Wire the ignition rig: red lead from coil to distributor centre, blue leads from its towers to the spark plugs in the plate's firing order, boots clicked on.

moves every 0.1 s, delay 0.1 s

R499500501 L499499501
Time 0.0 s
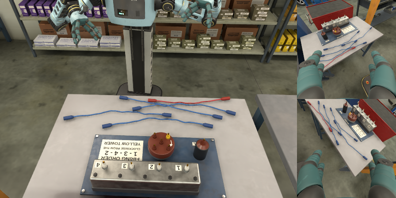C545 R418642499542568441442470424112t519434631i519566631m481566631r481434631e355655572 L552622506458563435418503557111t519566631i519434631m481434631r481566631e590651581

R499497501 L499497501
R499490501e500491500 L499490501e500491500
R500480501e500481500 L500481502e500481500
R500472502e500473499 L500472502e500473500
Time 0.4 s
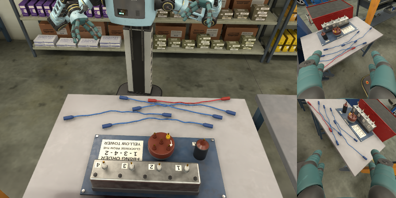C545 R418639499542568441442470424112t519434631i519566631m481566631r481434631e355653572 L552619506458563435418503557111t519566631i519434631m481434631r481566631e590648581

R500468502e501471498 L500468502e501469498
R499467502e501471498 L499467501e501468498
R499471501e500472499 L499470501e500471499
R499478501e499476503 L499478501e499477502
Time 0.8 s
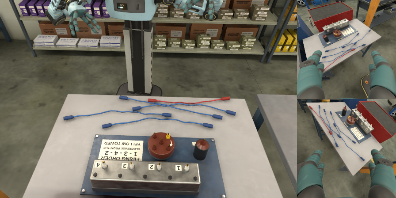C545 R418628499542568441442470424112t519434631i519566631m481566631r481434631e355643571 L552609506458563435418503557111t519566631i519434631m481434631r481566631e590638580

Re499485503
hold
hold
L499498501
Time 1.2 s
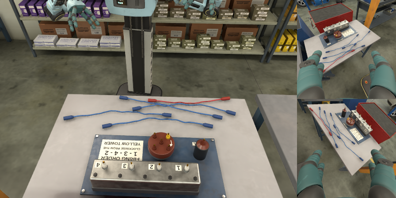C545 R418626499542568441442470424112t519434631i519566631m481566631r481434631e355639572 L552606506458563435418503557111t519566631i519434631m481434631r481566631e590635581

hold
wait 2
L499500502
L496503503503502502500
L492508504508504505500
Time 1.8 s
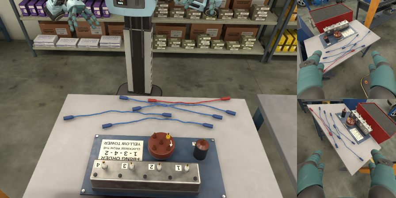C545 R418625499542568441442470424112t519434631i519566631m481566631r481434631e355639572 L552606506457563435418503557111t519566631i519434631m481434631r481566631e590635581

L486514506513507509500
L479518510518510514500
L471516512522511520500e501497501
L462505512523510531500e501497504
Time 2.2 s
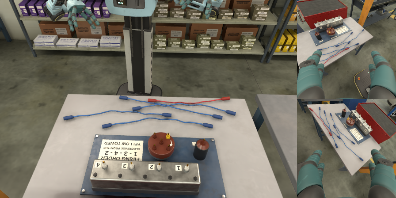C545 R418626499542568441442470424112t519434631i519566631m481566631r481434631e355639572 L547611508445567450424484563111t519566631i519434631m481434631r481566631e590635581

L454484508521505543500
L453460503517499553500
L459439500514494560500e494516505
L472424499515492565500e493519508
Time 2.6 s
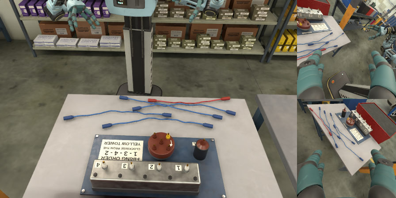C545 R418626499542568441442470424112t519434631i519566631m481566631r481434631e355639572 L531604510415541466447437557111t519566631i519434631m481434631r481566631e589637582

L488416499518492570500e492520510
L507412498523494576500e490524509
L528416495528498581500e488526508
L549427491532503585500e487526508
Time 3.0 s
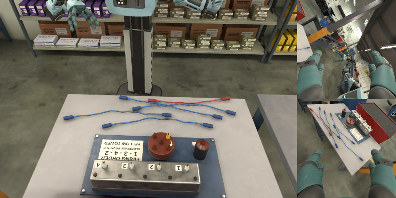C545 R418626499542568441442470424112t519434631i519566631m481566631r481434631e355639572 L527575509412476460509407536111t519566631i519434631m481434631r481566631e586643585

L568445485535507587500
L581468479537511589500
L585496473538515590500
L579525467540520592500
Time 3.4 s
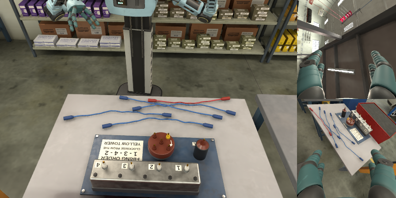C545 R418625499542568441442470424112t519434631i519566631m481566631r481434631e355639572 L551556503460428443588453498111t519566631i519434631m481434631r481566631e582651587

L560556459545528595500
L533586452550532597500e491510503
L509614450556528592500e499500505
L498635458562516577500e507489506
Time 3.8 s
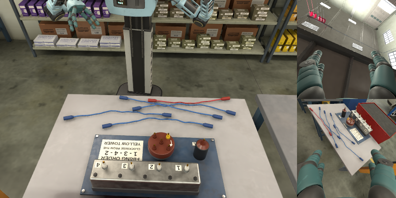C545 R418625499542568441442470424112t519434631i519566631m481566631r481434631e355639572 L571576487508453412573563473111t519566631i519434631m481434631r481566631e578656589

L498646476566503557500e513482507
L504644499567494538500e516477507
L510632520565490524500e516475505
L514614537562489514500e516474503
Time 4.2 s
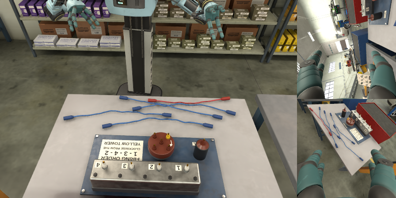C545 R418626499542568441442470424112t519434631i519566631m481566631r481434631e355639572 L571626479511532406515593534111t519566631i519434631m481434631r481566631e582650592

L517594548556489507500e514475501
L519574552549491502500e512477500
L519555549542492498500e511479498
L517539543534494497500e509482497
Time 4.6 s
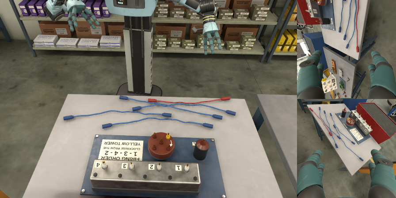C545 R418625499542568441442470424112t519434631i519566631m481566631r481434631e355639572 L577659495515582445501556583111t519566631i519434631m481434631r481566631e586643594

L514525533525496497500
L509514522516498498500
hold
L501501505
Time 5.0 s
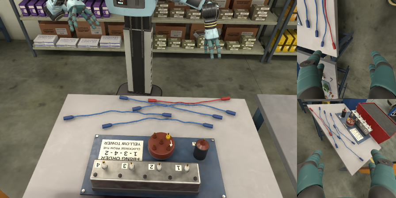C545 R418626499542568441442470424112t519434631i519566631m481566631r481434631e355639572 L581668506519594470498531595111t519566631i519434631m481434631r481566631e587640593

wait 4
L500499501
L500498502
hold
hold
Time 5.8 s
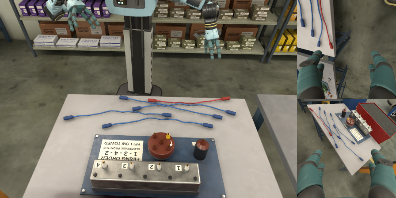C545 R418625499542568441442470424112t519434631i519566631m481566631r481434631e355639572 L582668507520594472498529596111t519566631i519434631m481434631r481566631e587640593

L499499501
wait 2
R501499501500500499500
R507499503501499496500
R519499505503498490500e503501497
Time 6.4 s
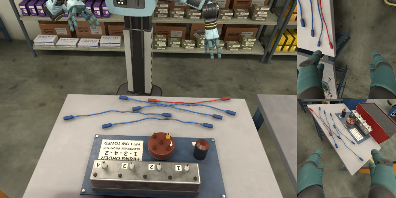C545 R418625499543568441442471424112t519434631i519566631m481566631r481434631e355639572 L582668507520594472498529596111t519566631i519434631m481434631r481566631e587640593

R536498509507496482500e503500496
R553495514512495474500e503500494
R567491522518494464500e506501492
R578485531527493456500e509504490
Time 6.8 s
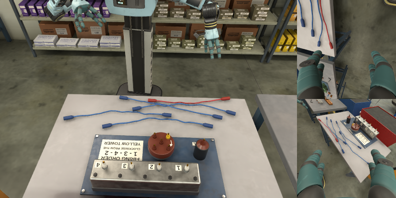C545 R432624502559562449441491420112t519434631i519566631m481566631r481434631e356639570 L582668507520594472498529596111t519566631i519434631m481434631r481566631e587640593

R584477540538493449500e510503489
R585467546551492444500e512502487
R580459548565492441500e513502486
R569452543580493441500e515503485
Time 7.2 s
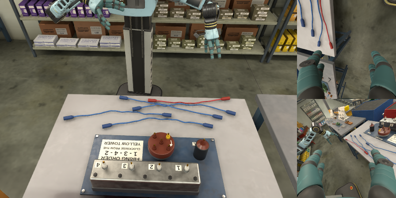C545 R461616515591534477461557428112t519434631i519566631m481566631r481434631e360639565 L582668507520594472498529596111t519566631i519434631m481434631r481566631e587640593

R557452530594493444500e516504485
R546459511606493447500e518504484
R536474488616493451500e518505485
R526488470621492454500
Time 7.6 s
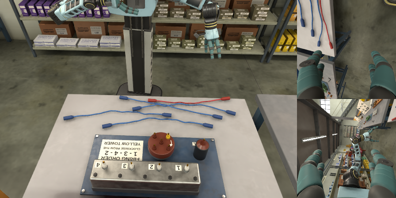C545 R481599525598482493519595524112t519434631i519566631m481566631r481434631e365639560 L582668507520594472498529596111t519566631i519434631m481434631r481566631e587640593

R519499460619491456500e525510485
R516510457615491456500e527510485
R515524460611493457500e529508485
R516540467607496458500e529507486
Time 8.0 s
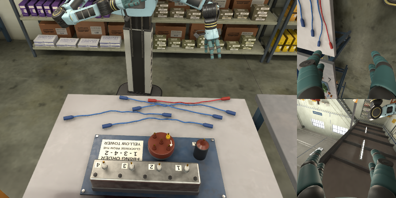C545 R488598510584464460535480591112t519434631i519566631m481566631r481434631e374643555 L582668507520594472498529596111t519566631i519434631m481434631r481566631e587640593

R518555477603500461500e530507487
R518566490597505465500e530505488
R517572504590509470500e529504489
R514573516582513477500e527503490
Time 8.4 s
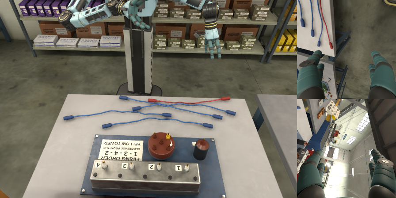C545 R494617502574496433503401510112t519434631i519566631m481566631r481434631e383645551 L582668507520594472498529596111t519566631i519434631m481434631r481566631e587640593

R511569525573516483500e525502491
R507561531563518488500e523500492
R503553534553518493500e521500494
R499543533543517496500e517500495
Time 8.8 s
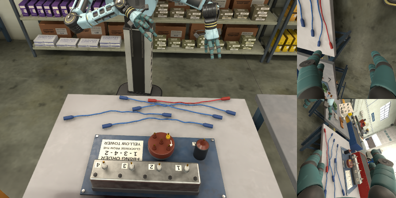C545 R498641510565539435478428435112t519434631i519566631m481566631r481434631e391646549 L582668507520594472498529596111t519566631i519434631m481434631r481566631e587640593

R497534529534514499500e514500496
R497524523525511500500e511499496
R497515516516507501500
hold
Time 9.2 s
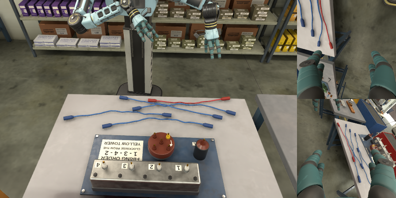C545 R497653519556561445465458417112t519434631i519566631m481566631r481434631e395646548 L582668507520594472498529596111t519566631i519434631m481434631r481566631e587640593

hold
hold
hold
R499500501500500500500
hold
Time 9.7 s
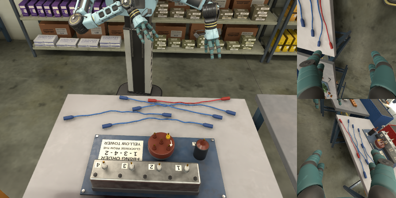C545 R497654520555564447463461415112t519434631i519566631m481566631r481434631e395646548 L582668507520594472498529596111t519566631i519434631m481434631r481566631e587640593

hold
R498499502
hold
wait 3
B503501501
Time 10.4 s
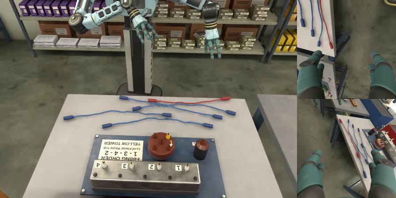C545 R496654520555564447463461415112t519434631i519566631m481566631r481434631e395646548 L582668507520594472498529596111t519566631i519434631m481434631r481566631e587640593

B510504502
B520508504
R500501498 L500501498501500500500 B528511506
B536514508
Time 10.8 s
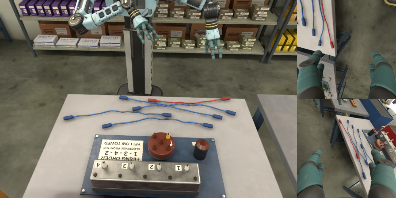C545 R498654516556564447464461415112t519434631i519566631m481566631r481434631e397646539 L584668502520594471497530595111t519566631i519434631m481434631r481566631e589640586

B542517510
B548519511
B552521512
B556522513
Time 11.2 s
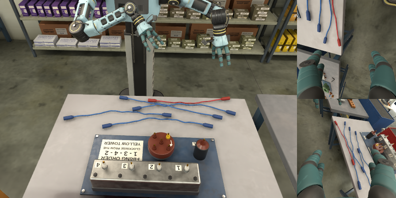C545 R506654496557564449467461414112t519434631i519566631m481566631r481434631e404646515 L592668485521594473495529596111t519566631i519434631m481434631r481566631e595640569

B558523513
B559523513
B558523513
B555523513
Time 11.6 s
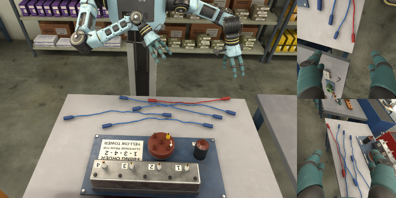C545 R516654470559564451470461413112t519434631i519566631m481566631r481434631e414646486 L602668463522594474491528595111t519566631i519434631m481434631r481566631e602640547

B552521512
B548519511
B542516509
B535514508
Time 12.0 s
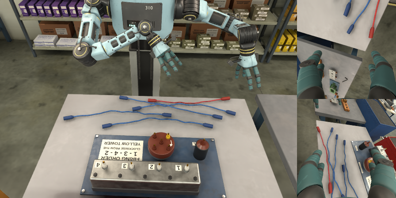C545 R527654448561564453473461412112t519434631i519566631m481566631r481434631e423646462 L613668444523594475487528595111t519566631i519434631m481434631r481566631e609640529

B527511506
B519508504
B511504502
hold
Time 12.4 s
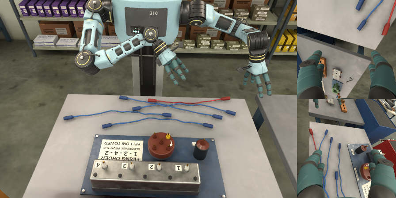C545 R532654438561564454475461411112t519434631i519566631m481566631r481434631e427646452 L618668435523594475486528595111t519566631i519434631m481434631r481566631e612640522

hold
hold
hold
hold
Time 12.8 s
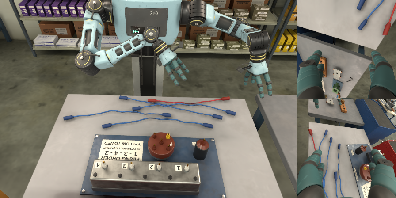C545 R531654438562564454475461411112t519434631i519566631m481566631r481434631e427646452 L618668436523594475486529595111t519566631i519434631m481434631r481566631e612640522

hold
hold
hold
R495506504502500502500t500504500i500495500m500495500r500505500 L496503505501500501500t500495500i500505500m500505500r500495500
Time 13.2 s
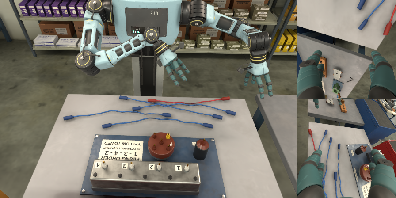C545 R532654438561564454475461411112t519434631i519566631m481566631r481434631e427646452 L618668435523594475486528595111t519566631i519434631m481434631r481566631e612640522

R491513507504500505500t500512500i500488500m500488500r500512500 L492509508t500488500i500512500m500512500r500488500
R486523511507500509500t500512500m500488500r500512500 L487517513503500503500t500488500i500512500m500512500r500488500
R482530514509500513500t500511500i500489500m500489500r500511500 L483522517504500504500t500489500i500511500m500511500r500489500
R478537517511500516500t500511500i500489500m500489500r500511500 L481526521506500505500t500489500i500511500m500511500r500489500
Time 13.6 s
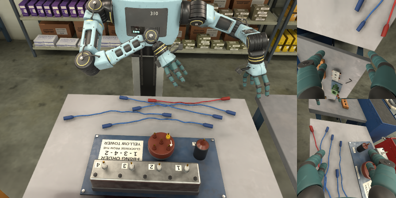C545 R529659440557571458477464409094t519445631i519555631m481555631r481445631e426648453 L615672438521595477485526595093t519554631i519445631m481445631r481555631e611642524

R476540519513500518500t500511500i500489500m500489500r500511500 L479528522507500506500t500489500i500511500m500511500r500489500
R475542519514500518500t500511500i500489500m500489500r500511500e500504503 L479530523507500507500t500489500i500511500m500511500r500489500
R476543519514500519500t500511500i500489500m500489500r500511500e501504502 L478530523507500507500t500489500i500511500m500511500r500489500
R476543518514501519500t500511500i500489500m500489500r500511500 L478530523507500507500t500489500i500511500m500511500r500489500
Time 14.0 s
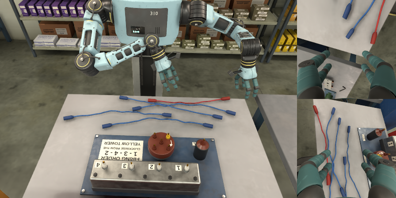C545 R521674446541586470483474405069t519458631i519544632m481543632r481457631e426650454 L609682445514598485484518597069t519542631i519457631m481457631r481543631e608645529

R476543519514500519500t500511500i500489500m500489500r500511500 L478530523507500507500t500489500i500511500m500511500r500489500
R475543519514500519500t500512500i500489500m500489500r500512500 L478530523507500507500t500488500i500512500m500512500r500488500
R475543519514500519500t500511500i500488500m500488500r500512500 L478529523507500506500t500489500i500512500m500512500r500488500e494501511
R476541518513500518500t500506500i500489500m500493500r500507500 L479528522506500506500t500494500i500507500m500507500r500489500e494500511
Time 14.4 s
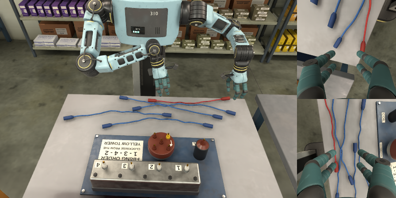C545 R512689453521596484488487402043t519472632i519531632m481531632r481469632e426652456 L601693453507599493482509598042t519528632i519469632m481469632r481531632e605646533

R479537516512500516500t500504499i500494499m500494499r500506499 L481526521506500505500t500496499i500506499m500506499r500494499
R483530514509500513500t500503499i500496499m500496499r500504499 L484521517504500504500t500497499i500505499m500505499r500496499
R487522510507500509500t500507498i500492497m500490497r500510497 L488515513503500503500t500493498i500510497m500510497r500492497
R492513507t500501499i500497499m500497499r500503499 L492508508t500498499i500503499m500503499r500496499
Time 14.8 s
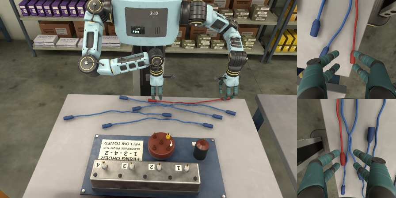C545 R505701458503600497489498401029t519478631i519523631m481524631r481476631e428655458 L595701459502600499482502598029t519522631i519477631m481477631r481523631e603646536

Rt500504499i500492498m500492498r500507498 Lt500501501i500500501m500500501r500500501
Rt500497501i500503501m500502501r500498501 Li500497501m500497501
R499500501 Li500498501m500498501r500503501
Lt500501500
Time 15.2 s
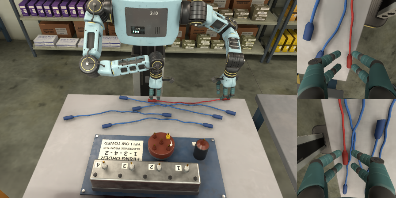C545 R504704459500600500489500401022t519480630i519519630m481519630r481481630e427656458 L594703461500600500482500598026t519521631i519478631m481479631r481521631e603646537

Ri500502501r500498501
R500502501
R500507503500498500500
R501513504500497500500
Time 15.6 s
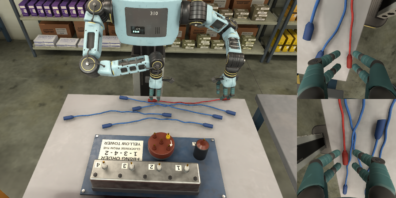C545 R504704459500600500489500401028t519478631i519522631m481521631r481478631e428656458 L594703461500600500482500598027t519522631i519478631m481478631r481522631e603646537

R501519504500497500500
R501520505500498500500
R501517508
R500512512
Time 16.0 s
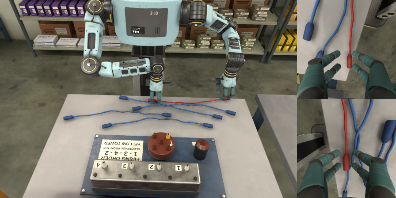C545 R505711461500600500492500400028t519478631i519522631m481521631r481478631e428658460 L594703461500600500482500598027t519522631i519478631m481478631r481522631e603646537

R500506517
R500501518e502502501
R500497517
R500491512
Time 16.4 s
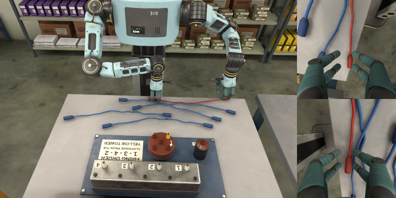C545 R505712466500600500492500400029t519478631i519523631m481522631r481478631e429659461 L594703461500600500482500598027t519522631i519478631m481478631r481522631e603647537

R500482506
R499477502
R499477501
R499483501
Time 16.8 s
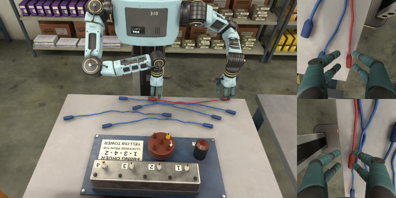C545 R505705467500600500492500400028t519478631i519522631m481522631r481478631e429658459 L594703461500600500482500598027t519522631i519478631m481478631r481522631e603647537

R499490501
hold
hold
hold
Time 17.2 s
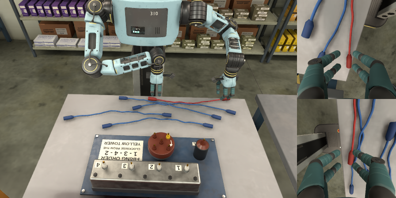C545 R505703467500600500492500400028t519478631i519522631m481522631r481478631e429657459 L594703461500600500482500598027t519522631i519478631m481478631r481522631e603647537

R496507498500498500500 L501508504
R492515495500497500500 L502516507
R490520494500496500500 L502521508e491506508
R491521495500497500500 L501521508e487512507
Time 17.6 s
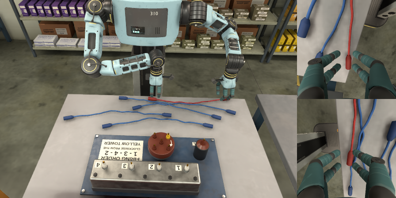C545 R503707466500600500495500400028t519478631i519522631m481522631r481478631e427658459 L595707462500600500482500598027t519522631i519478631m481478631r481522631e602647538

R494520497 L500520505e488512504
R497519499 L500519503
R499516500 L500515502
R499512501 L499511501
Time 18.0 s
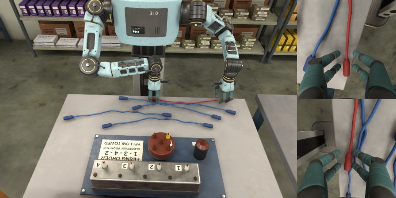C545 R502712465500600500496500400027t519478631i519521630m481521630r481478631e426658460 L595713463500600500482500598027t519522631i519478631m481478631r481522631e599650539

R499512501 L499508501
R499511501i500501501m500502502
hold
Ri500502502 Lt500501501
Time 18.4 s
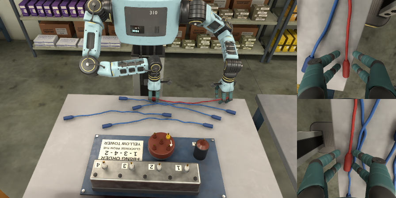C545 R502713465501600498497498400027t519478631i519521630m481520629r481478631e426658461 L595713463500600499482501598027t518521630i519478631m481478631r481522631e599650539

Rm500503503 Lt500499500i500503499m500503499r500496499
Lt500496499i500508498m500509498r500491497
R499508501t500504500i500498502m500499502r500505500 L500506500t500488496i500520493m500520493r500479492
R499504501i500498501m500498501 L500503500t500479491i500533484m500533484r500468483
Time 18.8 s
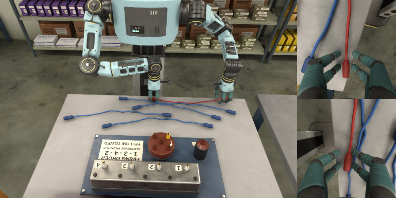C545 R502713465500600497497497400026t519479631i519521630m481520630r481479631e426658460 L595714464500600499482501598018t518518629i519484629m481484629r481516629e599651539

R499503501t500504500i500497501r500505500 L500501499t500476489i500535479m500535479r500465478
R499503501t500504500i500496501m500502501r500505500 Lt500480490m500535478r500462476
R499503502t500504500m500503501r500505500 Li500528481r500461475
Rt500504500i500496500r500505500 Lt500479490i500529480m500535477r500460474
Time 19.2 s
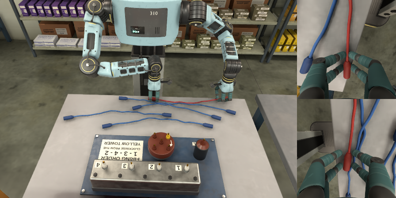C545 R502712464500600499497499400020t519484631i519520631m481520630r481485631e426658460 L595714464500600500482500598002t519511627i519492626m481488628r481516629e599651539

Rt500504500i500501500r500505500 Lt500479489i500530479r500460473
Rt500504500i500501500r500505500 Lm500535476
Rt500504500r500505500 Lt500479488i500531478m500536475r500459472
Rt500504500r500501500
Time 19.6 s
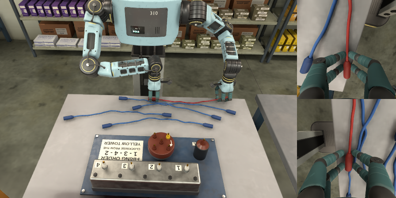C545 R502712465500600499497499400015t519489631i519520631m481522630r481490631e426658461 L595714464500600500482500598002t519511627i519492627m481488628r481516629e599651539

Rt500504500m500502501
Rt500504500
Rt500504500
Rt500505500
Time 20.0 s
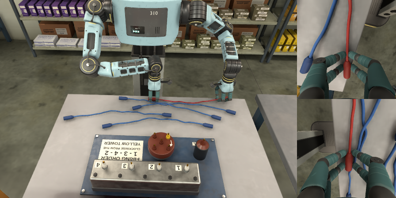C545 R502712465500600499497499400010t519494631i519520631m481522630r481489631e426658461 L595714464500600500482500598002t519511627i519492627m481488628r481516630e599651539

Rt500505500
Rt500505500
R499502500t500505497i500489497m500492499r500511496
R499500500t500516490i500471488m500474490r500528485
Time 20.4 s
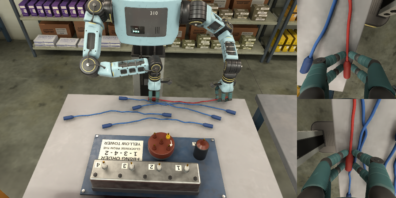C545 R502712465500600499497499400006t519498631i519520631m481522630r481490631e426658461 L595714464500600500482500598002t519511627i519492627m481488628r481516630e599651539

R499497502t500525481i500458474m500460477r500539470
R500494505t500526480i500457470m500457473r500540467 L499500500
R501493509
R502495514t500524483i500460474m500461477r500535473 L499499501
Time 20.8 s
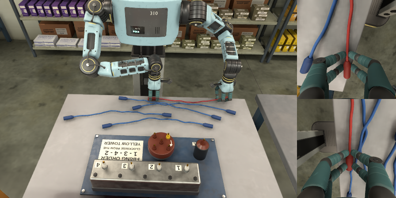C545 R502711466500600500497500400002t519499630i519517631m481519630r481497629e426659461 L595714464500600500482500598002t519511627i519492627m481488628r481516630e598651539

R502498517t500520487i500466481m500468483r500528480
R502501517t500516490i500472485m500474488r500523485
R501503513t500512493i500477490m500480492r500517490
R500505508t500509496i500483494m500486495r500512494 L499499501
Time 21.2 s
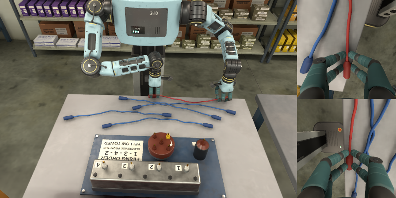C545 R503711471500600500496500400002t519499630i519517631m481519630r481496629e427660462 L595714464500600500482500598002t519511627i519492627m481488628r481515630e598650540

R500504504t500506497i500485495m500487496r500509495 Lt500481490i500528482m500533479r500463476
Rt500496499i500493497m500493498r500499499 Lt500492497i500513494m500519492r500478490
Rt500484500i500502499m500499500r500487501 Lt500506503i500493503m500499501r500498500
Rt500481501i500506500m500502501r500483502 Lt500511503i500486504m500491502r500507501
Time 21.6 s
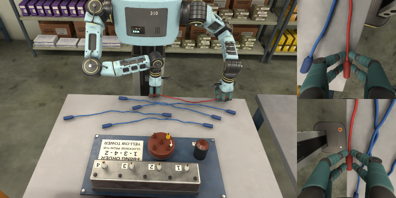C545 R504712472500600500497500400005t519494630i519515630m481519630r481492630e428660462 L595714464500600500482500598004t519512628i519492627m481486629r481516630e598650540

Rt500484501i500509501r500483501 Lt500512503i500484504m500490502r500507501
R499501501i500505501m500504501r500490501 Lt500509502i500488503m500490502r500507501
Rt500497500m500502501r500496500 Lt500506502m500492502r500503501
Rm500501500 Lt500505501r500501500
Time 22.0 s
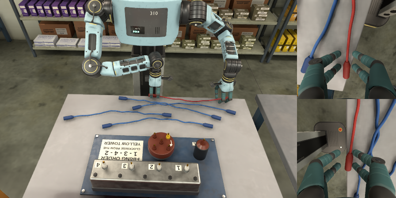C545 R503712472500600500497500400028t519478631i519522631m481522631r481477631e428660462 L595713464500600500482500598026t519522631i519479631m481477631r481523631e598650540

Rr500501500 Lt500504501m500496501
Rm500499500 Lt500503501r500499500
R499494500e500496496 L500496501t500498500i500498500
R499484500 L500485501
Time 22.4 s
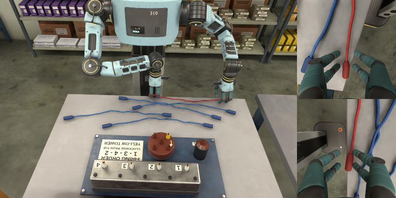C545 R503712472500600500497500400028t519478631i519522631m481522631r481478631e428660462 L595713464500600499482501598031t519525632i519477631m481476632r481522631e598650540

R499474501 L499475501t500497499i500499500m500499500
R499468501 L498469501i500501500m500503500
R499473502 L498473501
R499483501 L499483501m500503499
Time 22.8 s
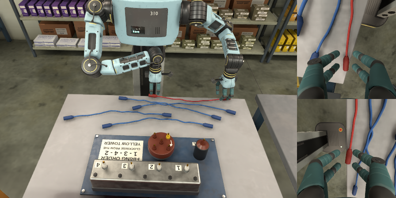C545 R503703472500600500497500400028t519478631i519522631m481522631r481478631e428658460 L595704464500600499482501598029t519522631i519477631m481476632r481522631e599649541

hold
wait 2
L499499501
R500502500 L499500501
R503509498500504500500 L501508501500502500500
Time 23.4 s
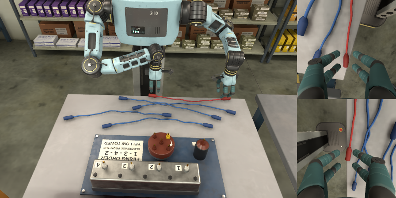C545 R503701472500600500497500400028t519478631i519522631m481522631r481478631e429658459 L595703464500600500482500598028t519522631i519478631m481478631r481522631e599649540

R506518495500508500500 L503516501500503500500
R508523493499510500500 L504522501500504500500
R508525494499510499500 L504523502500503500500
R505524496499507499500 L502521502
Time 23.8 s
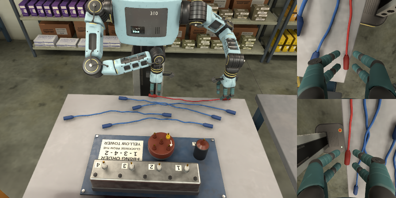C545 R506707470500600500488500401028t519478631i519522631m481522631r481478631e430660461 L596708464500600500485500599028t519522631i519478631m481478631r481522631e599649540

R502522498500504499500 L501518501
R500518500 L500515501
R499514500 L499511501
hold
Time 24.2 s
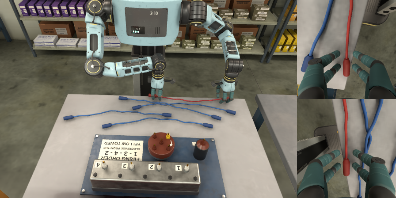C545 R507713469500600500483500401028t519478631i519522631m481521631r481478631e431661463 L597713464500600499486501599027t519522631i519479630m481478630r481522631e598650540

L499508502
Rm500501501 Lm500500501
Ri500501501
Rm500502501
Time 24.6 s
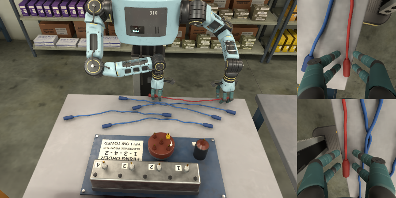C545 R507714469500600498483498401027t519478631i519521630m481521630r481478631e431661463 L597714464500600498486502599027t519522631i519478630m481478630r481522631e598650540

Rm500502502 Li500499502m500500502
R499506501t500504500i500497501m500498501r500505500 L499506502t500496500i500503501m500503501r500495500
R499504501 L499503502
R499503501t500504500m500497501r500505500 L499502502t500498501i500504501m500504501r500495500
Rt500504500i500496501m500497501r500505500 Lt500501500r500495500
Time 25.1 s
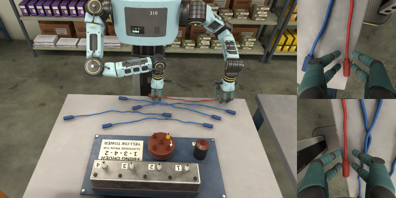C545 R507713469500600498483498401023t519482631i519520631m481520630r481482631e431661463 L597713464500600498486502599026t519521631i519479631m481478631r481518631e598650541

Rt500504500m500496500r500505500 Li500505500m500505500r500495500
Rt500504500i500501500m500501500r500505500 Li500506500m500506500r500495500
Rt500504500i500501500m500501500r500505500 L499503502i500506500m500506500r500499500
Rt500501500i500498500m500499500r500502500 Li500506500m500506500
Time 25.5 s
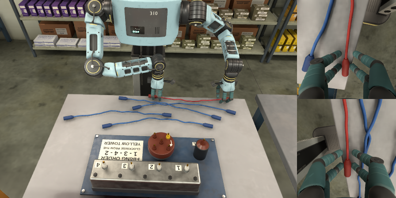C545 R507713469501600499483499401020t519485631i519521631m481520631r481487631e430661463 L597713464500600499486501599023t519522631i519483631m481481632r481515632e598650540

Rt500511495i500480493m500481494r500517492 Li500506500m500506500
R499503501t500521488i500464481m500465482r500532479 L499503502i500506500m500507499
Rt500529482i500458472m500457472r500539469 Li500506500
Ri500469477m500458472r500539469 Li500506500m500502499
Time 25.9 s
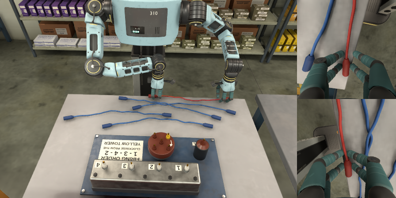C545 R507714469500600499483499401001t519489629i519506626m481516629r481488631e431662463 L597713464501600499487501599017t519522631i519489631m481483632r481516632e598650540

Rt500525485i500471479r500540469 Li500506500
Rm500460473 Li500506500
hold
Li500506500
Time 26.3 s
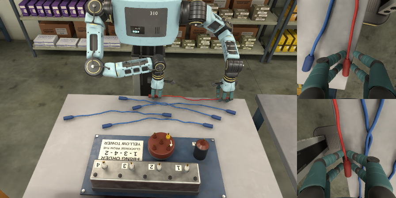C545 R507714469500600500483500401000t519490629i519506626m481516629r481488631e431662463 L597713464500600499486501599012t519522631i519493631m481483631r481516632e598650540

Li500506500
Ri500472480m500461474
R499501502t500517491i500480488m500469483r500531480 Lt500488496i500515491m500517493r500481492
R499499503t500502499i500499500m500488497r500509495 Lt500477490i500529478m500533482r500465480
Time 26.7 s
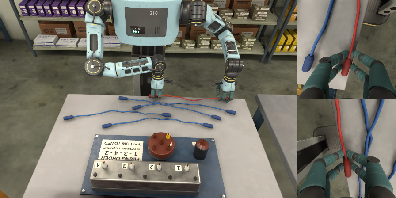C545 R507714469500600500483500401000t519489629i519506626m481516629r481488631e431662463 L597713464500600499486501599005t519521631i519499630m481484631r481515632e598650540

Rt500490502i500514505m500504502r500492500e500498498 Lt500469484i500536466m500542470r500456467
R499498502t500488502i500517505m500506502r500490500 Lt500472485
R499489501t500488502i500519505m500507502r500490500 Li500535468
R499479500t500495501i500509502m500507501
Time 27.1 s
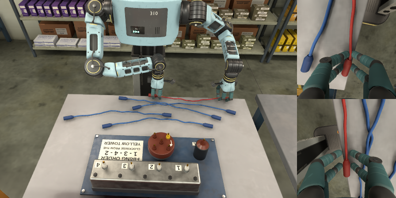C545 R507713470500600500483500401025t519479631i519520631m481520631r481479631e430661462 L597713464500600500486500599001t519517629i519500629m481487630r481515631e599650540

R500471500i500502500m500503500r500498500
R500469501t500501500m500500499
R499478501m500499500
R499488501r500501500
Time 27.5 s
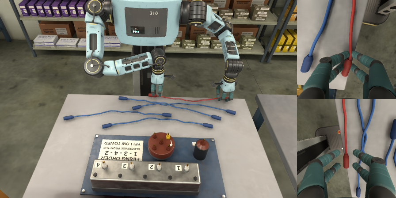C545 R507703469501600500483500401029t519478631i519523631m481523631r481477631e431659461 L597714464500600500486500599001t519517629i519500629m481487630r481515631e599650540

hold
hold
hold
R497509501
R495518502
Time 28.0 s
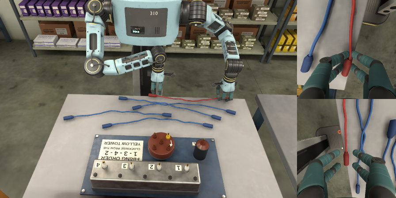C545 R507702469500600500483500401029t519478631i519522631m481522631r481478631e431659461 L597714464500600500486500599001t519517629i519500629m481487630r481515631e599650540

R494524502
R495524502t500506500i500496500m500494500r500504500
R497522501
R499519501i500496500r500504500
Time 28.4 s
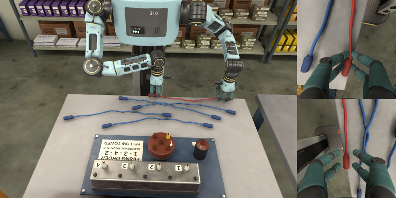C545 R505710470500600500483500401024t519480631i519521631m481520631r481479631e429661463 L597714464500600500486500599001t519517629i519500629m481487630r481515631e599650540

R499513501t500506500i500496501m500494500r500504501
Rt500506500i500496500m500494500r500504500
Rt500506500i500495500r500504500
Rt500506500i500495500m500499500r500500499
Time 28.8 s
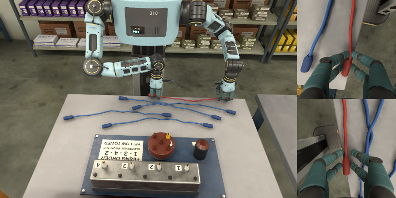C545 R505713470500600499483500401013t519488631i519517631m481516631r481483631e429662463 L597714464500600500486500599001t519517629i519500629m481487630r481515631e599650540

Rt500503500i500495500
R499504501t500500499i500495500r500499500
Rt500500499i500495500m500499500
Ri500495500
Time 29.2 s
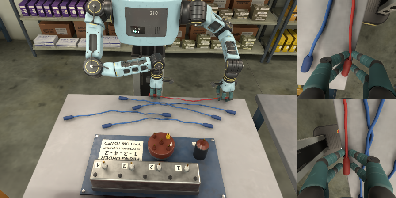C545 R505713470500600499483499401007t519489632i519512631m481516631r481482631e429662463 L597714464501600500487500599001t519517629i519500629m481487630r481515631e599650540

Ri500495500
Ri500495500
Ri500495500
Ri500495500
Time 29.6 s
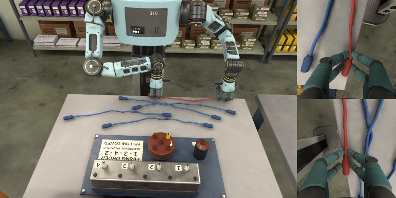C545 R505713469501600499483499401005t519488632i519509631m481515631r481481631e429662463 L597714464501600500486500599001t519517629i519500629m481487630r481515631e599650540

R499501502t500506497i500492496m500492497r500509497e501497497 L499497501
R499495502t500518491i500476486m500475488r500526488e502496496 L499488501
R499489502t500528483i500464472m500462475r500539475 L499482497
R499484501t500530481i500461467m500459470r500541471 L498480491
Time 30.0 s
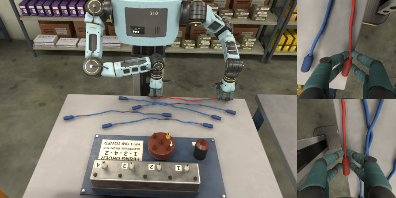C545 R505713470500600500483500401002t519489631i519507631m481513630r481484630e429661462 L597712464500600500486500599001t519517629i519500629m481487630r481515631e599650540

R498483501m500460470 L498483485
R499482501 L498486480
R500485501 L499489482
hold
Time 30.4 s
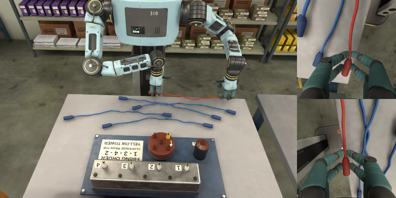C545 R505707470501600500483500401002t519489631i519507630m481513630r481485630e429660461 L596706459500600500486500599001t519517629i519500629m481487630r481515631e602650534

hold
L499498500
hold
hold
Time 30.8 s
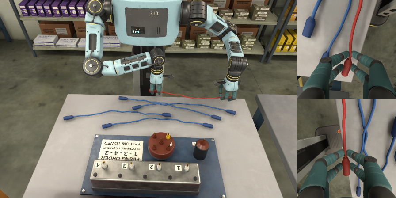C545 R505705470500600500483500401002t519489631i519507630m481513630r481485630e430659461 L596705457500600500486500599001t519517629i519500629m481487630r481515631e603650533

hold
hold
L499500501
L499501501
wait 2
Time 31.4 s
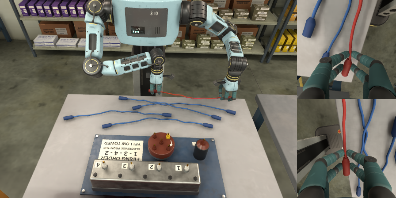C545 R505705470500600500483500401002t519489631i519507630m481513630r481485630e430659461 L596705457500600500486500599001t519517629i519500629m481487630r481515631e603650533

hold
L499508501
L499517501
L499521501
L499518501t500474487i500534469m500539472r500457468
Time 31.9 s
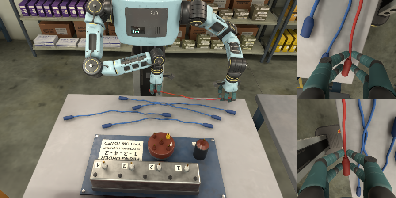C545 R505705470500600500483500401002t519489631i519507630m481513630r481485630e430659461 L596709457500600500486500599001t519517629i519500629m481487630r481515631e602651533

L499511501t500481492i500524481m500530482r500466479
Lt500494499i500499497m500509496r500488494
Lt500505502i500480502m500492501r500506499
Lt500507502i500477502m500490501r500508500
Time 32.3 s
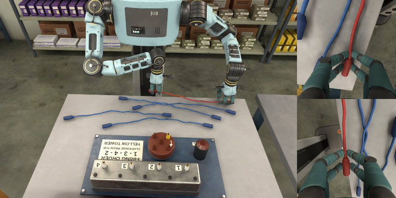C545 R505705470500600500483500401002t519489631i519507630m481513630r481485630e430659461 L596713457500600500486500599003t519516629i519497629m481486630r481515631e602651533

Lt500508502i500477502m500490501r500510500
Li500489501m500494501r500506501
Lt500501500i500497500m500498500r500502500
hold
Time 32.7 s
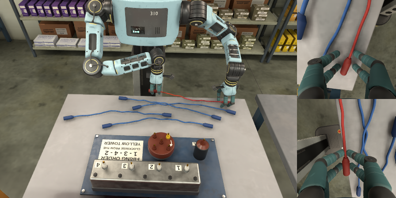C545 R505705470500600500483500401002t519489631i519507630m481513630r481485630e430659461 L596713457500600500486500599031t519523631i519476631m481477631r481523631e602651533

Lt500499500
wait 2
L499499502500506500500t500497499i500504499m500503499r500496499
L498499502500512500500t500494498i500509498m500508498r500491498e506492500
L497499503500516500500t500498500i500503500m500502500r500497500
L497500504500518500500t500501501i500499501m500499501r500502501
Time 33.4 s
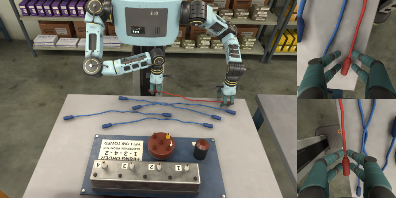C545 R505705470500600500483500401002t519489631i519507630m481513630r481485630e430659461 L596713457500600500497500600021t519519630i519482630m481481630r481518630e603650533

L497499504500518500500r500504501
L497500504500517500500
L497502503500512500500
L498504502i500499500
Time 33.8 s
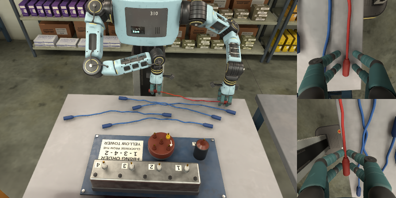C545 R505705470500600500483500401002t519489631i519507630m481513630r481485630e430659461 L595713458500600500516500599026t519521631i519479631m481478631r481522631e605647533

L499504501
Lt500501500
Lt500495500i500505500m500505500r500495500
hold
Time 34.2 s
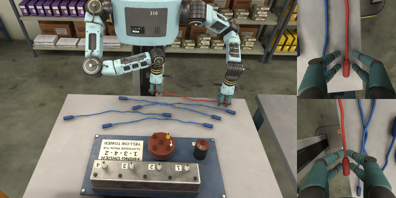C545 R505705470500600500483500401002t519489631i519507630m481513630r481485630e430659461 L595713458500600500518500598026t519521631i519479631m481479631r481522631e605647533

hold
Lt500495500i500505500m500505500r500495500
Lt500495500i500505500m500505500r500495500
Lt500495500i500505500
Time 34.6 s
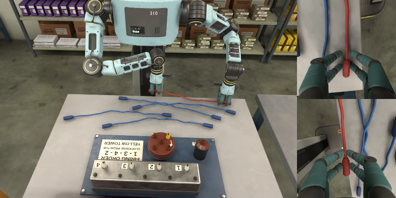C545 R505705470500600500483500401002t519489631i519507630m481513630r481485630e430659461 L595713458500600500519500598015t519515631i519484631m481483631r481516631e605647533

Lt500495500i500505500m500501500r500501500
Lt500495500i500505500m500500499
Lt500495500i500505500
Lt500495500i500505500
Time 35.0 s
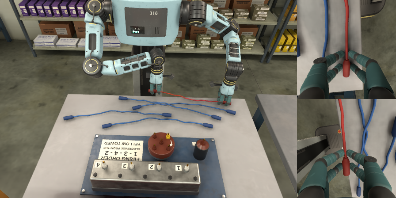C545 R505705470500600500483500401002t519489631i519507630m481513630r481485630e430659461 L595713458500600500519500598005t519510631i519489631m481483631r481517631e605647533

Lt500495500i500505500
Lt500494500i500505500m500499501
Lt500494499i500506499
Lt500496499i500503499r500499500
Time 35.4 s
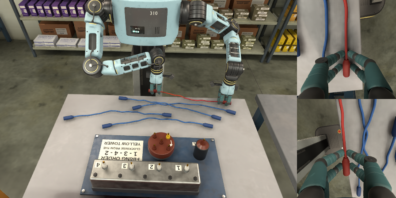C545 R505705470500600500483500401002t519489631i519507630m481513630r481485630e430659461 L595713458500600500519500598003t519509632i519489632m481482631r481517631e605647533

Lt500486493i500520490m500518493r500482493
Lt500476485i500535477m500534481r500466481
Lt500468478i500544464m500542470r500459470
hold
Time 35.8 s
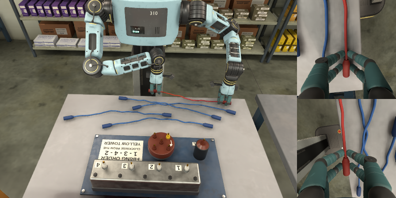C545 R505705470500600500483500401002t519489631i519507630m481513630r481485630e430659461 L595713458499600500519500598002t519508631i519490631m481485630r481514630e605647533

Lt500469479i500543465r500460471
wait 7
L499496501
R499499499 L499488501
R499497495499500498500 L499476500499499502500
R497494488497501495500 L497468497499498505500
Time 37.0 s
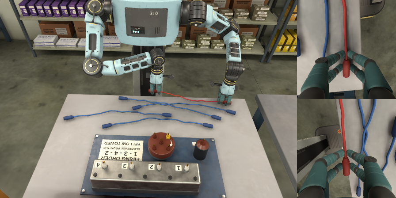C545 R505705469500600500483500401002t519489631i519507630m481513630r481485630e429659461 L595711458499600500518500598001t519508631i519490631m481486630r481514630e605647533

R496490476495503490500 L493465489498496510500
R496487465493505485500 L489467479498495516500
R497484457491506481500 L486471469497494520500
R498483455490506480500 L484474464497493521500
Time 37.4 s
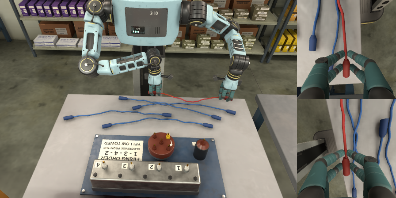C545 R505702461513599494479497402002t519489631i519507630m481513630r481485630e420657461 L592700453487599498514504599001t519508631i519490631m481486630r481514630e605648529

R499483456490507480500e466492505 L482477461496493522500
R500483458490507479500 L481479461496493522500
R500483458490507479500 L481481461496493522500
R500484459490506479500 L480483461496493522500
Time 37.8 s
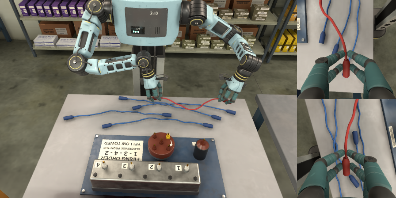C545 R505696445535592482470492405002t519489631i519507630m481513630r481485630e410655463 L586692440462592492504510599001t519508631i519490631m481486630r481514630e607651519

R500485460490506479500 L480485461496493522500
R500485460489506479500 L480485461496492522500
R501485460489507479500 L480486461496492522500
R501485460489507479500e486502511 L479487461496492522500
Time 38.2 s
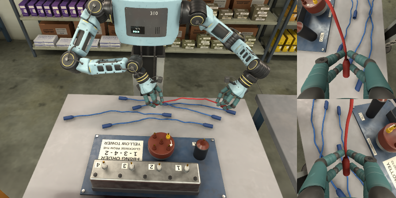C545 R506691431554578468461490408002t519489631i519507630m481513630r481485630e402656468 L579687426441579485492513599001t519508631i519490631m481486630r481514630e606654509

R501486461490507480500 L479487461496493522500
R501486461490506480500 L478487461496493522500
R501486461490506479500 L478487461496492522500
R501487461490506479500 L478488462496492522500
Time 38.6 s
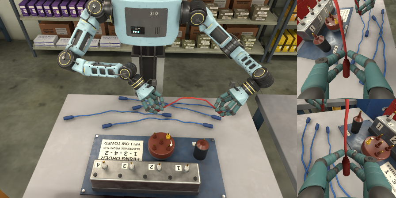C545 R507685417567560456452490413002t519489631i519507630m481513630r481485630e400657471 L572682412424561477481513597001t519508631i519490631m481486630r481514630e601659499

R500488461490507479500 L478488462496492521500
R500488462490507479500 L478488462496492521500
R500489462490507479500 L477488462496492522500
R499490461490507479500 L477488462496492522500
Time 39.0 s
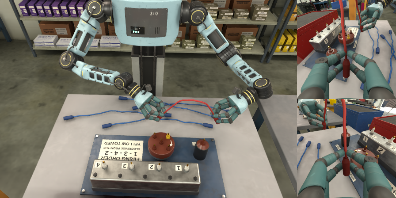C545 R508680403575537445443493418002t519489631i519507630m481513630r481485630e402661474 L565677399414539468469510595001t519508631i519490631m481486630r481514630e594664490

R499491461490507479500 L476489462497493522500
R498493462490507479500 L477489462497493521500
R498496466491506481500 L478491465497493520500
R497498471492506483500 L480493470497493517500
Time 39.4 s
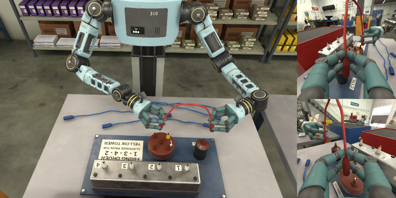C545 R508677389577512437436498423002t519489631i519507630m481513630r481485630e409666474 L557673385410515460460505592001t519508631i519490631m481486630r481514630e585667480

R497501480494505487500 L484496478498495513500
R498502488496503491500 L489499486498496509500
R498501494498502495500
R499500498 L497500498
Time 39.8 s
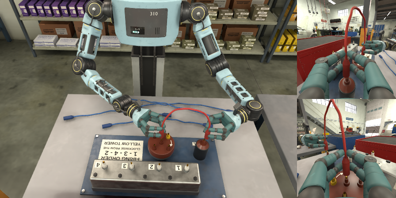C545 R507677382574496433433503426002t519489631i519507630m481513630r481485630e414668474 L553671377411500455455500589001t519508631i519490631m481486630r481514630e579668476

L498499500500499501500
hold
hold
hold
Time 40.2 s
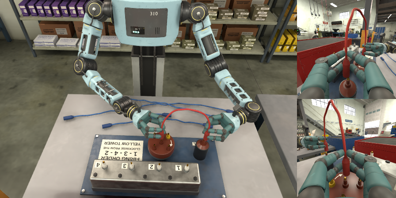C545 R507677381574495432432503426002t519489631i519507630m481513630r481485630e415668474 L552671377411499454454500589001t519508631i519490631m481486630r481514630e579668476

hold
L499499502
R500498501
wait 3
R500502503 L500501504499500502500
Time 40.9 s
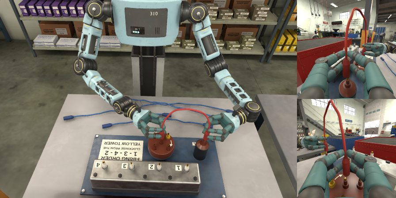C545 R507677381574495432432503426002t519489631i519507630m481513630r481485630e415668474 L552671377411499454454500589001t519508631i519490631m481486630r481514630e579668476

R501505505500499500500 L500503506498500504500
R501509505 L499506506498500504500
R500512504 L499509504
R499514502 L499511502
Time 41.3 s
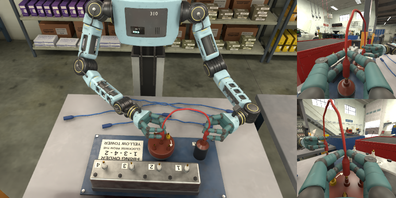C545 R507679382574495433433503426002t519489631i519507630m481513630r481485630e415668475 L553673378412495454454499589001t519508631i519490631m481486630r481514630e578669477

R499514501 L499512501
R499509501 L499508501
hold
hold
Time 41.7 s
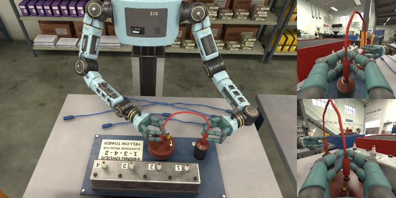C545 R507683382574495433433503426002t519489631i519507630m481513630r481485630e416668475 L553677378412494454454499589001t519508631i519490631m481486630r481514630e577669476

hold
hold
R500503501 L499504501
R500507501 L499507501
R500510501500500501500 L499510501
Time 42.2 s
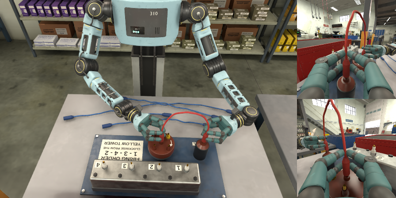C545 R507684382574495433433503426002t519489631i519507630m481513630r481485630e417668474 L552677378412494454454500589001t519508631i519490631m481486630r481514630e577669476

R499511501501500501500 L500511501501500499500
R499510501 L500512501
R499511500 L500513501
L500510501501500499500
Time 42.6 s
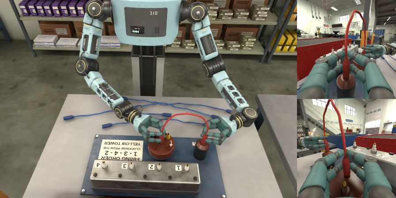C545 R507686382574495433433503426002t519489631i519507630m481513630r481485630e418668474 L552679378412494454454500589001t519508631i519490631m481486630r481514630e577668475

L500509501
hold
hold
R499504500t500527484i500465472m500463475r500537476 L500505501501500500500t500472482i500539470m500537475r500464475
R499501500501500501500t500513493i500481488m500479489r500522489 L501501501t500487492i500522486m500522489r500479489
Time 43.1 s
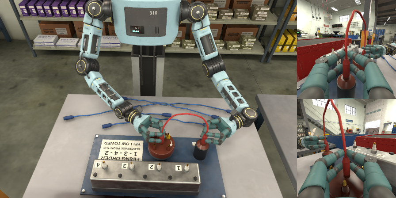C545 R507686382574495433433503426002t519489631i519507630m481513630r481485630e418668474 L552679378412494453453500588001t519508631i519490631m481485630r481513630e576668474

Rt500496499i500505499m500500499r500502499 L501500501t500506499i500498498m500502499r500499499
R499501501t500490501i500514501m500508501r500494501 Lt500513500i500489500m500494501r500507501
R499501501t500489501i500516501m500508501r500493501 Lt500514500i500487500m500493501r500508501
Rm500508501r500494501 Lm500493501r500507501
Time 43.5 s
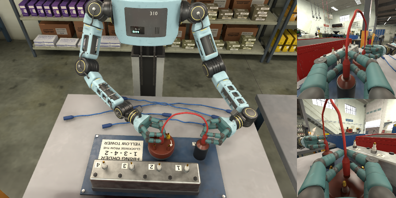C545 R507686382574496433433503426014t519483631i519513630m481517631r481482631e417669474 L553680378412495453453500588014t519516631i519486630m481483631r481517631e577669475

Rt500497500i500506500m500504500r500497500 Lt500503500i500495500m500496500r500504500
Ri500501500m500501500 Lm500499500r500501500
Rt500501500 Lr500499500
R499498501t499500500i500500501 Lr500499500
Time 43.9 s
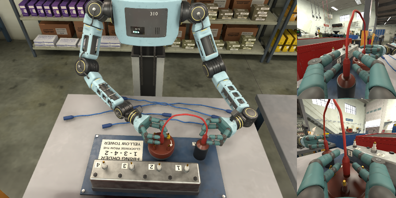C545 R507686382574496433433503426028t519478631i519522631m481522631r481478631e417669474 L553679378412495453453500588027t519522631i519478631m481478631r481522631e577669476

R496494503 L502495503r500501500
R493489507 L506491505r500501500
R488488512500500501500 L512490509500501499500
R484490517501499503500t501500500i500500499 L517492512500502496500
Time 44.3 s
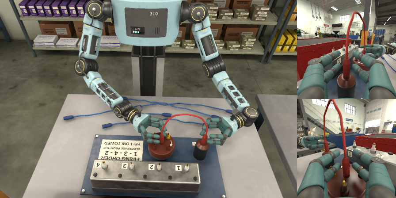C545 R506684383574497433433503426028t518478631i519522632m481522631r481478631e414669476 L554678379412495453453499588027t519522631i519478631m481478631r481522631e578669477

R482493520503498507500 L517496515500504491500e519493505
R483496522506496512500 L514501517500506486500
R484498524508495516500 L511504519500508482500
R484500527509494518500 L509507521500509480500
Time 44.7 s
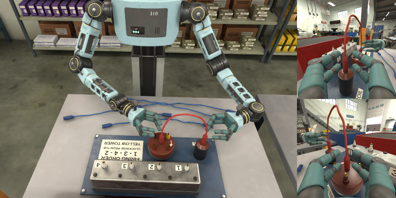C545 R501682390576507435435500424028t519478631i519522631m481522631r481478631e403666479 L560677384409505458458504591027t519522631i519478631m481478631r481522631e584667480

R484502530509494518500 L508508522501509479500
R484504532509494519500e467467492 L507510524501509478500
R485505533509494519500e470466491 L506510524501509478500
R485506534510494519500e474466490 L506510524501509478500
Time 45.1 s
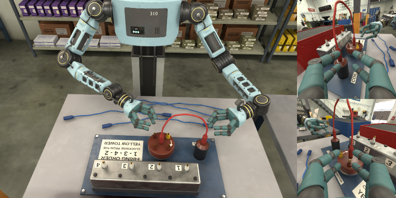C545 R496683399576529442440495420028t519478631i519522631m481522631r481478631e392656477 L563681391410528467469513594027t519522631i519478631m481478631r481522631e591664484

R485507534510494519500e478468491 L506509523501509478500
R485507534510494519500 L506509523501510478500
R485508535510494519500 L506509523500510478500
R485508535510494520500 L506510523500509479500
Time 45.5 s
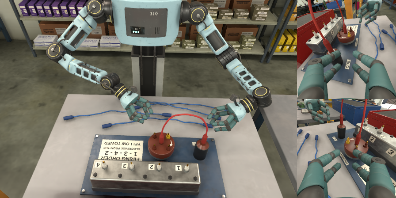C545 R491686411570551451447492416028t519478631i519522631m481522631r481478631e385647475 L565685399417551477484518597027t519522631i519478631m481478631r481522631e597661488

R485509536510494520500 L506509523501509479500
R485509536510494520500 L506509524501509478500
R485509536510494519500 L506509523501509478500
R485509537510494519500 L506509523501509478500
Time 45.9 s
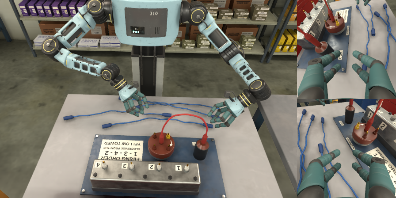C545 R485690423559571462455490411028t519478631i519522631m481522631r481478631e383642474 L568689407430570485499520598027t519522631i519478631m481478631r481522631e602657492

R485510537510494519500e501490491 L506509523501509479500
R485510537510494520500 L506509524501510479500
R485510537510494520500 L506510524501510479500
R485510538510494520500 L506510524501509478500
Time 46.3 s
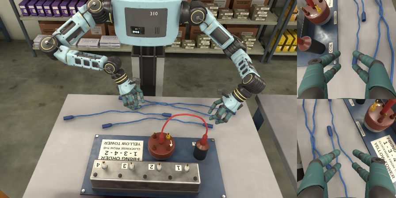C545 R480693435544586474463491408028t519478631i519522631m481522631r481478631e383640472 L570693415449586492514517597027t519522631i519478631m481478631r481522631e606653495

R485511538510494519500 L506510525501509478500
R485511539510494519500 L506510526501509478500
R485511539509494519500 L506511526501509479500
R485511539509494519500 L507512527501509479500
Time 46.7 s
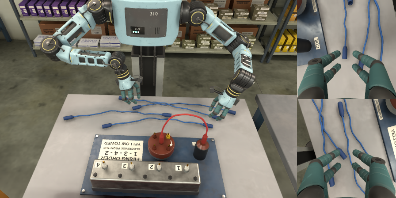C545 R475697449525596487471494404028t519478631i519522631m481522631r481478631e386640469 L573697423472596497528511595027t519522631i519478631m481478631r481522631e610648498

R486510537509495518500 L506512526501508481500
R487509534508495516500e515504489 L506511524500507483500
R489507527506496513500 L504508519500506487500
R492505520504497509500 L503506514500504490500
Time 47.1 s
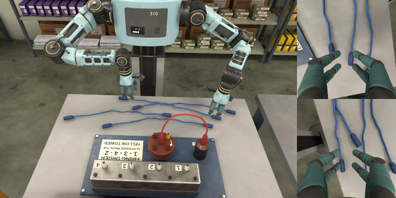C545 R470701461506600497478498403028t519478631i519522631m481522631r481478631e390642466 L576701431494600499538503592027t519522631i519478631m481478631r481522631e612644501

R495503512 L502503509
hold
R499501502501500501500
hold
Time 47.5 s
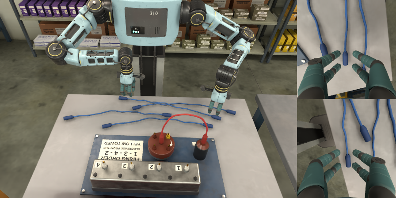C545 R468702465501600499479500402028t519478631i519522631m481522631r481478631e392642465 L577702434500600499541501591027t519522631i519478631m481478631r481522631e613643501

R499500501
hold
hold
R496508501500497500500 L497507501
R494516500500495500500 L495515500
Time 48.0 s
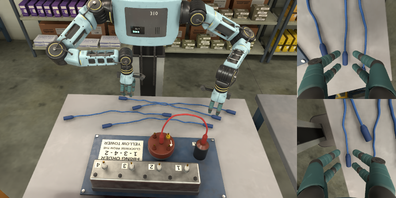C545 R468702465500600500480500402028t519478631i519522631m481522631r481478631e392642465 L577702434500600500541500591027t519522631i519478631m481478631r481522631e613643501

R493521500500494500500 L495520499
R494521499500495500500 L495520499
R495520500 L497519500
R497519501t500505500i500496500m500495500r500504500 L498517501t500495500i500504500m500505500r500495500
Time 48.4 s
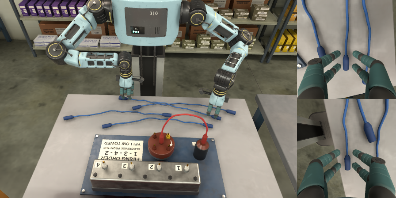C545 R466709464500600500486500401028t519478631i519522631m481522631r481478631e391644467 L575709433500600500541500591027t519522631i519478631m481478631r481522631e611647501

R498515501 L499514501
R499511501t500505500i500496500m500495500r500504500 L499510501t500495500i500504500m500505500r500495500
R500506501t500505500i500496500m500495500r500504500 L500506501t500495500i500504500m500505500r500495500
Rt500505500i500496500m500495500r500504500 Lt500495500i500504500m500505500r500495500
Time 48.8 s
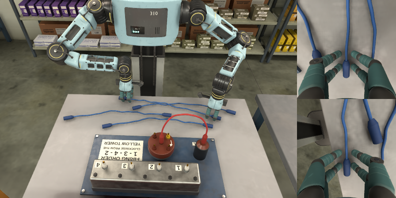C545 R466713464500600500486500401019t519483631i519518631m481517631r481482631e391645468 L575713433500600500541500591018t519517631i519482631m481483631r481518631e610648501

Rt500505500i500496500m500495500r500504500 Li500504500m500505500r500495500
R500503500500500500500t500505500i500496500m500499500r500499500 Lt500495500i500504500m500500499r500501500
Rt500505500i500496501r500499500 Lt500495500i500504500
Rt500505500i500496501 Lt500495500i500504500
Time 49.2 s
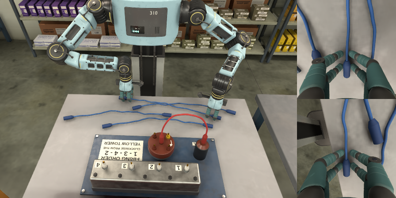C545 R466713464500600500486500401009t519489631i519514631m481516631r481483631e391645468 L575713434501600499541500591008t519511631i519487631m481484631r481518631e610648501

Rt500505500i500496500 Lt500496500i500504500
Rt500505500i500495500 L499503500500500500500t500496500i500504500m500499500
R499504500500500500500t500505500i500494500 Lt500495500i500505500
Rt500506500 Li500503500
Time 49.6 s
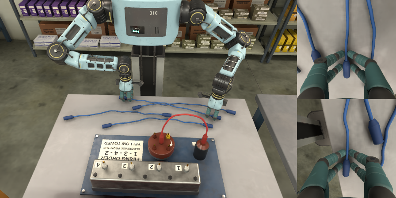C545 R466713465500600500486500401004t519492632i519512632m481516631r481482631e391645468 L575713434500600500541500591004t519509631i519489631m481483631r481518631e610648501

Rt500507499i500493499 Lt500494500i500500499
Rt500508496i500488495m500489496r500510497 Lt500497499i500503499m500501500r500498500
R499505499t500520488i500470483m500472486r500528487 Lt500486492i500522489m500519492r500480491
Rt500529480i500457468m500459473r500540474 Lt500476485i500537476m500535481r500465480
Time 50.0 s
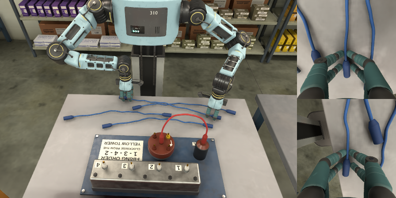C545 R466713465501600499487500401003t519493632i519512632m481515631r481484631e390645468 L575713434500600500541500591003t519507632i519488632m481483631r481517631e610648501

Rt500532478i500455464m500458469r500542470 Lt500469478i500544465m500541471r500459470
Rt500532478 Lt500469479i500543466r500460471
R499500500 L500499500m500539472
R499493500 L499492500
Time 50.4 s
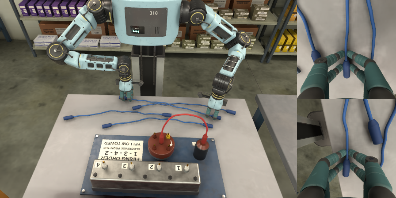C545 R466713464501600499487500401002t519493632i519511632m481514631r481486631e390645468 L575713434500600500541500591002t519508631i519489631m481486630r481514630e610648501

R499483499500500500500 L499483499500500501500
R498473498499501498500e493486497 L499473499499499503500
R495468491497502494500 L499470497499497507500
R491467479494503490500 L498471493498494513500
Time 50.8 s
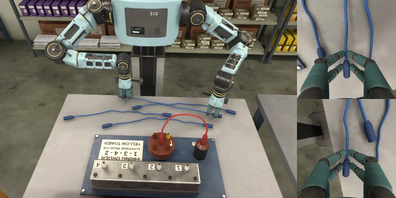C545 R465706463503600498486499401002t519493632i519511632m481514631r481486631e388642468 L575706433497600499540502592002t519508631i519489631m481486630r481514630e611645501

R487470466492505486500 L495475487498492517500
R485473456491505484500 L491478482498491520500
R486476451490506483500 L486481480498491521500
R487479449490506483500 L482483479497491521500
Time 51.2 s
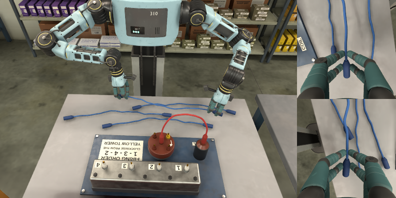C545 R462696449520597489479493402002t519493632i519511632m481514631r481486631e378633476 L572698427476597496529511595002t519508631i519489631m481486630r481514630e611646502

R489481449489506483500 L479485479497490521500
R492482449489506482500 L476486479497490521500
R494483449489506482500 L474487479497490521500
R496484449489506482500e494493508 L472488479497491521500
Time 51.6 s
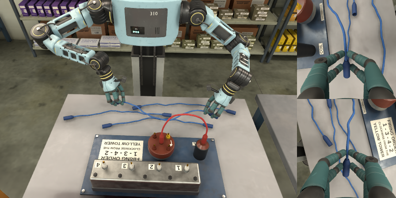C545 R459690431538589476470487405002t519493632i519511632m481514631r481486631e373629483 L564693420454588489514519597002t519508631i519489631m481486630r481514630e607652500

R499484450489506482500 L471489478497491521500
R501485451489506482500 L469489478497491521500
R504485452489506481500 L468490477497490521500
R506485452489506481500 L468490477497490522500
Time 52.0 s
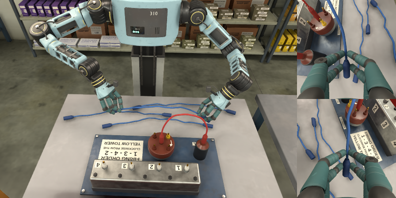C545 R460684414553576462461483410002t519493632i519511632m481514631r481486631e373629483 L553689412435574481498524597002t519508631i519489631m481486630r481514630e601659497

R507486452489507481500 L468491476497491522500
R509486452488507481500 L468491475497491521500
R511486452488507481500 L468492474497491521500
R514486452489506481500e516513481 L468492472497490521500
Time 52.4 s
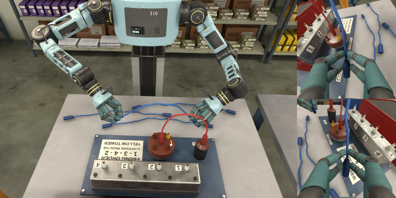C545 R463679397564557449450481415002t519493632i519511632m481514631r481486631e375633480 L542686402421555471482524595002t519508631i519489631m481486630r481514630e593666494

R516485451489506481500 L469493471497490521500
R517485450489507481500 L469492469497490521500
R519485449489507481500 L470493468498490521500
R521485448489507481500 L472492467497490521500
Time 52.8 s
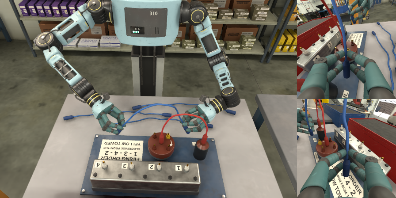C545 R468673379571535439440483421002t519493632i519511632m481514631r481486631e383639472 L531683391414533461466520592002t519508631i519489631m481486630r481514630e583672489

R521485448489507481500 L474492467497491521500
R521486450489507481500 L476491468497491519500
R519489453490506482500 L478489471498491518500
R518492458491506484500 L479487476498492516500
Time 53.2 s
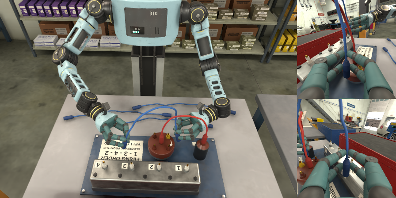C545 R474667361571512431432487428002t519493632i519511632m481514631r481486631e402656468 L523680380413512451453513587002t519508631i519489631m481486630r481514630e571675484

R516495466493505486500 L482487483498494513500
R514497477495504490500 L486488490499495509500
R511499487497503493500 L491491496499497506500
hold
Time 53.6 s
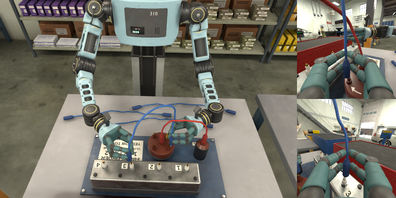C545 R478665350568498427427491432002t519493632i519511632m481514631r481486631e419661464 L518676375416500446446507584002t519508631i519489631m481486630r481514630e564676482

hold
L499499501
hold
hold
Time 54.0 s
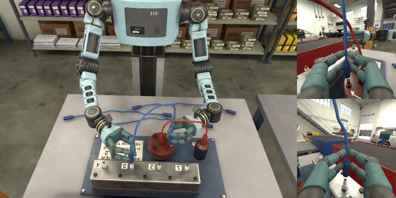C545 R479665350568497427427492433002t519493632i519511632m481514631r481486631e421661464 L517675375416499446446507584002t519508631i519489631m481486630r481514630e564676482

hold
hold
hold
R501499502
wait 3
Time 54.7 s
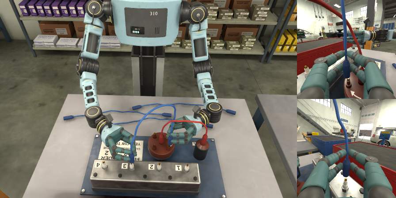C545 R480665350568497427427492432002t519493632i519511632m481514631r481486631e421661464 L517675375416499446446507584002t519508631i519489631m481486630r481514630e564676482

hold
R498503502499499499500 L499503502500500504500
R497507503498499498500 L499508503499500507500
R498510503 L499511503499500507500
R499511503 L499512503
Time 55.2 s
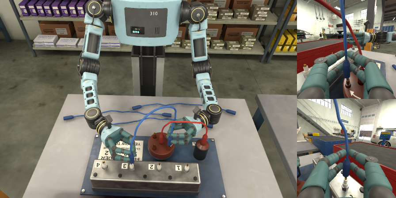C545 R479667350568495427427492432002t519493632i519511632m481514631r481486631e423662465 L517677375416494446446504584002t519508631i519489631m481486630r481514630e562676482

R500511502 L500512502
R500511502 L500511501
L500508501
hold
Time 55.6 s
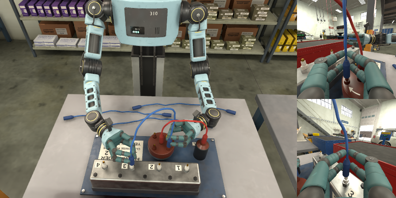C545 R479671350568494427427492432002t519493632i519511632m481514631r481486631e426663465 L517681375416492446445504584002t519508631i519489631m481486630r481514630e560676481

hold
hold
R500504501 L500503501
R500508501 L500507501
R500511501 L500510501
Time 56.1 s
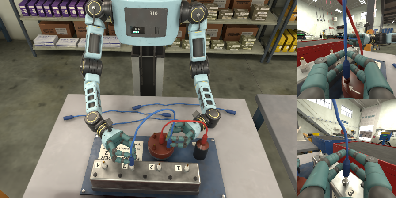C545 R479671350568494427427492432002t519493632i519511632m481514631r481486631e426663465 L517682375416492446445504584002t519508631i519489631m481486630r481514630e560676481

R500513501 L500511500501500499500
R500513501502500501500 L500511500
R500513500 L500511500
R500513500
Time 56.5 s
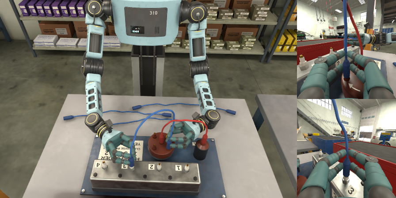C545 R479674351568494427427492432002t519493632i519511632m481514631r481486630e428662464 L517684375416492446445504584002t519508631i519489631m481486630r481514630e559676480

hold
L500508501
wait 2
R500505500501500500500t500528481i500459469m500461472r500537474 L500504500t500473482i500540471m500536476r500464476
R500501501t500513491i500476485m500476487r500522488 L500501501501500500500t500488492i500523487m500522489r500479489
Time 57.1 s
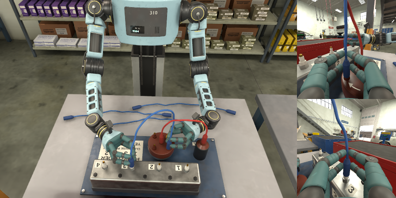C545 R479674351568494427427492432002t519493632i519511632m481514631r481487630e428662464 L517684375416492446446504584002t519508631i519489631m481486630r481514630e560676480

R500500501t500493498i500500497m500498498r500501499 L500500501t500506499i500499498m500501499r500499499
Rt500487499i500510499m500506500r500493500 Lt500513500i500490500m500493501r500507501
Rt500485500i500513500m500507500r500492500 Lt500514501i500487501m500492501r500507501
Rt500489501i500513501m500507500r500492501 Li500488501m500492501r500507501
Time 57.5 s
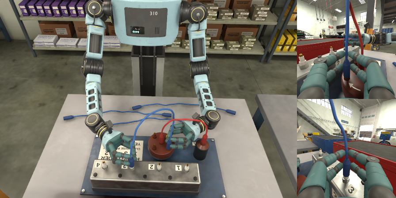C545 R479674350568495427427492432014t519485630i519514630m481518631r481483630e427663465 L517684375416493446446503584013t519516631i519486630m481483630r481517630e560676481

Rt500497501i500505501m500503501r500496501 Lt500503501i500495501m500497501r500506501
Rm500501500r500499500 Li500499500r500506501
Ri500498500m500499500r500501500 Lt500499500m500501500
hold
R498499501i500499500
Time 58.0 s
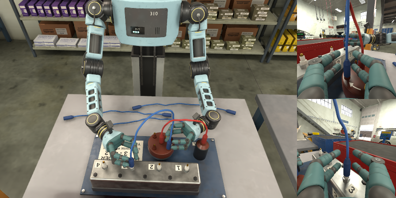C545 R479674350568495427427492432026t519479631i519521631m481522631r481478631e427663465 L518684375416493446446503584027t519521631i519478631m481478631r481520631e560676481

Lr500505501
R498498501 Lr500505500
hold
Lr500505500
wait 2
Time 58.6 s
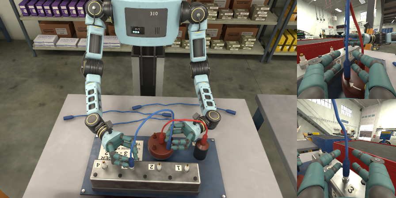C545 R479674350568495427427492432026t519479631i519521631m481521631r481479631e427663465 L518684375416493446446503584027t519521631i519478631m481479631r481521631e560676481

R494496507t500499500i500501500m500501500r500499500 L504497506t500501500i500499500m500499500r500506501
R490493512 L509494509r500507501
R486492517500499502500e473506512 L514492513500501497500
R487494521501497505500e466502511 L517494516500502494500r500499500
R490499526503494511500e458496510 L518497520500505489500r500496500
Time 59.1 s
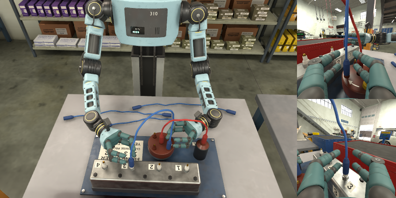C545 R476672354569496427427491432028t519478631i519522631m481522631r481478631e419665469 L521683378416495447446504584028t519522631i519478631m481478631r481527632e564677484

R495504532504492516500e453489509 L518500525501507485500
R499508538505490519500e450482507 L518501529502508481500
R503511541506489520500e451475505 L519503532502509479500
R504512543506489520500e456470501 L521505532502509479500
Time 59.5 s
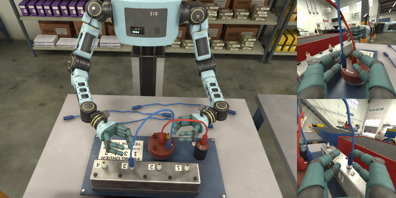C545 R474674364574512434436482425028t519478631i519522631m481522631r481478631e402660472 L527683386412511453454512588028t519522631i519478631m481478631r481523632e574676490

R505513543506489521500 L523505531502509479500
R505514543506489521500 L525506530503509479500
R505514543506489521500 L526506529503510479500
R505513542507489521500 L528507528502510478500
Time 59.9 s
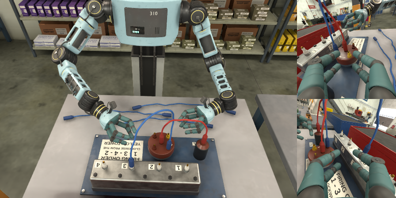C545 R476679379576534445451474417028t519478631i519522631m481522631r481478631e390649472 L535685397414534462467520592028t519522631i519478631m481478631r481523632e585671494

R506512541506489521500 L529507528502510478500
R506512541506489522500 L530507527502509478500
R506512540506489522500 L531507527503509479500
R506511540506489522500 L532507526503509479500
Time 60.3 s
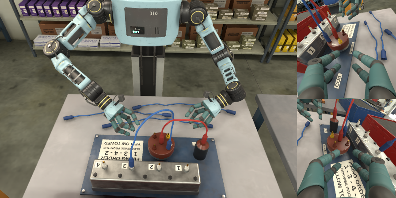C545 R478684393571555457468471410028t519478631i519522631m481522631r481478631e386643472 L545689406422556472483524596028t519522631i519478631m481478631r481523632e595665498

R506511539506489521500 L533507526503510479500
R506511540506489521500 L534507525503510478500
R506511540506489521500e506491487 L534507525503510478500
R506511540506489522500 L535507526503509478500
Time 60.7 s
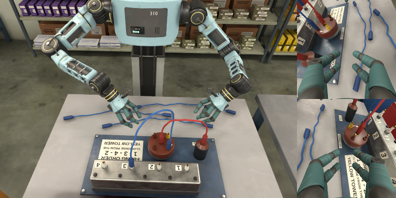C545 R480689407560574470487472405028t519478631i519522631m481522631r481478631e386640469 L557692415436575482500523597028t519522631i519478631m481478631r481523632e603657501

R506511540506489522500 L536508526503509478500
R506511540506489522500 L536508526502509479500
R506511541506489521500 L536508526502510479500
R506512541506489521500 L537509527503509478500
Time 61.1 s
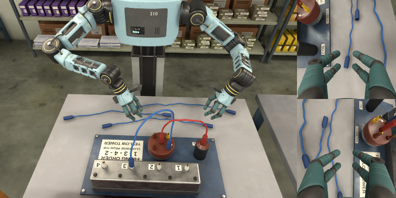C545 R482693420543589482505477403028t519478631i519522631m481522631r481478631e391639464 L570695423455589490515518597028t519522631i519478631m481478631r481523632e609650505

R506512543506489521500 L537509528503509478500
R506513544506489522500 L538509529503509478500
R507513544506489521500 L538509530503509479500
R507513542506490520500e533503482 L536509529502508480500
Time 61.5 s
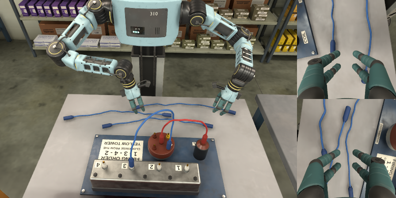C545 R484698435521597492522487403028t519478631i519522631m481522631r481478631e399640458 L583698433478597496529510595028t519522631i519478631m481478631r481523632e613643510

R506511538505492517500e531502485 L532509526502507482500
R504509531503494513500 L525507521502506486500
R502506523502495509500 L518505515501504490500
R501504513 L510503509
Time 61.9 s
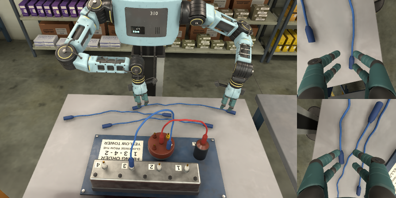C545 R485702447503600498532497405028t519478631i519522631m481522631r481478631e408641454 L594701441497600500538502593028t519522631i519478631m481478631r481523632e613641516

L504501505
hold
hold
hold
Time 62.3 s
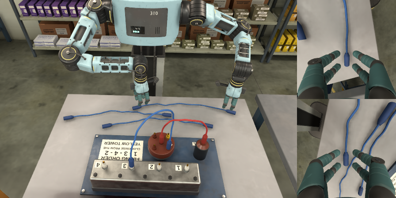C545 R486702450500600499534499406028t519478631i519522631m481522631r481478631e409641454 L596702442500600500539500592028t519522631i519478631m481478631r481523632e613641517

hold
hold
R500500501
R500501501
hold
R499500501 L499499501
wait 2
R497508501500501500500 L499509501
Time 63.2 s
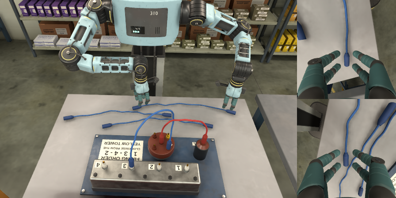C545 R486703450500600499534499406028t519478631i519522631m481522631r481478631e409641454 L596702442500600500539500592028t519522631i519478631m481478631r481523632e613641517

R495517501 L500518501500499500500
R495523501 L500523502
R496523501t500506500i500495500m500495500r500505500 L500523501500499500500t500494500i500505500m500505500r500494500
R498521502 L500521501500499500500
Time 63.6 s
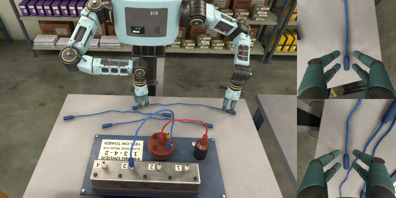C545 R485709450500600499533499406027t519479631i519522631m481522631r481478631e409644455 L596709442500600500538500593027t519521631i519478631m481478631r481522632e613642516

R498518501t500506500i500495500m500495500r500505500 L500519501t500494500i500505500m500505500r500494500
R499512501t500506500i500494500m500495500r500505500 L499512501t500494500i500505500m500505500r500494500
Rt500506500i500495500m500495500r500505500 L499506502t500494500i500505500m500505500r500494500
R499504501t500505500i500495500m500495500r500505500 Lt500494500i500505500m500505500r500494500
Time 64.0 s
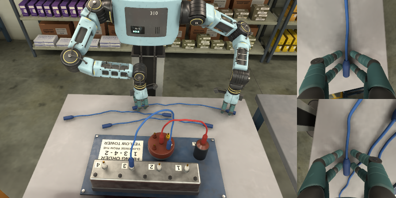C545 R484713450500600499534499406013t519486631i519515631m481517631r481484631e409646456 L596713443500600500537500593013t519513631i519484631m481483631r481516632e612642515

Rt500505500i500495500m500500499r500499500 Lt500494500i500505500m500500499r500500499
Rt500505500i500495500r500499500 Lt500494500i500505500r500500499
Rt500505500i500495500 Lt500494500i500505500
Rt500505500i500495500 Lt500494500i500505500m500501500
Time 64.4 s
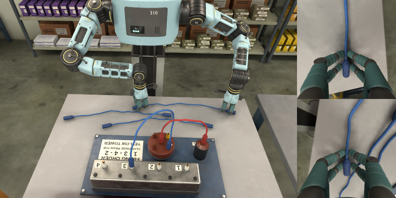C545 R484713450501600499534499406004t519491631i519511632m481517631r481484631e409646456 L596713443500600500537500593004t518508632i519488632m481482631r481516631e612642515

Rt500506500i500494500m500501500 Lt500493499i500506499m500500501
Rt500506499i500493499 Lt500497499i500505499m500500501
Rt500503499i500496499m500499500r500502500 Lt500486493i500520491m500518493r500482493
Rt500514492i500479489m500481493r500519492 Lt500475485i500535478m500534481r500467481
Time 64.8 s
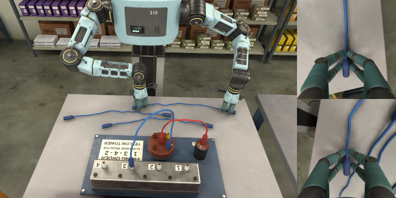C545 R484713450501600499533499406003t518492632i519511633m481518631r481484631e409646456 L596713443500600500538500593003t518508632i519489632m481483632r481514631e612642515

Rt500525485i500464476m500466482r500534480 Lt500468477i500544464m500543469r500458469
Rt500532478i500456464m500458471r500542469
Li500543465
Rr500540470
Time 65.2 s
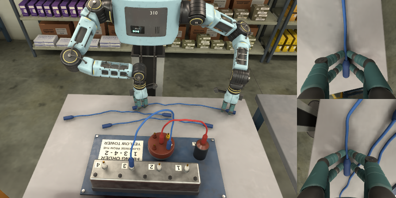C545 R484713450501600499533499406001t519492631i519509631m481515630r481487630e409646456 L596713443500600500538500593001t518507632i519490631m481485631r481513630e612642515

R499498499 L499497499
R500490499 L499490499
R499480499500501499500 L499479498499499501500
R499472500499502497500 L499469498499498503500
R497470497497505492500 L497463489498496508500
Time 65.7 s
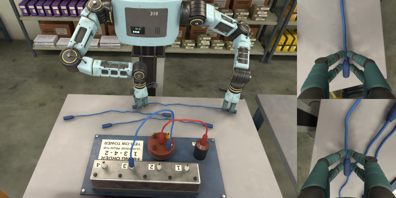C545 R485708449502600499532499405001t519492631i519509631m481515630r481487630e408644456 L596708442498600500537501593001t518507632i519490631m481485631r481513630e613642516

R497472492496508486500e474488507 L496463476498493514500
R497475486496510482500e469490512 L494465462498491518500e506494471
R499477482495510481500 L492467454497491520500
R500479480495510480500 L490469450497491520500
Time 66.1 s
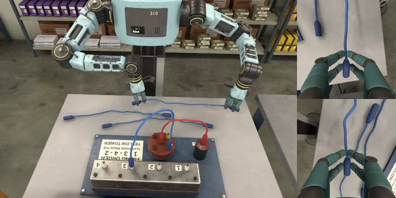C545 R484699445519598494522489403001t519492631i519509631m481515630r481487630e398641459 L594696431480598497527509596001t518507632i519490631m481485631r481513630e614640509

R502480480495510480500 L488470449496490520500
R504481479495511480500 L487471449496490520500
R506482478494511480500 L485473449496490520500
R507483477494511480500 L482474450496490520500
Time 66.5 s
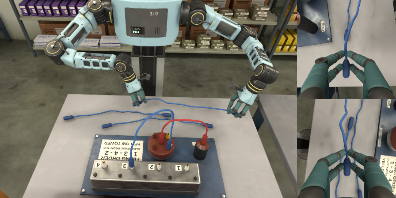C545 R486692438540590484506480402001t519492631i519509631m481515630r481487630e390640465 L590686413459591490513517598001t518507632i519490631m481485631r481513630e613641496

R509483476494511480500 L480475450497490520500
R509484477495510480500 L479477453497491519500
R509485479495509481500 L479479457497491518500
R508487483496508484500 L481483465497493515500
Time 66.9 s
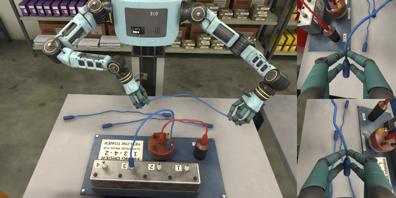C545 R490687429556578473489475404001t519492631i519509631m481515630r481487630e387642469 L584678397441579482498521598001t518507632i519490631m481485631r481513630e606646482

R507490487496506488500 L484486474497494512500
R505493491497505492500 L488490482498496508500
R503495494498503494500 L492493488498497505500
R502497497 L495496494499498503500
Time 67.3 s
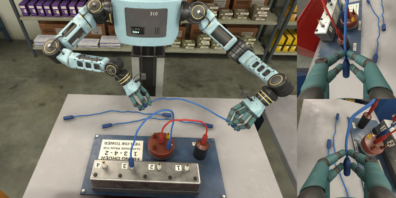C545 R493684425563570467480474406001t519492631i519509631m481515630r481487630e386644471 L579674389433571477490522597001t518507632i519490631m481485631r481513630e602647476

hold
hold
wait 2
L499500501
R499503501e500501499 L499504501e498504498
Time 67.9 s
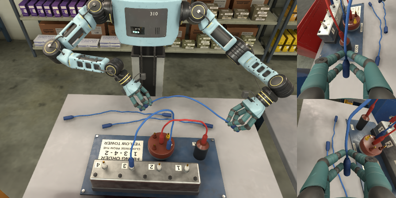C545 R493683424564569467479474406001t519492631i519509631m481515630r481487630e386644471 L579674388433570476489523597001t518507632i519490631m481485631r481513630e602647476

R499511501e500509499 L499511501e498512498
R499520501e500518499 L499520501e499520499
R499526501e500525500 L499525501e499526499
R499526501e500527500 L499526501e499527499
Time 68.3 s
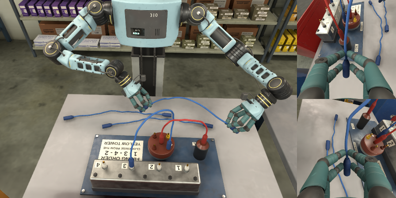C545 R493688424564569467479474406001t519492631i519509631m481515630r481487630e386649471 L579679388433570476489523597001t518507632i519490631m481485631r481513630e602653476

R499521501e500523499 L499521501e500524499
R499512501
hold
hold
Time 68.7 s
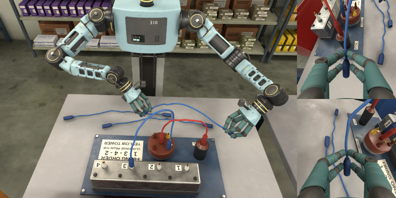C545 R493695424564569467479474406001t519492631i519509631m481515630r481487630e386654471 L579685388433570476489523597001t518507632i519490631m481485631r481513630e602659476

hold
R500497501499501498500 L498497500500499502500
R501494500499502496500 L496494497500498503500
R503492496498503493500 L493491490499497506500
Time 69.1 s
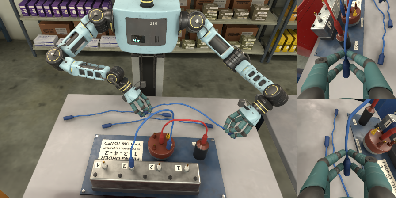C545 R493694424565568466478474406001t519492631i519509631m481515630r481487630e386655471 L578684387432569476488522597001t518507632i519490631m481485631r481513630e602659475

R505491492498504491500 L489488484499496508500
R508489486497506487500 L483485476498495512500
R511486481496508485500 L478482469498493515500
R514485478495509482500 L474481465497491517500
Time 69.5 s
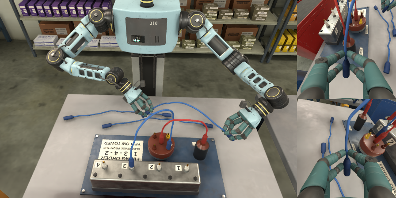C545 R496690420571558460469475409001t519492631i519509631m481515630r481487630e387657473 L573680380425559471480522596001t518507632i519490631m481485631r481513630e597659470

R516484477495510481500 L471480463497490518500
R516484476495510481500 L469480464497490519500
R517484476495511481500 L467480465497490520500
R517484475494511480500 L465481466496490520500
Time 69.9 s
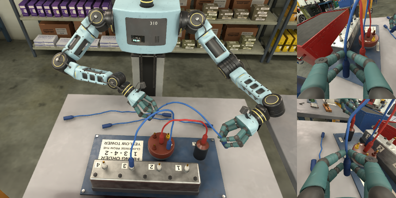C545 R502684411576540449453478414001t519492631i519509631m481515630r481487630e392665475 L563673367418541461465518592001t518507632i519490631m481485631r481513630e590660462

R518485474494511480500 L463481467496490520500
R518485474494511480500 L461483469497490519500
R519486474495511481500 L460484472497490519500
R518486474495511481500 L457485475497490519500
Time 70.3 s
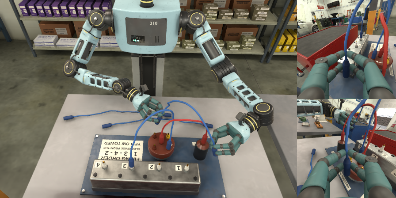C545 R508679401576519438439486422001t519492631i519509631m481515630r481487630e403677478 L551667355416521451452512587001t518507632i519490631m481485631r481513630e580662457

R517487475495510481500 L456488479497490519500
R514490478495509483500 L458491485497491518500
R512493482496508486500 L461495491497492515500
R508496487497507490500 L470497496498494511500
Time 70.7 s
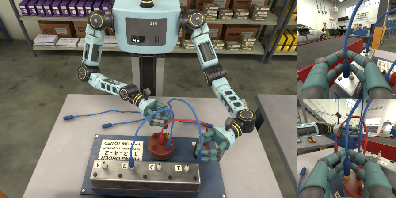C545 R513675393571501430430495429001t519492631i519509631m481515630r481487630e418685483 L537663349419502442442503581001t518507632i519490631m481485631r481513630e571668457

R505498492498505493500 L479499500499496508500
R502499496499503496500 L488500501
L494499502
hold
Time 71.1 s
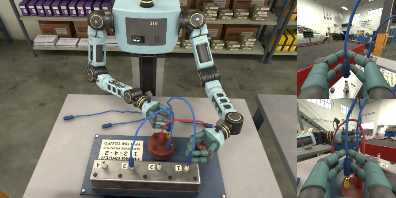C545 R515674390568495427426498432001t519492631i519509631m481515630r481487630e425688486 L531663348421496439439500579001t518507632i519490631m481485631r481513630e567671458

hold
hold
R500505501 L499505501
R501511501499500499500 L498511501500500499500
R501515501 L498514501
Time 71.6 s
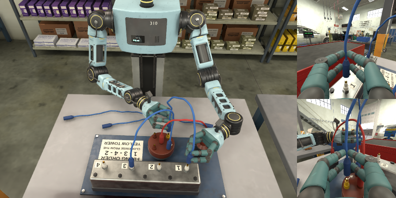C545 R515675390568495426426498432001t519492631i519509631m481515630r481487630e426688486 L531664348421495439439500579001t518507632i519490631m481485631r481513630e566671458

R500516501 L498515501
R500515501 L499515501
R500514501 L499514501
R499510501 L499510502
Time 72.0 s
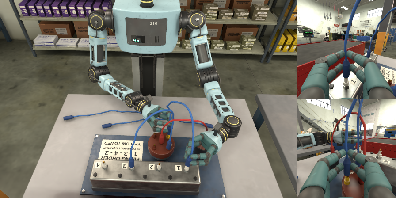C545 R515681390567494426426499432001t519492631i519509631m481515630r481487630e427689488 L531670348421496439439500579001t518507632i519490631m481485631r481513630e565671458

hold
hold
R500501501 L499500501
hold
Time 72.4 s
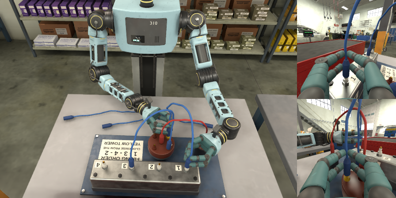C545 R515682390567494426426498432001t519492631i519509631m481515630r481487630e427689488 L531671348421496439439500579001t518507632i519490631m481485631r481513630e565671458

hold
R500504501 L499503501
R500508501 L499507501
R500511500501500500500 L499510501
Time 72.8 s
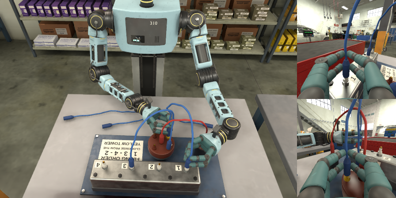C545 R515683390567494426426498432001t519492631i519509631m481515630r481487630e427689488 L531672348421496439439500579001t518507632i519490631m481485631r481513630e565671458

R500511500 L499512501501500499500
R500512500502500501500 L499513501
R500513500 L500512500502500499500r500460470
L500511500
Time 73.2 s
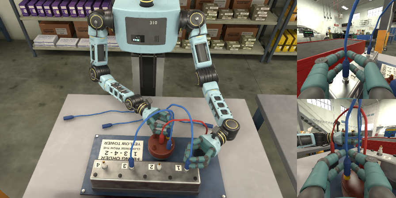C545 R515684390568494427426498432001t519492631i519509631m481515631r481488630e427689488 L531674348421496439439501579001t518507632i519490631m481485631r481513630e564670457

hold
hold
Lm500541470
hold
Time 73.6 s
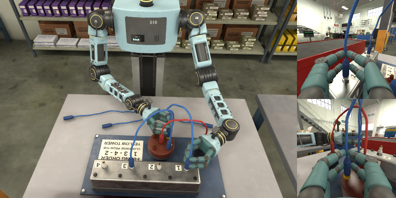C545 R515684391568494427426497432001t519492631i519509631m481516631r481488630e427689487 L531674348421496439439501579001t518507632i519490631m481485631r481513630e564670457

hold
R500505499 L500505500502500500500
R500500498502500498500 L500502500501500500500
R500499498 L500501500
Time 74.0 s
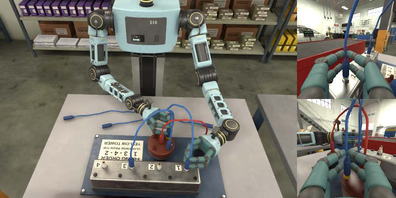C545 R515684391568495426426496433001t519492631i519509631m481515631r481488630e427689487 L531674348421496439438501579001t518507632i519490631m481485631r481513630e564671457

R499500499
R499503500
R499506500
R499509500501499499500
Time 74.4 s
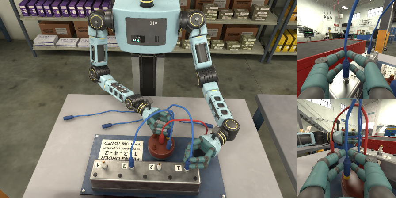C545 R515684390567495426426497433001t519492631i519509631m481515630r481488630e427689488 L531674348421496439439501579001t518507632i519490631m481485631r481513630e564671458

R499512500
hold
R499512499502500499500
R499512499
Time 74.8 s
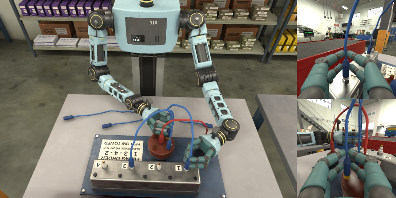C545 R515684390568495427427497432001t519492631i519509631m481515630r481488630e427688487 L531674348421496438438501579001t518507632i519490631m481485631r481513630e564671458

hold
hold
R499506499501500497500
R499500499
R499499499
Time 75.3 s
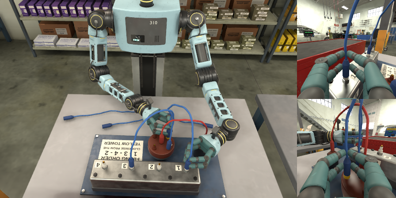C545 R515684390568496427426496432001t519492631i519509631m481515630r481488630e427689487 L531674348421496439438501579001t518507632i519490631m481485631r481513630e564671458

R499500499
R499503499
R499506499
R499508498
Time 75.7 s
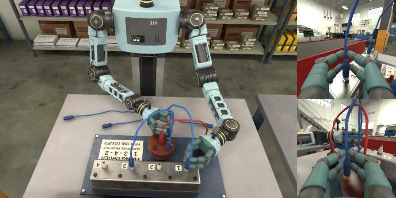C545 R515684390568496427426497432001t519492631i519509631m481515630r481487630e427689487 L531674348421496439439501579001t518507632i519490631m481485631r481513630e564671458

R499510498501500498500
hold
R500510499
R499510500
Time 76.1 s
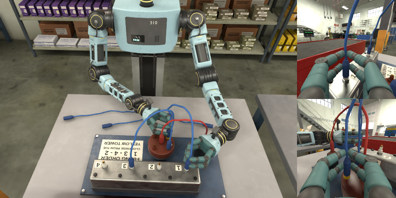C545 R515684390568496426426497432001t519492631i519509631m481515630r481488630e427688487 L531674348421496438438501579001t518507632i519490631m481485631r481513630e564671457

R498510500
R498511499
R499512499502500498500
hold
hold
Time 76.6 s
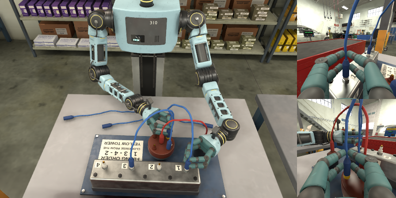C545 R515684390568496426426496432001t519492631i519509631m481515630r481488630e427688487 L531674348421496438438501579001t518507632i519490631m481485631r481513630e564671457

hold
R499506499501500497500
R499502499
R499501499500500496500
R499501499
R499501499
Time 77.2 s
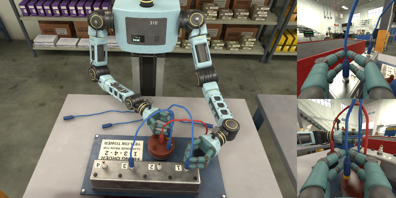C545 R515684390568496426426497432001t519492631i519509631m481515630r481487630e427689487 L531674348421496439439501579001t518507632i519490631m481485631r481513630e564671458

hold
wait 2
R499501499
Re497498496
hold
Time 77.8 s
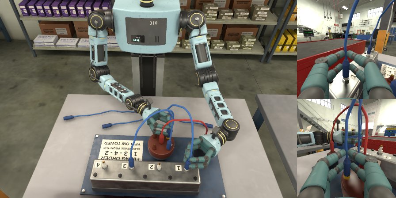C545 R515684390567496426426497433001t519492631i519509631m481515630r481487630e427689487 L531674348421496439439501579001t518507632i519490631m481485631r481513630e564671458

hold
Re498498497
hold
R499500499e499499498
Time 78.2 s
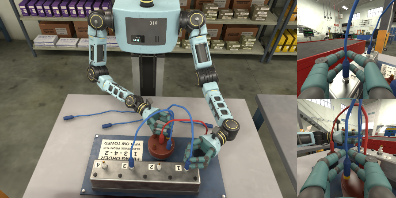C545 R515684390568496426426497433001t519492631i519509631m481515630r481487630e424687485 L531674348421496439439501579001t518507632i519490631m481485631r481513630e564671458

R499498500498500496500e505503505
R499496501498502496500e515507514
R500496502498509496500e530513526
R502496502498516496500e547516539
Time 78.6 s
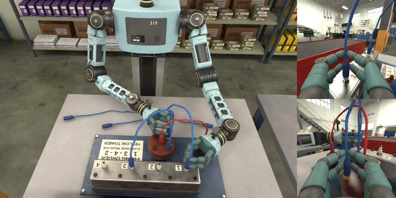C545 R515684390567495426425497433001t519492631i519509631m481515630r481487630e426688487 L531674348421496439439501579001t518507632i519490631m481485631r481513630e564671458

R502496502498520497500e561513546
R502497502499520498500e563507545
hold
R500497501500507499500
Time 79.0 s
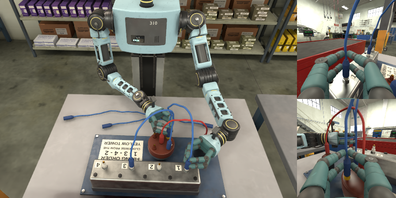C545 R516684391550492414413498450001t519492631i519509631m481515631r481488630e443692500 L531674348421496439439500579001t518507632i519490631m481485631r481513630e564671458

L499501501
hold
hold
hold
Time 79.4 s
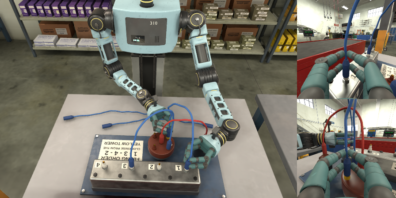C545 R516684391547492412412499453001t519492631i519509631m481515630r481488630e444691501 L531674348421496439439500579001t518507632i519490631m481485631r481513630e565671458

hold
Re496500495
Re486499487
Re479498480
R499500500499500499500e485498485
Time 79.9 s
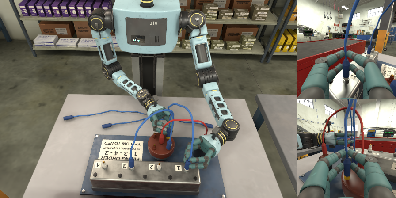C545 R516683391547492412412498453001t519492631i519509631m481515630r481488630e441691498 L531674348421496439439500579001t518507632i519490631m481485631r481513630e565671458

R499505499e496500495
R500508499e507501504
R500510500501500500500e512501509
R500511500e513500510
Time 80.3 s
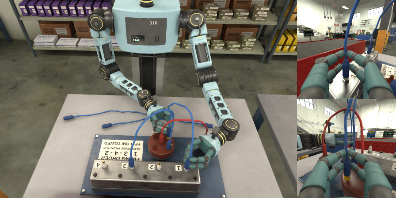C545 R516684391547491412412499453001t519492631i519509631m481515631r481488630e441691497 L531674348421496438438501579001t518507632i519490631m481485631r481513630e564671458

R499512500e511500509
hold
R499508500
hold
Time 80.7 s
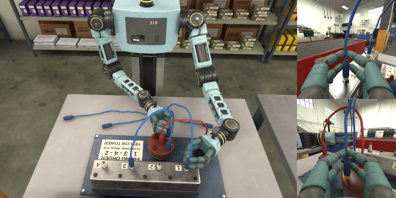C545 R516685390547491412412499453001t519492631i519509631m481515630r481488630e444691500 L531674348421496438438501579001t518507632i519490631m481485631r481513630e564671458

hold
hold
R500508500502500501500t500529481i500460469m500461474r500537474 Lt500471480i500540469m500539473r500462473
R500508499t500515490i500476484m500475487r500523487 Lt500485491i500525485m500525487r500476487
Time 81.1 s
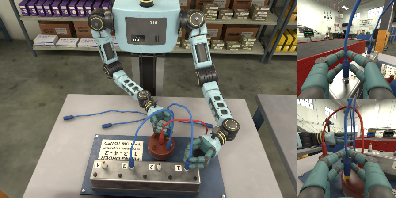C545 R516685390547491412412499453001t519492631i519509631m481516631r481488630e444691500 L531674348421496438438501579001t518507632i519490631m481485631r481513630e564671458

Rt500496498i500500497m500496498r500502498 Lt500505498i500501497m500504498r500498498
Rt500487500i500512500m500505501r500492501 Lt500513500i500489500m500495501r500508501
Rt500486500i500514500m500506500r500491501 Lt500515500i500488500m500494500r500509501
Rt500489501i500513501m500506501r500491501 Li500487501m500494500r500509501
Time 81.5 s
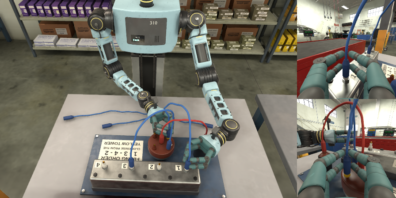C545 R516687390546493412411499453019t519482631i519517631m481518631r481483630e444691500 L531674348421497439439500579018t518518631i519483631m481481631r481518631e564671458

Rt500496500i500505500m500505500r500495500 Lt500504500i500495500m500497500r500504500
Rt500500501r500499500 Li500499500r500501500
Rt500501500i500499500m500504500 Lm500501500
Rt500501500 Lt500499500r500499500
Ri500499500 L498499501
Rm500503501
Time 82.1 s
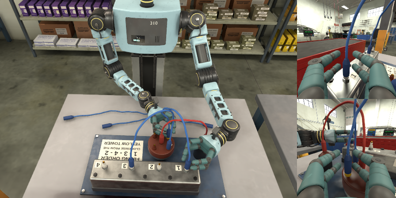C545 R516687390546493412411499454027t519479631i519522631m481521631r481479631e444691500 L531674348421496439439500579026t518521631i519479631m481479631r481521631e564671458

Rm500503501
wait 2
R496493502500500500500t500499500i500501500m500504500r500499500e498500500 L500496502t500501500i500499500m500499500r500501500
R495487504e492501499 L502492504
R492485511e484503501 L508491509
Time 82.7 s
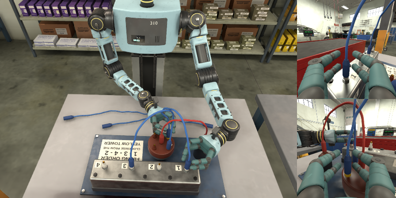C545 R516685391546493412411499454028t519478631i519522631m481524631r481478631e444691500 L531673348421496439439500579027t518522631i519478631m481479631r481522631e565671458

R489485518500499501500m500501500e474503502 L514492513
R484488523502496505500m500498500e451500490 L518493513501502496500
R480490524504493510500m500497500 L519494510502504492500
R474495523507490515500 L522494507503505488500
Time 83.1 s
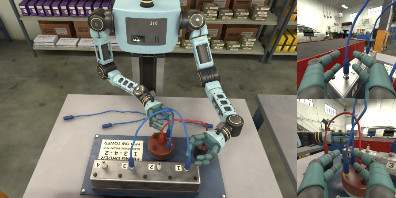C545 R511681397549497413413496451028t519478631i519522631m481524631r481478631e429692498 L537671352420500440440502580028t518522631i519478631m481478631r481522631e569672461

R469498521508489518500 L527494506504506485500
R463501520509488519500 L532493508505506484500
R460502518509488519500 L535493512505506483500e530478496
R457503516509487519500 L535494516505507482500
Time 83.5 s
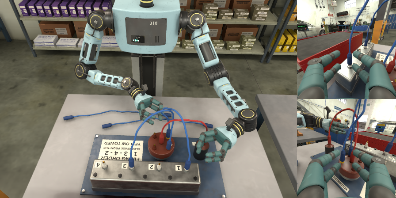C545 R500681404559516421422484439028t519478631i519522631m481522631r481478631e403681487 L547670354418518446446508584028t518522631i519478631m481478631r481522631e578666460

R455504514509487519500e436439479 L534494520505507482500
R453505512509488519500e443435485 L530496524505507482500
R451506511509488519500 L526498528505507482500
R451507511509489519500 L520500533505507481500
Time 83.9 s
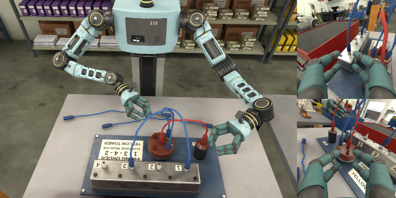C545 R486684408563537432437475427028t519478631i519522631m481522631r481478631e383661482 L557669362420538454455513589028t518522631i519478631m481478631r481522631e587661462

R450508511509488519500 L516502536505508481500
R450508511509488519500 L509504540505508480500
R450508510509488519500 L504506542506508480500
R451508510509489519500 L496509545506508480500
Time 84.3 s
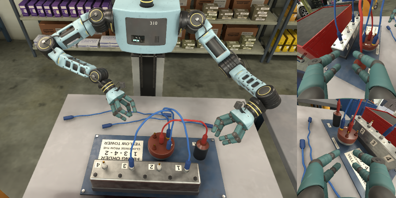C545 R469687413561557446453470417028t519478631i519522631m481522631r481478631e372642485 L562671374427558463466517593028t518522631i519478631m481478631r481522631e595660468

R451509511509489519500 L491510547506508481500
R452509512509488519500 L484512549506508481500
R453509512509488518500 L479514550506508481500
R453509512509488518500 L472517550506508481500
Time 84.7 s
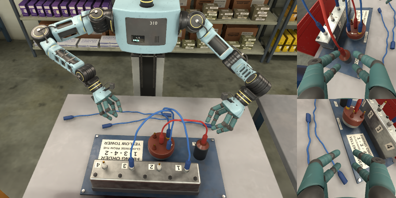C545 R453691417553575460471471409028t519478631i519522631m481522631r481478631e368634490 L558675390440576473478517596028t518522631i519478631m481478631r481522631e602659477

R452509512509488519500 L467519550506509481500
R452509513509488519500 L462521549506509481500
R452510513509488519500 L458522548506509480500
R452510512509488519500 L453523546506508481500
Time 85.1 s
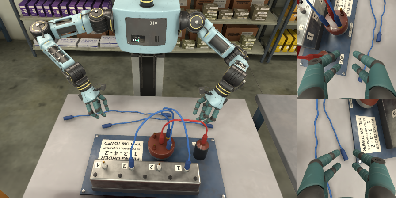C545 R436695422540588475490477403028t519478631i519522631m481522631r481478631e367631494 L547682407458589483491514599028t518522631i519478631m481478631r481522631e604659480

R452509512508488519500 L450524543506508481500
R452509512508489519500 L449526541506507482500
R451509512508489519500 L448526538505507482500
R452509512508489519500 L448526537505507483500e467509468
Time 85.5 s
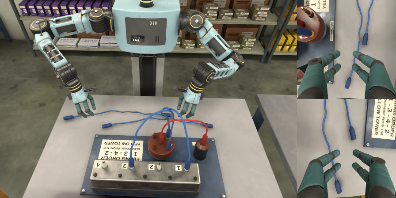C545 R420698426523596488508486401028t519478631i519522631m481522631r481478631e366630496 L530692421478597492502508600028t518522631i519478631m481478631r481522631e596664473

R453508512508490518500 L449525535505507483500e467500464
R458507511507491516500 L457523531504506485500e471492465
R464506509506493514500 L466520527503505488500e475490470
R474505507504495510500 L477515521503504492500e482491479
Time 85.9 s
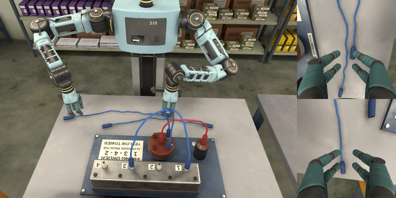C545 R405701430506600498520497402028t519478631i519522631m481522631r481478631e366630497 L515700432496600498510503599028t518522631i519478631m481478631r481522631e586663462

R483503504502497507500 L485509515e488494486
R491501503501498504500 L493504509501501498500e494496493
hold
hold
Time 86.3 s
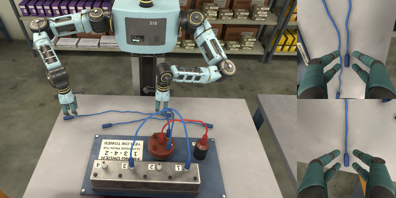C545 R400702431500600500524500403028t519478631i519522631m481522631r481478631e366630498 L511702435501600499512501599028t518522631i519478631m481478631r481522631e583661458

hold
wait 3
R502499500 L502501501
L503501500
R502499500
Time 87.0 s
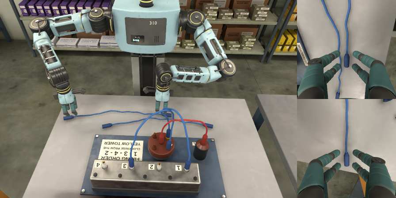C545 R400702431500600500524500403028t519478631i519522631m481522631r481478631e366630497 L512703435500600500512500599028t518522631i519478631m481478631r481522631e583661458

hold
hold
R501500501 L501501502500501500500
R499508502500499500500 L501509504500504500500
R498517502 L502517506500507500500
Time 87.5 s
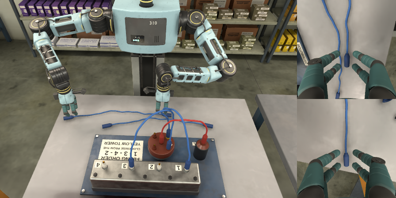C545 R401702431500600500524500403028t519478631i519522631m481522631r481478631e366630497 L512703435500600500513500599028t518522631i519478631m481478631r481522631e583661459

R498523502500498500500 L502522506500507500500
R498523501t500505500i500495500m500495500r500504500 L502522504500505501500t500495500i500505500m500505500r500495500
R499521501 L501521503
R500519501t500505500m500495500r500504500 L501519502m500505500r500495500
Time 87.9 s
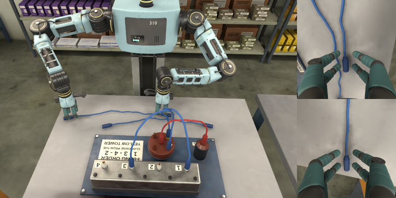C545 R400710431500600501525500403025t519480631i519521631m481520631r481479631e367632496 L512710437500600500520500598024t518520631i519479631m481480631r481520631e584663461

R501513501t500505500i500495500m500495500r500504500 L501513501t500495500i500505500m500505500r500495500
Rt500505500i500496500m500495500r500504500 Lt500495500i500505500m500499500r500495500
R501503502t500505500i500496500m500495500r500504500 L501504501500500500500m500499500r500495500
Rt500505500i500496500m500499500r500499500 Lt500495500i500505500r500495500
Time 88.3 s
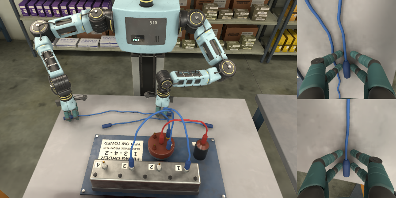C545 R400713431500600500526500403013t519486631i519515631m481516631r481483631e367633495 L512713437500600500521500598013t518514631i519485631m481482631r481516631e584664462

Rt500505500i500496500r500499500 Lt500495500i500505500r500495500
Rt500505500i500496500 Lr500499500
Rt500505500i500496500 Lt500495500i500505500
Rt500505500i500495500 Lt500495500i500505500
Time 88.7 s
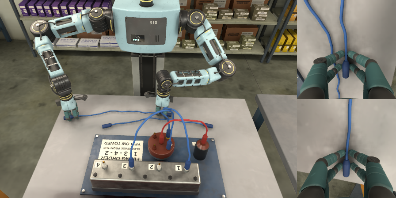C545 R400713431500600500526500403005t519491631i519512631m481516631r481482631e367633495 L512713437500600500520500598005t518510631i519488631m481482631r481515631e584664461

Rt500505500 Lt500495500i500505500
Rt500506500i500494500 Lt500494500i500506500
Rt500502499i500498499 Lt500493497i500511496m500510497r500490497
Rt500513493i500480490m500481492r500518493 Lt500481489i500528484m500527487r500473486
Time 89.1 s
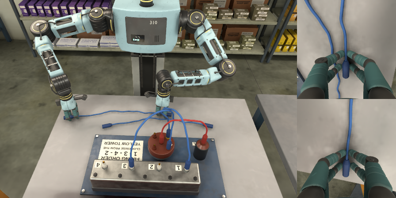C545 R400713431501600500526500403003t518492632i519512632m481516631r481482631e367633495 L512713437499600500521500598003t518508632i519489632m481482631r481515631e585664462

Rt500524485i500465477m500466480r500534481 L500505499t500471480i500541468m500541474r500460472
Rt500532478i500456465m500458469r500543470 Lt500468478i500544464m500542470r500458468
Li500543465
Lm500541471
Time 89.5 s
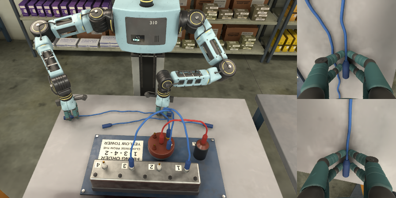C545 R400713431501600500526500403002t518492631i519511631m481514630r481486630e367633495 L512713437499600500521500598002t518508631i519490632m481485630r481513631e585664462

R500498501r500540471 L500498500
R500490501 L500491500
R501480500500501499500 L501481500499499500500
R502472500499502497500 L503472501498498502500
R506468497497504493500 L509469500496495507500
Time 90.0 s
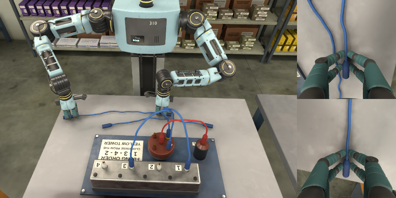C545 R400710431501600500525500403002t518492631i519511631m481514630r481486630e366631497 L512710437499600500520500598002t518508632i519490632m481485630r481513631e585663461

R512469492496505488500 L517470496494492511500
R519470485495507484500 L524474492492490515500
R525473480495508482500 L529477489491489516500
R531474478495508482500 L529481488491489517500
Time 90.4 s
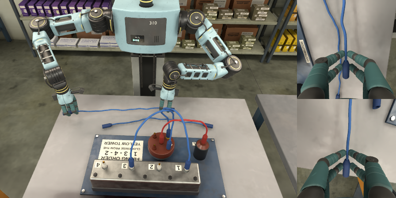C545 R404699427515599495518492402002t518492631i519511631m481514630r481486630e366629499 L517700435487599492510510599002t518508631i519490632m481485630r481513631e597658468

R535476477495508482500e502498488 L529483488491489517500
R538478477495508481500 L527486488491488517500
R541480477495508481500 L525487488491488517500
R544481477494508481500 L522488488491488517500
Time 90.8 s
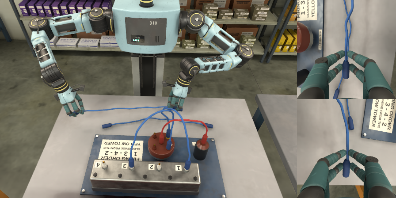C545 R416691419535593488506484401002t518492631i519511631m481514630r481486630e366629495 L526694430469593479494520598002t518508631i519490632m481485630r481513631e610648482

R546482477494508481500 L520489488491489517500
R549483478494509481500 L517490489491489517500
R551484479495509481500 L515491489491488517500
R551485481495508482500 L512492490491489516500
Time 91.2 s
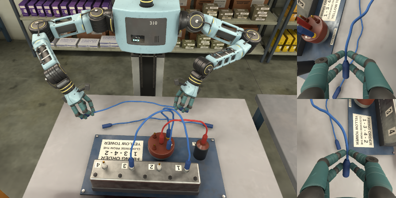C545 R432685411552582478493478403002t518492631i519511631m481514630r481486630e368631490 L532690425456582465476527593002t518508631i519490632m481485630r481513631e617635493

R548487483495507484500 L510493491491489515500
R540490486495506486500e506504486 L507495493493492512500
R532492490496505489500 L504496496495494510500
R522494494497503493500 L502497498496496507500
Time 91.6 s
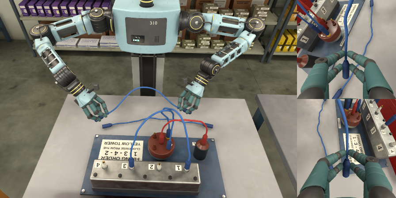C545 R448681405564571469481476405002t518492631i519511631m481514630r481486630e371633484 L535688422448571452461530587002t518508631i519490632m481485630r481513631e619627497

R515496497498502495500 L501498499497497504500
R509498499
L500499501499499501500
hold
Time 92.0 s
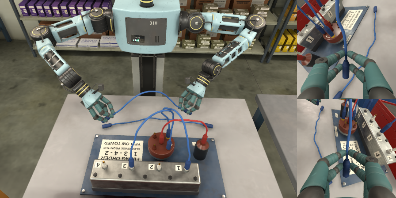C545 R453679403567566466477475406002t518492631i519511631m481514630r481486630e371633483 L536687421446567448456531585002t518508631i519490632m481485630r481513631e619626498

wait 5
R499500501 L499499501
hold
hold
hold
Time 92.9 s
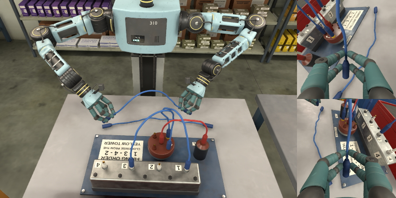C545 R453680403567566466477475406002t518492631i519511631m481514630r481486630e371633483 L536687421446566448456531584002t518508631i519490632m481485630r481513631e619626498

L500500501
B504494500
B511483501
B520470501
B526460502
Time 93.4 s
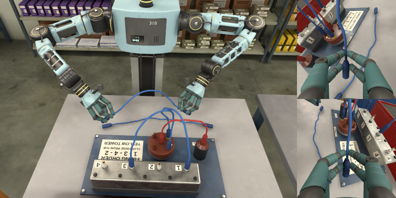C545 R450679401567566466477475406002t518492631i519511631m481514630r481486630e364633478 L533687419446566448455531584002t518508631i519490632m481485630r481513631e612626494

B530455502
B530456502
B526461501
B519471501
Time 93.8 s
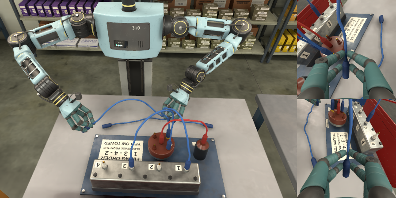C545 R429680387568566467477476406002t518492631i519511631m481514630r481486630e345633466 L511687406447566448455531584002t518508631i519490632m481485630r481513631e593626483

B511484501
hold
hold
hold
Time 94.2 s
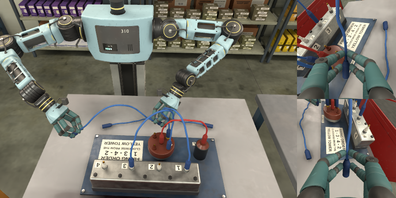C545 R423680384567566467478475406002t518492631i519511631m481514630r481486630e341633463 L506687403447566447455531584002t518508631i519490632m481485630r481513631e589625481

hold
hold
hold
hold
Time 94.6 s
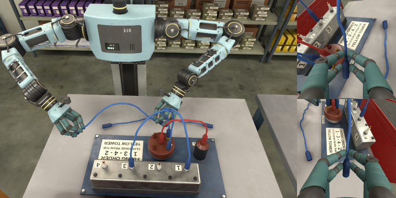C545 R424680384567566467478475406002t518492631i519511631m481514630r481486630e341633463 L506687403447566447455531584002t518508631i519490632m481485630r481513631e589626481

hold
hold
L497500501
L491500499502502499500
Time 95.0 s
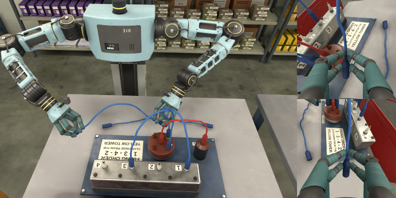C545 R424680384567566467478475406002t518492631i519511631m481514630r481486630e341633463 L507687403447566447455531584002t518508631i519490632m481485630r481513631e589626481

L484499498504503498500e496530490
L480497497506504497500e493544488
L482496497507503496500e488558491
L492495498508501495500e482567498
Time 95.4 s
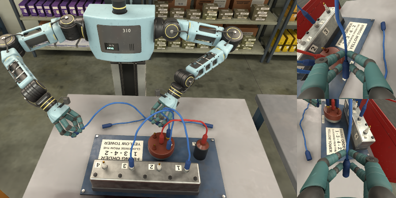C545 R424680384567566467478475406002t518492631i519511631m481514630r481486630e341633463 L501687402447570453459528587002t518508631i519490632m481485630r481513631e587639477

L505497501508498495500e477568509
L518501505508496496500e476561519
L525504508507494496500e477549524
L524506509505494497500e482535523
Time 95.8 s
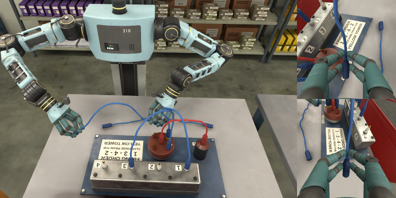C545 R424680384567566467478475406002t518492631i519511631m481514630r481486630e341633463 L503687402451577459459521589002t518508631i519490632m481485630r481513631e580659482

L517505507503496498500e488520516
Le494510507
hold
hold
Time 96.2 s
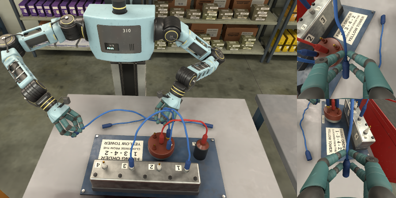C545 R424680384567566467478475406002t518492631i519511631m481514630r481486630e341634463 L508688404454579460455519588002t518508631i519490632m481485630r481513631e577664486

hold
hold
R508497499499501498500 L499498500499499501500
R518495496499502496500 L498496498497497504500
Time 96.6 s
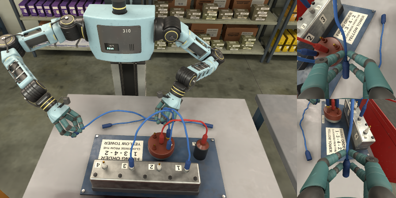C545 R424679384568566467477475406002t518492631i519511631m481514630r481486630e341634463 L508688404454579459455519587002t518508631i519490632m481485630r481513631e577664486

R533493492498503493500 L497495495494494508500
R545491489497504490500 L497494493492492511500
R555488486496506487500 L497493491489491514500
R561487485496507485500e523508469 L498492491488489515500
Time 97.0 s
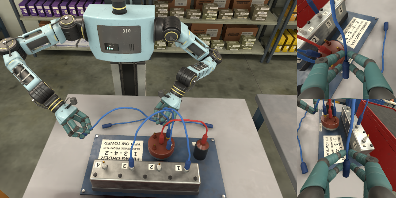C545 R438677380572558462471475408002t518492631i519511631m481514630r481486630e346636456 L507686401449570450446520582002t518508631i519490632m481485630r481513631e574668492

R564486484495508483500 L498492492487488516500
R564486485495508483500 L498493493487488516500
R564485486495508482500 L497493494487488517500
R564486486495507482500 L497493495486488517500
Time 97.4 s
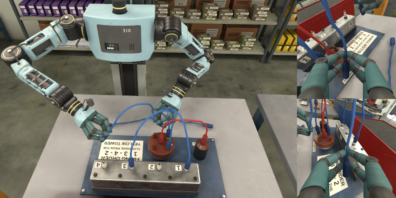C545 R459672374578542453458478412002t518492631i519511631m481514630r481486630e356641445 L506683398446551433432520571002t518508631i519490632m481485630r481513631e567674502

R564485485494508482500 L496493495486488517500
R562486484494508482500 L496493496487488517500
R560487481495509482500 L495492496487488517500
R558488479495509482500 L494491496487488517500
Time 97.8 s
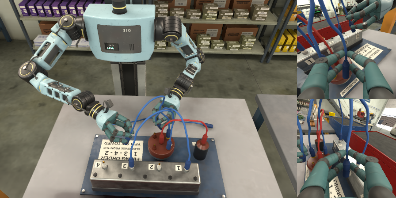C545 R481667368580522445448482417002t518492631i519511631m481514630r481486630e373658440 L505681395448529420419514557002t518508631i519490632m481485630r481513631e557679512

R555489476495509483500 L493490496487489516500
R552490473495509483500 L493489495487489516500
R543493470496508485500 L494489494488489515500
R532496468497507487500 L494489493489490514500
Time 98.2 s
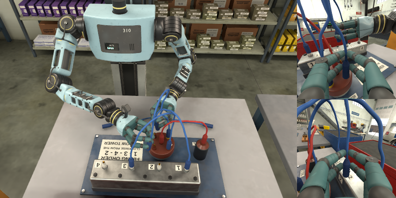C545 R499663358578504437438489423002t518492631i519511631m481514630r481486630e397669441 L503677393456507411411506544002t518508631i519490632m481485630r481513631e547682516

R518499472498505491500 L495491494492493510500
R508501477498504494500 L496494495494495507500
R501501486 L498496498
hold
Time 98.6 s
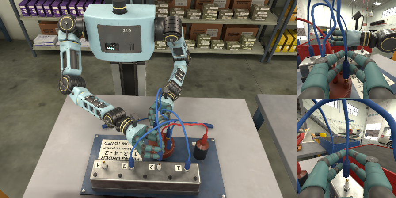C545 R504663350575496434433493426002t518492631i519511631m481514630r481486630e408668440 L502674391462496407407500538002t518508631i519490632m481485630r481513631e542684516

R499500499500501499500
L499499501
R499499501
hold
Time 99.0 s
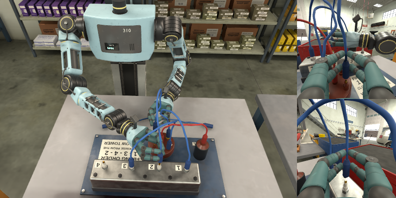C545 R504663349574495433433494426002t518493631i519511631m481514630r481486630e409668440 L502674391463495407407500537002t518508631i519490632m481485630r481513631e542684516

hold
hold
R498499501 L498499501
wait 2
L499499501
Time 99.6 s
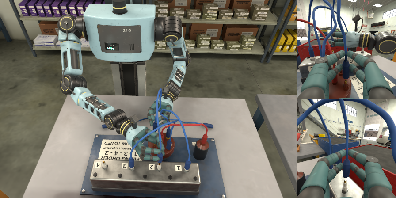C545 R504663349574495433433494426002t518493631i519511631m481514630r481486630e408668440 L502674391463495407407500537002t518508631i519490632m481485630r481513631e542684516

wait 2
R499504501 L499504501498501501500
R499510501 L499510501497500501500
R499514501 L499514501497500501500
R499515501 L499515501
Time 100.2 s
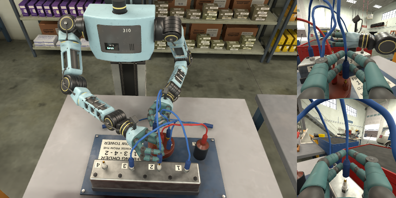C545 R504665349574495433433494426002t518493631i519511631m481514630r481486630e409669440 L502676391462493408407500538002t518508631i519490632m481485630r481513631e547683514

R499514501 L499514501
R499514501 L500513501
L500510501
hold
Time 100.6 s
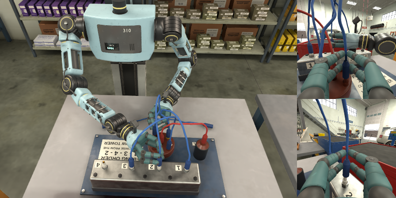C545 R504670349574495433433494426002t518493631i519511631m481514630r481486630e409669441 L502681391462492408407500538002t518508631i519490632m481485630r481513631e551681512

R499501501
R499500501
hold
L499500501
R499502501 L499502501
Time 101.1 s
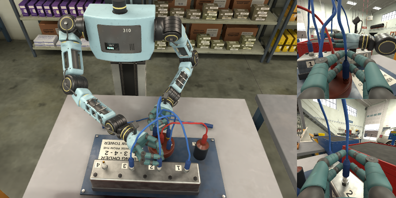C545 R504671349574495433433494426002t518493631i519511631m481514630r481486630e410669441 L502681391462492408407500538002t518508631i519490632m481485630r481513631e552681512

R499505501 L499506501
R499508501 L499509501
R499511501501500501500 L499510501
R499511500 L499510501501500499500
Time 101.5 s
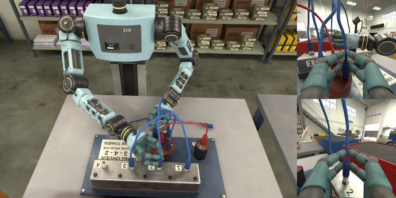C545 R504672349574495433433494426002t518493631i519511631m481514631r481486630e410669441 L502683391463491408407500538002t518508631i519490632m481485630r481513631e553681511

R499512500 L499511500502500499500
R499510500501500501500 L499511500
hold
hold
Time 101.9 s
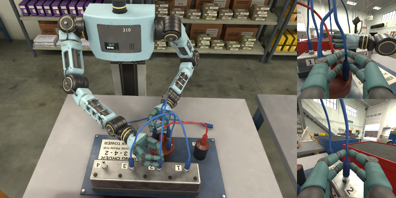C545 R504673349574495433433493426002t518493631i519511631m481514631r481486630e411669441 L502684391463491408407500537002t518508631i519490632m481485630r481512631e553681511

Lr500459469
hold
hold
R498504499t500528481i500460469m500461472r500537474 L499503501t500471481i500541469m500539474r500461472
R498500499501500500500t500515490i500475484m500475486r500524487 L499500501501501500500t500485490i500525484m500525487r500476486
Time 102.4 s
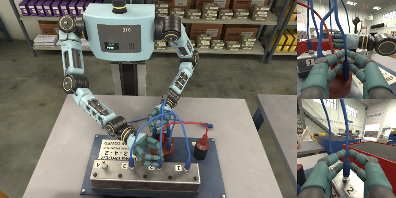C545 R504673349574495433433493426002t518493631i519511631m481514631r481486630e411669441 L502684391463491408407500537002t518508631i519490632m481485630r481512631e553681511

Rt500495498i500499497m500497498r500503498 Lt500504498i500501497m500504498r500498498
R498500500t500487500i500510500m500507500r500493501 Lt500513500i500490500m500495501r500508501
Rt500486501i500513501m500508501r500493501 Lt500514500i500487500m500494500r500509500
Ri500513501m500508501r500493501 Lt500511501i500487501m500494501r500509500
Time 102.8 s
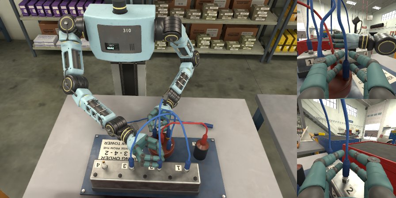C545 R504674349574496433433494426018t518482631i519516631m481518631r481481631e410669441 L502684391462492408408500538018t518518631i519484631m481481631r481518631e553681511

Rt500496501i500506501m500504501r500496501 Lt500504500i500494500m500497500r500504500
Ri500501500m500501500r500499500 Lt500500501i500499500m500499500r500501500
Rt500501500m500499500r500501500 Lt500499500r500499500
Lm500501500
Ri500499500 Li500501500e505499496
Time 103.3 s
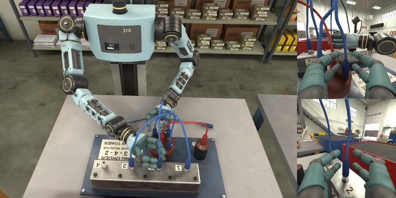C545 R504674349574496433433494426028t518478631i519522631m481522631r481478631e410669441 L502684391462492408408500538027t518522631i519478631m481478631r481522631e554680511

Le513496492
L499499501e521491487
Le529486481
Le536481473
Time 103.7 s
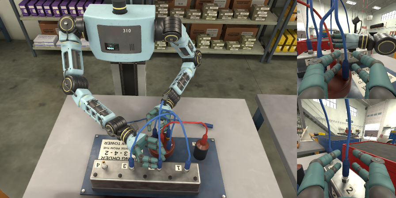C545 R504673349574496433433494426026t518479631i519521631m481521631r481479631e410669441 L502684391462492408408500538026t518521631i519479631m481479631r481521631e559678508

L500500501500500500500e540476466
Le540471461
Le536469458
Le530468457
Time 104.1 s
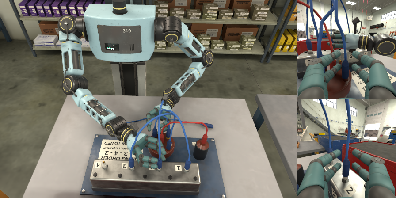C545 R504674349574496433433494426026t518479631i519521631m481521631r481479631e410670441 L502684391462492408408500538026t518521631i519479631m481479631r481521631e573669496

Le523470459
Le518472462
R498498503t500499500i500501500m500501500r500499500 L501499503t500501500i500499500m500499500r500501500e513475470
R493494507 L503496508e511478483
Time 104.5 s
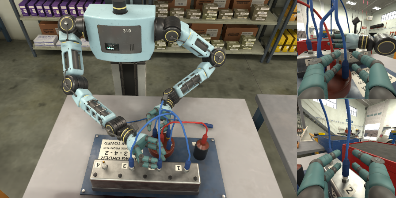C545 R504674349574496433433494426026t518479631i519521631m481521631r481479631e409670441 L502684391462492408408500538026t518521631i519479631m481479631r481521631e580659483

R489492511500500501500 L505493514
R487492514500499502500 L506493518501501498500
R489494515501498504500 L508495518502503495500
R495498517502497507500 L511498516504506491500
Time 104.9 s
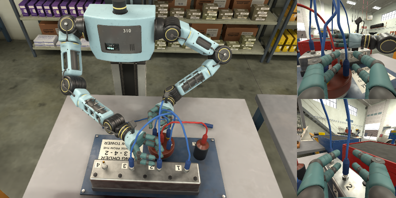C545 R500671352574497433433493426028t518478631i519522631m481522631r481478631e404672443 L504682395462493408408501538028t518522631i519478631m481478631r481522631e584652483

R500500519503495511500 L514500514506509487500
R502502522503493514500e477484487 L517502513507511485500
R500504524504492516500e473477483 L519504512508512483500
R496506525505492517500e472472482 L520505510508512482500
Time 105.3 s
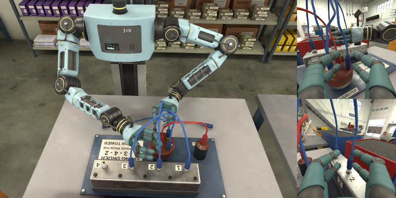C545 R501672359578509438439487422028t518478631i519522631m481522631r481478631e397669440 L509683400452505412413511548028t518522631i519478631m481478631r481522631e589634482

R493507526505492517500e472469482 L520506509509512482500
R489507526505492518500 L520505509509512482500
R486508525505492518500 L521505508509512482500
R483508525505491519500 L521505508508513482500
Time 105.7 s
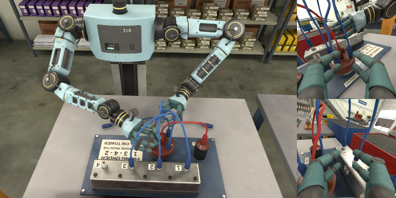C545 R499675367579528446449480416028t518478631i519522631m481522631r481478631e388659435 L516685403443525422425522562028t518522631i519478631m481478631r481522631e589617482

R481509524506491519500 L521506508508513481500
R479509524506491519500 L521506508509512481500
R477510524506491519500 L522506507509512481500
R476510524505491519500 L522506507509512482500
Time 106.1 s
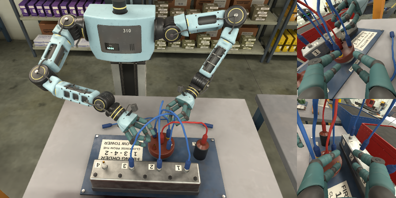C545 R492679375576548455462476410028t518478631i519522631m481522631r481478631e380648432 L523688406440545434440530574028t518522631i519478631m481478631r481522631e586603481

R475509523505491519500e487472496 L521506507509512482500
R474510523506491519500e488473497 L520505508509512482500
R473510524506491519500 L519505508509512482500
R472511524506492519500 L519505508509513482500
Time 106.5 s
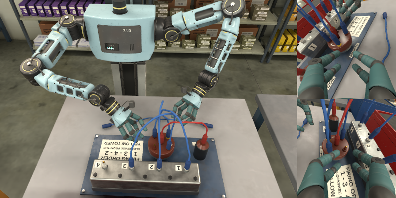C545 R484683383567566466477475406028t518478631i519522631m481522631r481478631e376639431 L531691408443564448458533585028t518522631i519478631m481478631r481522631e578589473

R472510524505491519500 L519506508509513482500
R472511524506491519500 L519506508508513482500e465474470
R473511525506491519500 L519506508508512482500e468480474
R473512525506492519500 L520506508509512481500e472485479
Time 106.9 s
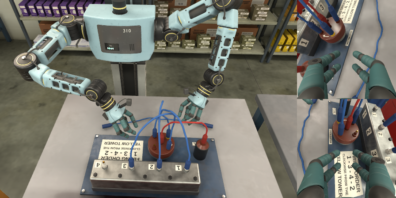C545 R474687391554581477492477403028t518478631i519522631m481522631r481478631e373635431 L538693411452579463479530593028t518522631i519478631m481478631r481522631e566579463

R474512526505492519500 L521506509509512481500e479490485
R474512526505491519500 L521506509509513481500e487495491
R475513527505491519500 L522506508509513482500e494498494
R476513528506491519500 L523507508509512482500e497501495
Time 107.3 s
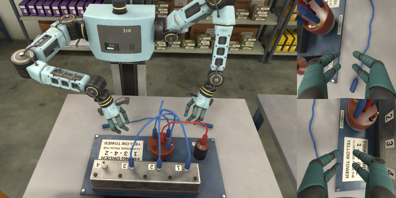C545 R465692400537592486505483402028t518478631i519522631m481522631r481478631e373631431 L545696414466591478499523597028t518522631i519478631m481478631r481522631e561577460

R478514529506492519500 L524508508508512481500e498502494
R479514530505492519500 L524508509508512481500e497503493
R480514529505492518500 L524508509508512482500e497503491
R482513528504493517500 L523507509507511484500e497504490
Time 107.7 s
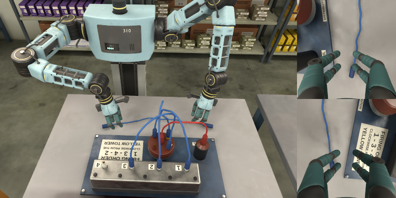C545 R457697410517598494518491402028t518478631i519522631m481522631r481478631e375629430 L554699417483598491516512598028t518522631i519478631m481478631r481522631e560577458

R485512525504494514500 L521506508506509486500e498504491
R487509519503496510500 L516505506505507489500e498504492
R490506513502497507500 L511503505503504492500e498503494
Le499502496
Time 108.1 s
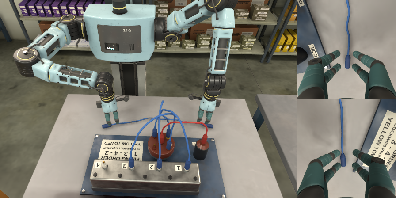C545 R452701418502600499525498403028t518478631i519522631m481522631r481478631e377629429 L561701419498600499527501596028t518522631i519478631m481478631r481522631e560579456

R497501504 L502500502
R499500502
hold
L499499501
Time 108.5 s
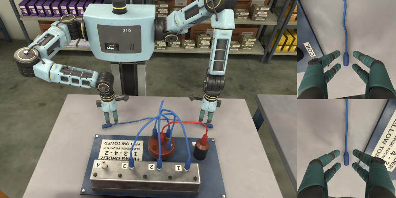C545 R451701419500600500526500403028t518478631i519522631m481522631r481478631e377629429 L562702420500600500528500596028t518522631i519478631m481478631r481522631e560579455

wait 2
R498508501 L499508501500501500500
R497516502500499500500 L498516501
R497522502 L498521501
R497523501500498500500 L499521501
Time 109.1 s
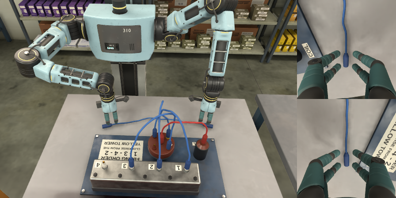C545 R451705419500600500526500404028t518478631i519522631m481522631r481478631e377631429 L562705420500600500529500596028t518522631i519478631m481478631r481522631e560581452

R497521501 L499520501
R498518502t500505500i500495500m500494500r500506500 L499518501t500496500i500505500m500505500r500495500
R499514502 L499514501
R499511501t500505500i500495500 L499510501t500496500
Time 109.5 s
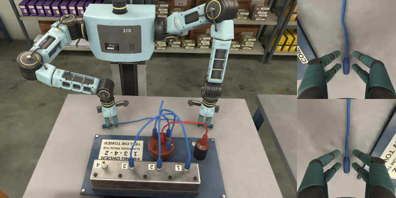C545 R450712419499600500528500404024t518480631i519520631m481520631r481480631e378634429 L562712420500600500529500596024t518520631i519480631m481480631r481521631e560586447

Rt500505500i500495500m500494500r500506500 Lt500496500i500505500m500505500r500495500
Rt500505500i500495500m500494500r500506500 Lt500496500i500504500m500505500r500495500
Rt500505500i500495500m500499500r500501500 Lt500496500i500504500
Rt500505500i500495500 Lt500496500i500505500m500499500r500501500
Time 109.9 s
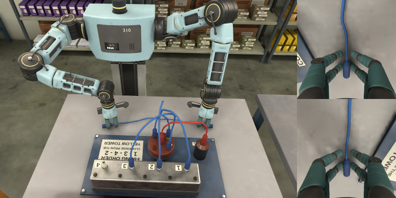C545 R450713419500600500528500404013t518486631i519515631m481516632r481484632e378635429 L562713420500600500529500596015t518516631i519485631m481484631r481516631e560586446

Rt500505500i500495500 L500503500t500496500i500504500
Rt500505500i500495500 Lt500496500i500504500m500499500
Rt500505500i500495500 Lt500496500i500504500
Rt500506500i500494500 Lt500496500i500504500
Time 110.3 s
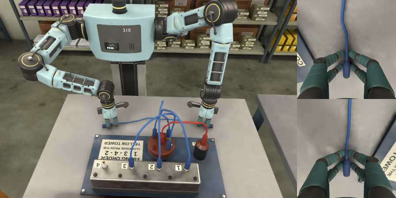C545 R450713419500600500528500404005t518490631i519511631m481516632r481484632e378635429 L562713420500600500529500596006t518511631i519489631m481484631r481517631e560587446

Lt500496500i500504500
Rt500507499i500493499 Lt500495500i500505500
Rt500509496i500488495m500489496r500511496 Lt501500500
Rt500520489i500471483m500472486r500528486 Lt500501500i500506500
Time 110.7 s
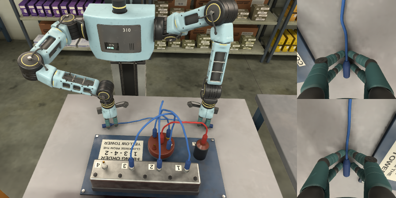C545 R450713419500600500528500404003t518491633i519510633m481517632r481484632e378635430 L562713420500600500529500596003t518510632i519490632m481483631r481518631e560587447

R500501500t500530480i500458468m500459473r500541473 L500499501t500488494i500517491m500517493r500483493
R500493500t500532477i500456463m500457468r500543468 L500492501t500477487i500531479m500533481r500467482
R499484501500501500500r500542469e496491500 L500483502500500500500t500468480i500540466m500542470r500458471
R499474501500501497500e493485501 L500475501499499502500
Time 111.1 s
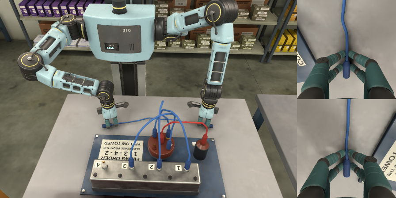C545 R450712419500600500528500404002t518491632i519509632m481514631r481487631e377634429 L562712419500600500529500596002t518510631i519492631m481486630r481515630e560585448

R498471499500501493500t500532478 L500474502498496506500
R497473495501502488500 L501477502496493512500
R498476490502502484500 L501482501495491516500
R499480487503502482500 L500486500494490518500
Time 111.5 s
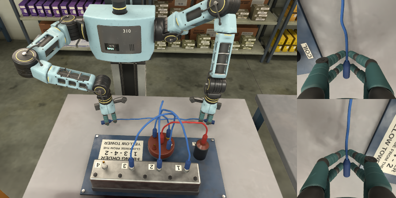C545 R450703418509600500526498403002t518491632i519509632m481514631r481487631e370630432 L562704420491600497524505597002t518510631i519492631m481487630r481514630e569583462

R501483484502503481500 L497489499494489519500
R503485483502503480500 L493490498494489519500
R504486482502503480500 L490490497494489519500
R506487482502503480500 L488489496493489519500
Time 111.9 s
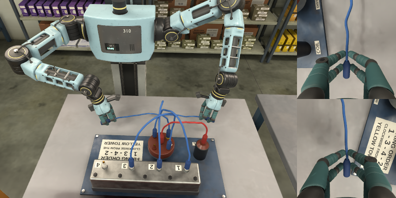C545 R451697412531595503522496403002t518491632i519509632m481514631r481487631e362632438 L561700419471595487509516598002t518510631i519492631m481487630r481514630e578589476

R509487482502503480500 L485490496493489519500
R511488482502503480500 L482490496493489519500
R513489482502503480500 L480490496494490519500
R515489481502503480500 L478489495494490519500
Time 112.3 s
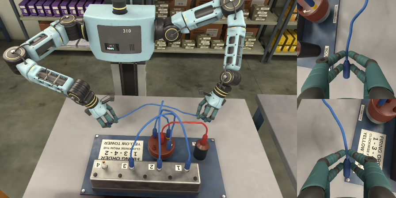C545 R455693406552585504518494402002t518491632i519509632m481514631r481487631e360636440 L556696417453585475491524597002t518510631i519492631m481487630r481514630e583596485

R517489481502503480500 L477489494494489519500
R518489482502503480500e504515501 L475489493493489519500
R520489482501503480500e507516500 L473489493493489519500
R521490482501503480500e509518499 L471489494493489519500
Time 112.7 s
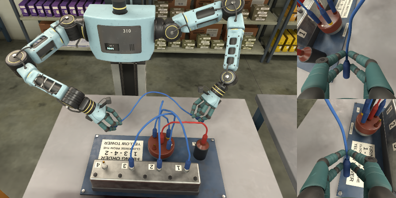C545 R461689399570571504513493401002t518491632i519509632m481514631r481487631e361641441 L548693414440570463474527593002t518510631i519492631m481487630r481514630e586602491

R523490482501503480500 L469488493494489519500
R524490482502503480500 L468488493494489519500
R525489481502504480500 L466487492494489519500
R526489481502504480500 L465487492493489520500
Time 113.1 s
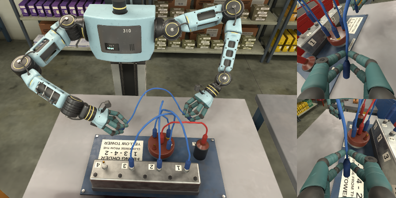C545 R470685392585553503508493401002t518491632i519509632m481514631r481487631e366649440 L537688411431553450456525586002t518510631i519492631m481487630r481514630e587608494

R528490481502504480500 L464487491493489519500
R529490481502503480500 L463487490493489519500
R531490481502503480500 L461486490494489519500
R532490481502503480500 L460485489494489520500
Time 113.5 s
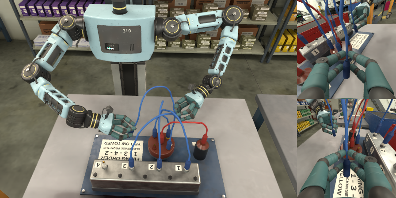C545 R480681385595532501503494400002t518491632i519509632m481514631r481487631e375658439 L525684407429532437440520578002t518510631i519492631m481487630r481514630e589618495

R532490481501504480500 L460485489494489519500
R532490481501504481500 L461486487493489519500
R531491483502503482500 L465488487494490517500
R527493485502503484500 L470490487495490515500
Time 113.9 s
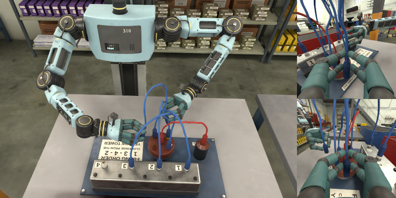C545 R491677378599510498499496400002t518491632i519509632m481514631r481487631e390665439 L511678403432511427428510568002t518510631i519492631m481487630r481514630e590627487

R522496490501502488500 L477493489496492512500
R515497494500502491500 L484495492497494509500
R509498497 L491497495498496505500
R504499500500501497500 L495498498
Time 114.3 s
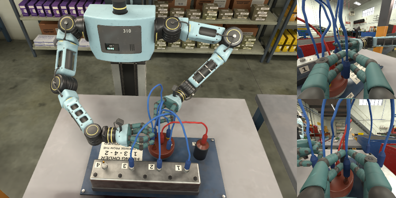C545 R498676374600496496496498400002t518491632i519509632m481514631r481487631e400668439 L504676399438498421421502562002t518510631i519492631m481487630r481514630e588632478

hold
hold
hold
hold
R499503502501500498500
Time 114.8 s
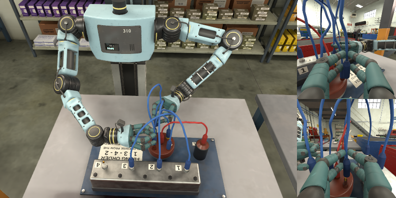C545 R499676374600494496495498400002t518491632i519509632m481514631r481487631e401668439 L504675398439497420420502560002t518510631i519492631m481487630r481514630e588633478

R499507503502499497500
R500511503i500457464
R499512502
R499512502
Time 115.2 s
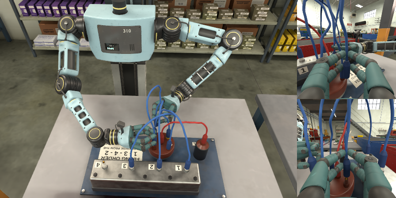C545 R499678375600492496496500400002t518491632i519509632m481514631r481487631e403669440 L504675398439497420420502561002t518510631i519492631m481487630r481514630e588633478

R499511502
R499508502
hold
R499501501
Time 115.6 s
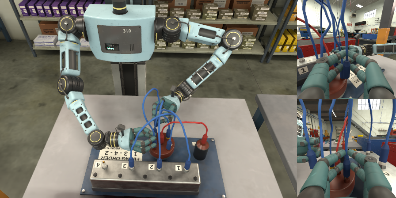C545 R499682375600492496496500400002t518491632i519509632m481514631r481487631e405669440 L504675398439497420420502561002t518510631i519492631m481487630r481514630e588633478

hold
hold
R499503501
R499507501
R499510501
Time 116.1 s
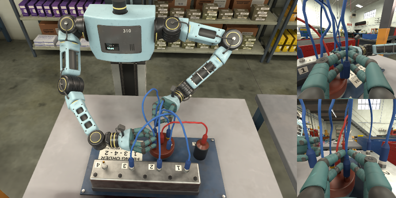C545 R499683375600492496496500400002t518491632i519509632m481514631r481487631e405669440 L504675398439497420420502561002t518510631i519492631m481487630r481514630e588633478

R499512501500500501500
R499512501
R499511501500500502500
hold
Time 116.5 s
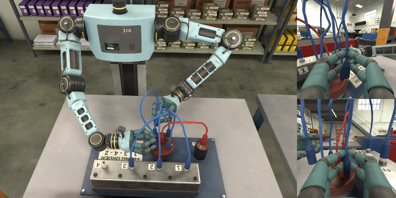C545 R499685375600491496496499400002t518491632i519509632m481515631r481487631e407669440 L504675398439497420420502561002t518510631i519492631m481487630r481514630e588633477

hold
hold
R498505501501500501500t500529481i500460469m500460473r500538473
R498501501501500500500t500514491i500478485m500476487r500522487
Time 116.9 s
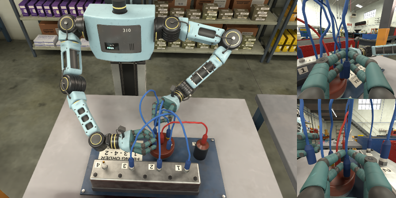C545 R499685375600492497497499400002t518491632i519509632m481515631r481487631e408669440 L504675398439497420420502561002t518510631i519492631m481487630r481514630e588633477

R498500501t500495498i500502497m500498498r500501498
Rt500488499i500512499m500506500r500492500
R498500501t500487500i500514500m500507500r500492500
Ri500513501m500507500r500492501
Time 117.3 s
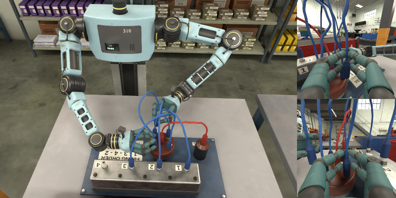C545 R499685375600492497497500400019t518482630i519517630m481519631r481481631e407670441 L504676398439497420420502561002t518510631i519492631m481487630r481514630e588633478

Rt500497501i500505501m500503501r500497501
Rm500501500
Ri500499500m500499500r500501500
hold
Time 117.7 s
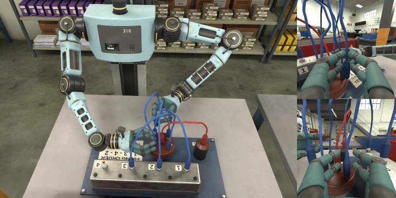C545 R499685375600492497497500400028t518479631i519522631m481522631r481478631e406669441 L504675398439497420420502561002t518510631i519492631m481487630r481514630e588633478

Ri500499500
hold
R496497502t500499500i500501500m500501500r500499500
R491493502i500501500
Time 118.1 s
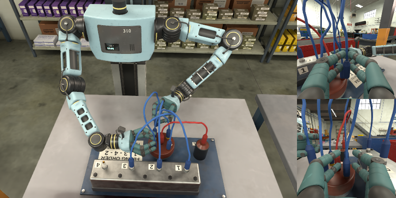C545 R499684375600492497497500400027t518479631i519521631m481522631r481478631e406670441 L504675398439497420420502561002t518510631i519492631m481487630r481514630e588633478

R483491502501501501500 L497498503
R477492503502503503500 L493496505
R472496506503506507500 L486493507500500501500
R468500510505509511500 L476489508
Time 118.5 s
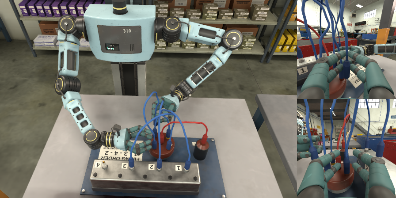C545 R493682375600496493493502400028t518478631i519522631m481522631r481478631e397671443 L502674399440497420420501560002t518510631i519492631m481487630r481514630e588633477

R465503514507512514500 L468487505
R463505515508513515500 L463487500500500501500e492510472
R462506516509514516500 L462487493500500502500e488513466
R461507516509513517500 L462487486
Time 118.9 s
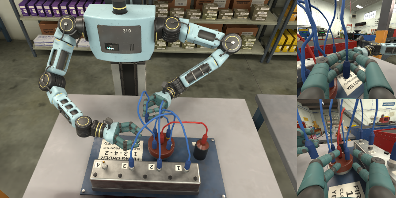C545 R481685379597515479477508403029t518478631i519522631m481522631r481478631e376668447 L491670399440496420420500560002t518510631i519492631m481487630r481514630e586636470

R461507516509514517500e446448497 L464489481
R462506515509514517500e454433490 L465489476499500501500
R464505513508513515500e466424486 L469490474
R468503510507511513500e478431488 L474491475500500502500
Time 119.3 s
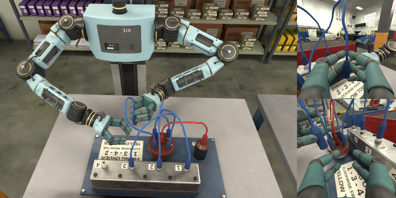C545 R468688384587536466460511409029t518478631i519522631m481522631r481478631e359648445 L479667391440495420420499560002t518510631i519492631m481487630r481514630e580641457

R473502508507509511500e485455497 L479492477
R477502508507509511500e487484507 L481493477500500501500
R475502509507511513500 L479493471500500501500
R471502509508513516500 L476493463
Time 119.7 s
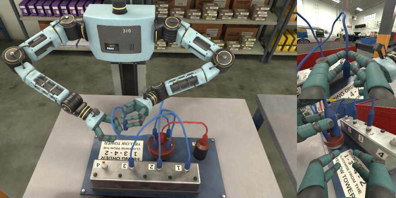C545 R459689386577550460449512415029t518478631i519522631m481522631r481478631e354638446 L472664383440494421421498561002t518510631i519492631m481487630r481514630e574643449

R469501509508514517500 L474493457500500501500e471502469
R469500509508515517500 L473494453500500502500e468502469
R472500509508515518500 L474495451e466501470
R475500510509514518500 L476497452e466502473
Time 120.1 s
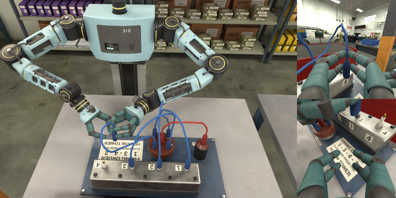C545 R448690389559567454433508426029t518478631i519522631m481522631r481478631e350637451 L463663367439492421421496561002t518510631i519492631m481487630r481514630e563644438

R479499510508513516500 L479499456500500501500e468503478
R482498510507511514500 L483501463e472504483
R487499508506509511500 L489502473e478504488
R492499506504506508500 L493503483
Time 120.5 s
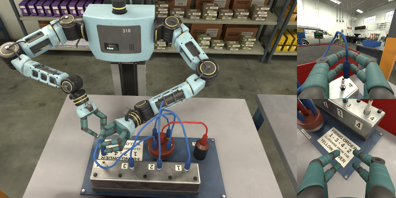C545 R441690392540579454423502436029t518478631i519522631m481522631r481478631e350635450 L456663353439492421421496561002t518510631i519492631m481487630r481514630e554645432

R496500503
L500501497
R500499501501501501500
R500499501
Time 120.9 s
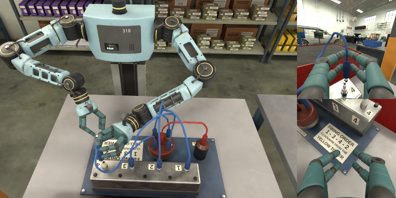C545 R440690392536582455421500439029t518478631i519522631m481522631r481478631e351634449 L455663351440492421421496561002t518510631i519492631m481487630r481514630e552645431

hold
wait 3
R502500501 L501499501
hold
hold
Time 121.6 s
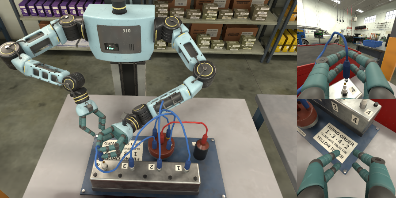C545 R440690392535582455421500439029t518478631i519522631m481522631r481478631e351634448 L456663351440492421421496561002t518510631i519492631m481487630r481514630e552645431

hold
L501500502
L501504502499500499500
L501509502499500497500
L500513502
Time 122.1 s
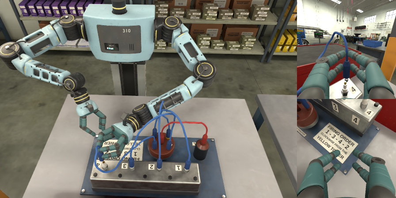C545 R440690392535582455421500439029t518478631i519522631m481522631r481478631e351634448 L456664351440492421421496561002t518510631i519492631m481487630r481514630e552646431

R500500501 L500514501500500498500
L500514501
L500513501
L500509502
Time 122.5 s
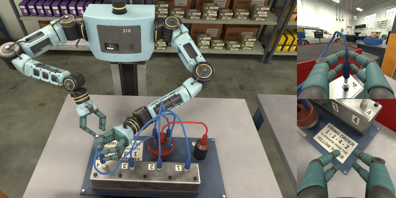C545 R440690392535582455421500439029t518478631i519522631m481522631r481478631e351634448 L456669351439493421421498561002t518510631i519492631m481487630r481514630e551648432

hold
hold
hold
L500504501
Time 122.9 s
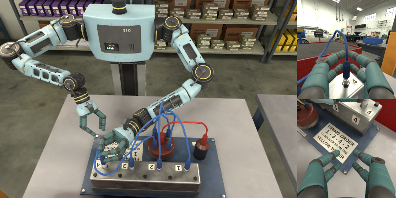C545 R440690392535582455421500439029t518478631i519522631m481522631r481478631e351634448 L456671351439493421421498561002t518510631i519492631m481487630r481514630e551649432

L500507501
L500510501
L500511501501500500500
L499510501502500499500
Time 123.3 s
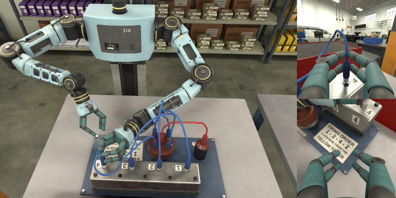C545 R440690393535582455421500439029t518478631i519522631m481522631r481478631e351634448 L456672351440493421421499561002t518510631i519492631m481487630r481514630e550650432

L499511501
hold
hold
hold
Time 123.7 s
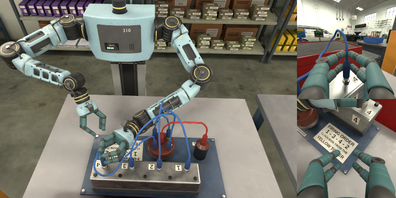C545 R440690393535582455421500439029t518478631i519522631m481522631r481478631e351634448 L456673351440494420420499560002t518510631i519492631m481486630r481514630e550650432

hold
L500503501500500500500t500473483i500537471m500537475r500463475
L500501501t500487492i500520487m500522489r500478489e500498499
L500500501t500504499i500497498m500501499r500499499e500497499
Lt500511500i500488500m500493501r500506501
Lt500512501i500485501m500492501r500507501
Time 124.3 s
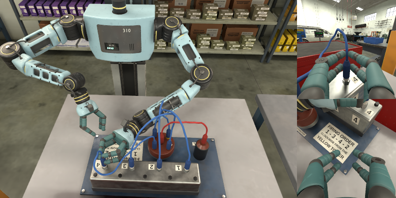C545 R440690392535582455421500439029t518478631i519522631m481522631r481478631e351634448 L456673351440494420420499560005t518512630i519491630m481485630r481516630e550649432

Lm500492501r500507501
Lt500503500i500495500m500496500r500503500
Li500499500m500499500
L500499502t500499500i500501500m500501500r500499500
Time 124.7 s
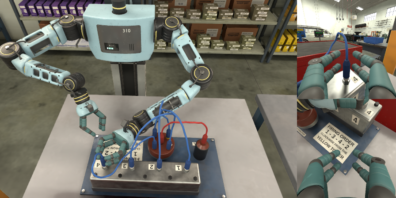C545 R440690392535582455421500439029t518478631i519522631m481522631r481478631e351634448 L456674351440494420420499560027t518522631i519478631m481478631r481522631e550649432

L501499502t501500500i500499500m500500501r500501500
L504496506i500499500m500499500r500501500
L508492511t500501500m500499500
L515489520
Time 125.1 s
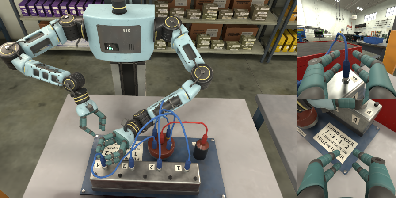C545 R440690392535582455421500439029t518478631i519522631m481522631r481478631e351634448 L457673352440494420420499560028t519522631i519478631m481478631r481522631e552649433

L520487528
L526484535
L530481541e538486524
L533479544e539484528
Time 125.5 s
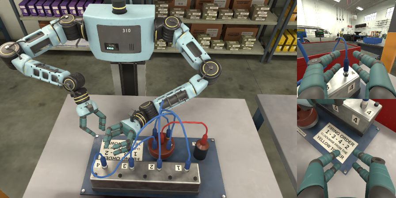C545 R440690392535582455421500439029t518478631i519522631m481522631r481478631e351634448 L465668363440494420420499560029t518522631i519477631m481477631r481523631e563646439

R499499502 L534479546e539484533
R495499504 L531484548501500500500e536485535
R488499506 L527493550502501498500e532486536
R478500510 L519509551505501496500i500501500
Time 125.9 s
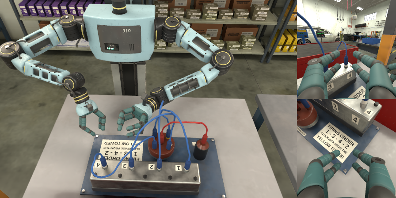C545 R438690393535582455421500439029t518478631i519522631m481522631r481478631e350634450 L476663379440496420420498560029t518522631i519477631m481477631r481523631e576640450

R469500514 L513525549507501494500
R464500516 L512536545508501493500
R462500516 L515539541509502492500
R461500517 L523540536511502491500
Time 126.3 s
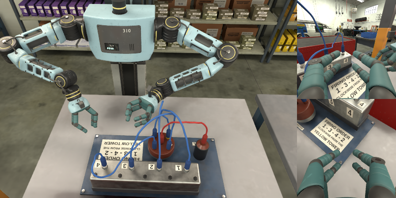C545 R427690398535582454421500439029t518478631i519522631m481522631r481478631e342632461 L481673394439507421421499561028t518522631i519478631m481477631r481523631e581639459

R460500518 L531540533512502490500
R458499519 L539538529514502489500
R458499519 L545534525514502488500
R459499518 L549528519514502488500
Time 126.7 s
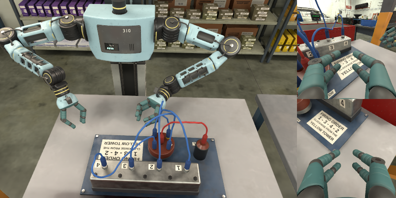C545 R413690404535582454421500439029t518478631i519522631m481522631r481478631e336629477 L492686404439526425422500563028t518522631i519478631m481477631r481523631e587635473

R461500517 L551523515514501487500r500499500
R461500517 L555518511515501487500
R461500517 L557514509516501487500
R464499516 L553507508514501489500
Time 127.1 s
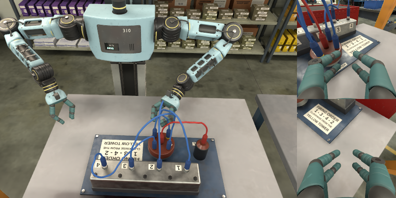C545 R400690409535582454421500439029t518478631i519522631m481522631r481478631e334626492 L511694408444548432423501564028t518522631i519478631m481477631r481522631e590626488

R468499514 L546502507512502490500
R472499512 L540500505510502491500
R470500513e504496530 L541498506512502490500m500501500
R464500515500499500500 L546493507514502488500
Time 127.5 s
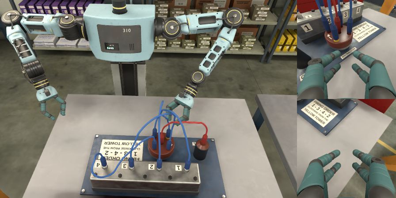C545 R389690414535582454421500439029t518478631i519522631m481522631r481478631e335623503 L526695410449563441424500565028t518522631i519478631m481477631r481522631e588611490

R460500517 L547490510515502487500e480439491
R460500518 L543488511514502488500e479449496
R466500516 L536489510512501490500e483465501
R474499512 L529492507509501492500e489478503
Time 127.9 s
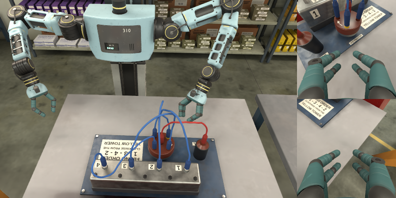C545 R376690419536582455421500438029t518478631i519522631m481522631r481478631e338622515 L541692414458578453426500567028t518522631i519478631m481478631r481522631e582593489

R483499508 L519495505
L511498502
L505499501501500499500
hold
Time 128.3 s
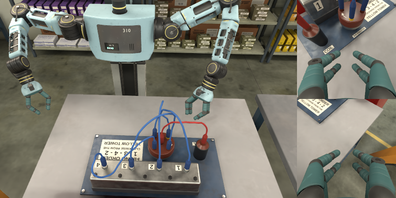C545 R372690421536582455421500438029t518478631i519522631m481522631r481478631e339621518 L546690415461582457426500567028t518522631i519478631m481478631r481522631e580590490

L500500501
hold
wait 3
L499501500
hold
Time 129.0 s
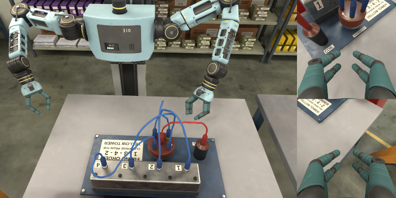C545 R372690421535582455421500438029t518478631i519522631m481522631r481478631e339621518 L546691415461582458426500567028t518522631i519478631m481478631r481522631e580590489

hold
hold
hold
hold
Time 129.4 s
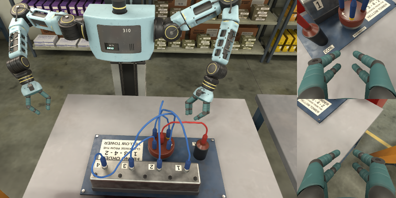C545 R372690421535582455421500438029t518478631i519522631m481522631r481478631e339621518 L546691415461582458426500567028t518522631i519478631m481478631r481522631e580590489

hold
hold
hold
hold
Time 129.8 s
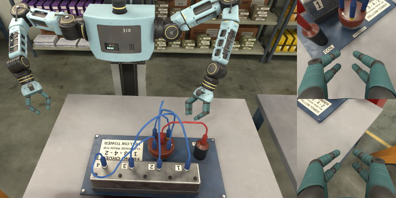C545 R372690421535582455421500438029t518478631i519522631m481522631r481478631e339621518 L546691415461582458426500567028t518522631i519478631m481478631r481522631e580590489

hold
hold
hold
hold
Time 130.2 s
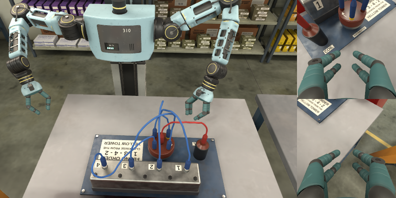C545 R372690421535582455421500438029t518478631i519522631m481522631r481478631e339621518 L546691415461582458426500567028t518522631i519478631m481478631r481522631e580590489

done
